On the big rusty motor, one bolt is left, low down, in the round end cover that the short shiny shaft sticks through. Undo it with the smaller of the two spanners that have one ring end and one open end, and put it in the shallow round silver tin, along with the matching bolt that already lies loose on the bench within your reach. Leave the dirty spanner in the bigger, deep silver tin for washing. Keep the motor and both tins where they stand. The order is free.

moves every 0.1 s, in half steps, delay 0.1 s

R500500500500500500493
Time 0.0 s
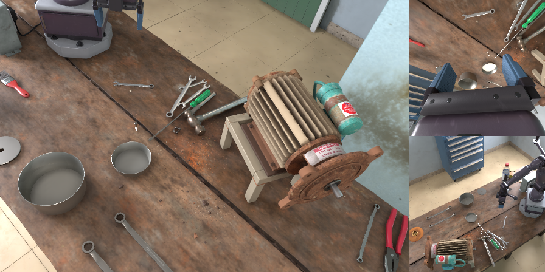C552 R455635447500600500600500502094e414555502

R503514491500496500500
R508536477500490500489
R513560461500484500500
R518576447500478500488
R520586440500476500500
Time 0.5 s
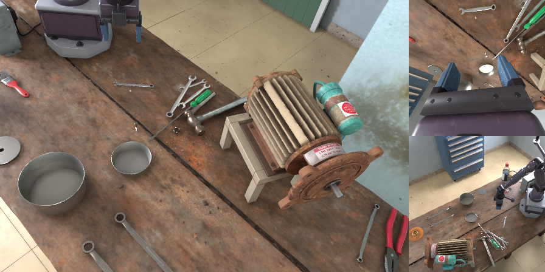C552 R457647440500600500599500513064e420559492

R519590438500474500489
R519590438499474498500
R519590438498474499488
R519588438498476501500
R522588439500476500492
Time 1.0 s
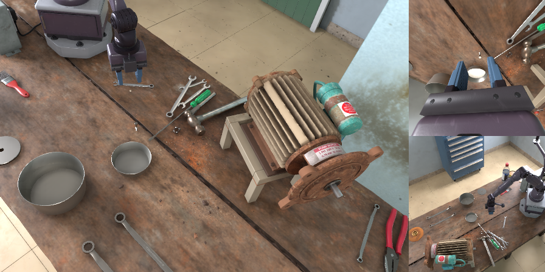C552 R463671423499600500593500536041e429576472

R519582444499476498500
R514572450498478499497
R511556461498484499500
R509538472500490500500
R506520484500494500500
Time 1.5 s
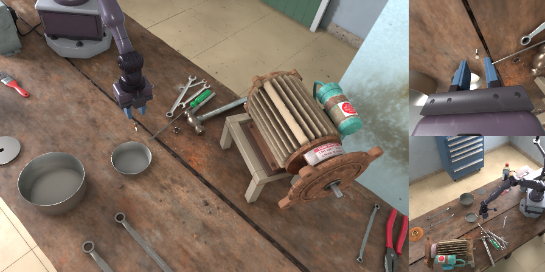C552 R466688412500600501586500551030e433593461

R504508493
hold
hold
hold
R500510500500486500500
R501524502500472500500
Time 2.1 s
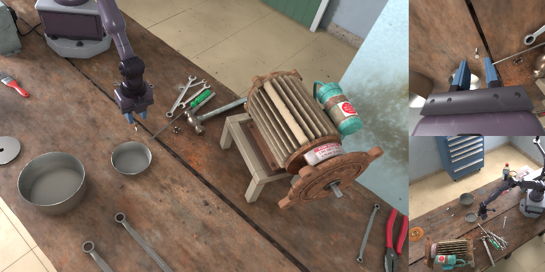C552 R467689411500600500585500553030e433595460

R501538502500464500500
R501542502500462500500
R501536502500474500500
R501526502
hold
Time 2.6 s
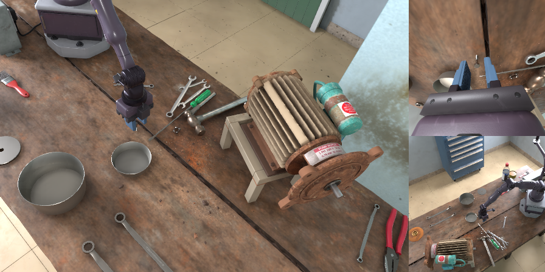C552 R467698411500600500567500574030e433601457

hold
R500500500
hold
R500500500500500500470
hold
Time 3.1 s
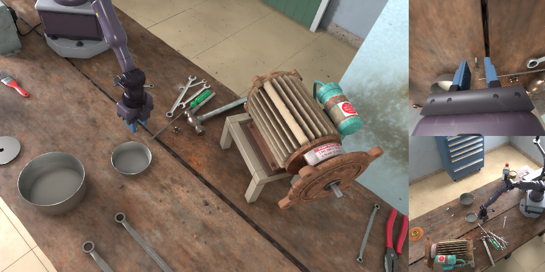C552 R467699411500600500568500574018e433601457

hold
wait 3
R500474500
R499446496498502499500
R501432477492510494500
R504438451485518490500
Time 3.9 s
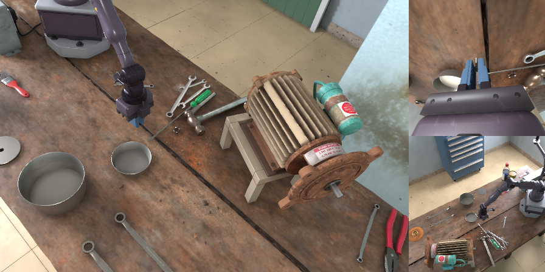C552 R467692411501600499569500573009e432595459

R510462420476528482500
R512486399468536476500
R508500402468536476500
R506502415471530479500
R506502436479520485500
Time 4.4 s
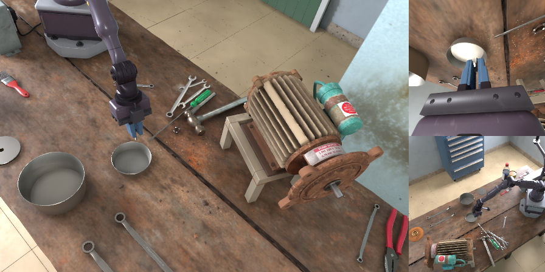C552 R469685389514595473586501551009e431599456

R504502457485514490500
R502502479
hold
R500500500
hold
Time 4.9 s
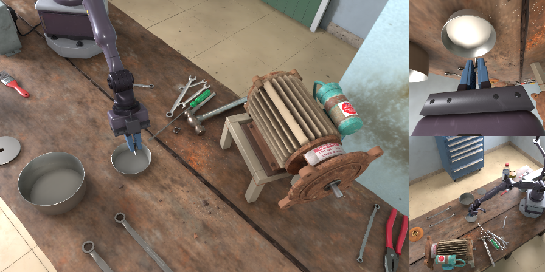C552 R470685381517591463590500543009e431602456

R500502500
R500516500
R500534500
R500550500499500498500
R500558500
R500544500
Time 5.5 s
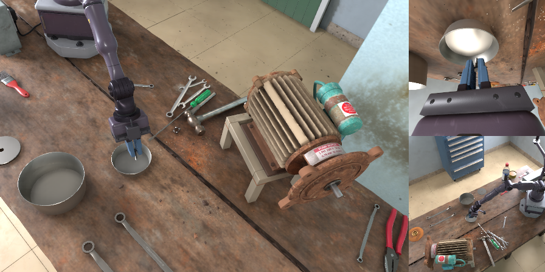C552 R470695381518591464590500543009e432609454

R500524500
R500510500
hold
hold
hold
R500500500500500500515
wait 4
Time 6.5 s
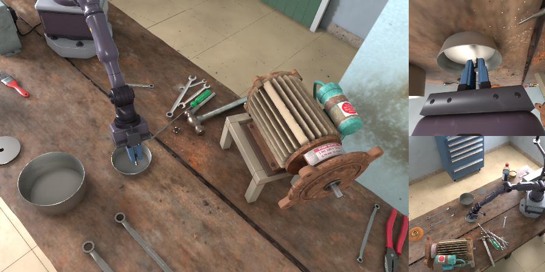C552 R470698381518591463590500543009e432611453

hold
hold
hold
hold
hold
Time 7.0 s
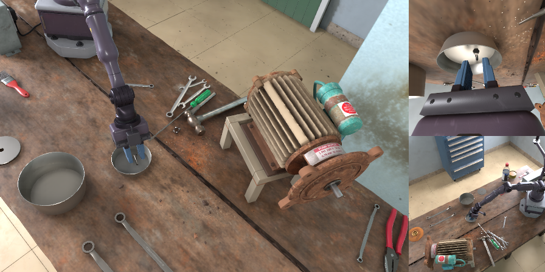C552 R470698381518591463590500543024e432611453

hold
R500470500
R499438504501498502500
R495424531504490507500
R492434565508478512500
R489462595511468517500
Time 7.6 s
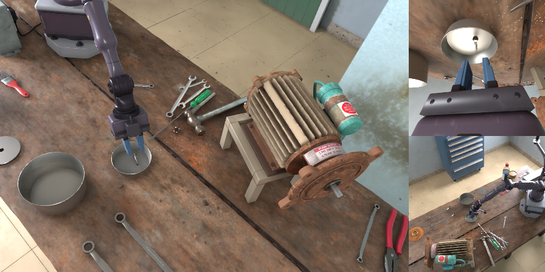C552 R469686385517592466588502548024e431597457

R484492615514460519500
R482508624514456519500
R483510626514454519500
R485510625514452519500
R483508626513450517500
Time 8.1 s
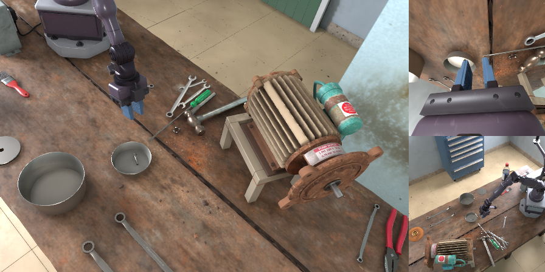C552 R465684416511598482563508577024e428581467

R483508626513450515500
R482510624513448515500
R484510624512446513500
R483514620512446511500
R487528598511456509500
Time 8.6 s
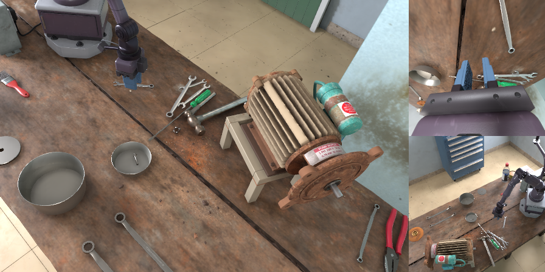C552 R461686448503600495520504598024e429573475

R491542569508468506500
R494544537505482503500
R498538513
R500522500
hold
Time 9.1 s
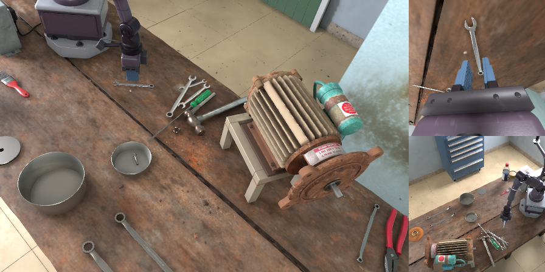C552 R459696461500600500499500600024e434578474

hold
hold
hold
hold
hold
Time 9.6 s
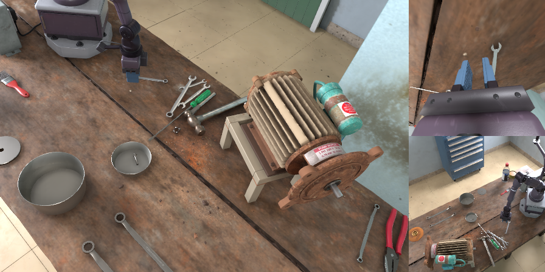C552 R459696461500600500500500600024e434578474

hold
R519500513500504500500
R540500528500506500500
R556500540500506500500
R564500546500508500500
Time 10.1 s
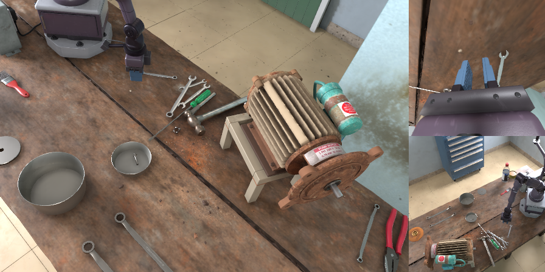C552 R464696465500600500502500600024e440578477

R561500544500508500500
R553500539500508500500
R540500528500506500500
R527500519
R513500509
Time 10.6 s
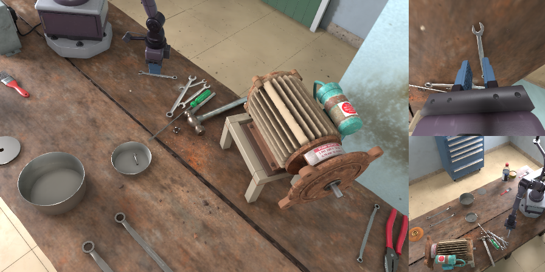C552 R478696475500600500509500600024e448580484

hold
R500500500
hold
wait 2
R501510502500502500500
R501520504
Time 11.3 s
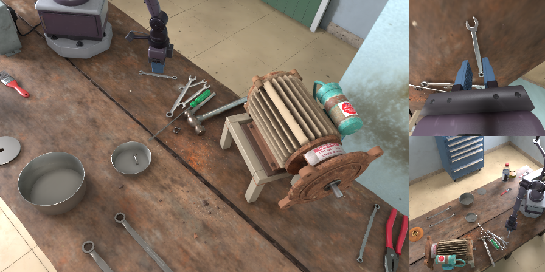C552 R479697475500600500509500600024e448580484

R501528504500502500500
R499532502500502500500
R499526502
R501518502
R500512500
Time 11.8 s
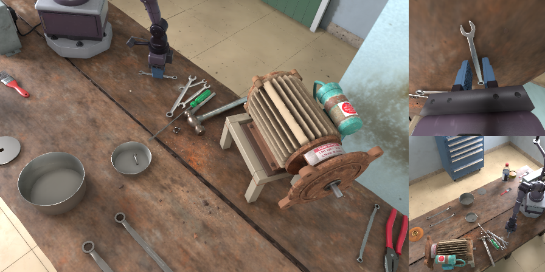C552 R479704476500600500511500599024e452585484

R500510500
R500510500
R500508500
R500506500
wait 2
R500502500
R500500500
hold
R500498500500500500476
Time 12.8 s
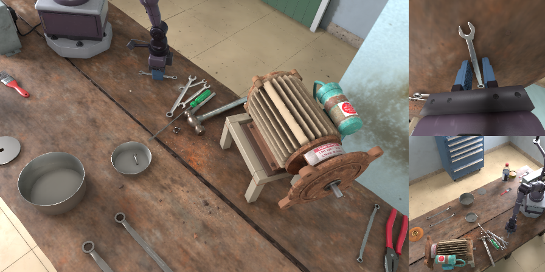C552 R479705476500600500511500599024e453587484

hold
R500500500
hold
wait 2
R500470500
R501436498499502498500
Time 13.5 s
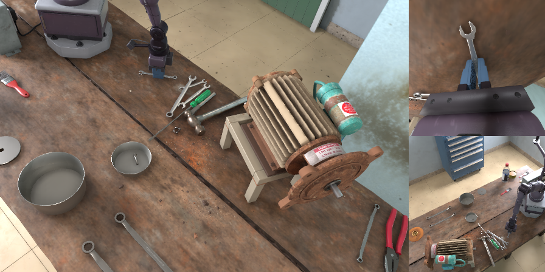C552 R479703476500600500511500599009e452585484

R509408489497512490500
R519400480496526480500
R533422465498544465500
R546452451498558451500
R552470443500566444500
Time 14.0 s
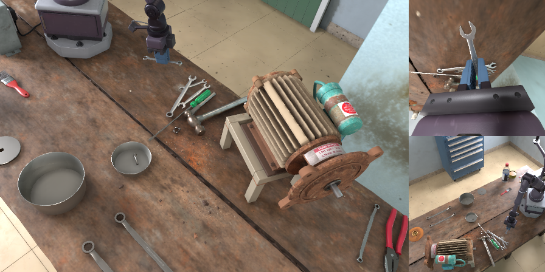C552 R487682467529595492545494589009e438571486

R551472439502568443500
R550472437501566441500
R552472437499566442500
R552470435499566440500
R551468433501564439500
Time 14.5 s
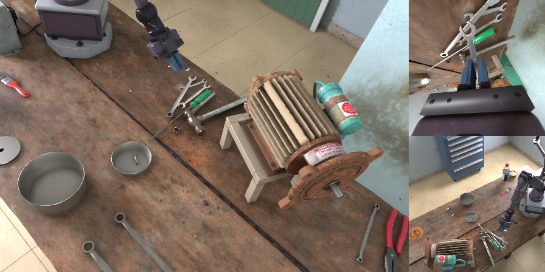C552 R500675452560573467575463554009e436573480

R549468431498564438500
R549468431498564438500
R545468434496562437500
R541468436496560437500
R538468439494560437500
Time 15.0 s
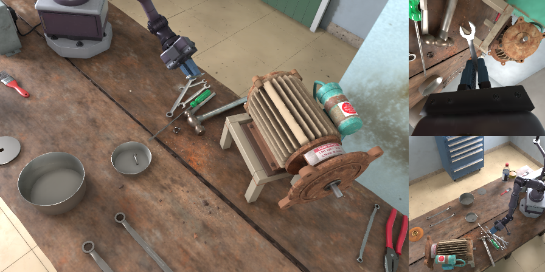C552 R512666434561535429560421513009e443585473

R536470437490560438500
R538472432486552439500
R538476424483542442500
R535484427487524462500
R528494433494508485500
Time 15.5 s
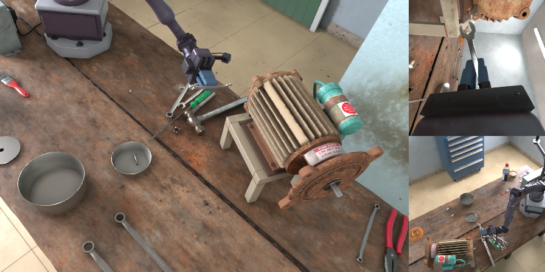C552 R521659415535501406518402505009e453605470

R523498450499500496500
R515502466
R509502483
hold
hold
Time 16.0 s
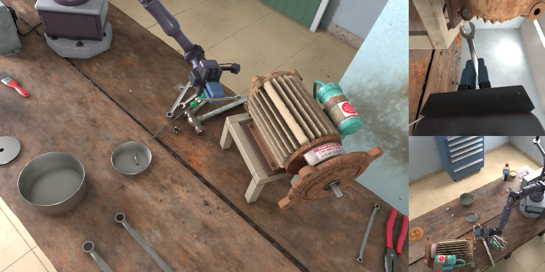C552 R525659407534500406516401506009e454610469

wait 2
R503508495503500489500
R505516490509500474500
R508524483514500463500
R509528481515500458500
R507528481514500463500
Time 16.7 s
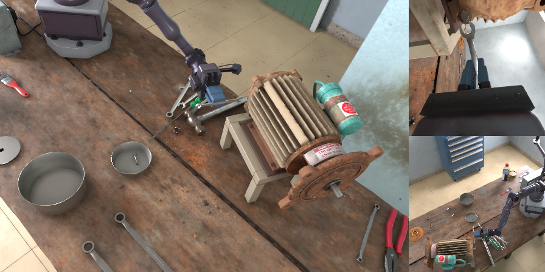C552 R526663404534500406496400498009e454617467

R508520485512498469500
R510510493508498483500
R514504498503500495500
R515500502
R513500502498502501500
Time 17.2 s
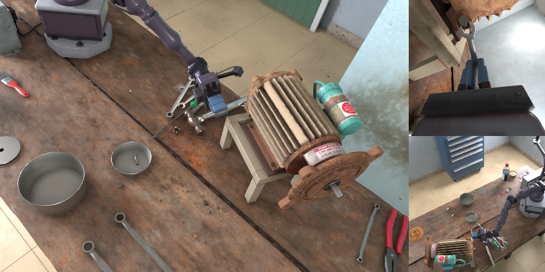C552 R529667402535500406478403492009e455623468

R509498502497502505500
R504494501497502509500
R499490498493502519500
R499486498491502526500
R499488498490502530500
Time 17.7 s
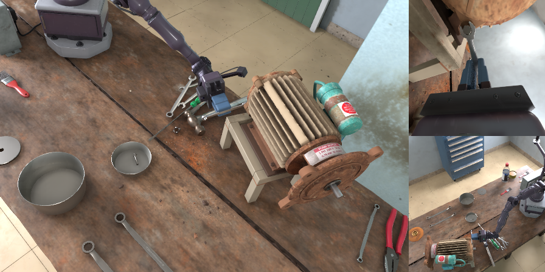C552 R530665402534499406486401496009e456622469

R499494498488502531500
R501496498489502526500
hold
hold
R502496499490498528500
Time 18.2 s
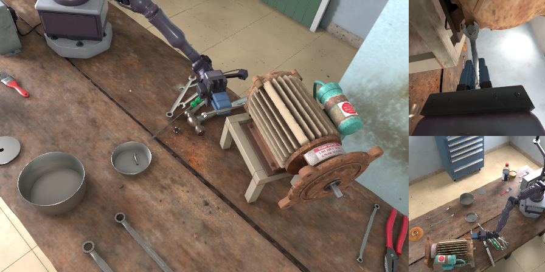C552 R530664402533499406498400500012e456621469

R504496499485496546507
R504496499480496554500
R504496501479496556510
R506496500482496551500
R502496499483498542507
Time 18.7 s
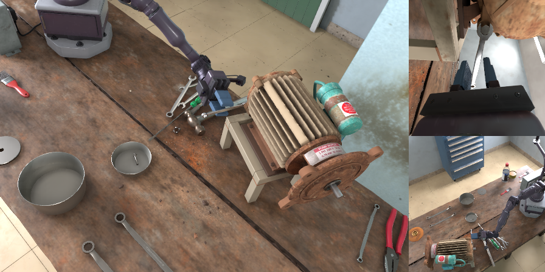C552 R530664402535500406532406512029e457619471

R499496498484500538500
R499496498485500534507
R499496498487500533500
R499496498488500529507
R498496499489500526500
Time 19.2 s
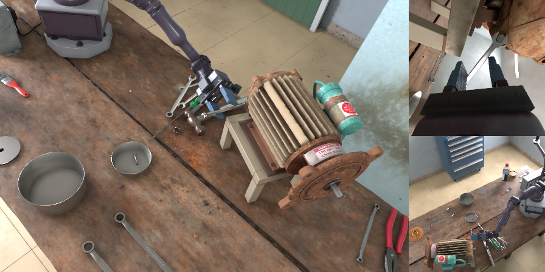C552 R531664402536500407558422522051e459619472

R498496499490500524507
R498496499488500524500
R497496497490500522507
R497496497490500522500
R497496497491500519508
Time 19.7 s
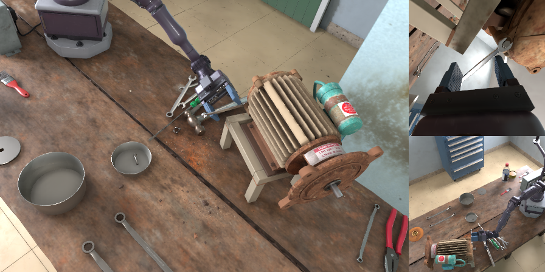C552 R531664402537501407570434527068e459618473

R497498497491502519500
R497496497492502517507
R495498497492500517500
R497496497492500517511
R495498497491500519500
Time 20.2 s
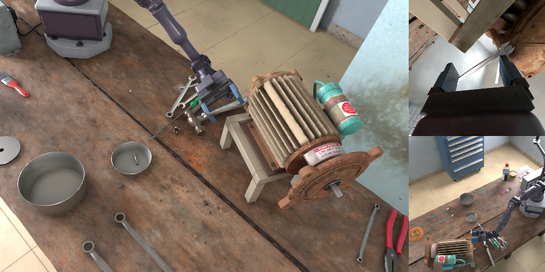C552 R530664402536500407577444530092e460618474

R500498500491500519500
R500502500490500524500
R498504499488500529500
R496504499486500537500
R493506498483500542500
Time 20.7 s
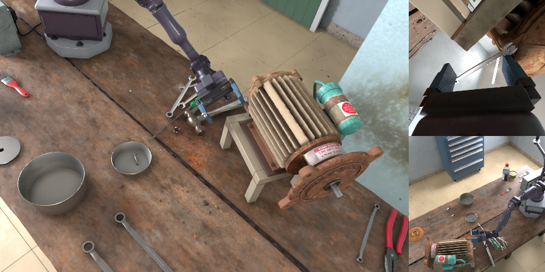C552 R530664402536500407579447531094e460618474

R493506498484500544500
hold
hold
R491508497482500551500
R486508496478500559500
R484506494476500566500
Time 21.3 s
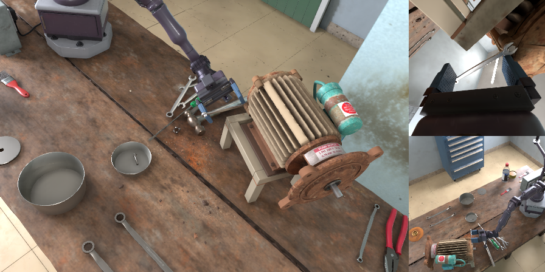C552 R530663402536499407580449531094e460618474

R484508494476500568500
R484508494478500567500
R484508494478500565500
R484508494477500563500
R484508494479500563500
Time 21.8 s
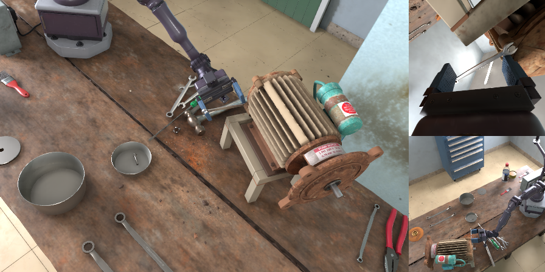C552 R530662402536499407585460534094e460616474

R484508494481500562500
R486506496482500560500
hold
hold
hold
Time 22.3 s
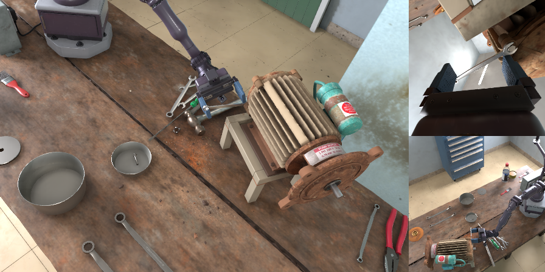C552 R530660402536499407588468535094e460615475

R489506497483500549500
R493500498
R496496499485500548500
R500492500486500544500
R502492501488500537500
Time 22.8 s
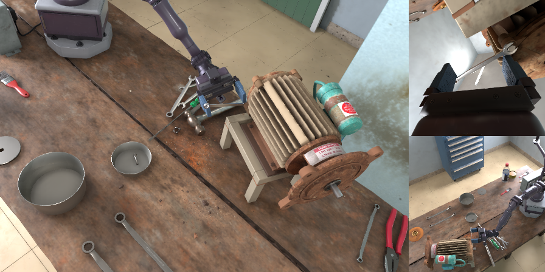C552 R531658402536500407591480536094e460613476

R502492501490500530477
R505492503496500516500
R503496503502502499470
R500500500507502488500
R493508498509502487490
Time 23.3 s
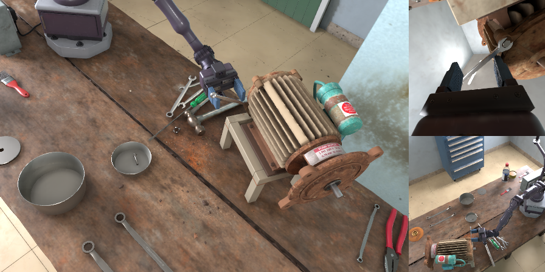C552 R533654403536499407591482536056e461612477

R498504499511502480490
R501506502513502473490
R504504505515502466490
R504502505516500464490
R504498505517500458490
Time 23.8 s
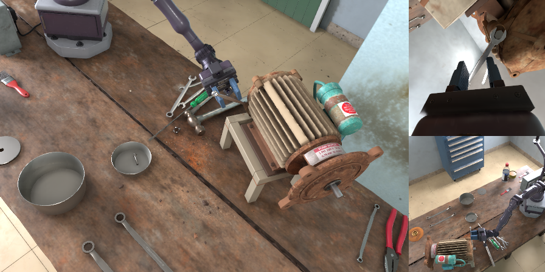C552 R533654402535500406583454531033e460612475

R503496503516500456490
R505494503516500456490
R505494503515500460490
R505494503509500474491
R505494503502500491493
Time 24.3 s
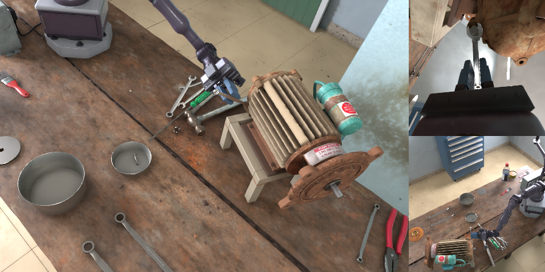C552 R533653403535500406559422522012e458612474

R502496501498500501495
R502498501499500502495
R502498501499500502495
R502498501499500502495
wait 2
R488500510491510484500
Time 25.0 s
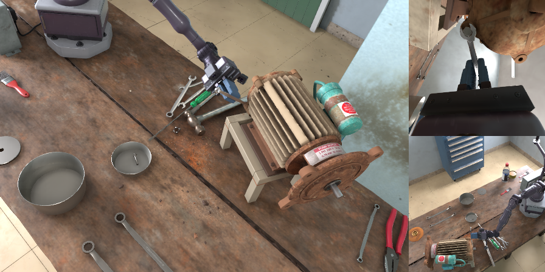C552 R533653403534500406558421521009e459612474

R475504516487522464500
R465518510503518441500
R467538501521508423500
R478552496531502414500
R491562497534500411500
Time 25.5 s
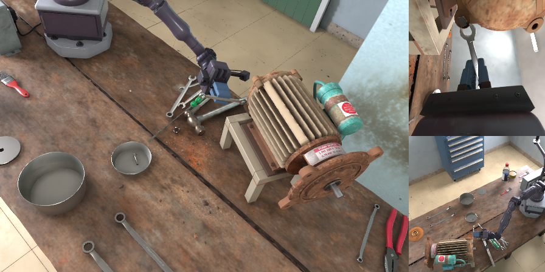C552 R527660405520494402508401507009e459619472

R507564502535500406500
R518562505534500411500
R525534505520500446500
R523498501501500496500
R511466501480498554500
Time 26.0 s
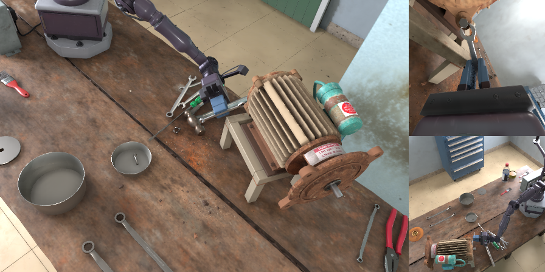C552 R531670405519504402455412488009e460631473

R493446496465498594500
R498436501458498612500
R510434505456500617500
R524438512456498617500
R536444514457498617500
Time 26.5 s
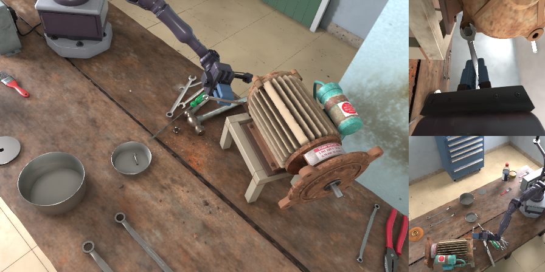C552 R531655405523489403545413520009e461620476

R547454519457498617500
R556466521457498617500
R561480524457498617500e514510521
R559492524459496608500
R538500516473496571500
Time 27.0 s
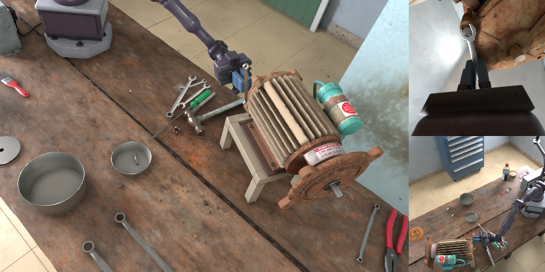C552 R545647410538485409593504538009e465620482

R517502508
hold
hold
R496492501503500491500
R489486499511500474500e490482486
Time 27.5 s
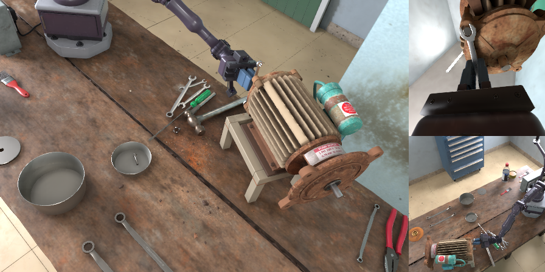C552 R546647411540485409592513538009e466621482

R465484494524500439500e480468475
R441494484535500406500
R434514480539500391500
R435534478541500386500
R444552479541500386500
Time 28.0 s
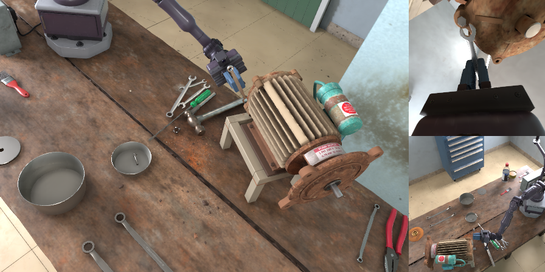C552 R533648407528486405568433530009e459615474

R455562482542502388500
R471572488542502388500
R488576493542500388500
R504576501539500391500
R516564506534500404500
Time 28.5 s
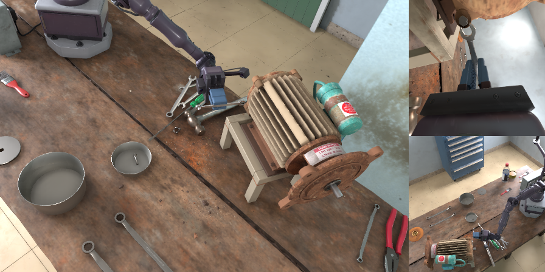C552 R527667404519500402475403495009e456627469

R525532507520500446500
R523496501501500498500
R512466499482498553500
R495448497467498591500
R498436501460498612500
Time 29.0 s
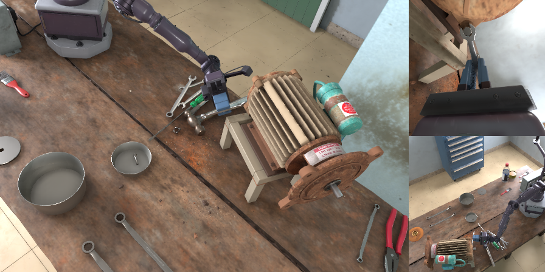C552 R530665404519499402484401498009e458628471

R510432505456498617500
R524438512456498617500
R536444516456498617500
R547454519457498617500
R556466521457498617500
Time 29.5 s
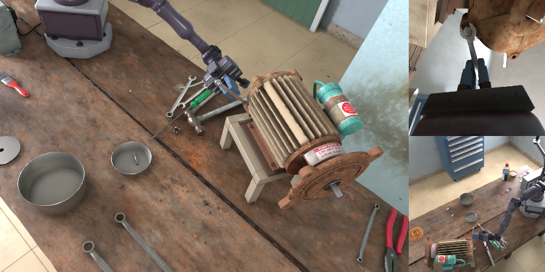C552 R536649407528485405576443531009e461619476

R561482524457498617500
R559492524461496608500
R534492515
R504486505501498502500
R469484495520500446500
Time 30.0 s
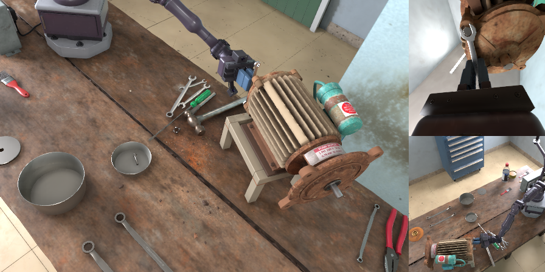C552 R545646410539486409592506538009e465620481

R444488487533500409500
R434514480540500390500
R435534478541500386500
R444552479541502386500
R455562482541502386500
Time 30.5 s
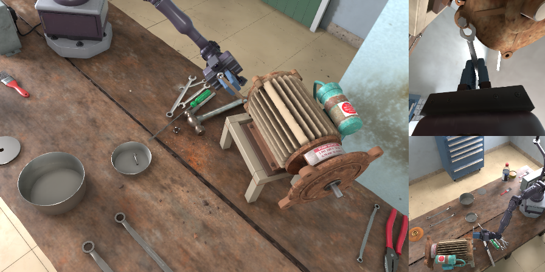C552 R530651406525488404553419524009e458616472

R470572490542500388500
R486576496540500388500
R504574501539500392500
R516564504536500404500
R525532505521500446500
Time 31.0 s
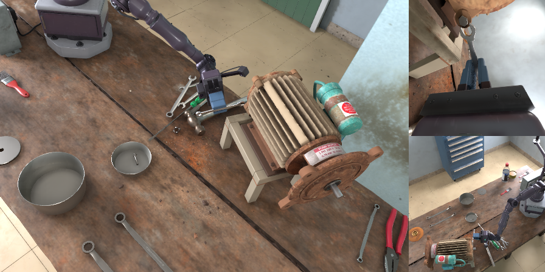C552 R528670405520503402459409489009e456630469

R524498503501500496500
R511466501480498552500
R495448497467498593500
R498436501459498614500
R512432505456498617500
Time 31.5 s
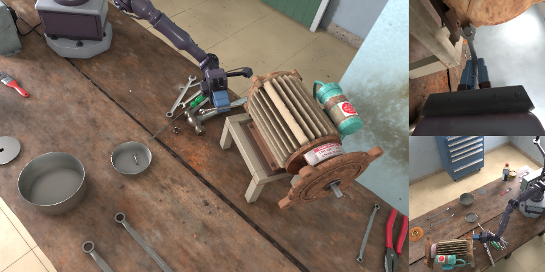C552 R529662404520495402505400506009e458625471

R526438509456500617500
R537444514457498617500
R549456517457498617500e515486523
R556466521456498617500
R561482524456498617500
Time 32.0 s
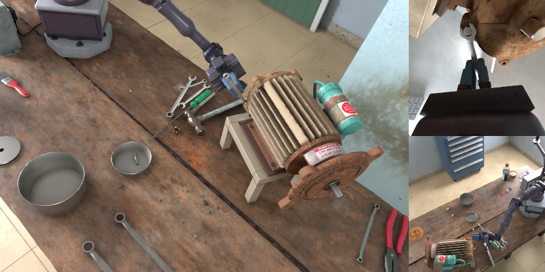C552 R539648408532485406586463535009e462618477

R559492522461498608500
R534492515480498558500
R504486505500498500500
R469484495520498446500
R444488487533500409500
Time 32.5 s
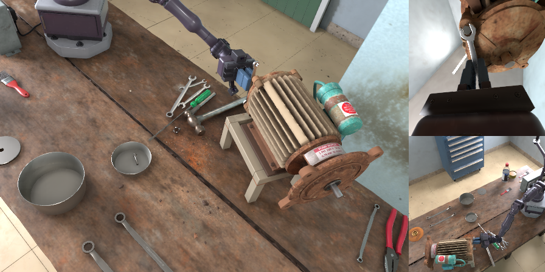C552 R543645410537485408592492538009e463617479

R433514478540500390500
R434534476541500386500
R444552479541500386500
R456562484542502388500
R472572490542502388500
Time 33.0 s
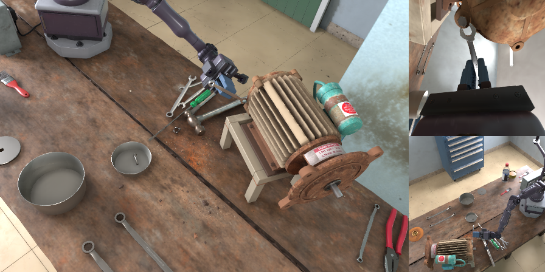C552 R527657405522493403526404513009e456618470

R486576494542500388500
R502574501539500391500
R518564505534500402500
R525534505520500446500
R521498502503500497500
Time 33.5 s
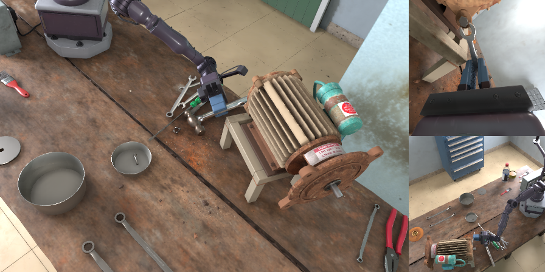C552 R529671405520503402453413488009e456633470

R511466501482498553500
R495446497467498593500
R500434500458498612500
R512434505456498617500
R526438511456498617500
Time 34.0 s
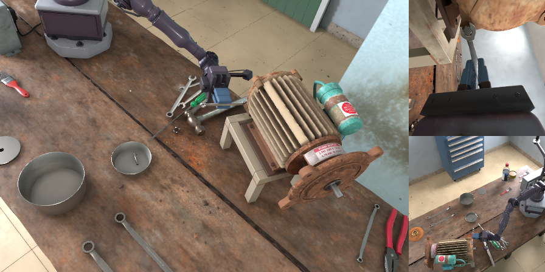C552 R530658404522492403526404513009e458623471

R538444516457498617500
R549456519457498617500
R557466523457498617500
R561482524457498617500
R559494524460496610500
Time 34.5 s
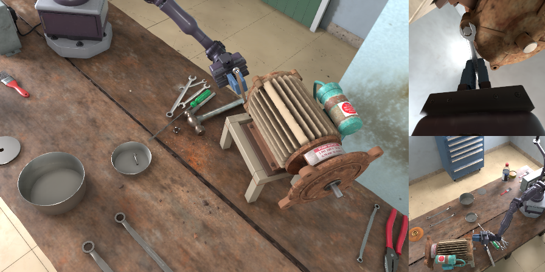C552 R542647409534485407592484536009e463619479

R540502515475496570500
R515504508490498528500
hold
hold
R498494501504500493500
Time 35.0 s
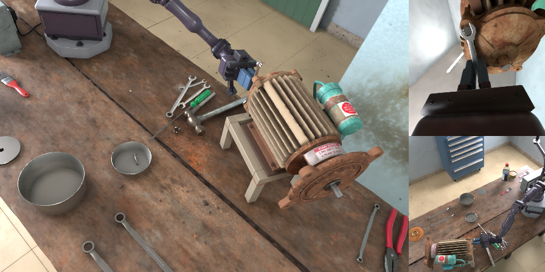C552 R547647411539486409591515537009e465621481

R489486499512500476500
R464484492524500441500
R441494484535500406500
R433514478540500390500e467482458
R434534476541500386500
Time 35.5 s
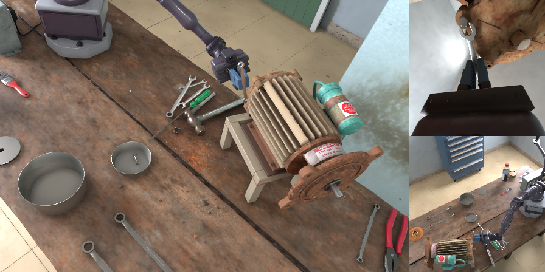C552 R536646408531487406581452534009e460614475

R444552479541502386500
R456564484540502388500
R472572490540500388500
R486576494542500388500
R504574501540500390500
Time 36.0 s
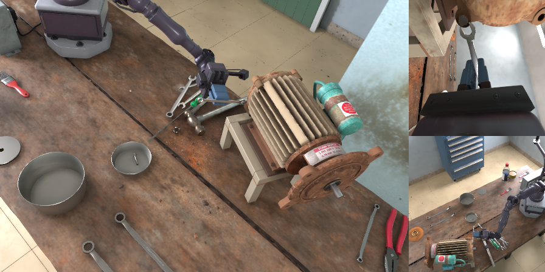C552 R526663404521497402495400502009e455624467

R518564505536500404500
R525534505520500446500
R521498502501500496500
R508466500482500551500
R495446497467500593500
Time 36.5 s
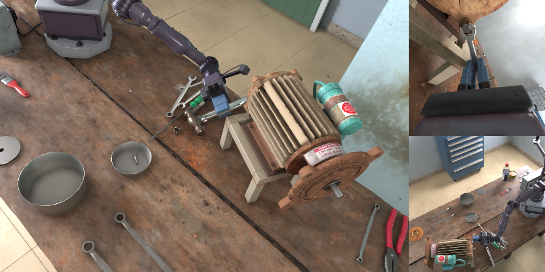C552 R530668405520501402466406492009e457631470

R500434500458498612500
R512432505456498617500
R526436511457498617500
R537444514457498617500
R549454519457498617500
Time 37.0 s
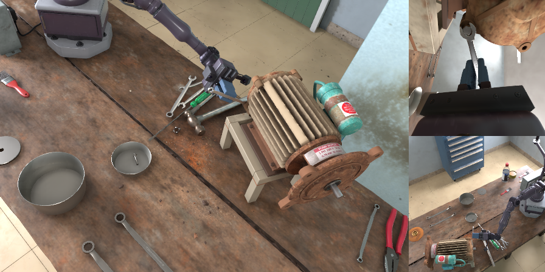C552 R534650406527488405570434528009e459619473

R557466523457498617500
R561482524457496617500
R559492524461496608500
R536492514
R504488505501498502500
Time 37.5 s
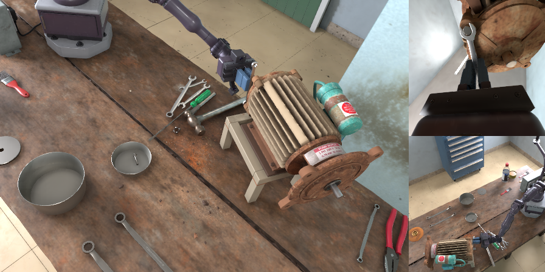C552 R546646410538487409592510537009e464620480

R469484495520498446500
R444490485533500409500
R433514478540500390500
R435534478541502386500e466502456
R444552479541502386500
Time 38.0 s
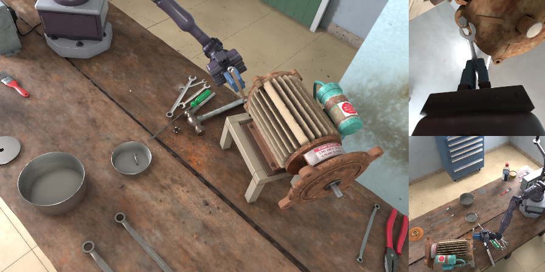C552 R533648407529488405569434529009e458615473

R455564482541500386500
R470572490541500386500
R486576496542500388500
R504574501539500392500
R518566505534500404500
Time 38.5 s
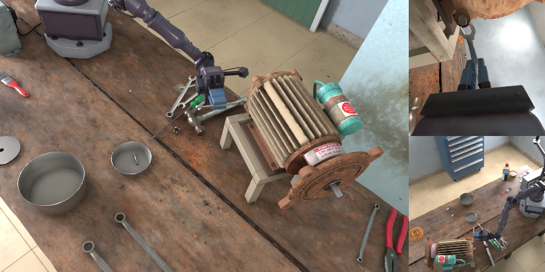C552 R527667404521500402475403495009e454628467

R523534506520500446500
R522498504501500498500
R508466500482500553500
R495446497467498591500
R500434500460498612500
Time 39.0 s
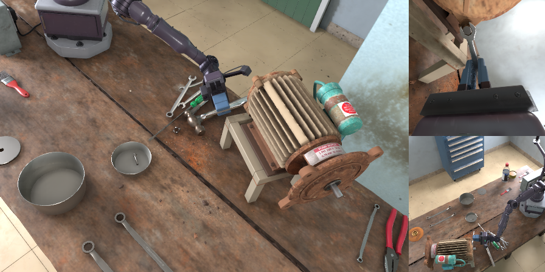C552 R529665404521499402485401498009e456628469

R512432505457498617500
R526436511456498617500
R537444514456498617500
R549456519457498617500
R556466521457498617500
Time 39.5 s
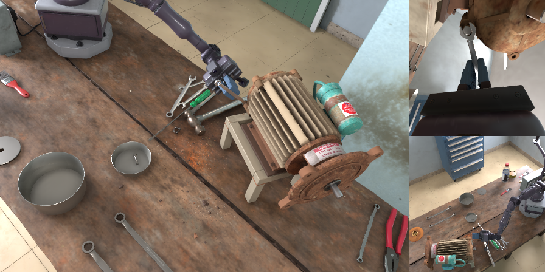C552 R537648407530487406582452533009e460618474

R561482524457498617500
R559492524461498608500
R536492514
R504488505500498500500
R469484493521498444500
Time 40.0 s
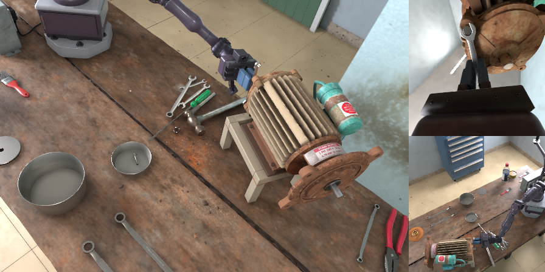C552 R545646410538487408593507537009e464620480

R444490485535500408500
R433514478540500390500
R435534478541500386500e466502456
R444552479541500386500
R456564484542502388500
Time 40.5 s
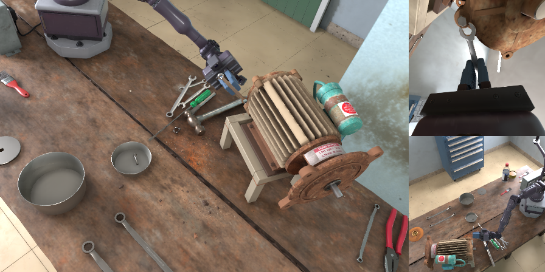C552 R530651406527490404553419523009e456616470

R472572490542502388500
R486576496542500388500
R502574499539500391500
R516566506534500404500
R525534505520500446500
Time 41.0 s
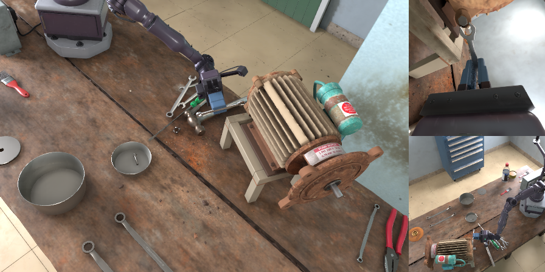C552 R528670405522502402459409489009e454631467

R522498504501500496500
R508466500482500553500
R495446497467500593500
R500434500458498612500
R512432505457498617500
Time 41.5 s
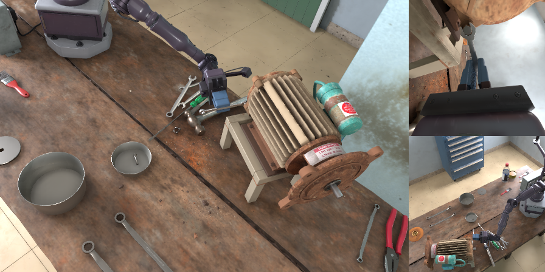C552 R529662404522496403505400506009e456625469

R526436511457500617500
R537444514456498617500
R549454519456498617500
R556466521457498617500
R563482523457498617500
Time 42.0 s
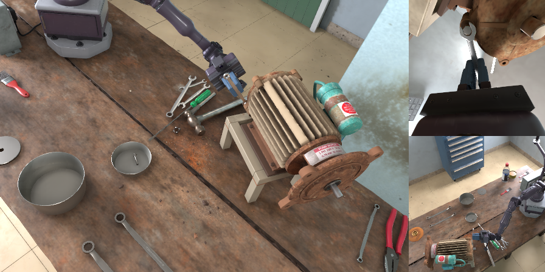C552 R539647408532487406586463534009e461618476

R561494524459498608500
R540502515475498570500
R516502506490498528500
R503502503
hold
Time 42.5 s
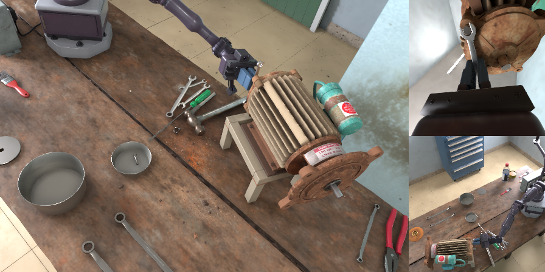C552 R547646411539488409592516537009e464621480

hold
R498492501504500493500
R489486497511500474500
R464484492524500439500
R440494482535500406500
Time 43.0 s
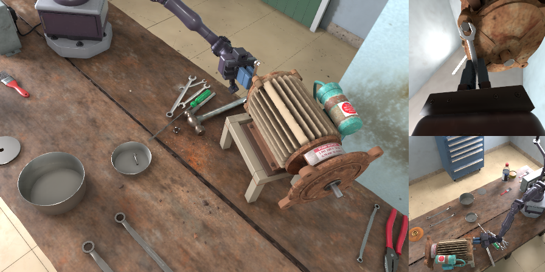C552 R543645410536488408592492537009e463617478

R432514476540500390500e464482454
R434534476541500386500
R444552479541500386500
R456564484542500388500
R471574488542502388500
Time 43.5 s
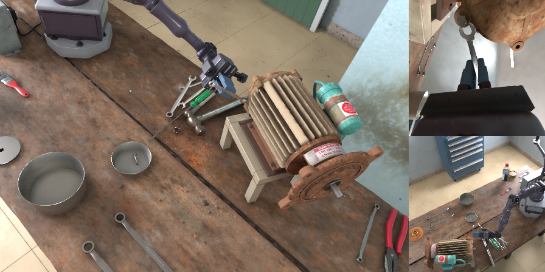C552 R528655405525492404535408517009e454618468

R486576494542502388500
R504574501539500391500
R516564506534500404500
R525534507520500446500
R522498504501500496500
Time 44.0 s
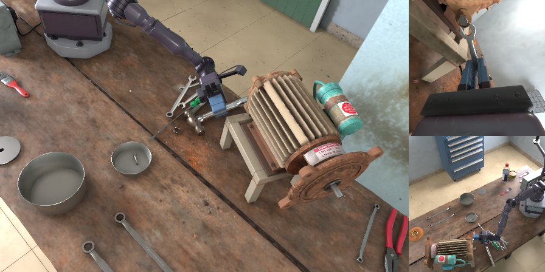C552 R529671405522503402453413487009e455633468

R511466501482498553500
R495446497467498593500
R500434500460498612500
R512432505457498617500
R526436511456498617500
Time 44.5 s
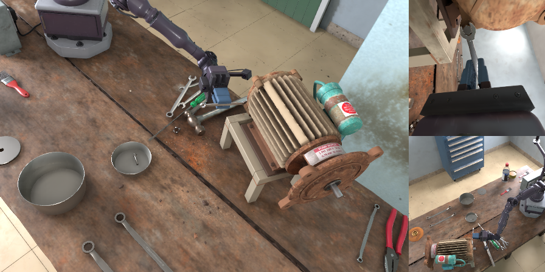C552 R530658404524494403526404512009e456622469

R538444516456498617500
R549454519457498617500
R557466523457498617500
R561482524457496617500
R559492524461496608500
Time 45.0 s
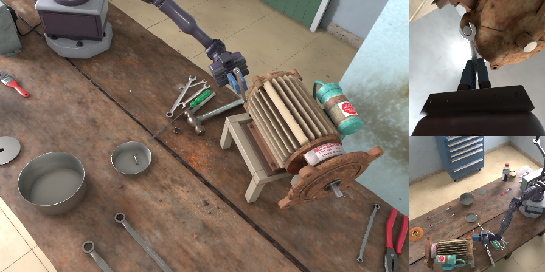C552 R542646409535487407592484536009e462618477

R536492514
R504486505501498502500
R469484493521498446500
R444490485533500409500
R433514478540502390500e464484454
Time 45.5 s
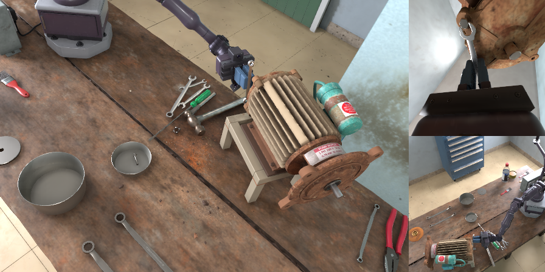C552 R540645409535488407589472537009e461614476

R434534476541502386500
R444552479541500386500
R455564482542500388500
R471574488542500388500
R486578494542502388500
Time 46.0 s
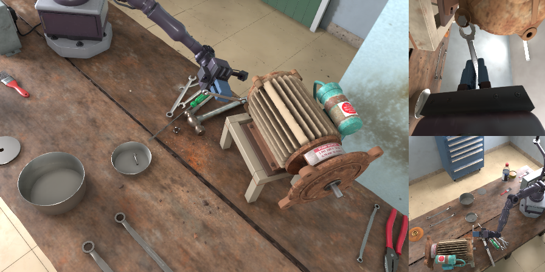C552 R527661404524496403505400505009e453621466

R502574501539502391500
R516564506534500402500
R523534508520498446500
R523498506501500498500
R511464503482498553500
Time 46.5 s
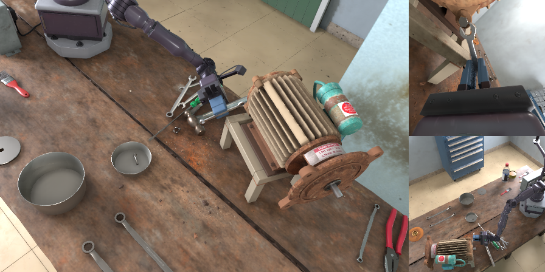C552 R530670405523502403455411488009e455633468

R495446497467498593500
R500434500458498612500
R512432505456500617500
R526436511456498617500
R537444514457498617500
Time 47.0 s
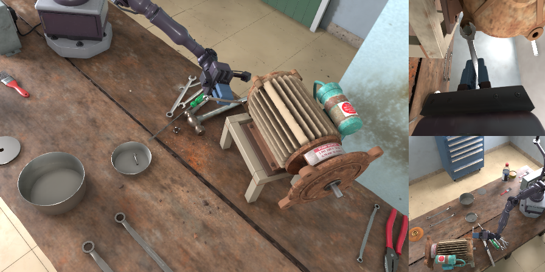C552 R531655405526492404546413520009e456620470

R549454519457498617500
R556466521457498617500
R563482523457498615500
R559492522460496606500
R536492514
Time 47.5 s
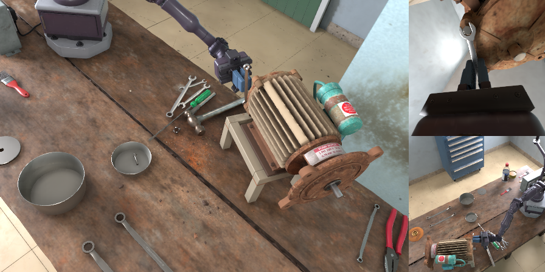C552 R545646410537489408593503537009e463619479

R503486503501498502500
R469484493520500446500
R443488484533500407500
R432516476540500390500e461482453
R434534476542500388500
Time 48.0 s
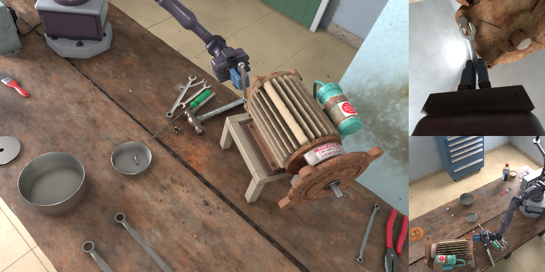C552 R536646408532489406581452533009e458614473

R444552479541500386500
R455564482541502386500
R471574488542502388500
R486578496542500388500
R502576501539500392500
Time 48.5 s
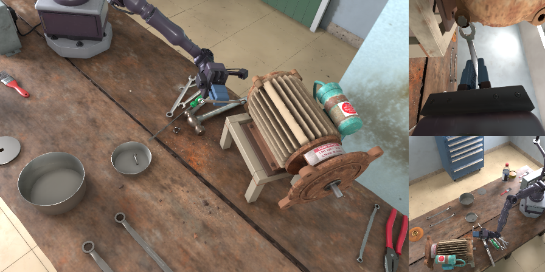C552 R526663404524498403495400501009e452624465

R516566506534500404500
R525534505520500446500
R523498506501500496500
R512464505482498553500
R496446499467498593500
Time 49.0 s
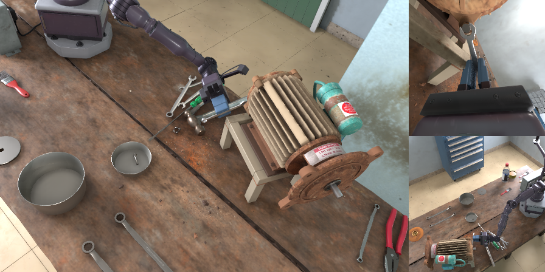C552 R530668405523501403466406491009e455632468

R500434500458498612500
R512432505457498617500
R526436511457498617500
R537444514456498617500
R549454519456498617500
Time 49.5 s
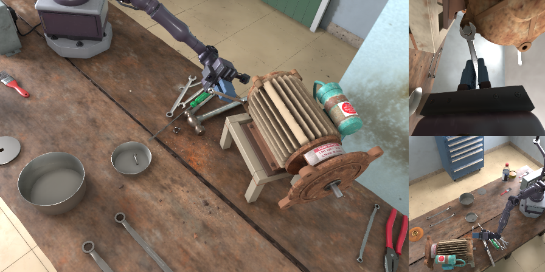C552 R533652406528491404562426525009e457618471

R556466521457498617500
R563482523457498617500
R561494524460498610500
R540502515473496571500
hold
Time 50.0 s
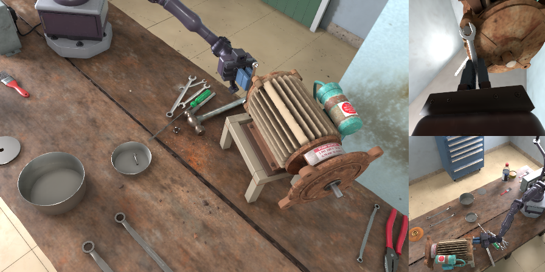C552 R547646411538489408592514536009e464620480

R503502503498498507500
hold
hold
R496492501503498491500
R489486497509498472500
R466484491522500439500
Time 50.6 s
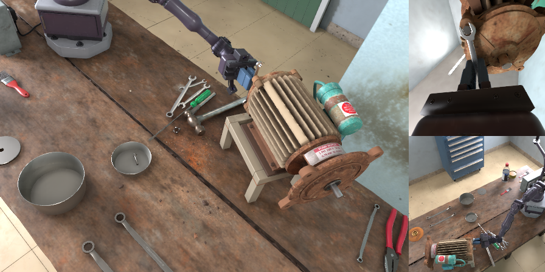C552 R546645411538488408592507538009e463619479

R442494482533500407500e468470462
R432514476540500390500e464486454
R434534476541502386500e464504456
R444552479542502388500
R455564482542502388500
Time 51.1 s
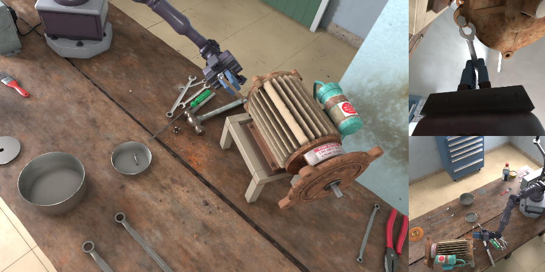C552 R530651406527490404554419523009e455617469

R471572488541500386500
R486578494540500388500
R502576501539500392500
R516566506536500404500
R523534508520500446500
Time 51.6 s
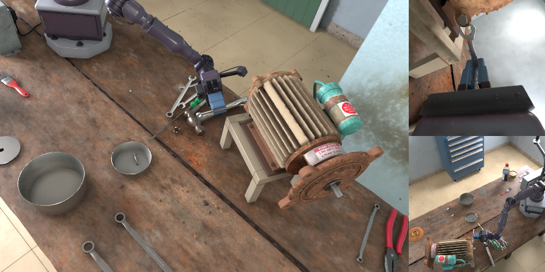C552 R528670404522502403459409488009e453632466

R523498506501500496500
R511464503482498551500
R495444497467500593500
R500434500458498612500
R512432505456498617500
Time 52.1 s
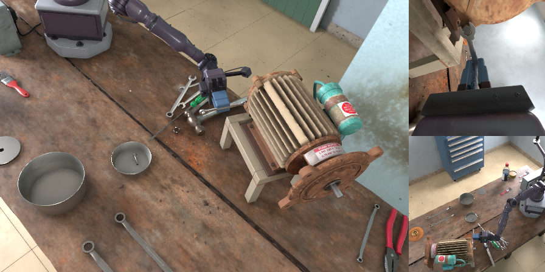C552 R529662404522496403506400505009e455626467

R526436511456498617500
R537444514457498617500
R549454519457498617500
R556466521457498617500
R563482523457498617500
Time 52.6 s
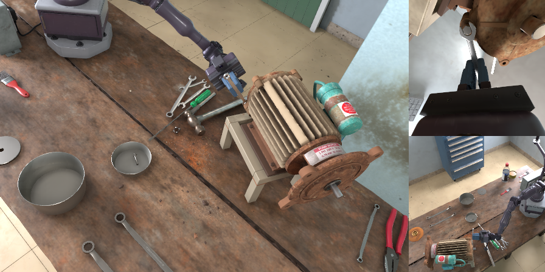C552 R539647408532488406586463534009e460618475

R561492524460498606500
R536492514
R503486503500498500500
R469484493520498446500
R443490484533498409500e465464460
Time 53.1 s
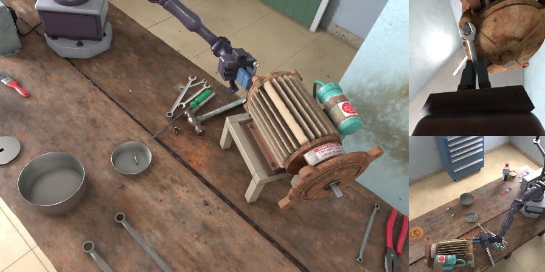C552 R543644410536488408592492537009e462617478

R432516476540500390500
R434534476542502388500
R444552479542502388500
R455564482541500386500
R471572488539500386500
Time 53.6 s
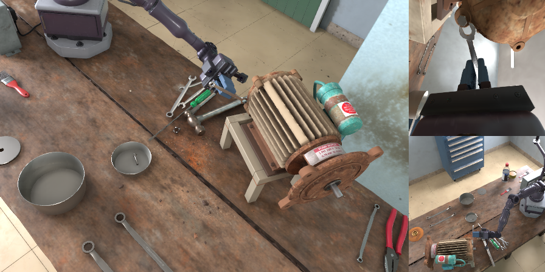C552 R527657404525494403525404513009e454619467

R486578496540500388500
R503576503541500392500
R516566506536500404500
R525532505520500446500
R523498506501500496500
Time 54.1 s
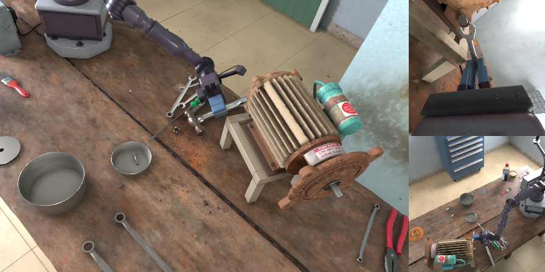C552 R529671404522503403453413487009e454634467

R512464505482498553500
R495446497467500593500
R500434500458498612500
R512430505456498617500
R526436509456498617500
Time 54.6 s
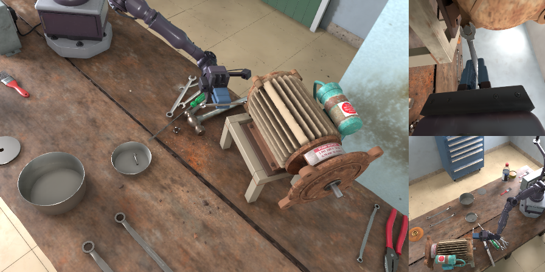C552 R530656405525493403536408516009e455623468

R537442514456498617500
R549454519456498617500
R556466521457498617500
R563482523457498617500
R561492524461498608500
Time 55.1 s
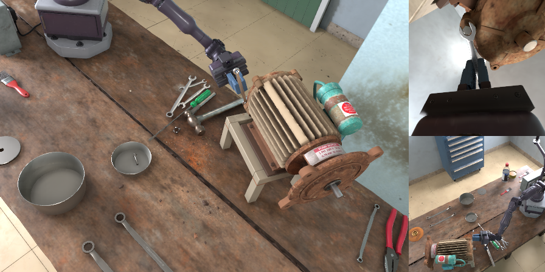C552 R542646409535488407592484536009e462618477

R536492514478498559500
R503486503500498500500
R469484493520498446500e477472473
R445490483533500409500
R432514476540500390500
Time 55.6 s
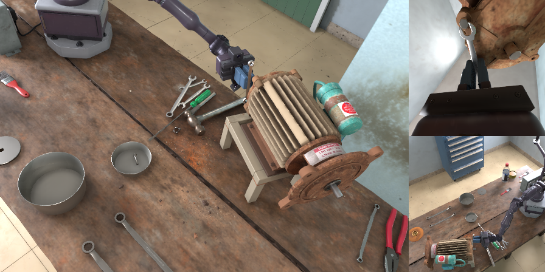C552 R540645409534489407589472536009e460615474

R434532476541500386500
R444552479541502386500
R455566482542502388500
R469574488542500388500
R486578496540500388500
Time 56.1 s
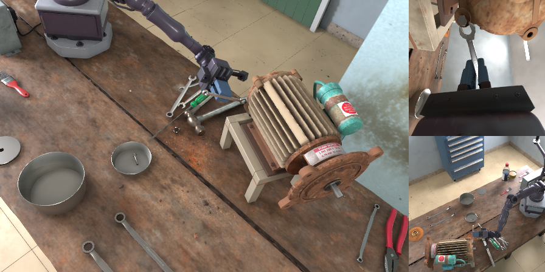C552 R527659404525495403515402509009e452622465

R504574501539502391500
R516566506536500404500
R523534508520500446500
R523498506501500496500
R511464503482498553500
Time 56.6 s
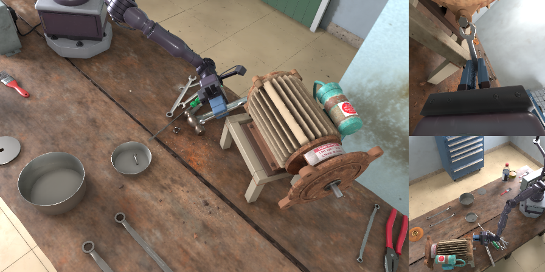C552 R530670405523502403455412488009e455634468

R493446498467498593500
R498434501458498612500
R512432505456498617500
R526436511456498617500
R538442516456498617500
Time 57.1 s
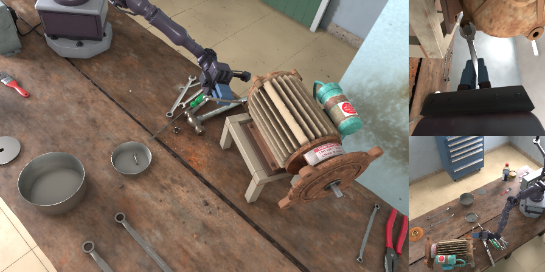C552 R532653405527491404554419523009e456620469

R549454519457498617500
R556466521457498617500
R563482523457498617500
R561494524459498608500
R541502517473496571500
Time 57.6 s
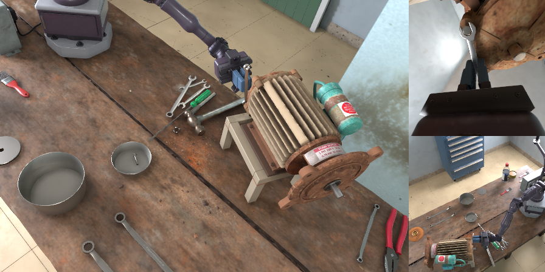C552 R545646410537488408593504536009e463620478

hold
hold
R502502501499500504500
hold
hold
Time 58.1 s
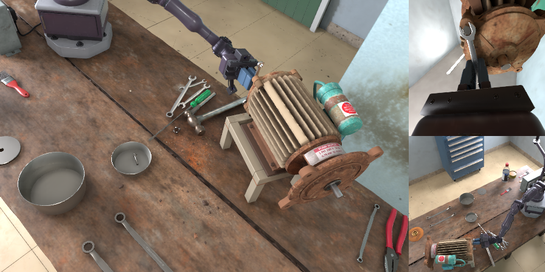C552 R547646411538489408592516536009e464621480

R496492501503498491500
R487484498510498472500
R466484489524500439500e477472471
R442496480535500406500
R432514476539502391500
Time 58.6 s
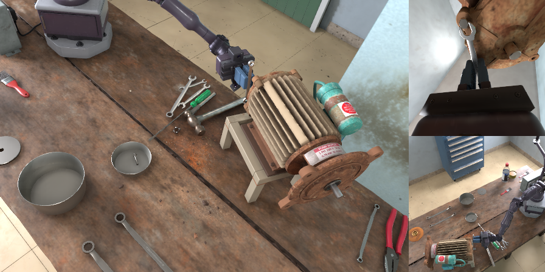C552 R538645408534488407585461535009e459615474

R434534476540502388500
R444554479542500388500
R455564482541500386500
R472572490541502386500
R486578494542502388500
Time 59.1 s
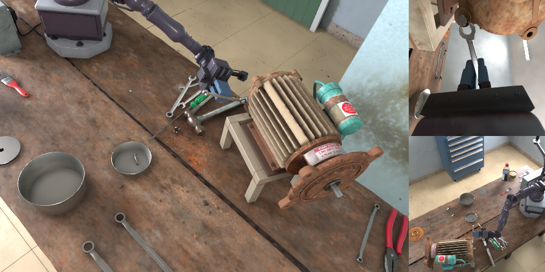C552 R527659404524495403515402509009e452622465

R502576501539500392500
R516566506534500404500
R526534509520500446500
R523498506501498496500
R511464503482498553500
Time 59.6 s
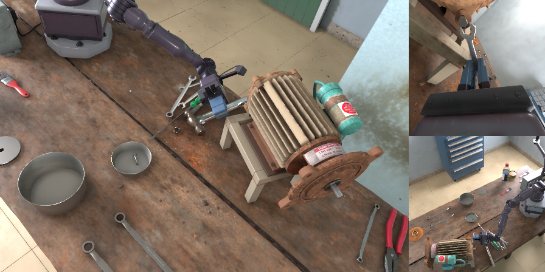C552 R530670405523502403455411487009e454634468

R493446498467500593500
R498434501460498612500
R512432505457498617500
R526436511456498617500
R538442516456498617500
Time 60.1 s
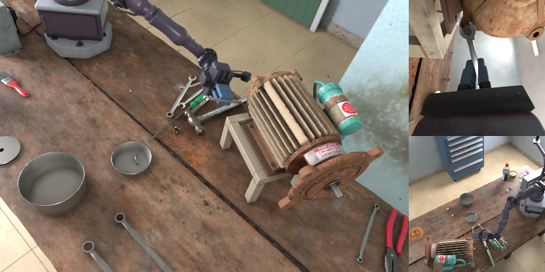C552 R531655405525492404546413519009e456621469

R549454519457498617500e523482529
R557466523457498617500
R562482526457496617500
R561492524461496608500
R536492516
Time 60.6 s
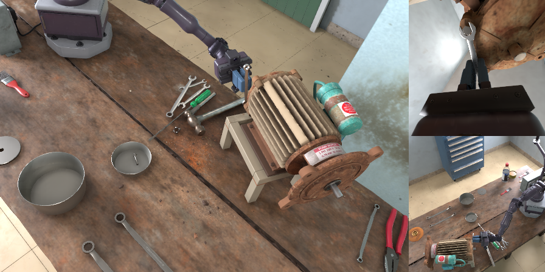C552 R545646410537489408593503537009e463620478

R504486505500498500500
R469484493521498446500
R443490484535500408500
R432514476540500390500
R434532476541502386500
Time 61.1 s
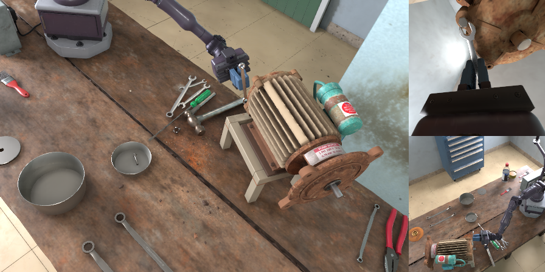C552 R536646407532489406581452533009e458615472

R444552479541502386500
R455564482542502388500
R469574488542500388500e477558471
R486578496540500388500
R502576501539500391500
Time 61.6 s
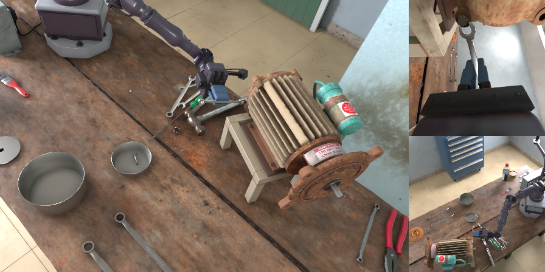C552 R526663404524498403495400501009e451626464

R518564505536500402500
R523532508520500446500
R523498506501500498500
R507466502482500551500
R494446500467500591500
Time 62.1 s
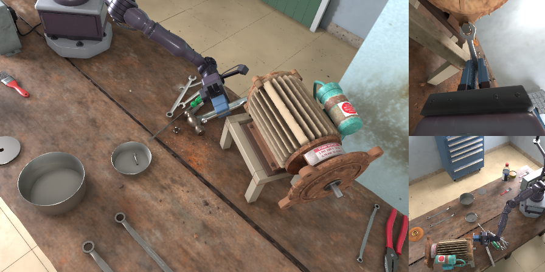C552 R530668404523501403466406491009e454633467

R498434501458498612500
R512432505457498617500
R526436511456498617500
R538442516456498617500
R550454521457498617500
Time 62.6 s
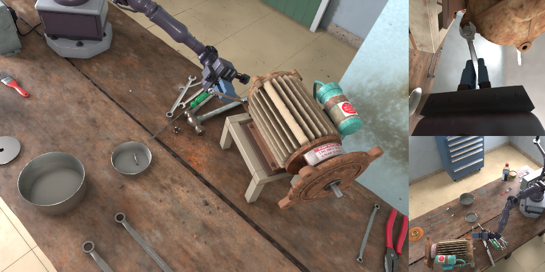C552 R533651406528490404563426526009e456619470

R557466523457498617500
R562482526457498617500
R559492524461498608500
R536492516480498558500
R504486505501498502500
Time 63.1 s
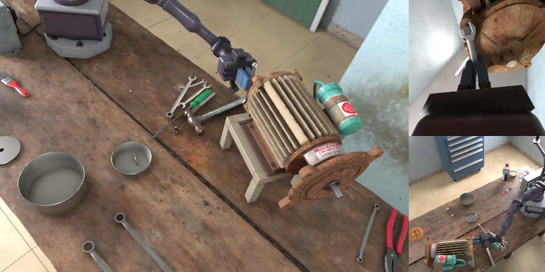C552 R546646410537489408593510536009e463621479

R469484493520498446500
R443488484533500409500e462462457
R432516476540500390500
R434534476541500386500
R444554479541500386500
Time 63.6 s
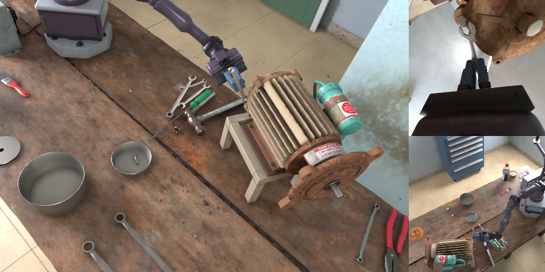C552 R533648406530490405569434529009e455615469

R455564482542500388500
R471574488542500388500
R486578496542502388500
R502576501540502390500
R516564506534500402500
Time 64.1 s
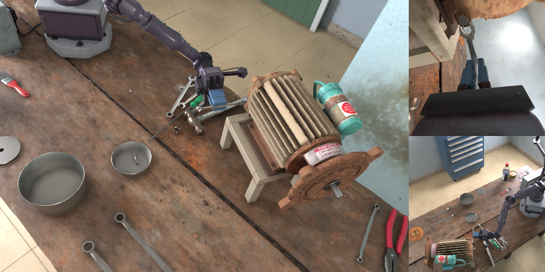C552 R527667404524500403475403494009e451630464

R523532508520500446500
R523498506501498498500
R507466502482498551500
R493446498467500591500
R498434501458500612500
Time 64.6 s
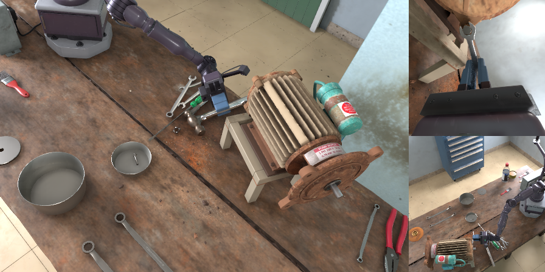C552 R529665404524499403485401497009e453630466

R512430505456498617500
R526436511456498617500
R538444516456498617500
R549454519457498615500e526482530
R557466523457498615500
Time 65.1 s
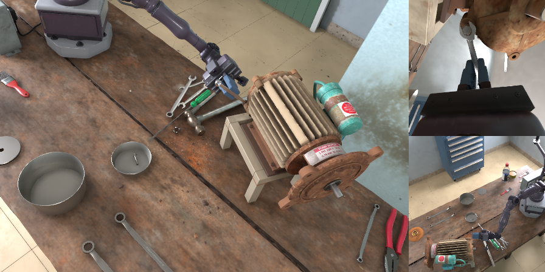C552 R535649407530490405576443530009e457618471

R564482525457498617500
R561494524460498610500
R541502517473498571500
R517502508490498528500
hold
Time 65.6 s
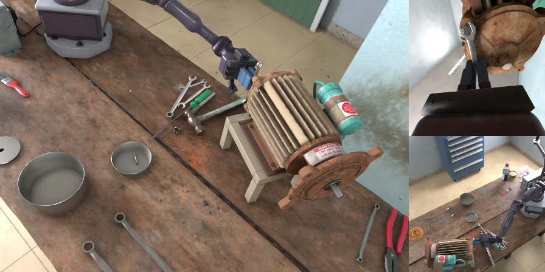C552 R547646411538490408592516536009e463621479

hold
R496492501503498491500
R487484500509498472500
R466484489522500439500
R442496480535500406500
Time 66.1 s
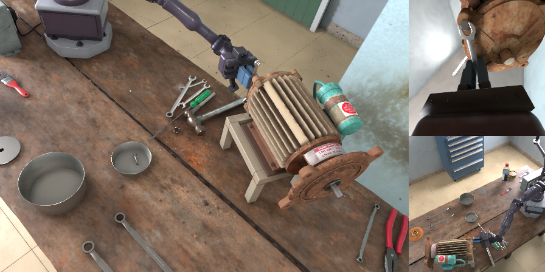C552 R543644410536489408592492537009e461617476

R432514476540500390500
R434534476540500388500
R443554477542502388500e466530456
R455566482542502388500
R469574488541502386500
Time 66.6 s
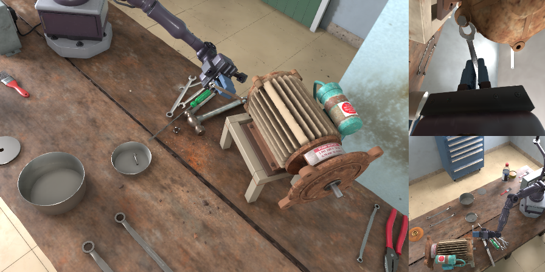C552 R528655404526493404536408516009e452620465

R486578496539500386500
R504576501539500391500
R518566505536500404500
R523534508520500446500
R523498506501500498500
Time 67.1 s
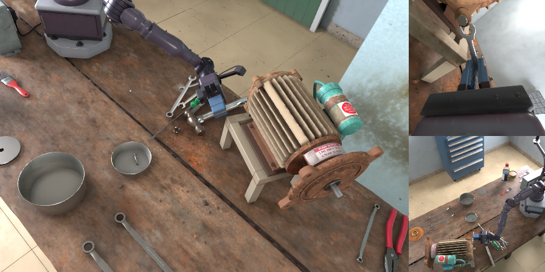C552 R529672404523502403453413487009e453636466

R511464503482498553500
R494444500467498593500
R499434502458498612500
R510432505455498616500
R526436511457498617500
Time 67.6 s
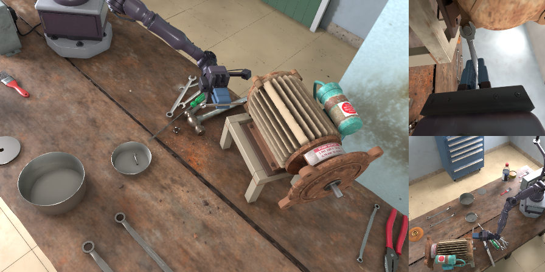C552 R530658404524494403526404512009e454624467

R538442516457498617500
R550454521457496617500
R557466523457496617500
R562480526457496617500
R560492526461498608500
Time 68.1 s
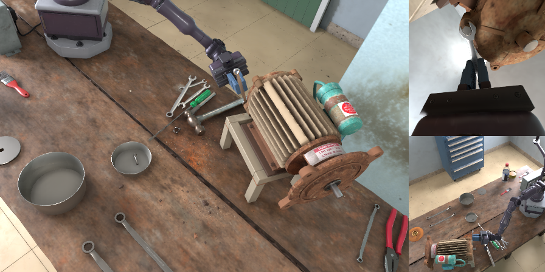C552 R542646409534488407592483536009e461619476

R536492516
R504486505501498502500
R469484493521498446500e475466472
R443488484535498408500e462462455
R432514476540500390500
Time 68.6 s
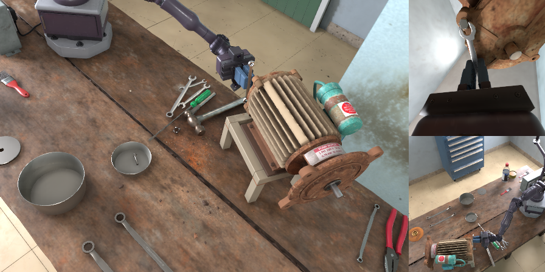C552 R540644409535489407589472536009e459616473

R434534476542502388500
R442554480542502388500
R453566483541502386500
R469574488541500386500
R486578494540500388500
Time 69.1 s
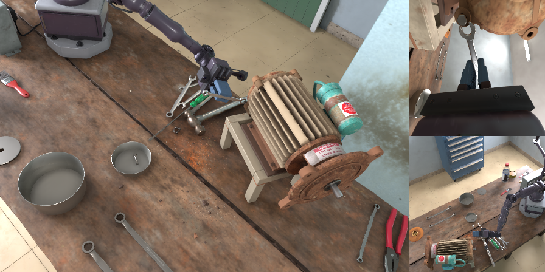C552 R527659404525496403515401508009e451623464

R504576501539500392500
R516566506536500404500
R523534508520500446500
R523498506501500496500
R511464503482498551500
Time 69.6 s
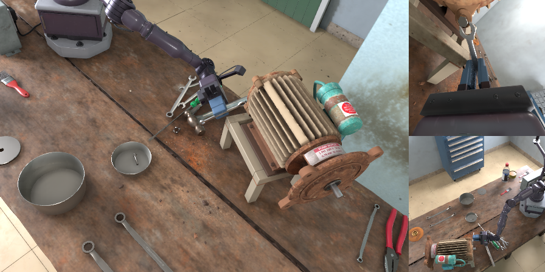C552 R530671405524502403455412487009e453635466

R494444500467500593500
R498432501458500612500
R512430505456498617500e506448507
R526436511456498617500
R538442516455498616500
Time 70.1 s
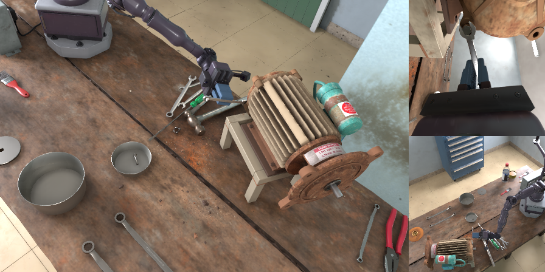C552 R532653405527492404554419522009e454622467

R549454519457498617500
R557466523457498617500
R564482525457498617500
R561492524461498608500
R536492516
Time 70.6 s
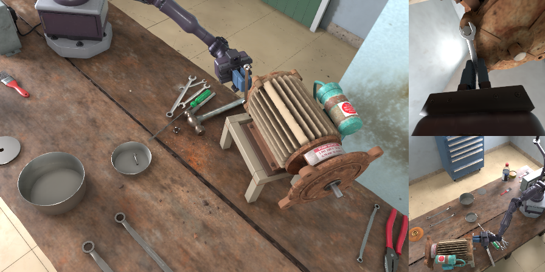C552 R545646410536490407593503536009e462620477

R504486505500498500500
R469484493520498446500
R443490484533498409500
R432514476540500390500
R434534474541502386500e458506450
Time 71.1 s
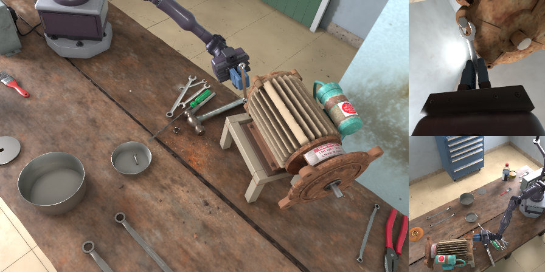C552 R536645408532490406581452533009e457615471

R441554478541500386500
R453566483541500386500
R472574490542500388500
R486578494542500388500
R502576501541500392500
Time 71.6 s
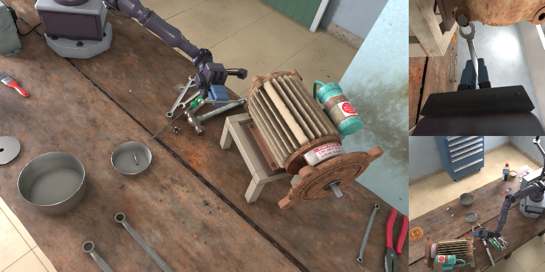C552 R526663404525498403495400501009e450627463

R516566506536500404500
R526534509520500446500
R523498506501500496500
R509464503482498551500
R493444498467500593500
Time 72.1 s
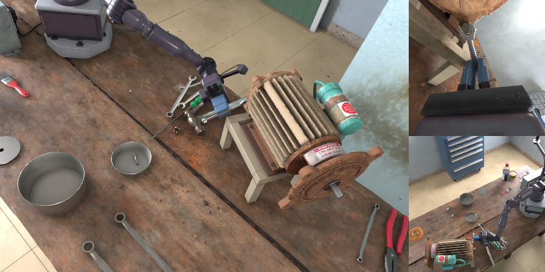C552 R530669405524501403466406490009e453633466

R498432501459500614500
R512430505456498617500
R526436509456498617500
R537442514456498617500
R549454519457498617500e526482532
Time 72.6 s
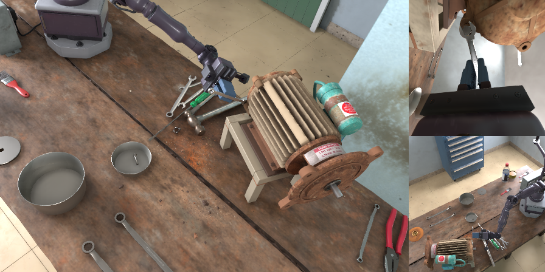C552 R533651406529492405563426525009e455619469

R557466523457498615500
R563482523457498615500
R561492524460498610500
R541500517473496571500
R517502508490498528500
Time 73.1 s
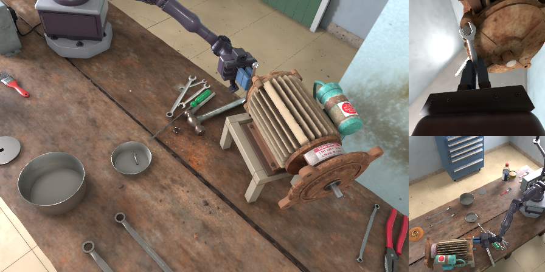C552 R546646411538490408592514536009e463621478

hold
hold
R496492501503498491500
R489484497511498474500
R466484489524500439500
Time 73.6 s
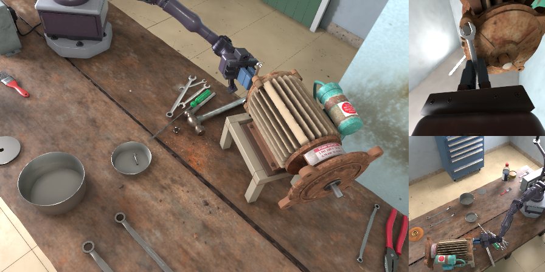C552 R546645411538490408593507537009e462619477

R442496480535500408500
R432516476540500390500
R432534476541502386500
R441554478541502386500e462530455
R455566482542502388500
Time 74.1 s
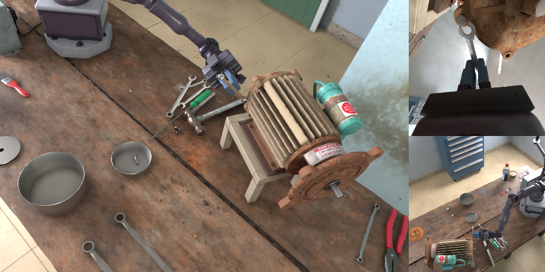C552 R530651405529492405554419523009e452617466

R471574488542500388500
R486578494540500388500
R502576499539500391500
R516566506536500404500
R524534510521500446500
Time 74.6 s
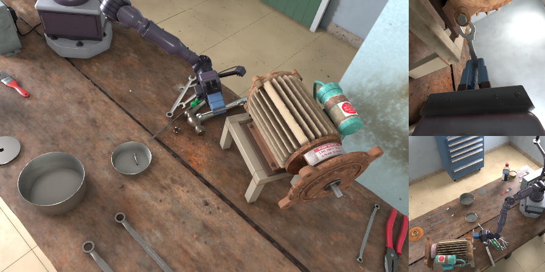C552 R528670404525502403460409488009e450634464

R523498508501500496500
R511464503480498552500
R493444498467498593500
R498434501460498612500
R512432505456498617500
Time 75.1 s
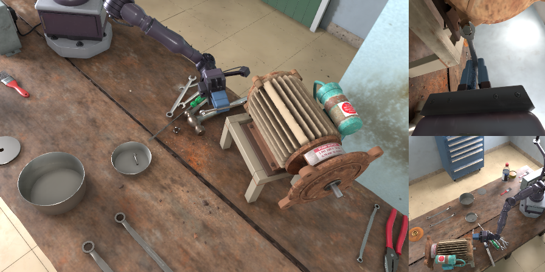C552 R529662404525497403506400504009e452627465

R526436511456498617500
R538442516456498617500
R549454519457498617500
R557466523457498617500
R564482525457498617500
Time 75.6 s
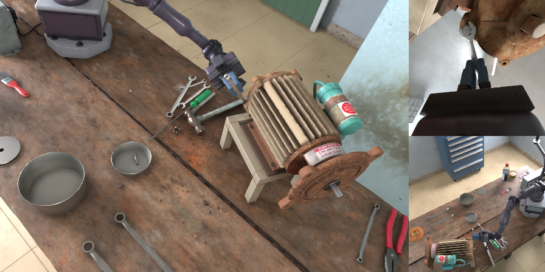C552 R539647408532490406586463533009e459618473

R561492524461498608500
R536492514480496558500
R503486503500498500500
R469484493520498446500e474470470
R443490484533500409500
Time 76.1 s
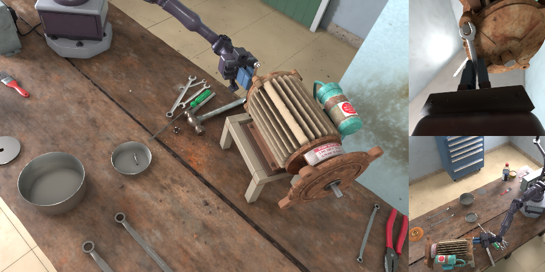C552 R543644410536491407593492537009e461617475

R432514476540500390500
R434534474541500386500
R443552477541500386500
R453566483542502388500
R470574490542502388500
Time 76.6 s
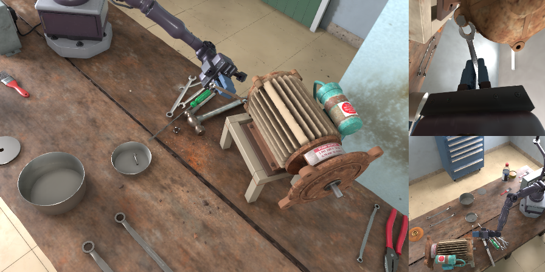C552 R528655404528494404535408516009e451619464

R486578496540500388500
R502576501539500391500
R516568506536500404500
R523534508520500446500
R523498506501500496500
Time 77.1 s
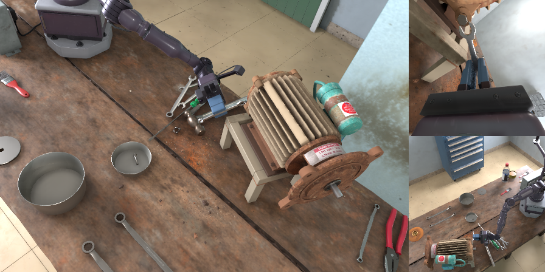C552 R529672404525502403453413486009e451636465

R511464503482498553500e504478501
R495444497467498593500
R498432501458498612500
R512430505456498617500
R526436511456498617500
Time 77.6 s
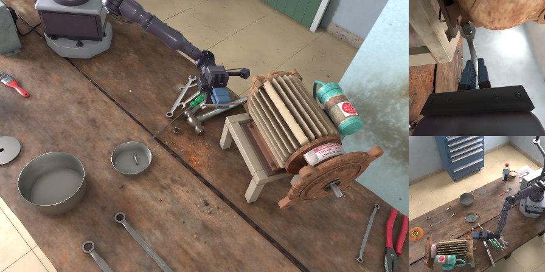C552 R529658404526496404527404512009e452624465

R538442516456498617500
R549454519457498617500
R557466523457498615500
R564482525457498615500
R561492524461498608500
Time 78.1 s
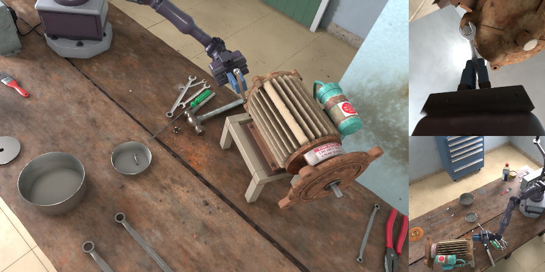C552 R542646409534490406592484535009e460619475

R536492514
R503486503501498502500
R469484493520498446500
R443488484533500409500e459464454
R432516474540500390500
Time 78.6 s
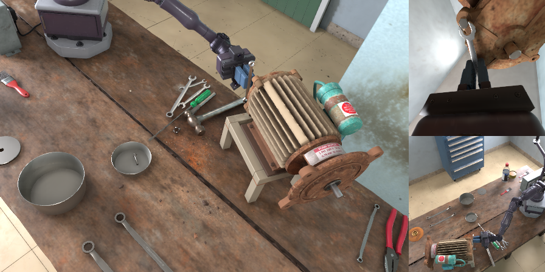C552 R540644409534491406589473535009e458615472

R434534474541500386500
R443554477541500386500
R455564482542502388500
R470574490542500388500
R486578496542500388500
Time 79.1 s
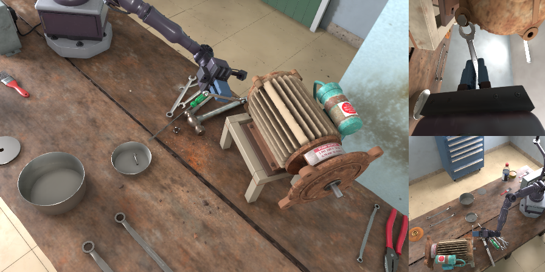C552 R527659404527497404516402508009e449623462

R504576501539500391500
R516566506534502404500
R523534508520500446500
R521498506503498495500
R507466502482498551500
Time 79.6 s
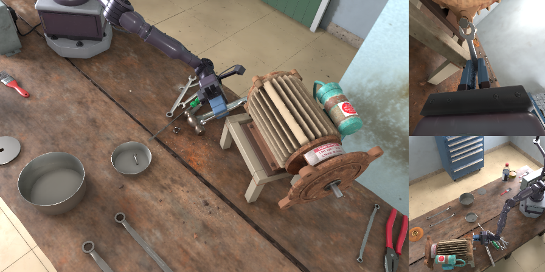C552 R530671405526502404456411486009e452636465

R493444498467500593500
R500432500458500612500
R512430505455500616500e509446508
R526436511456498617500
R539442513456498617500
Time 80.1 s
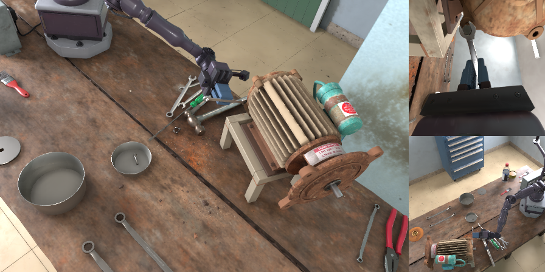C552 R531654405528494404546413519009e452621465

R549454519457498615500
R559466522457498615500
R563482523457498617500
R563494523459498608500
R540502515473498571500
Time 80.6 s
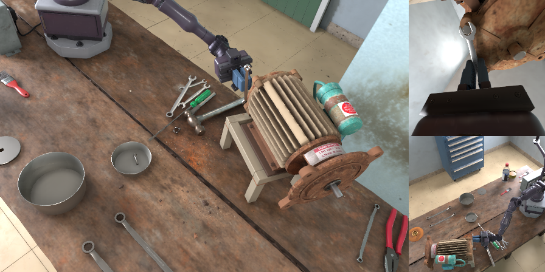C552 R545646410536492407593504536009e462620477

R517502508
hold
hold
R498492501503498491500
R489486497511498474500
R466484489524500439500
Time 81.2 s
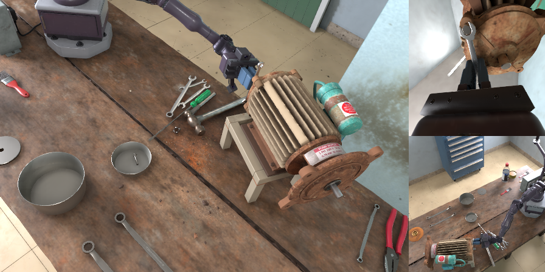C552 R546646411538492408592511537009e462619477

R442496480535500406500e459470454
R432514476539500391500
R432534476541502386500
R441552478541502386500
R455564482542502388500
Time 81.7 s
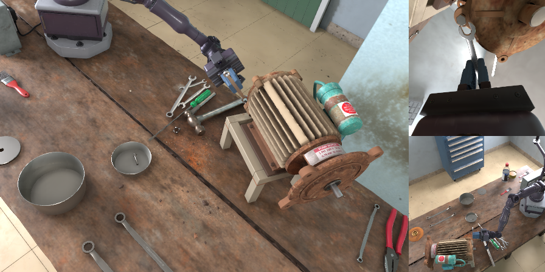C552 R531649406530493405562425525009e451617465

R471574488542500388500
R486578494542500388500
R504576501539500391500
R516568506534500402500
R524536510520500446500
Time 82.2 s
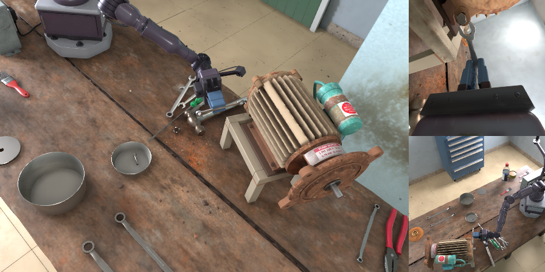C552 R528670404526501403459409488009e450635463

R523498506501500498500
R512464505482498553500
R493444498467500593500e495450489
R499434502460498612500
R511430507457498615500
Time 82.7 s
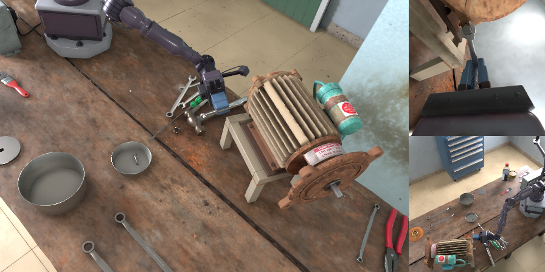C552 R529663404526499403496400500009e451628464

R526436511456498617500
R538442516456498617500
R550454521457498617500
R557466523457498617500
R562480526457496617500
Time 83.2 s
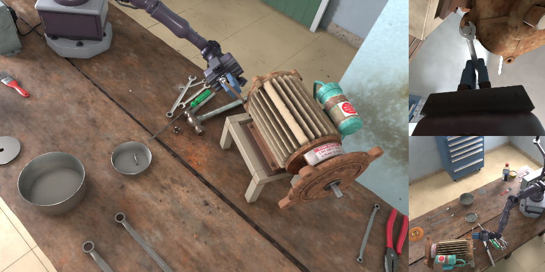C552 R537648407531492405582452531009e458618472

R562492526461496608500
R536492516480498558500
R504486505502498501500
R469484493521498446500
R443490484533500409500e457464452
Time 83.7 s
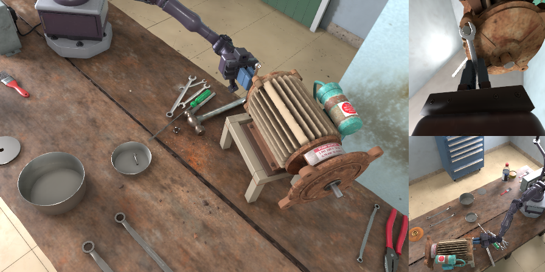C552 R545644410536492407593501536009e460617475

R432516476540500390500
R434532476541500386500
R444552479541500386500
R453564483542502388500
R469576488542502388500
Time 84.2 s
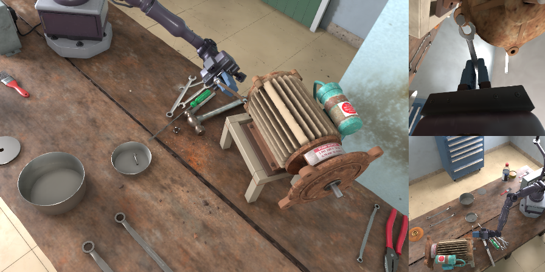C552 R529653405529494405545413519009e450620463

R486578494542500388500
R502576501539500391500
R516566506534500404500
R524536510520500446500
R523498506503500495500
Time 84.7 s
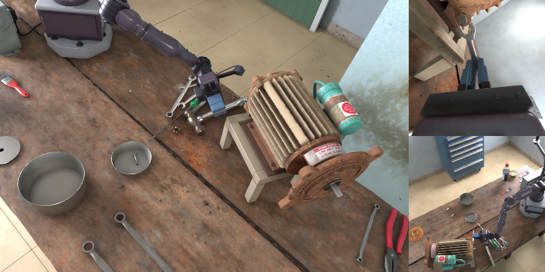C552 R528671404527502404455412486009e450637464

R511464503482498553500
R493444498465500594500
R498432501458498612500e498440494
R512430505457498617500
R526436511456498617500
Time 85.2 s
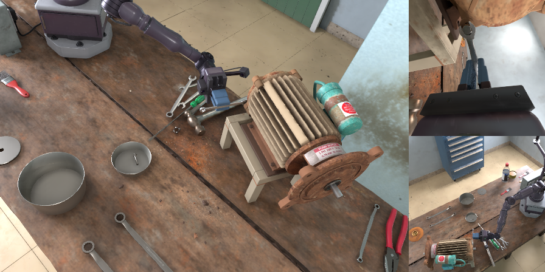C552 R529660404527497404516402508009e451624464

R538442516455498616500
R550454521457498615500
R557466523457498617500
R564480525457498617500
R561492524461498608500
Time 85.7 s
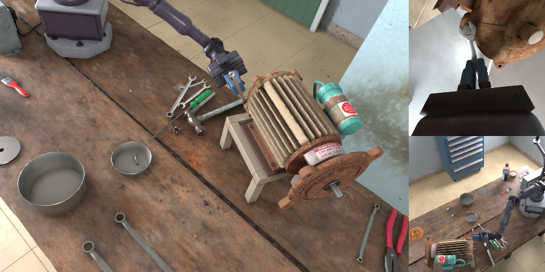C552 R540647408533492406590473534009e460619474

R536492516
R503486503500498500500
R469484493521498446500
R442488482535498408500e456462450
R432514476540500390500
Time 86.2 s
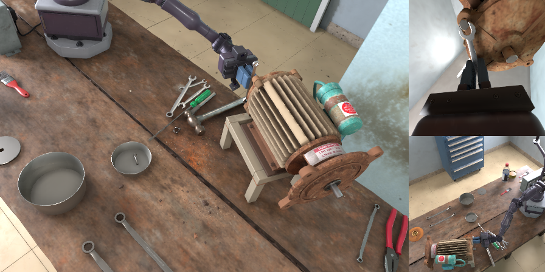C552 R542644409535493407592482536009e457615472

R434534476541502386500
R441554478541500386500
R453566483541500386500
R469574488542502388500
R486578496540500388500
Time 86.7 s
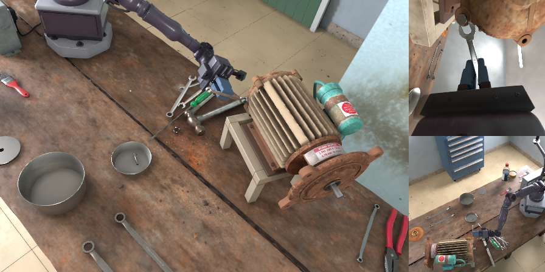C552 R527659404528497404515401507009e448623462

R504576501539500392500
R518566505536500404500
R523534508520500446500
R521498506501500496500
R507466502482500551500
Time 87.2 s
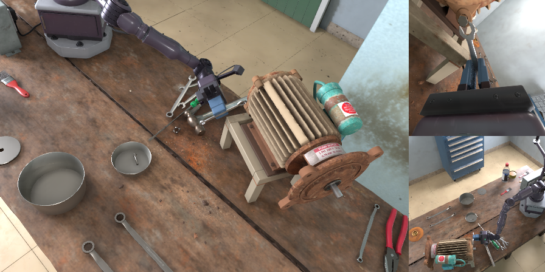C552 R530671405527501404454413486009e451636465

R493444498467500593500e495450489
R498432501458498612500
R512430505457498617500
R526436511456498617500
R538442516455498616500
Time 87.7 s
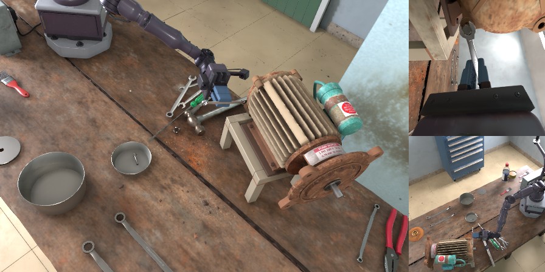C552 R530656405528496404537408515009e452621465

R549454519457498615500
R559466522457498617500
R564480525457498617500
R561494524459498608500
R541500517475496570500
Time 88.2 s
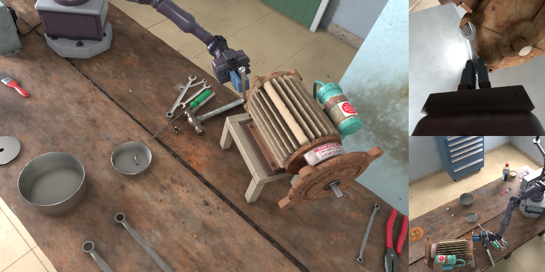C552 R543646410535492407593494535009e462620476

R517502508490498528500
hold
R502500501499498504500
hold
R501500502
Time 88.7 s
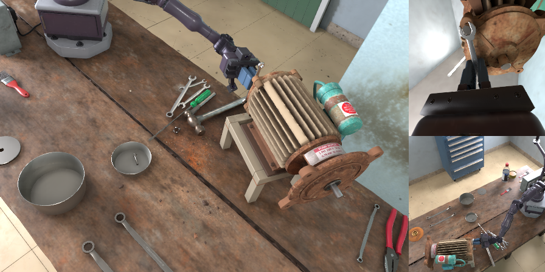C552 R547646411537493407592516536009e463621478

hold
hold
R496492501503498491500
R489484497509498474500
R466482489522500439500e472472469
R439496478535502406500
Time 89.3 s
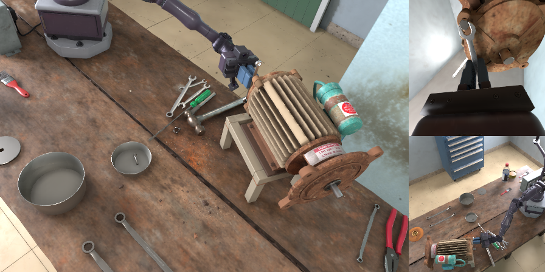C552 R543644410536492407593493537009e460617474

R430516475540500390500
R434536474541500386500
R443554477541502386500
R453566483542502388500
R469574488542500388500
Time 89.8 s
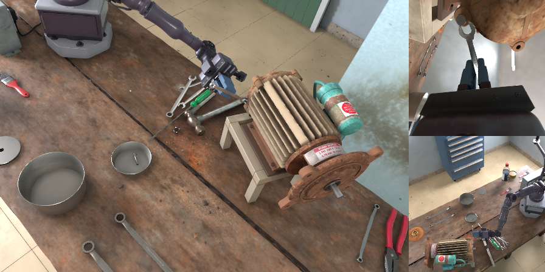C552 R528655404528495404536408515009e449620463

R486578494542500388500
R504578501539502391500
R516568506536500404500
R523534508520500446500
R521498506501500498500
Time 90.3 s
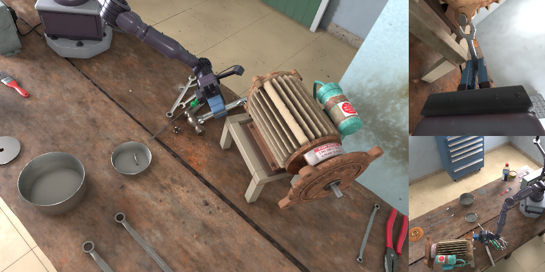C552 R529672404526502404453413486009e450637464

R512464505482498551500e504478501
R495444497467498593500
R498432501458498612500
R510430505455498616500
R526436511455498616500
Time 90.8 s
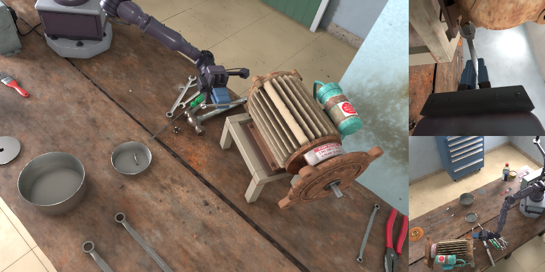C552 R529658404528496404527404512009e451625463

R538442516457498615500
R549454519457498617500
R557464523457498617500
R564480525457498617500
R562492526461498608500
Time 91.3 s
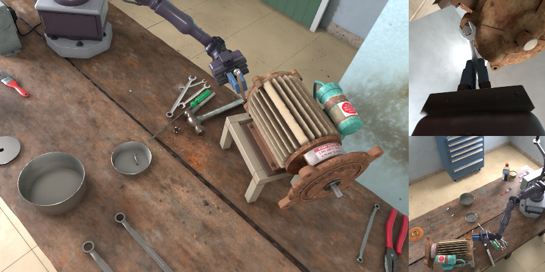C552 R542646409534492406592484535009e460619474

R536492516
R503486503500498500500
R468484491521498446500e471468467
R442488482533498409500
R432514476539500391500
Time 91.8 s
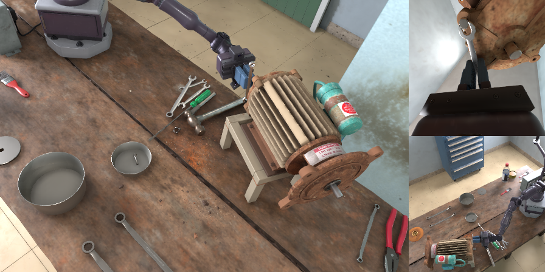C552 R540644409535493406589472535009e457616471

R434534476541500386500
R441554478541500386500
R453566483542502388500
R471576488542502388500
R486578494542500388500e485576486
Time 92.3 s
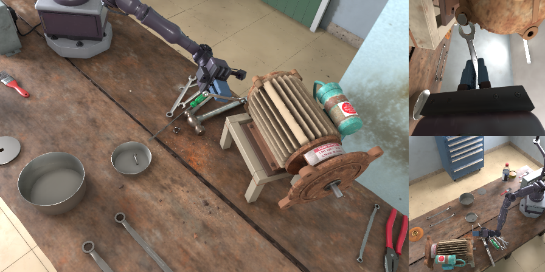C552 R527659404528497404516402508009e448624461

R502576501539500391500
R516566506536500404500
R526534509520500446500
R523498508501500496500
R510464505482498551500
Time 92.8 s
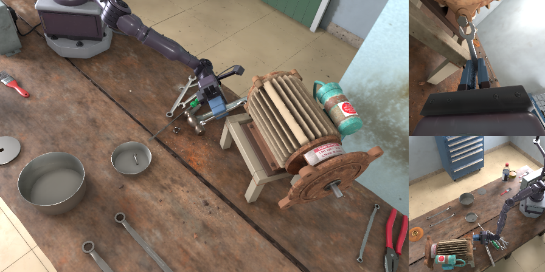C552 R530671405527501404455412486009e450637464

R493444498467498593500
R498432501458498612500
R512430505456498617500
R526434511456498617500
R538442516455498616500
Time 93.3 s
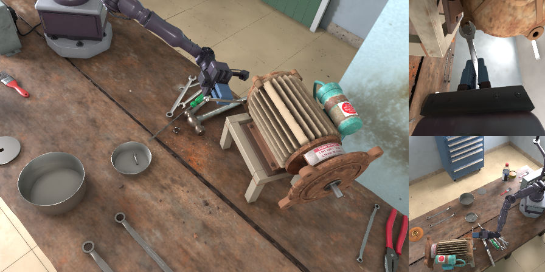C552 R531654405529495404546413518009e452621465

R549454519457498615500
R559466522457498617500e535492540
R564480525457498617500
R561492524461498608500
R536492514480496558500
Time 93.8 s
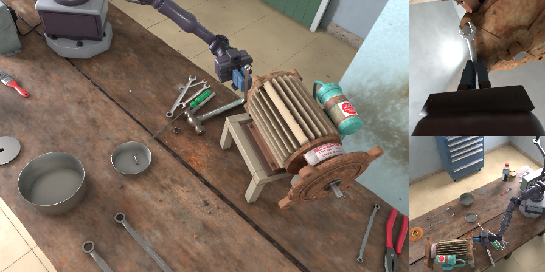C552 R545646410535493407594504535009e461621476

R503486503500498500500
R468484491520498446500
R442488482533500409500
R430514475540500390500
R434534474541500386500e451508448
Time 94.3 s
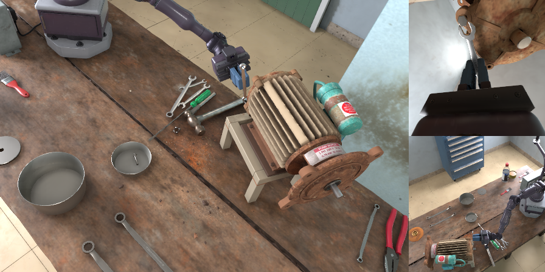C552 R536645407533493406582452532009e455615469

R443554477541500386500e457534452
R453566483541502386500
R470574490542500388500
R486578494542500388500
R504578501540500390500
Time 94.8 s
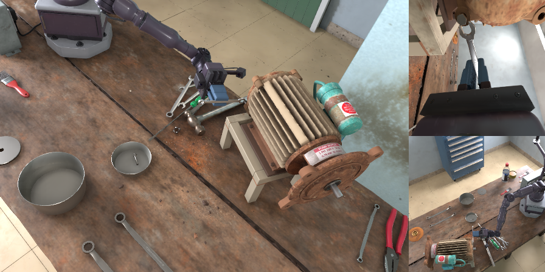C552 R526663404528499404495400500009e447628460

R516568506536500404500
R524534510520500446500
R521498506501500496500
R512464505480498552500
R495444497467500593500
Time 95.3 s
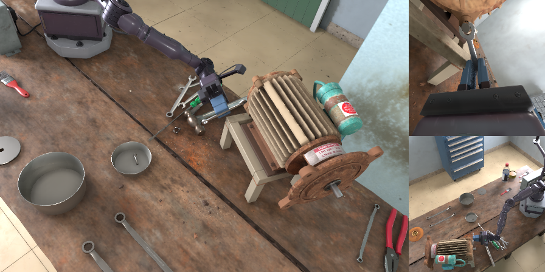C552 R529667404527500404475403493009e450635463

R500432500459498614500
R512430505457498617500
R526436511456500617500e520450519
R538442516456498617500e527462527
R549454519457498617500e534474536
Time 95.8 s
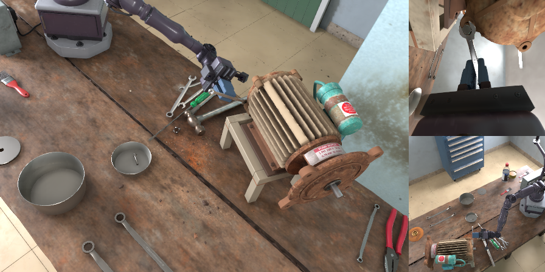C552 R533651406530494405563426524009e453620466

R559466522457498617500
R564482525457498617500
R562494526459496608500
R541502517475496570500
R517504508490498528500
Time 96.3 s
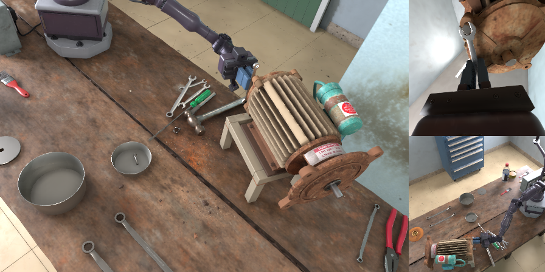C552 R547646411536493407593513535009e462621477

hold
hold
R496492501506498492500
R489486497511500474500
R466484489524500441500
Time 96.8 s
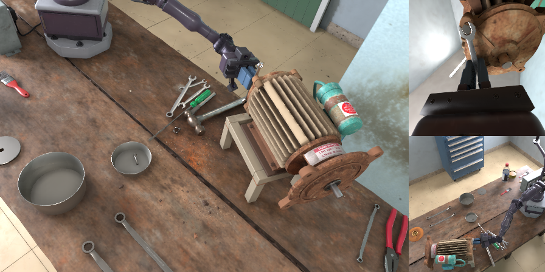C552 R546645411536493407593507536009e461619476

R442496480535500408500
R430516475540500390500e448486444
R432536474541502386500
R441554478541502386500
R455564482541500386500
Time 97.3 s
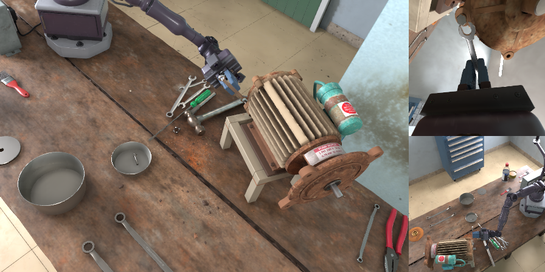C552 R530651405531495405554419521009e450618463

R471574488541500386500
R486580494542500388500
R502578501539500392500
R516566506534500404500
R524534510520500446500
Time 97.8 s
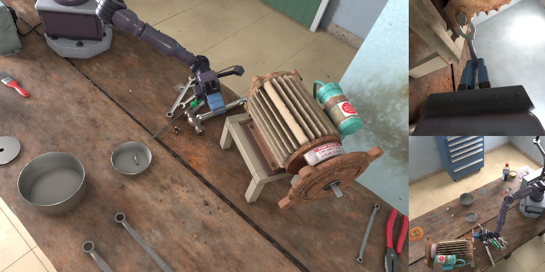C552 R528670404528501404460409487009e448636462

R521498506503500495500
R509466502482500553500
R493444498467500593500e495448489
R498434501460498612500
R510430505457498615500
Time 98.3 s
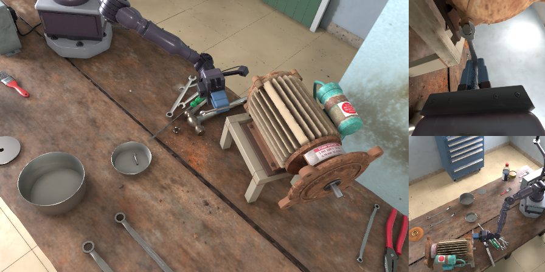C552 R529662404528499404506400503009e449628462

R526436511455498616500
R538442516456498617500
R550454521457498617500
R557466523457496617500
R564480525457496617500
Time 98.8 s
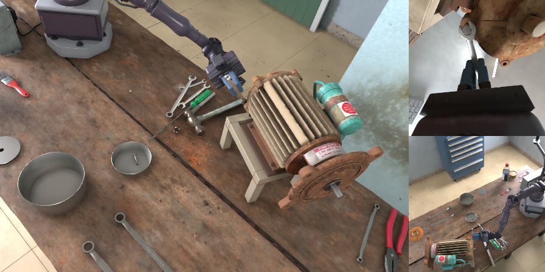C552 R539647408533494406587462533009e457618470

R561492524461498608500
R536492516480498558500
R503486503502498499500
R468484491521498446500e469468465
R442488482533500407500
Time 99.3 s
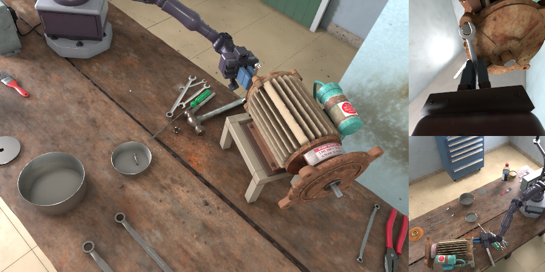C552 R543644410535495407593492536009e459618474

R431514477539500391500
R432536476541500386500
R443554477543500385500
R454566480541500386500
R469574488542502388500e473570473
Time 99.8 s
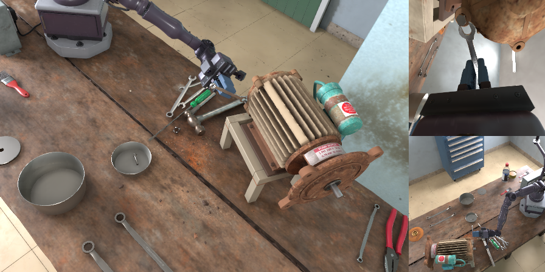C552 R528655404530496405536408515009e448620461

R486578496542502388500
R502576499539502391500
R516568506534500404500
R524536510520498446500
R523498508501498496500
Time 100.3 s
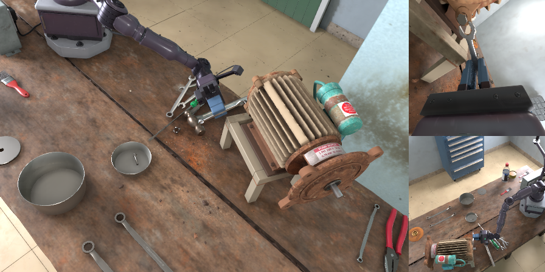C552 R529672404528501404453413485009e448638462

R512464505482498553500
R493444498467500593500
R498432501458498612500
R510430505456500617500
R526434511456498617500
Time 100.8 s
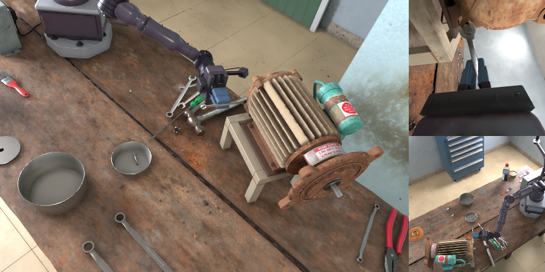C552 R529658404529497404527404511009e449625462

R538442516456498617500
R549454519455498616500
R557466523457498615500e537492541
R564480525457498617500
R561492524461498608500
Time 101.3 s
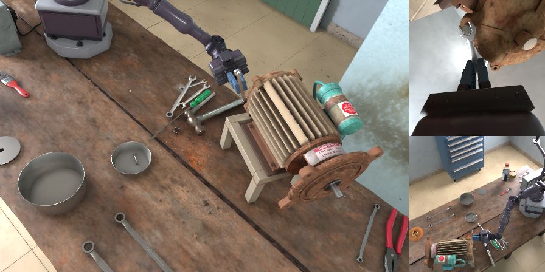C552 R542646409534494406592484535009e459619473

R536492514
R503486503500498500500
R468484491521498446500
R442488482535500408500
R432514474540500390500
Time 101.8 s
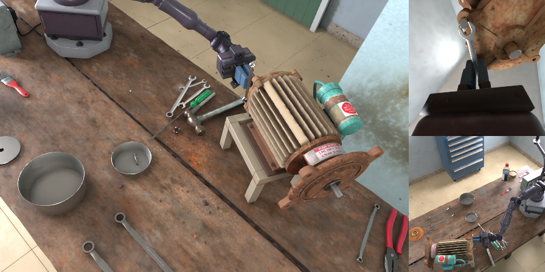C552 R540644409535495406590472535009e457615471

R434534474541502386500e449510446
R441554478541502386500e454536451
R453566483542500388500
R470574490540500388500
R486578494542500388500
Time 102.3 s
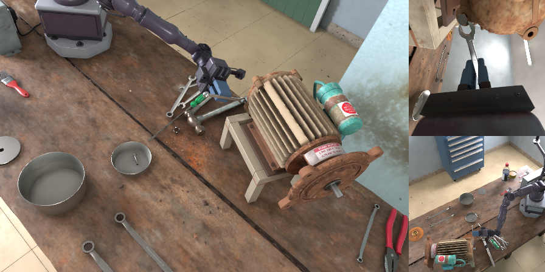C552 R526659404530498405516402507009e446625460

R504576501540500390500
R516566506536502404500
R524534510520500446500
R521498508501500496500
R509464503480498552500
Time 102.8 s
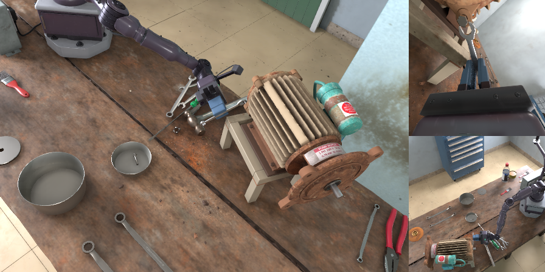C552 R530671405529501404456412486009e449638463

R495444497467500593500
R499432498458500612500
R511430503457500617500
R526434509456500617500e520448519
R537442514455498616500
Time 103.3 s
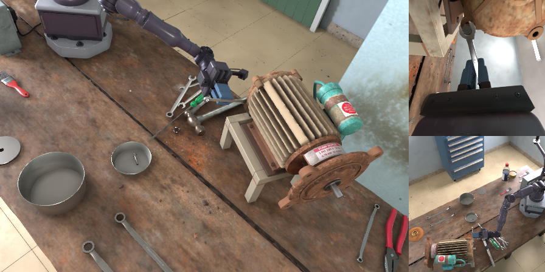C552 R531654405530497405546413518009e450622463

R549454519457498615500
R558464520457498617500
R563480523457498617500
R561492524459496608500
R541500517472496569500
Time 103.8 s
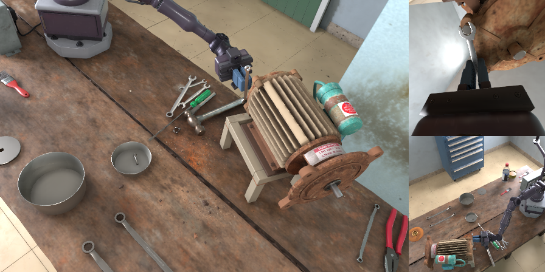C552 R545646410535495407594504535009e461620475

R517502508490498528500
hold
hold
R496492499503498491500
R489484497511500474500
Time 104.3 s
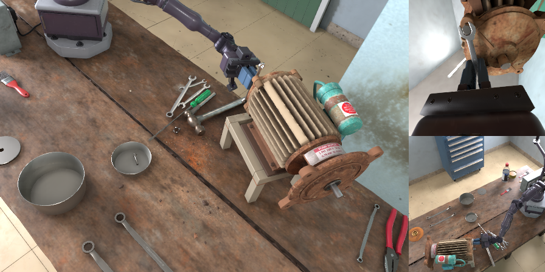C552 R547646411537495407592513536009e462621476

R465484487524500439500
R441496478535500406500e451470448
R430516475540500390500
R432534474541502386500
R443552477541502386500
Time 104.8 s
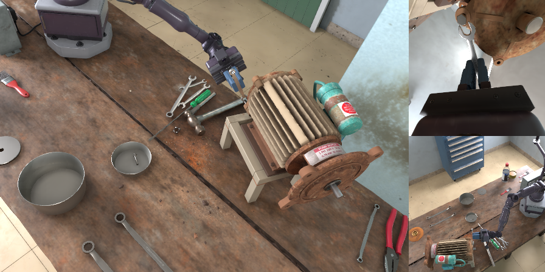C552 R533648406533496406570433527009e451616465

R455566482541500386500
R472576490542500388500
R486580494542500388500
R502576501539500391500
R516566506534500404500e509578516
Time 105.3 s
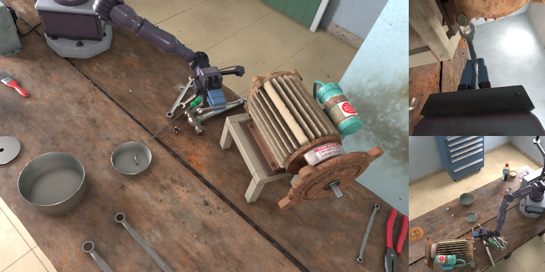C552 R527667404530500405475403493009e446633460

R524536510520500446500
R521500506503500497500
R512464505482498553500
R496444499465500594500
R499434502458498611500
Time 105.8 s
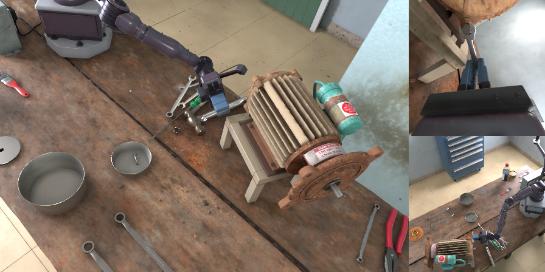C552 R529665404529500404486401496009e448633461

R510430505457498615500
R526436511457498617500
R538442516456498617500
R550454521455498616500
R557466523457498615500e540490542
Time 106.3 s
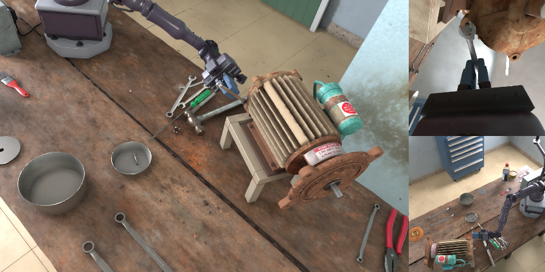C552 R535649407532495405577443529009e454618467

R564480525457498617500e543510546
R562492526461498608500
R536492516480498558500
R503486503502498499500
R469484493521498446500
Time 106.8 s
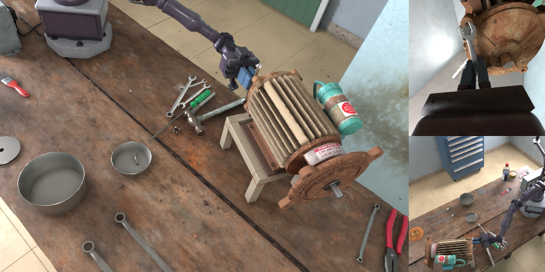C552 R546645410535495407593506535009e461620475

R442490482533498409500
R432514474540500390500
R434534474542502388500e447510447
R442554480542500388500
R453566483541500386500
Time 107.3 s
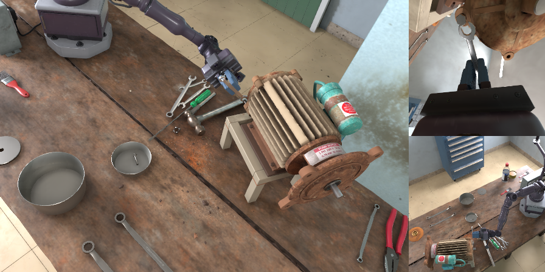C552 R529653405532497405545413518009e448618462

R472574490541500386500
R486578494542502388500
R504576501539500392500
R516566506534500404500
R524536510520500446500
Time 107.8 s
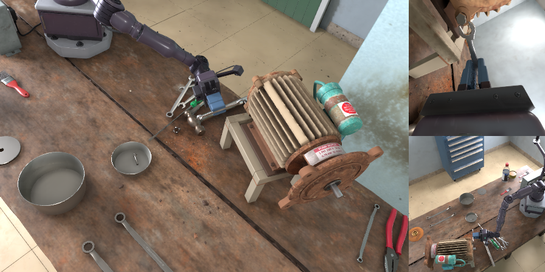C552 R528670404530501405460409487009e446637461

R521498508501500496500
R512464505482498551500
R493444498467500593500
R498432501458500612500e498434492
R512430505457498617500
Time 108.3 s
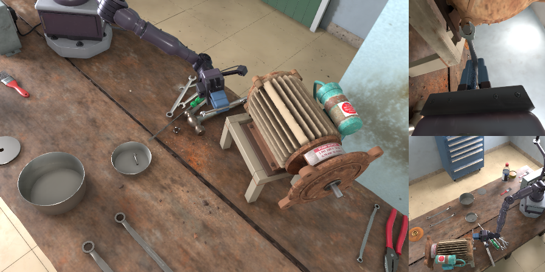C552 R529662404530499405506400503009e448629461

R526436509457498617500
R537442514456498617500
R549454519455498616500
R559466522455498616500
R563480523457498617500
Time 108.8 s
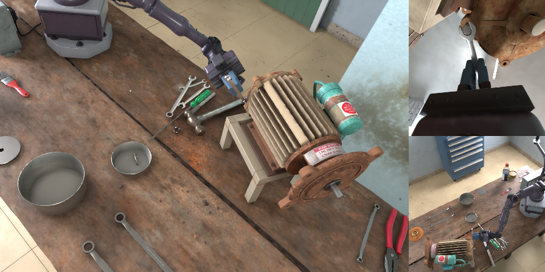C552 R538647408533495406587463532009e456618469

R561492524461498608500
R536492514480498558500
R503486503500498500500
R468484491521498444500e468470463
R442488480535500406500
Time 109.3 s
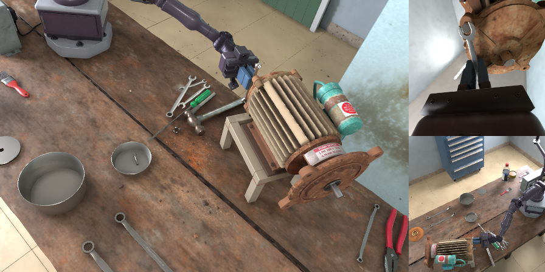C552 R543644410535496407593492535009e459618473

R432514474540500390500
R434534474540500388500
R443554477542500388500
R455564482542502388500
R470574490541502386500e473572473
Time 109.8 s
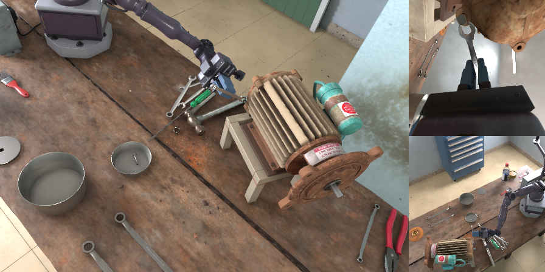C552 R528655404532498405536408514009e447621460

R486578496541500386500
R502576501540500390500
R516566506534500404500
R524536510520500446500
R521498508501500498500
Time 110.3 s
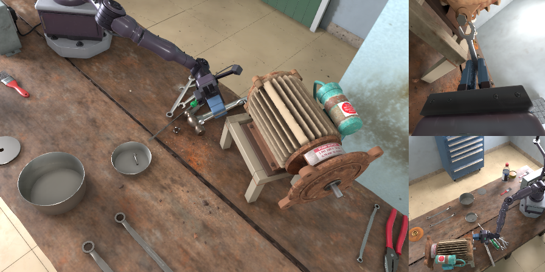C552 R529672404530501405453413485009e447639462

R512464505482498553500
R495444497467498593500
R498432501458498612500
R512430505455500616500
R526436511455498616500
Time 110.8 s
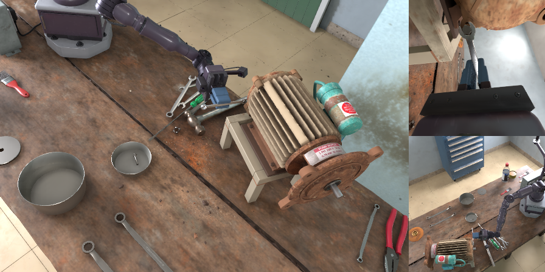C552 R529658405531498405527404511009e448625461

R537442514457498615500e529458529
R549454519457498615500e536476537
R556466521457498615500
R563482523457498615500
R561494524461498608500
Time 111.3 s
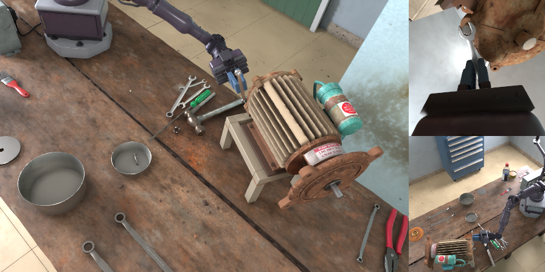C552 R544646410534496406594495534009e458619472

R540500515475498570500
hold
hold
hold
R496492499503498491500
R489484497510498472500
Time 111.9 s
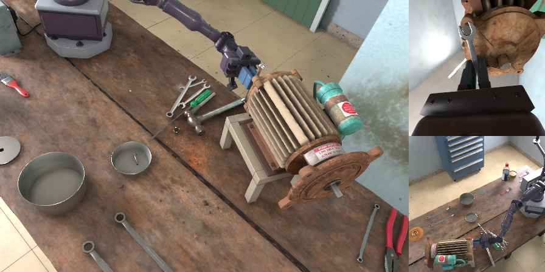C552 R547646411536496407592515535009e462621476

R465484487522500439500
R441498478535502408500
R432516474541502392500e445488441
R434534476542500388500
R443554477541500386500
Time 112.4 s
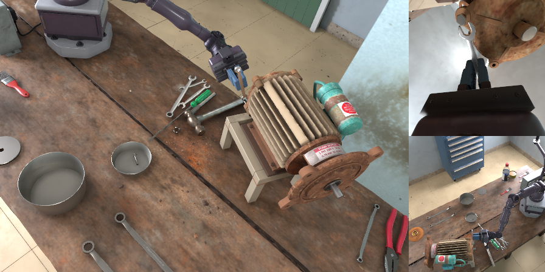C552 R535646407533497406576442529009e450616464

R455568482541502386500
R469576488541502386500
R486580496540500388500
R504576501539500392500
R516566506536500404500
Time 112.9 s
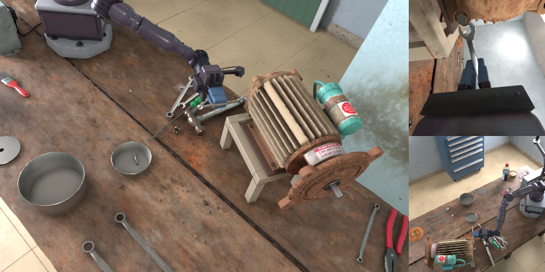C552 R526665403531499405485401496009e445634459

R523534508521500446500
R521498506501500496500
R510464505480498552500e504474499
R493444498467500593500
R498434501460498612500
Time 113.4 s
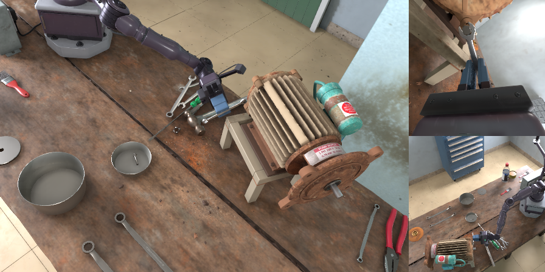C552 R529667404530500405476403493009e447633461

R510432505457498615500
R526436511457498615500
R538444516457498615500
R549454519457498615500
R557466523457498615500
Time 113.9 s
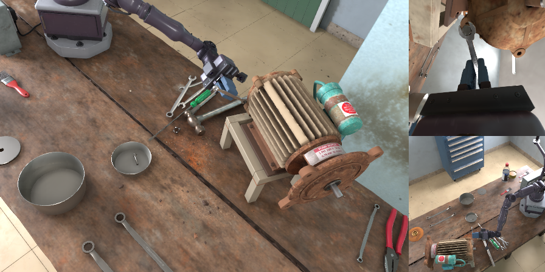C552 R534650406532497405571435526009e453618467

R562482526457498615500
R559492524462498603500
R534492515
R502486501502498499500e493490492
R467484489523498445500e466468462
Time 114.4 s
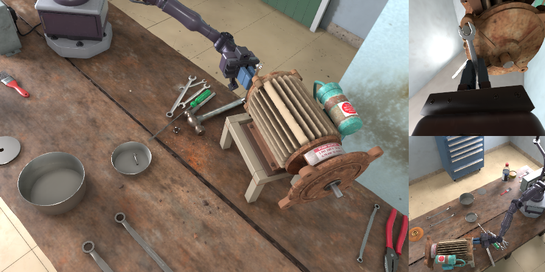C552 R546646410535496407593510535009e461620475

R442492480535500408500e449464446
R432516474540500390500e446486443
R434536474541500386500e447510447
R441554478541502386500e453534455
R453566483542502388500e462552463
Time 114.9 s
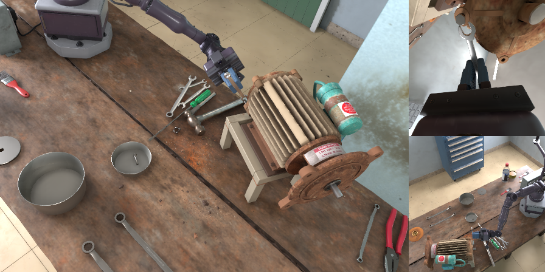C552 R530651405533497405554418521009e448619461

R472576490542500388500
R486580496540500388500
R504578501539500391500
R516566506536500404500
R524534510520500446500
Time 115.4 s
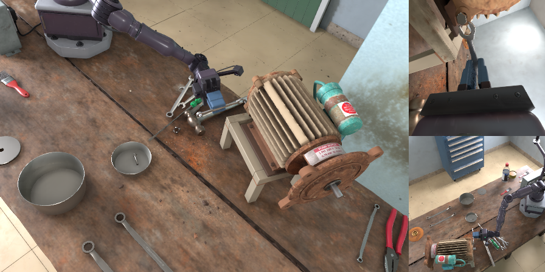C552 R527669404531500405467406489009e445638460

R521498508501500496500
R507466502482500551500
R493444498467500593500
R498434501460498612500
R512432505457498615500e510436505
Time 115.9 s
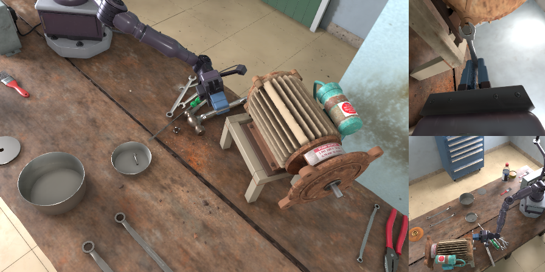C552 R529663404531500405497400500009e447629460

R526438511456498613500
R537444514456498613500
R549456519457498615500
R556466521459500614500
R561482524458498612500
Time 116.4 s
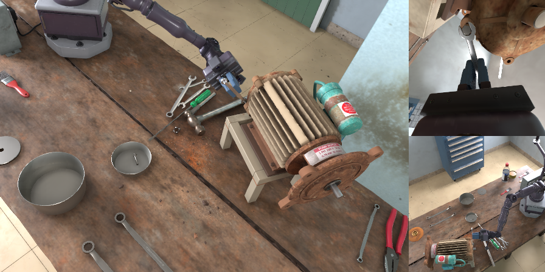C552 R537648407533496406583454531009e456618469

R559492524462498603500
R534492515
R502486501502498499500
R467486489523498443500e466470462
R441496478535500406500
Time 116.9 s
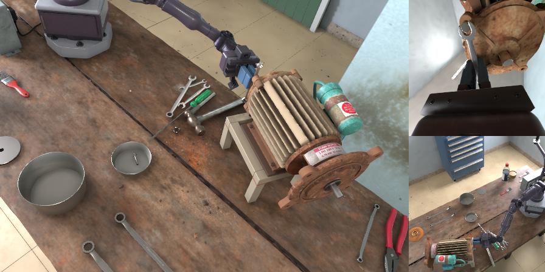C552 R545644410536497407593501536009e458618472

R432516474540500390500
R434536476542502388500
R444554479542502388500
R455566482542500388500e461556461
R471574488542500388500e471574473
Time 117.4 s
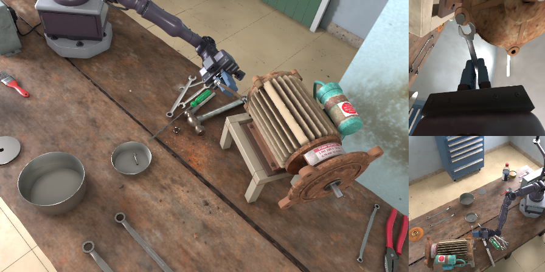C552 R529652405533498405545413517009e445622459

R486580494542502388500
R502578501539502391500
R516568506534500402500
R524534510520498446500
R521498508501500498500
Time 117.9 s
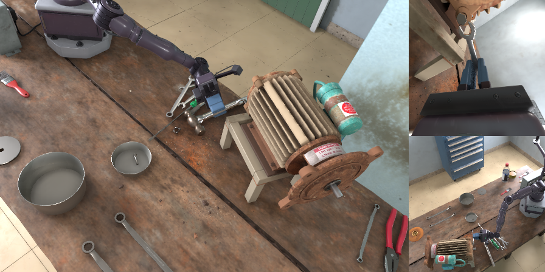C552 R528672404531500405455412485009e446640461

R510464505482498553500
R493444498467500593500
R498434501460498610500
R512432505456498613500
R526438511456498613500e523444520
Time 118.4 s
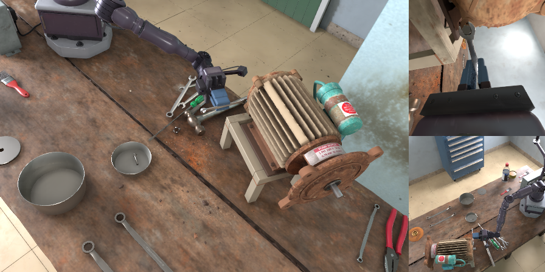C552 R529659404532499405518402507009e447625461

R538444516456500613500e531458528
R547456519459500614500
R557466523459498614500
R561482524459496614500
R559494524460498606500
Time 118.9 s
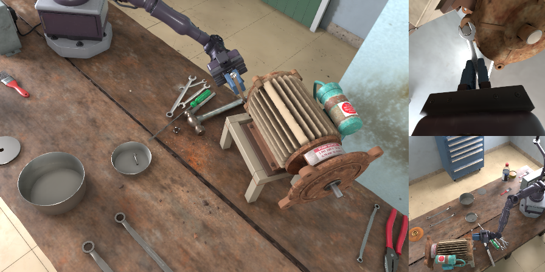C552 R540646408534497406591474533009e458619472

R538500516476498568500
R515502508491498528500
hold
hold
R496492499505500488500
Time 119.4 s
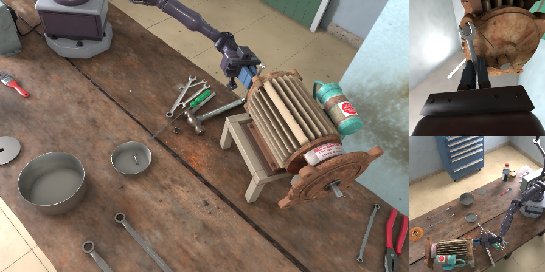C552 R547646411536496407592517535009e462622476

R486484496512500471500
R463486488524500439500
R441496478535500406500e449472446
R432516474540500390500e443492440
R434536474542502388500e446512445
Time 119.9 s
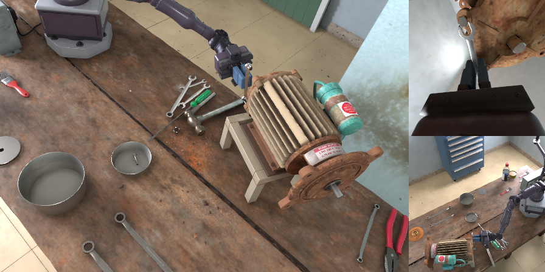C552 R538644408535497406586461533009e452616466

R443554477542502388500e453536455
R455566482542500388500
R470576490542500388500
R486580496540502388500
R504578501539502391500
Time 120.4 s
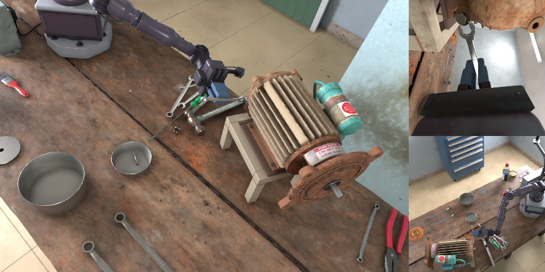C552 R526661404532499405506400503009e444630458

R516568506536500402500
R523534508520500446500
R521498508501500498500
R510464505482498553500
R493444498467498593500
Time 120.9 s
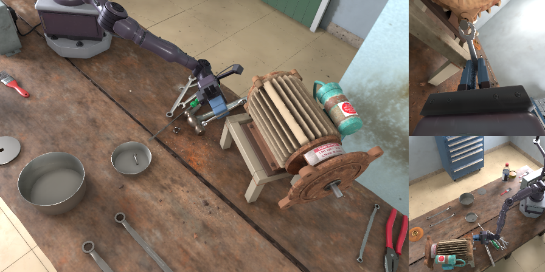C552 R530670405531500405460409487009e447637461

R498434501460498610500
R510432505456498613500e510436505
R526436511457498615500e522446518
R538444516457500615500e532454530
R547456519458498612500
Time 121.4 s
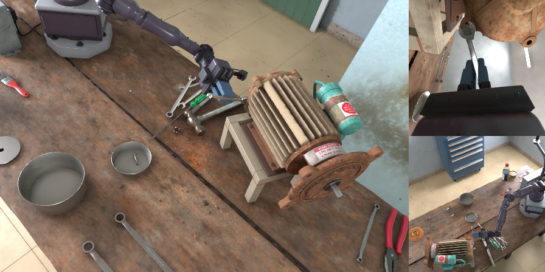C552 R532653405532498405556420521009e450620464

R555468523458498612500
R562482526459498614500
R559492524462498605500
R534492515
R501486504501498498500
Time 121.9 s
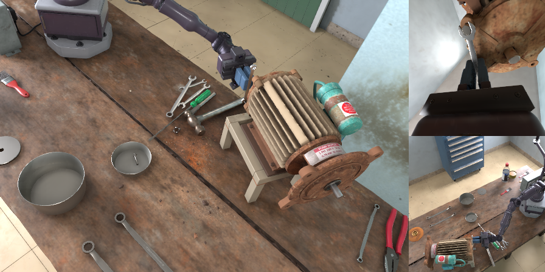C552 R546646411535496406593510535009e461621476

R467486489523498443500
R441496478535500408500e448472444
R432516474539500391500
R434536474541502386500
R443554477542502388500
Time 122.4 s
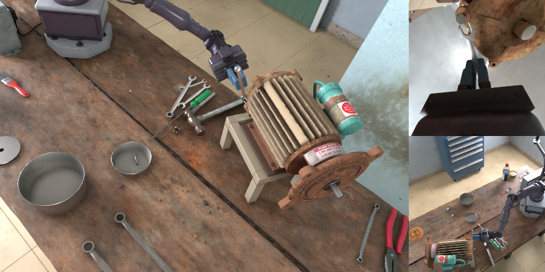C552 R534646407534497406576442530009e449617463

R455566482542500388500
R472576490541500386500
R486580494542500388500
R504576501539500392500e497588505
R516566506534500404500
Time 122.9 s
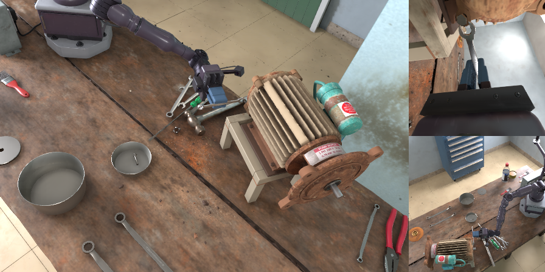C552 R526665403532500405485401495009e444635459

R522536510520500446500
R521498508503500495500
R512464505482498551500
R495444497465500594500
R498432501460498612500
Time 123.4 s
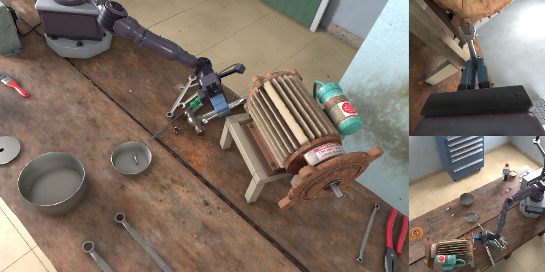C552 R529667404531500405476403492009e446634460

R510432505459500614500
R526438511456498613500
R538444516456498613500
R547454519457498615500
R557466523459498614500e544488543
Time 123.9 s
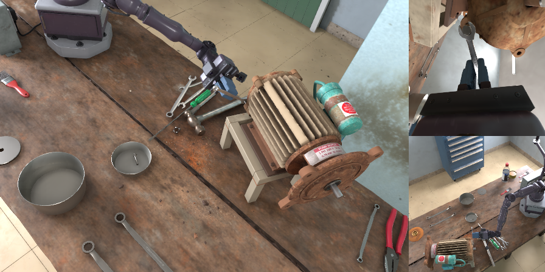C552 R534650406532497405571435527009e453619466

R561482524459498614500
R559492524462498605500
R534492515479498556500
R501486504501498498500
R467486489521498444500
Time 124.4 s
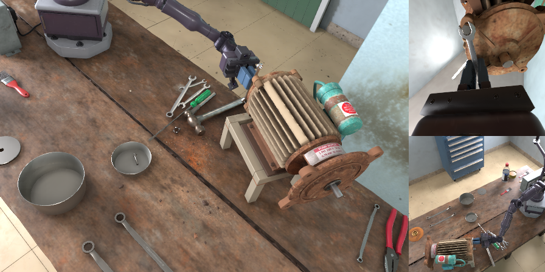C552 R546645411535496407593510535009e460620474

R441496478535500408500
R432516474540500390500e443490442
R434536474542502388500e444516444
R443554477542502388500
R455566482541502386500
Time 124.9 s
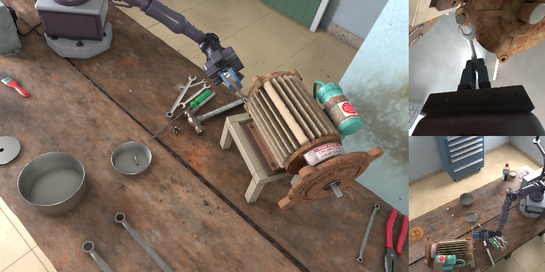C552 R531649406533498406562426524009e447619461

R472576490541500386500
R486580496540500388500
R502576501539500392500
R516566506536500404500
R524536510521500446500
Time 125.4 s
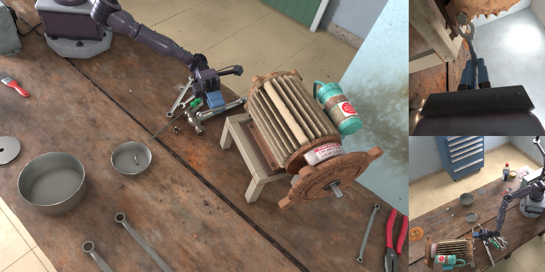C552 R528670404531501405460409486009e445638460

R521498508501500496500
R509464503480498552500
R493444498467500593500e494446485
R498434501460500612500
R512432505456498613500
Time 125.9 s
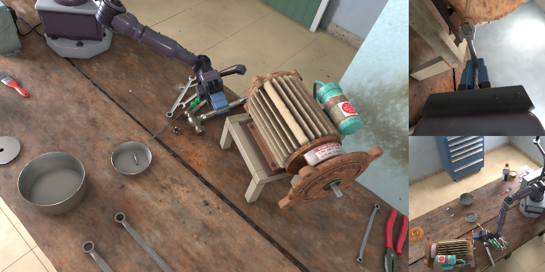C552 R529663404531500405497400499009e446630460

R526438511456498613500
R538444516457500615500
R547454519459498614500
R557466523459498614500
R561482524459498614500
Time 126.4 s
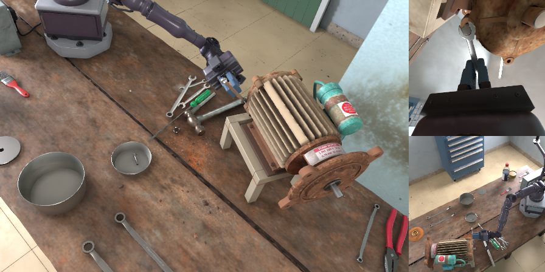C552 R537648407533497406583453531009e455618469

R559494524462498605500
R538500516476498568500
R515502508
hold
hold
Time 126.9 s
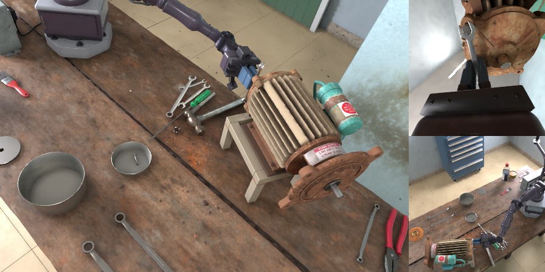C552 R547646411536496407592516535009e462622476

R496492499505500490500
R487484498510500472500e484482480
R463486488524500439500e465472460
R441496478535500406500e448472444
R432516474539500391500
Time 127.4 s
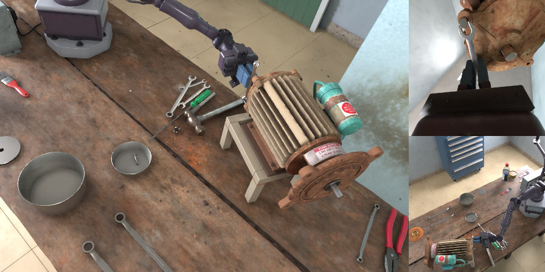C552 R542644410535497406592482535009e455616469

R434536474540502388500
R443556477542500388500
R455566482542500388500
R469574488542500388500
R486578494542502388500e485584490
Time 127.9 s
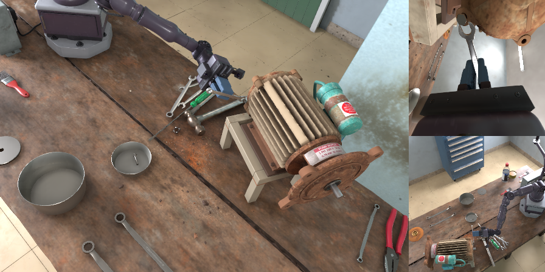C552 R527657404532498405526404511009e444626458

R504578501540502390500
R517568508536500402500
R524534510520498446500
R521498506501500498500
R509464503480498552500
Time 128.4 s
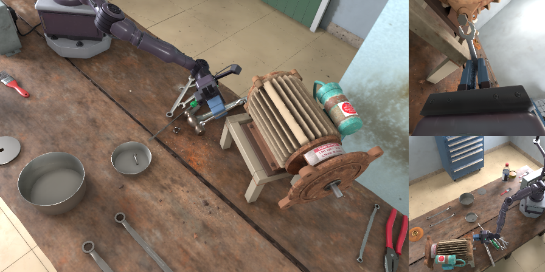C552 R529671405531501405454413484009e446640462

R493444498467500591500
R498434501460498612500
R510432505457498615500
R526436511456498613500e522444518
R536444516456500613500
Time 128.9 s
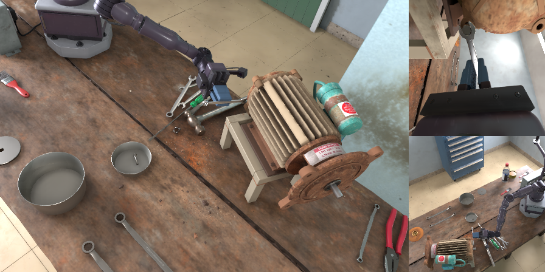C552 R530656405532498405538409515009e448623461

R547456519459498614500
R557466523459498614500
R562482526459498614500
R559494524460498606500
R538500516476498568500
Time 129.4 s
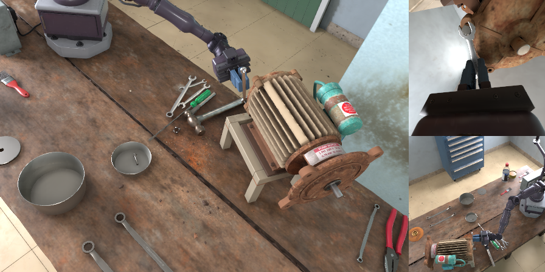C552 R544646410534496406594495534009e460621474

R514502506
R502500501500498506500
R501500502
hold
R498498501501500498500
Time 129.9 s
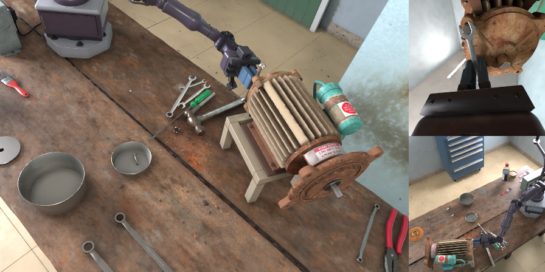C552 R547646411536497407592517535009e462621476

R494492500505500488500
R492484500508502479500
R497478503506502484500
R501480512
R494488535e489470491
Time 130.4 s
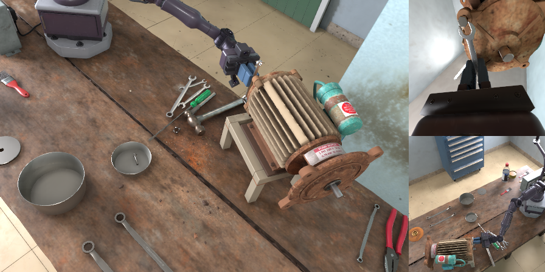C552 R546643412535496407593506535009e460618475

R477496557502498499500
R454504564506496505500
R432510558509494508500
R413516515514488513500
R404522464520482517500
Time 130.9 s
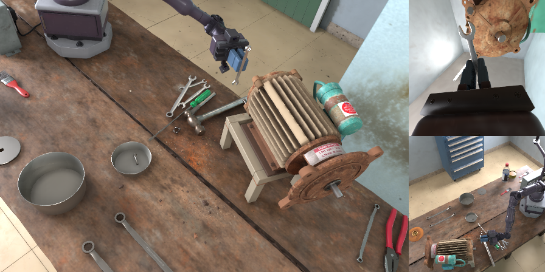C552 R535643426540503408591507540009e449601468

R399526434522480518500e395446450
R397528428522480518500e395456456
R397528428524486516500e401464469
R398528430526492511500
R396528431530498510500
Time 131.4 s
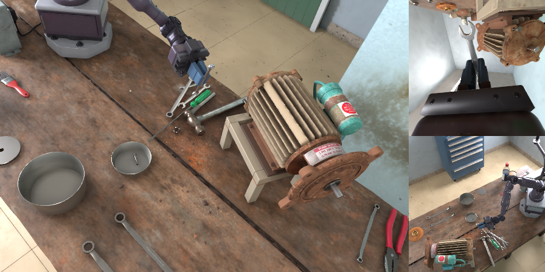C552 R508650409552528419582511556009e423589458

R395528429530504510500
R395526429529508508500
R395526429531510507500
R396526431531512507500
R397526433531516505500
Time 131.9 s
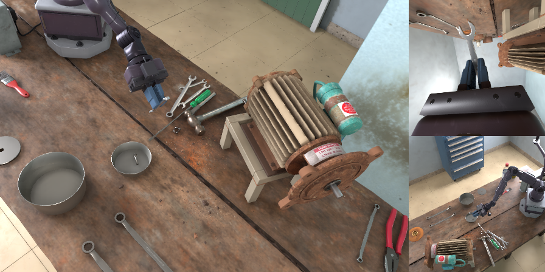C552 R480657390545553428585501553009e409584458

R410522441526516505500
R428516453520512504500
R438514460516512506500
R438516458516512506500
R429514452516516506500
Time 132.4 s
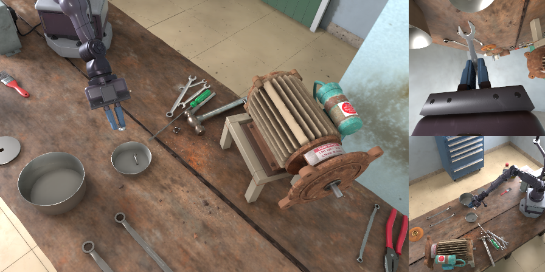C552 R459663376534569436591495542009e419583461

R418518447519518507500
R405520440519522509500
R395522435518524511500
R402520437516522512500
R415518446514520511500
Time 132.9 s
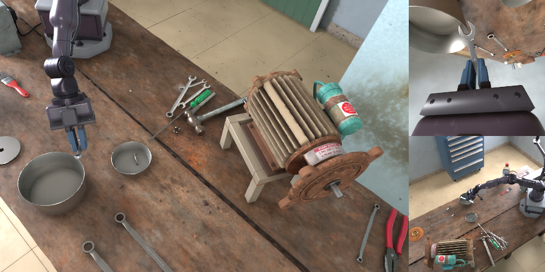C552 R435668361517582445597496524009e426599455

R436514460509516508500
R457510473506512507500
R477504486
R492502494
hold
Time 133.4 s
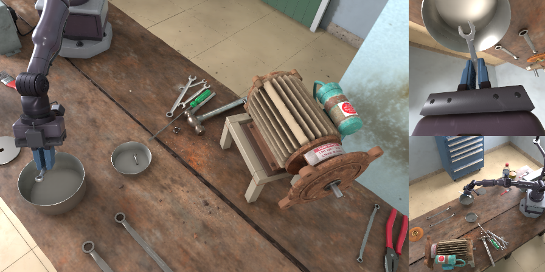C552 R423671353507586449599500513009e422609450

hold
R498518501
R496538499
R496558499
R498568501
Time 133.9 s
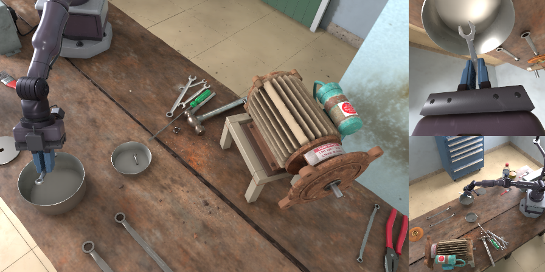C552 R422676353507586449599500514009e422613449

R500572500
R500570500
R500556500
R500540500
R500524500
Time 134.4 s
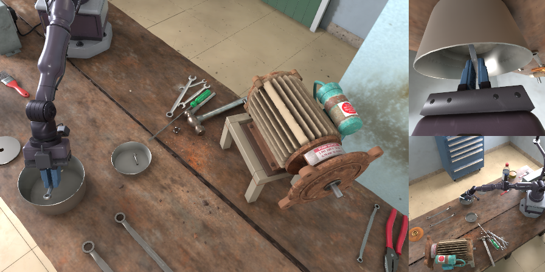C552 R422693353507586449599500514009e420624447

R500514500
hold
hold
R500502500500502500515
hold
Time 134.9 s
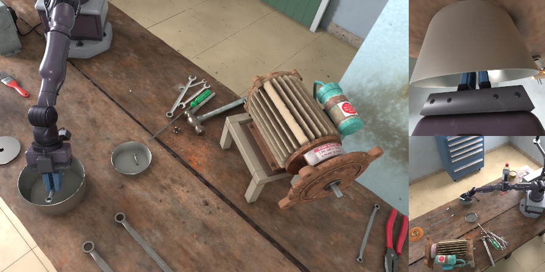C552 R422696353507586449599500513009e420625447

hold
hold
hold
hold
R500466500
R501430502
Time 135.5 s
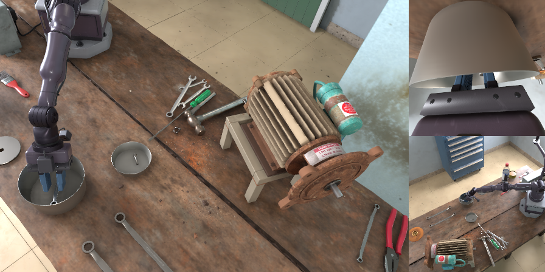C552 R422694353506586449599500513024e420623447

R507398504499500498500
R515390510498504494500e526416524
R549408531494514485500
R579442556491524476500
R600474570491530469500
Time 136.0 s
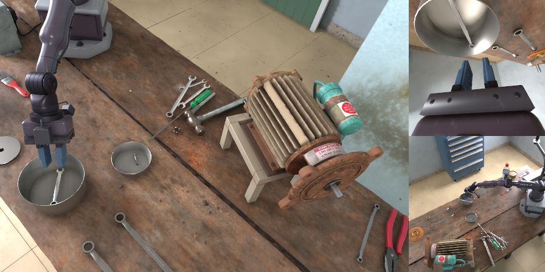C552 R432670359510583445599490504024e429600455

R605490573490532467500
R608496575490528465500
R605496571488524466500
R587500562490518472500
R569500550492512479500
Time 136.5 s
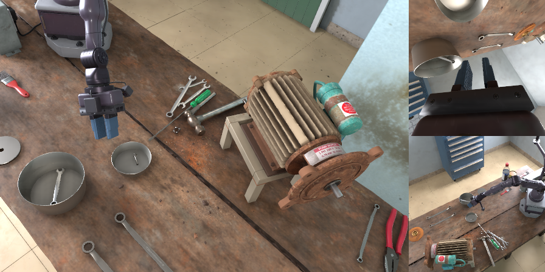C552 R459668378519572433590460483024e434585466

R561496543492510481500
R572496547489510478500
R591494561487512470500
R605492571485512463500
R609492574484512459500
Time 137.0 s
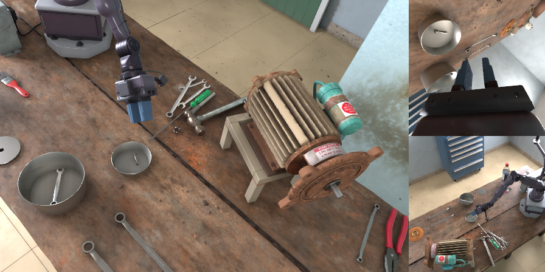C552 R481667393527559424576438479024e427584464

R608494575484512455500
R608494575484510453500
R608492575485512450500
R608492575486514446500
R606492575489518441500
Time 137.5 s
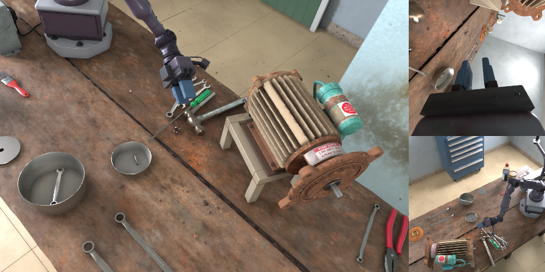C552 R509665413538532413538409483024e440595464

R604492576489520434500
R606490562490518430500
R609492539490514430500
R594494499490508447500
R562496455494504473500
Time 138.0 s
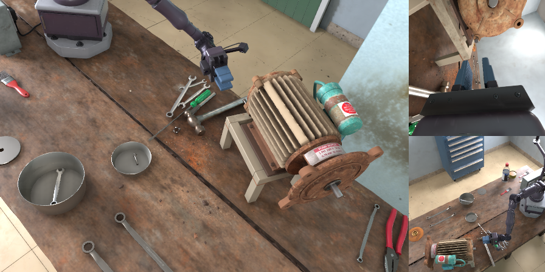C552 R537663426535502406479403490024e459618473

R537498435
R521498444
R513498465
R505498482
hold
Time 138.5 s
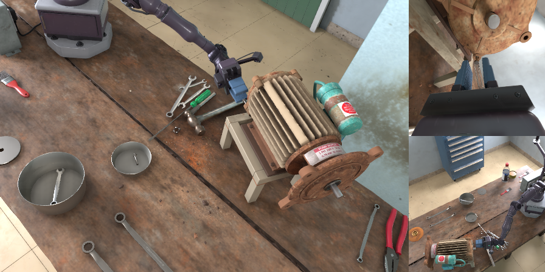C552 R543663414534500406475403491024e462628476

R499500498
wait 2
R503500491
R507500481
R508500479
R506500484500500500476
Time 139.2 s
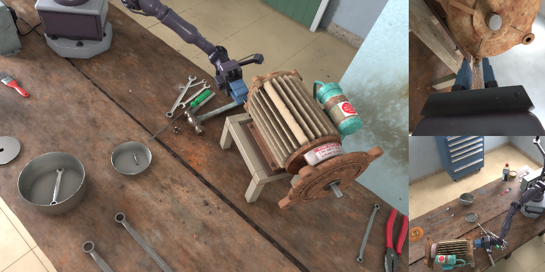C552 R544663411534500406476403491024e462631477

hold
hold
hold
R499500498498500507500
R500500500484500544500
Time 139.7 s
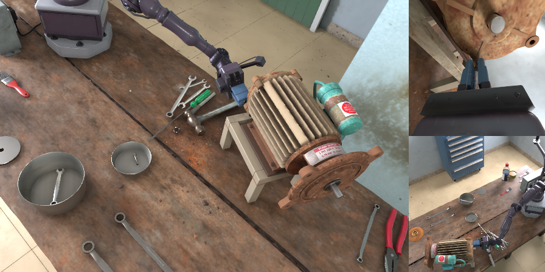C552 R544663410534500406477403492009e463632477

R500500500469500584500
R500500500462500603500
R500500500462500605500
R501500502461500608500
R501500502461500608500
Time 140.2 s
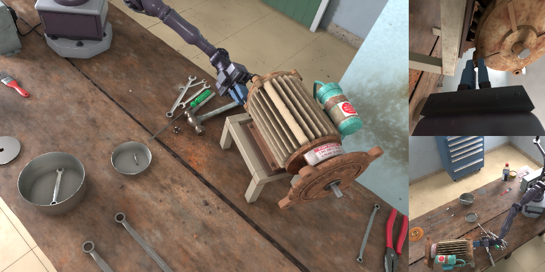C552 R544663410534500406561424522009e464630479

R499500502461500608500
R499500502461500608500
R499500502461500608500
R501500502463500601500
R501500502477500563500
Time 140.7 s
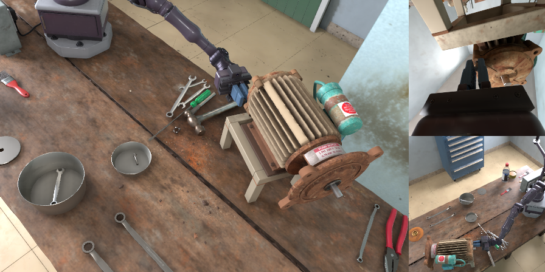C552 R544663411534500406591523533009e465629481

R500498500492500523500
R500498500
hold
hold
R497500505
R495500512
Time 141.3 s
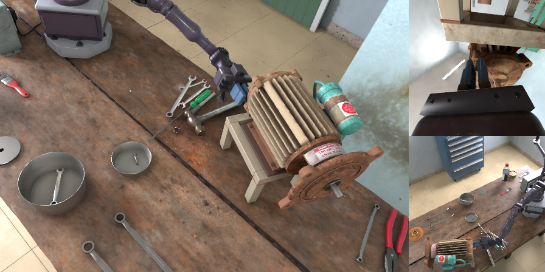C552 R544663412534500406590527533009e465628481

R494500516
R493502519
R492500523e493480492
R490498528
R483486542
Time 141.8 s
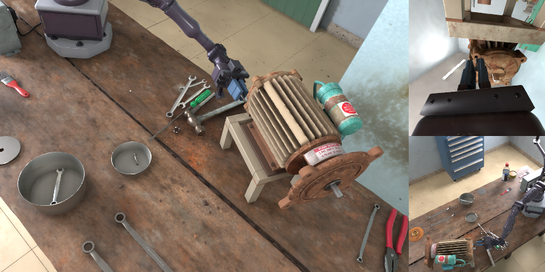C552 R542662417534500406590527533009e465621480

R475480551502498501500
R450488529516492506500
R425504499531484512500
R407520469540480515500
R404534445544480514500
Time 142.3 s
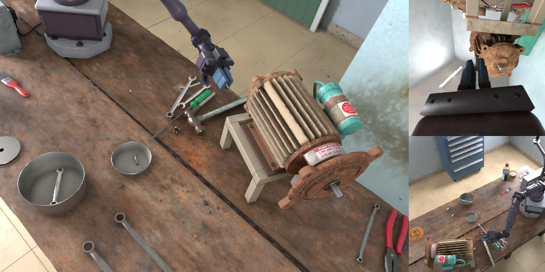C552 R527662421543520412584526547009e454599474

R403540433547486511500
R402540431549492511500
R402538431549498511500
R402538431549502511500
R411534439542506508500
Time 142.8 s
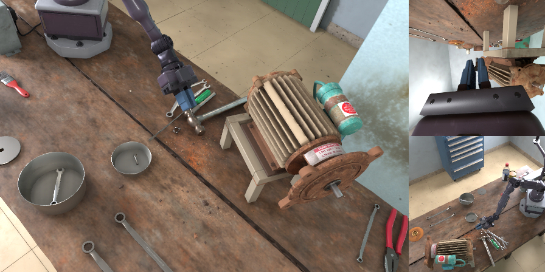C552 R501672403545559433579509561009e434590463

R422528448534510509500
R433526455530510510500
R437522456528510509500
R437520456526512509500e551526518
R435520457524512512500
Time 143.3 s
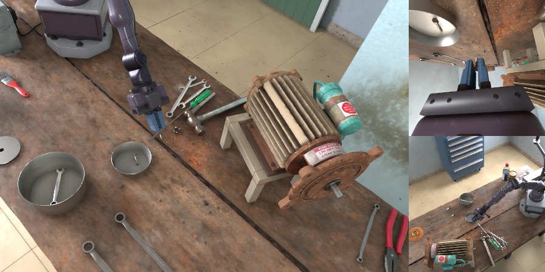C552 R482679390534579449584499555009e442592467

R431524456525514514500
R430524454524516516500
R441520461519514515500
R457516473514510511500
R475508485
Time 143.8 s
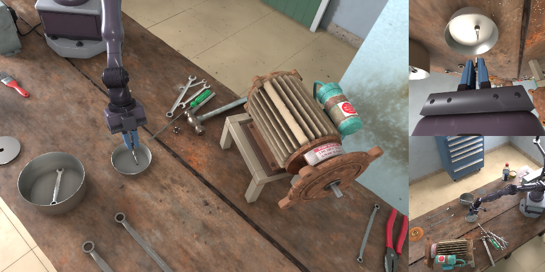C552 R466684380518591462590500544009e444604463

R490504495502502501500
hold
hold
R500516500
R500534500
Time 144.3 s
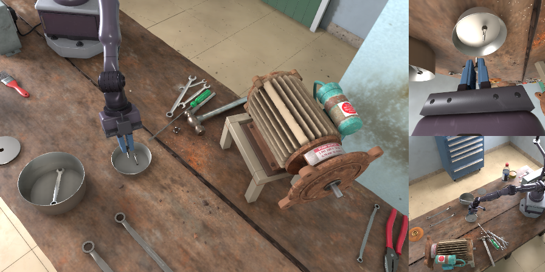C552 R465686379517591463590500543009e444606462

R500552500
R500556500
R500544500
R500526500
hold
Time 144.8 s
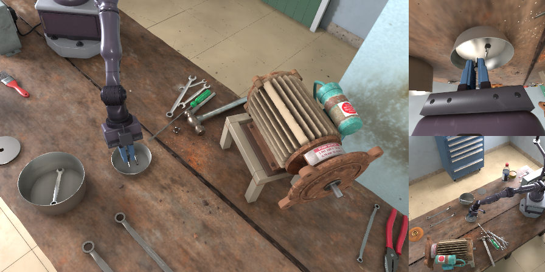C552 R465697379518591463590500543009e443613459

hold
hold
R500500500500500500515
hold
hold
hold
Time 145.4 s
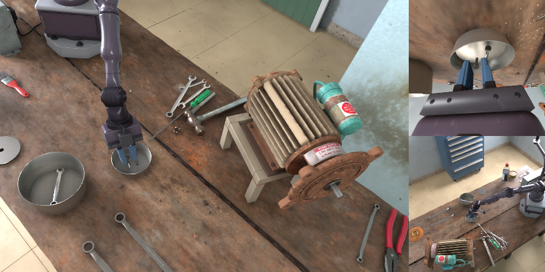C552 R465698379518591463590500543024e443613459

R500486500
R500464500
R497440505500500500520
R494420514e505436525
R489414526500500500534e504426534
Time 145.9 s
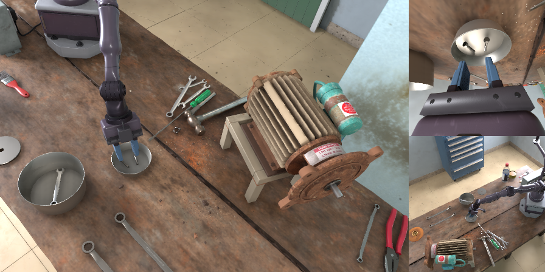C552 R465688380518591463590500543044e444604462

R486420536
R484434536502500501529
R487452527
R492472517500500500500
R496490507
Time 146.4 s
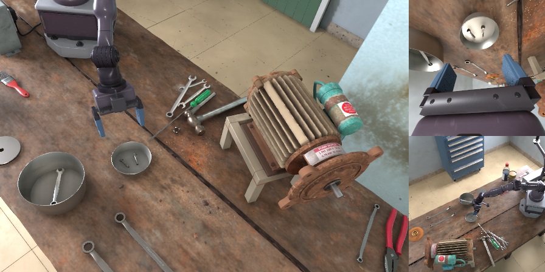C552 R461670388517591463590500543094e443589470

hold
hold
hold
hold
hold
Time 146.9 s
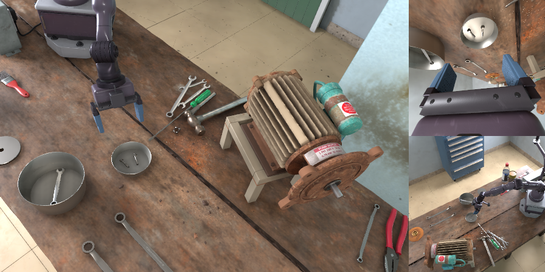C552 R461670388518591463590500543094e443588470

hold
hold
hold
hold
hold
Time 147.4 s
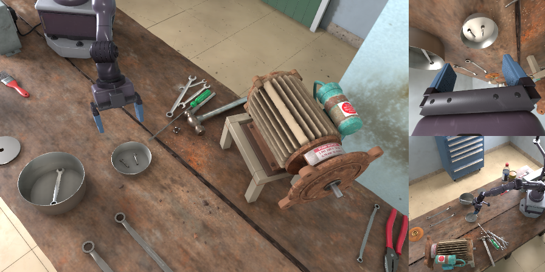C552 R461670388518591463590500543094e443588470

done
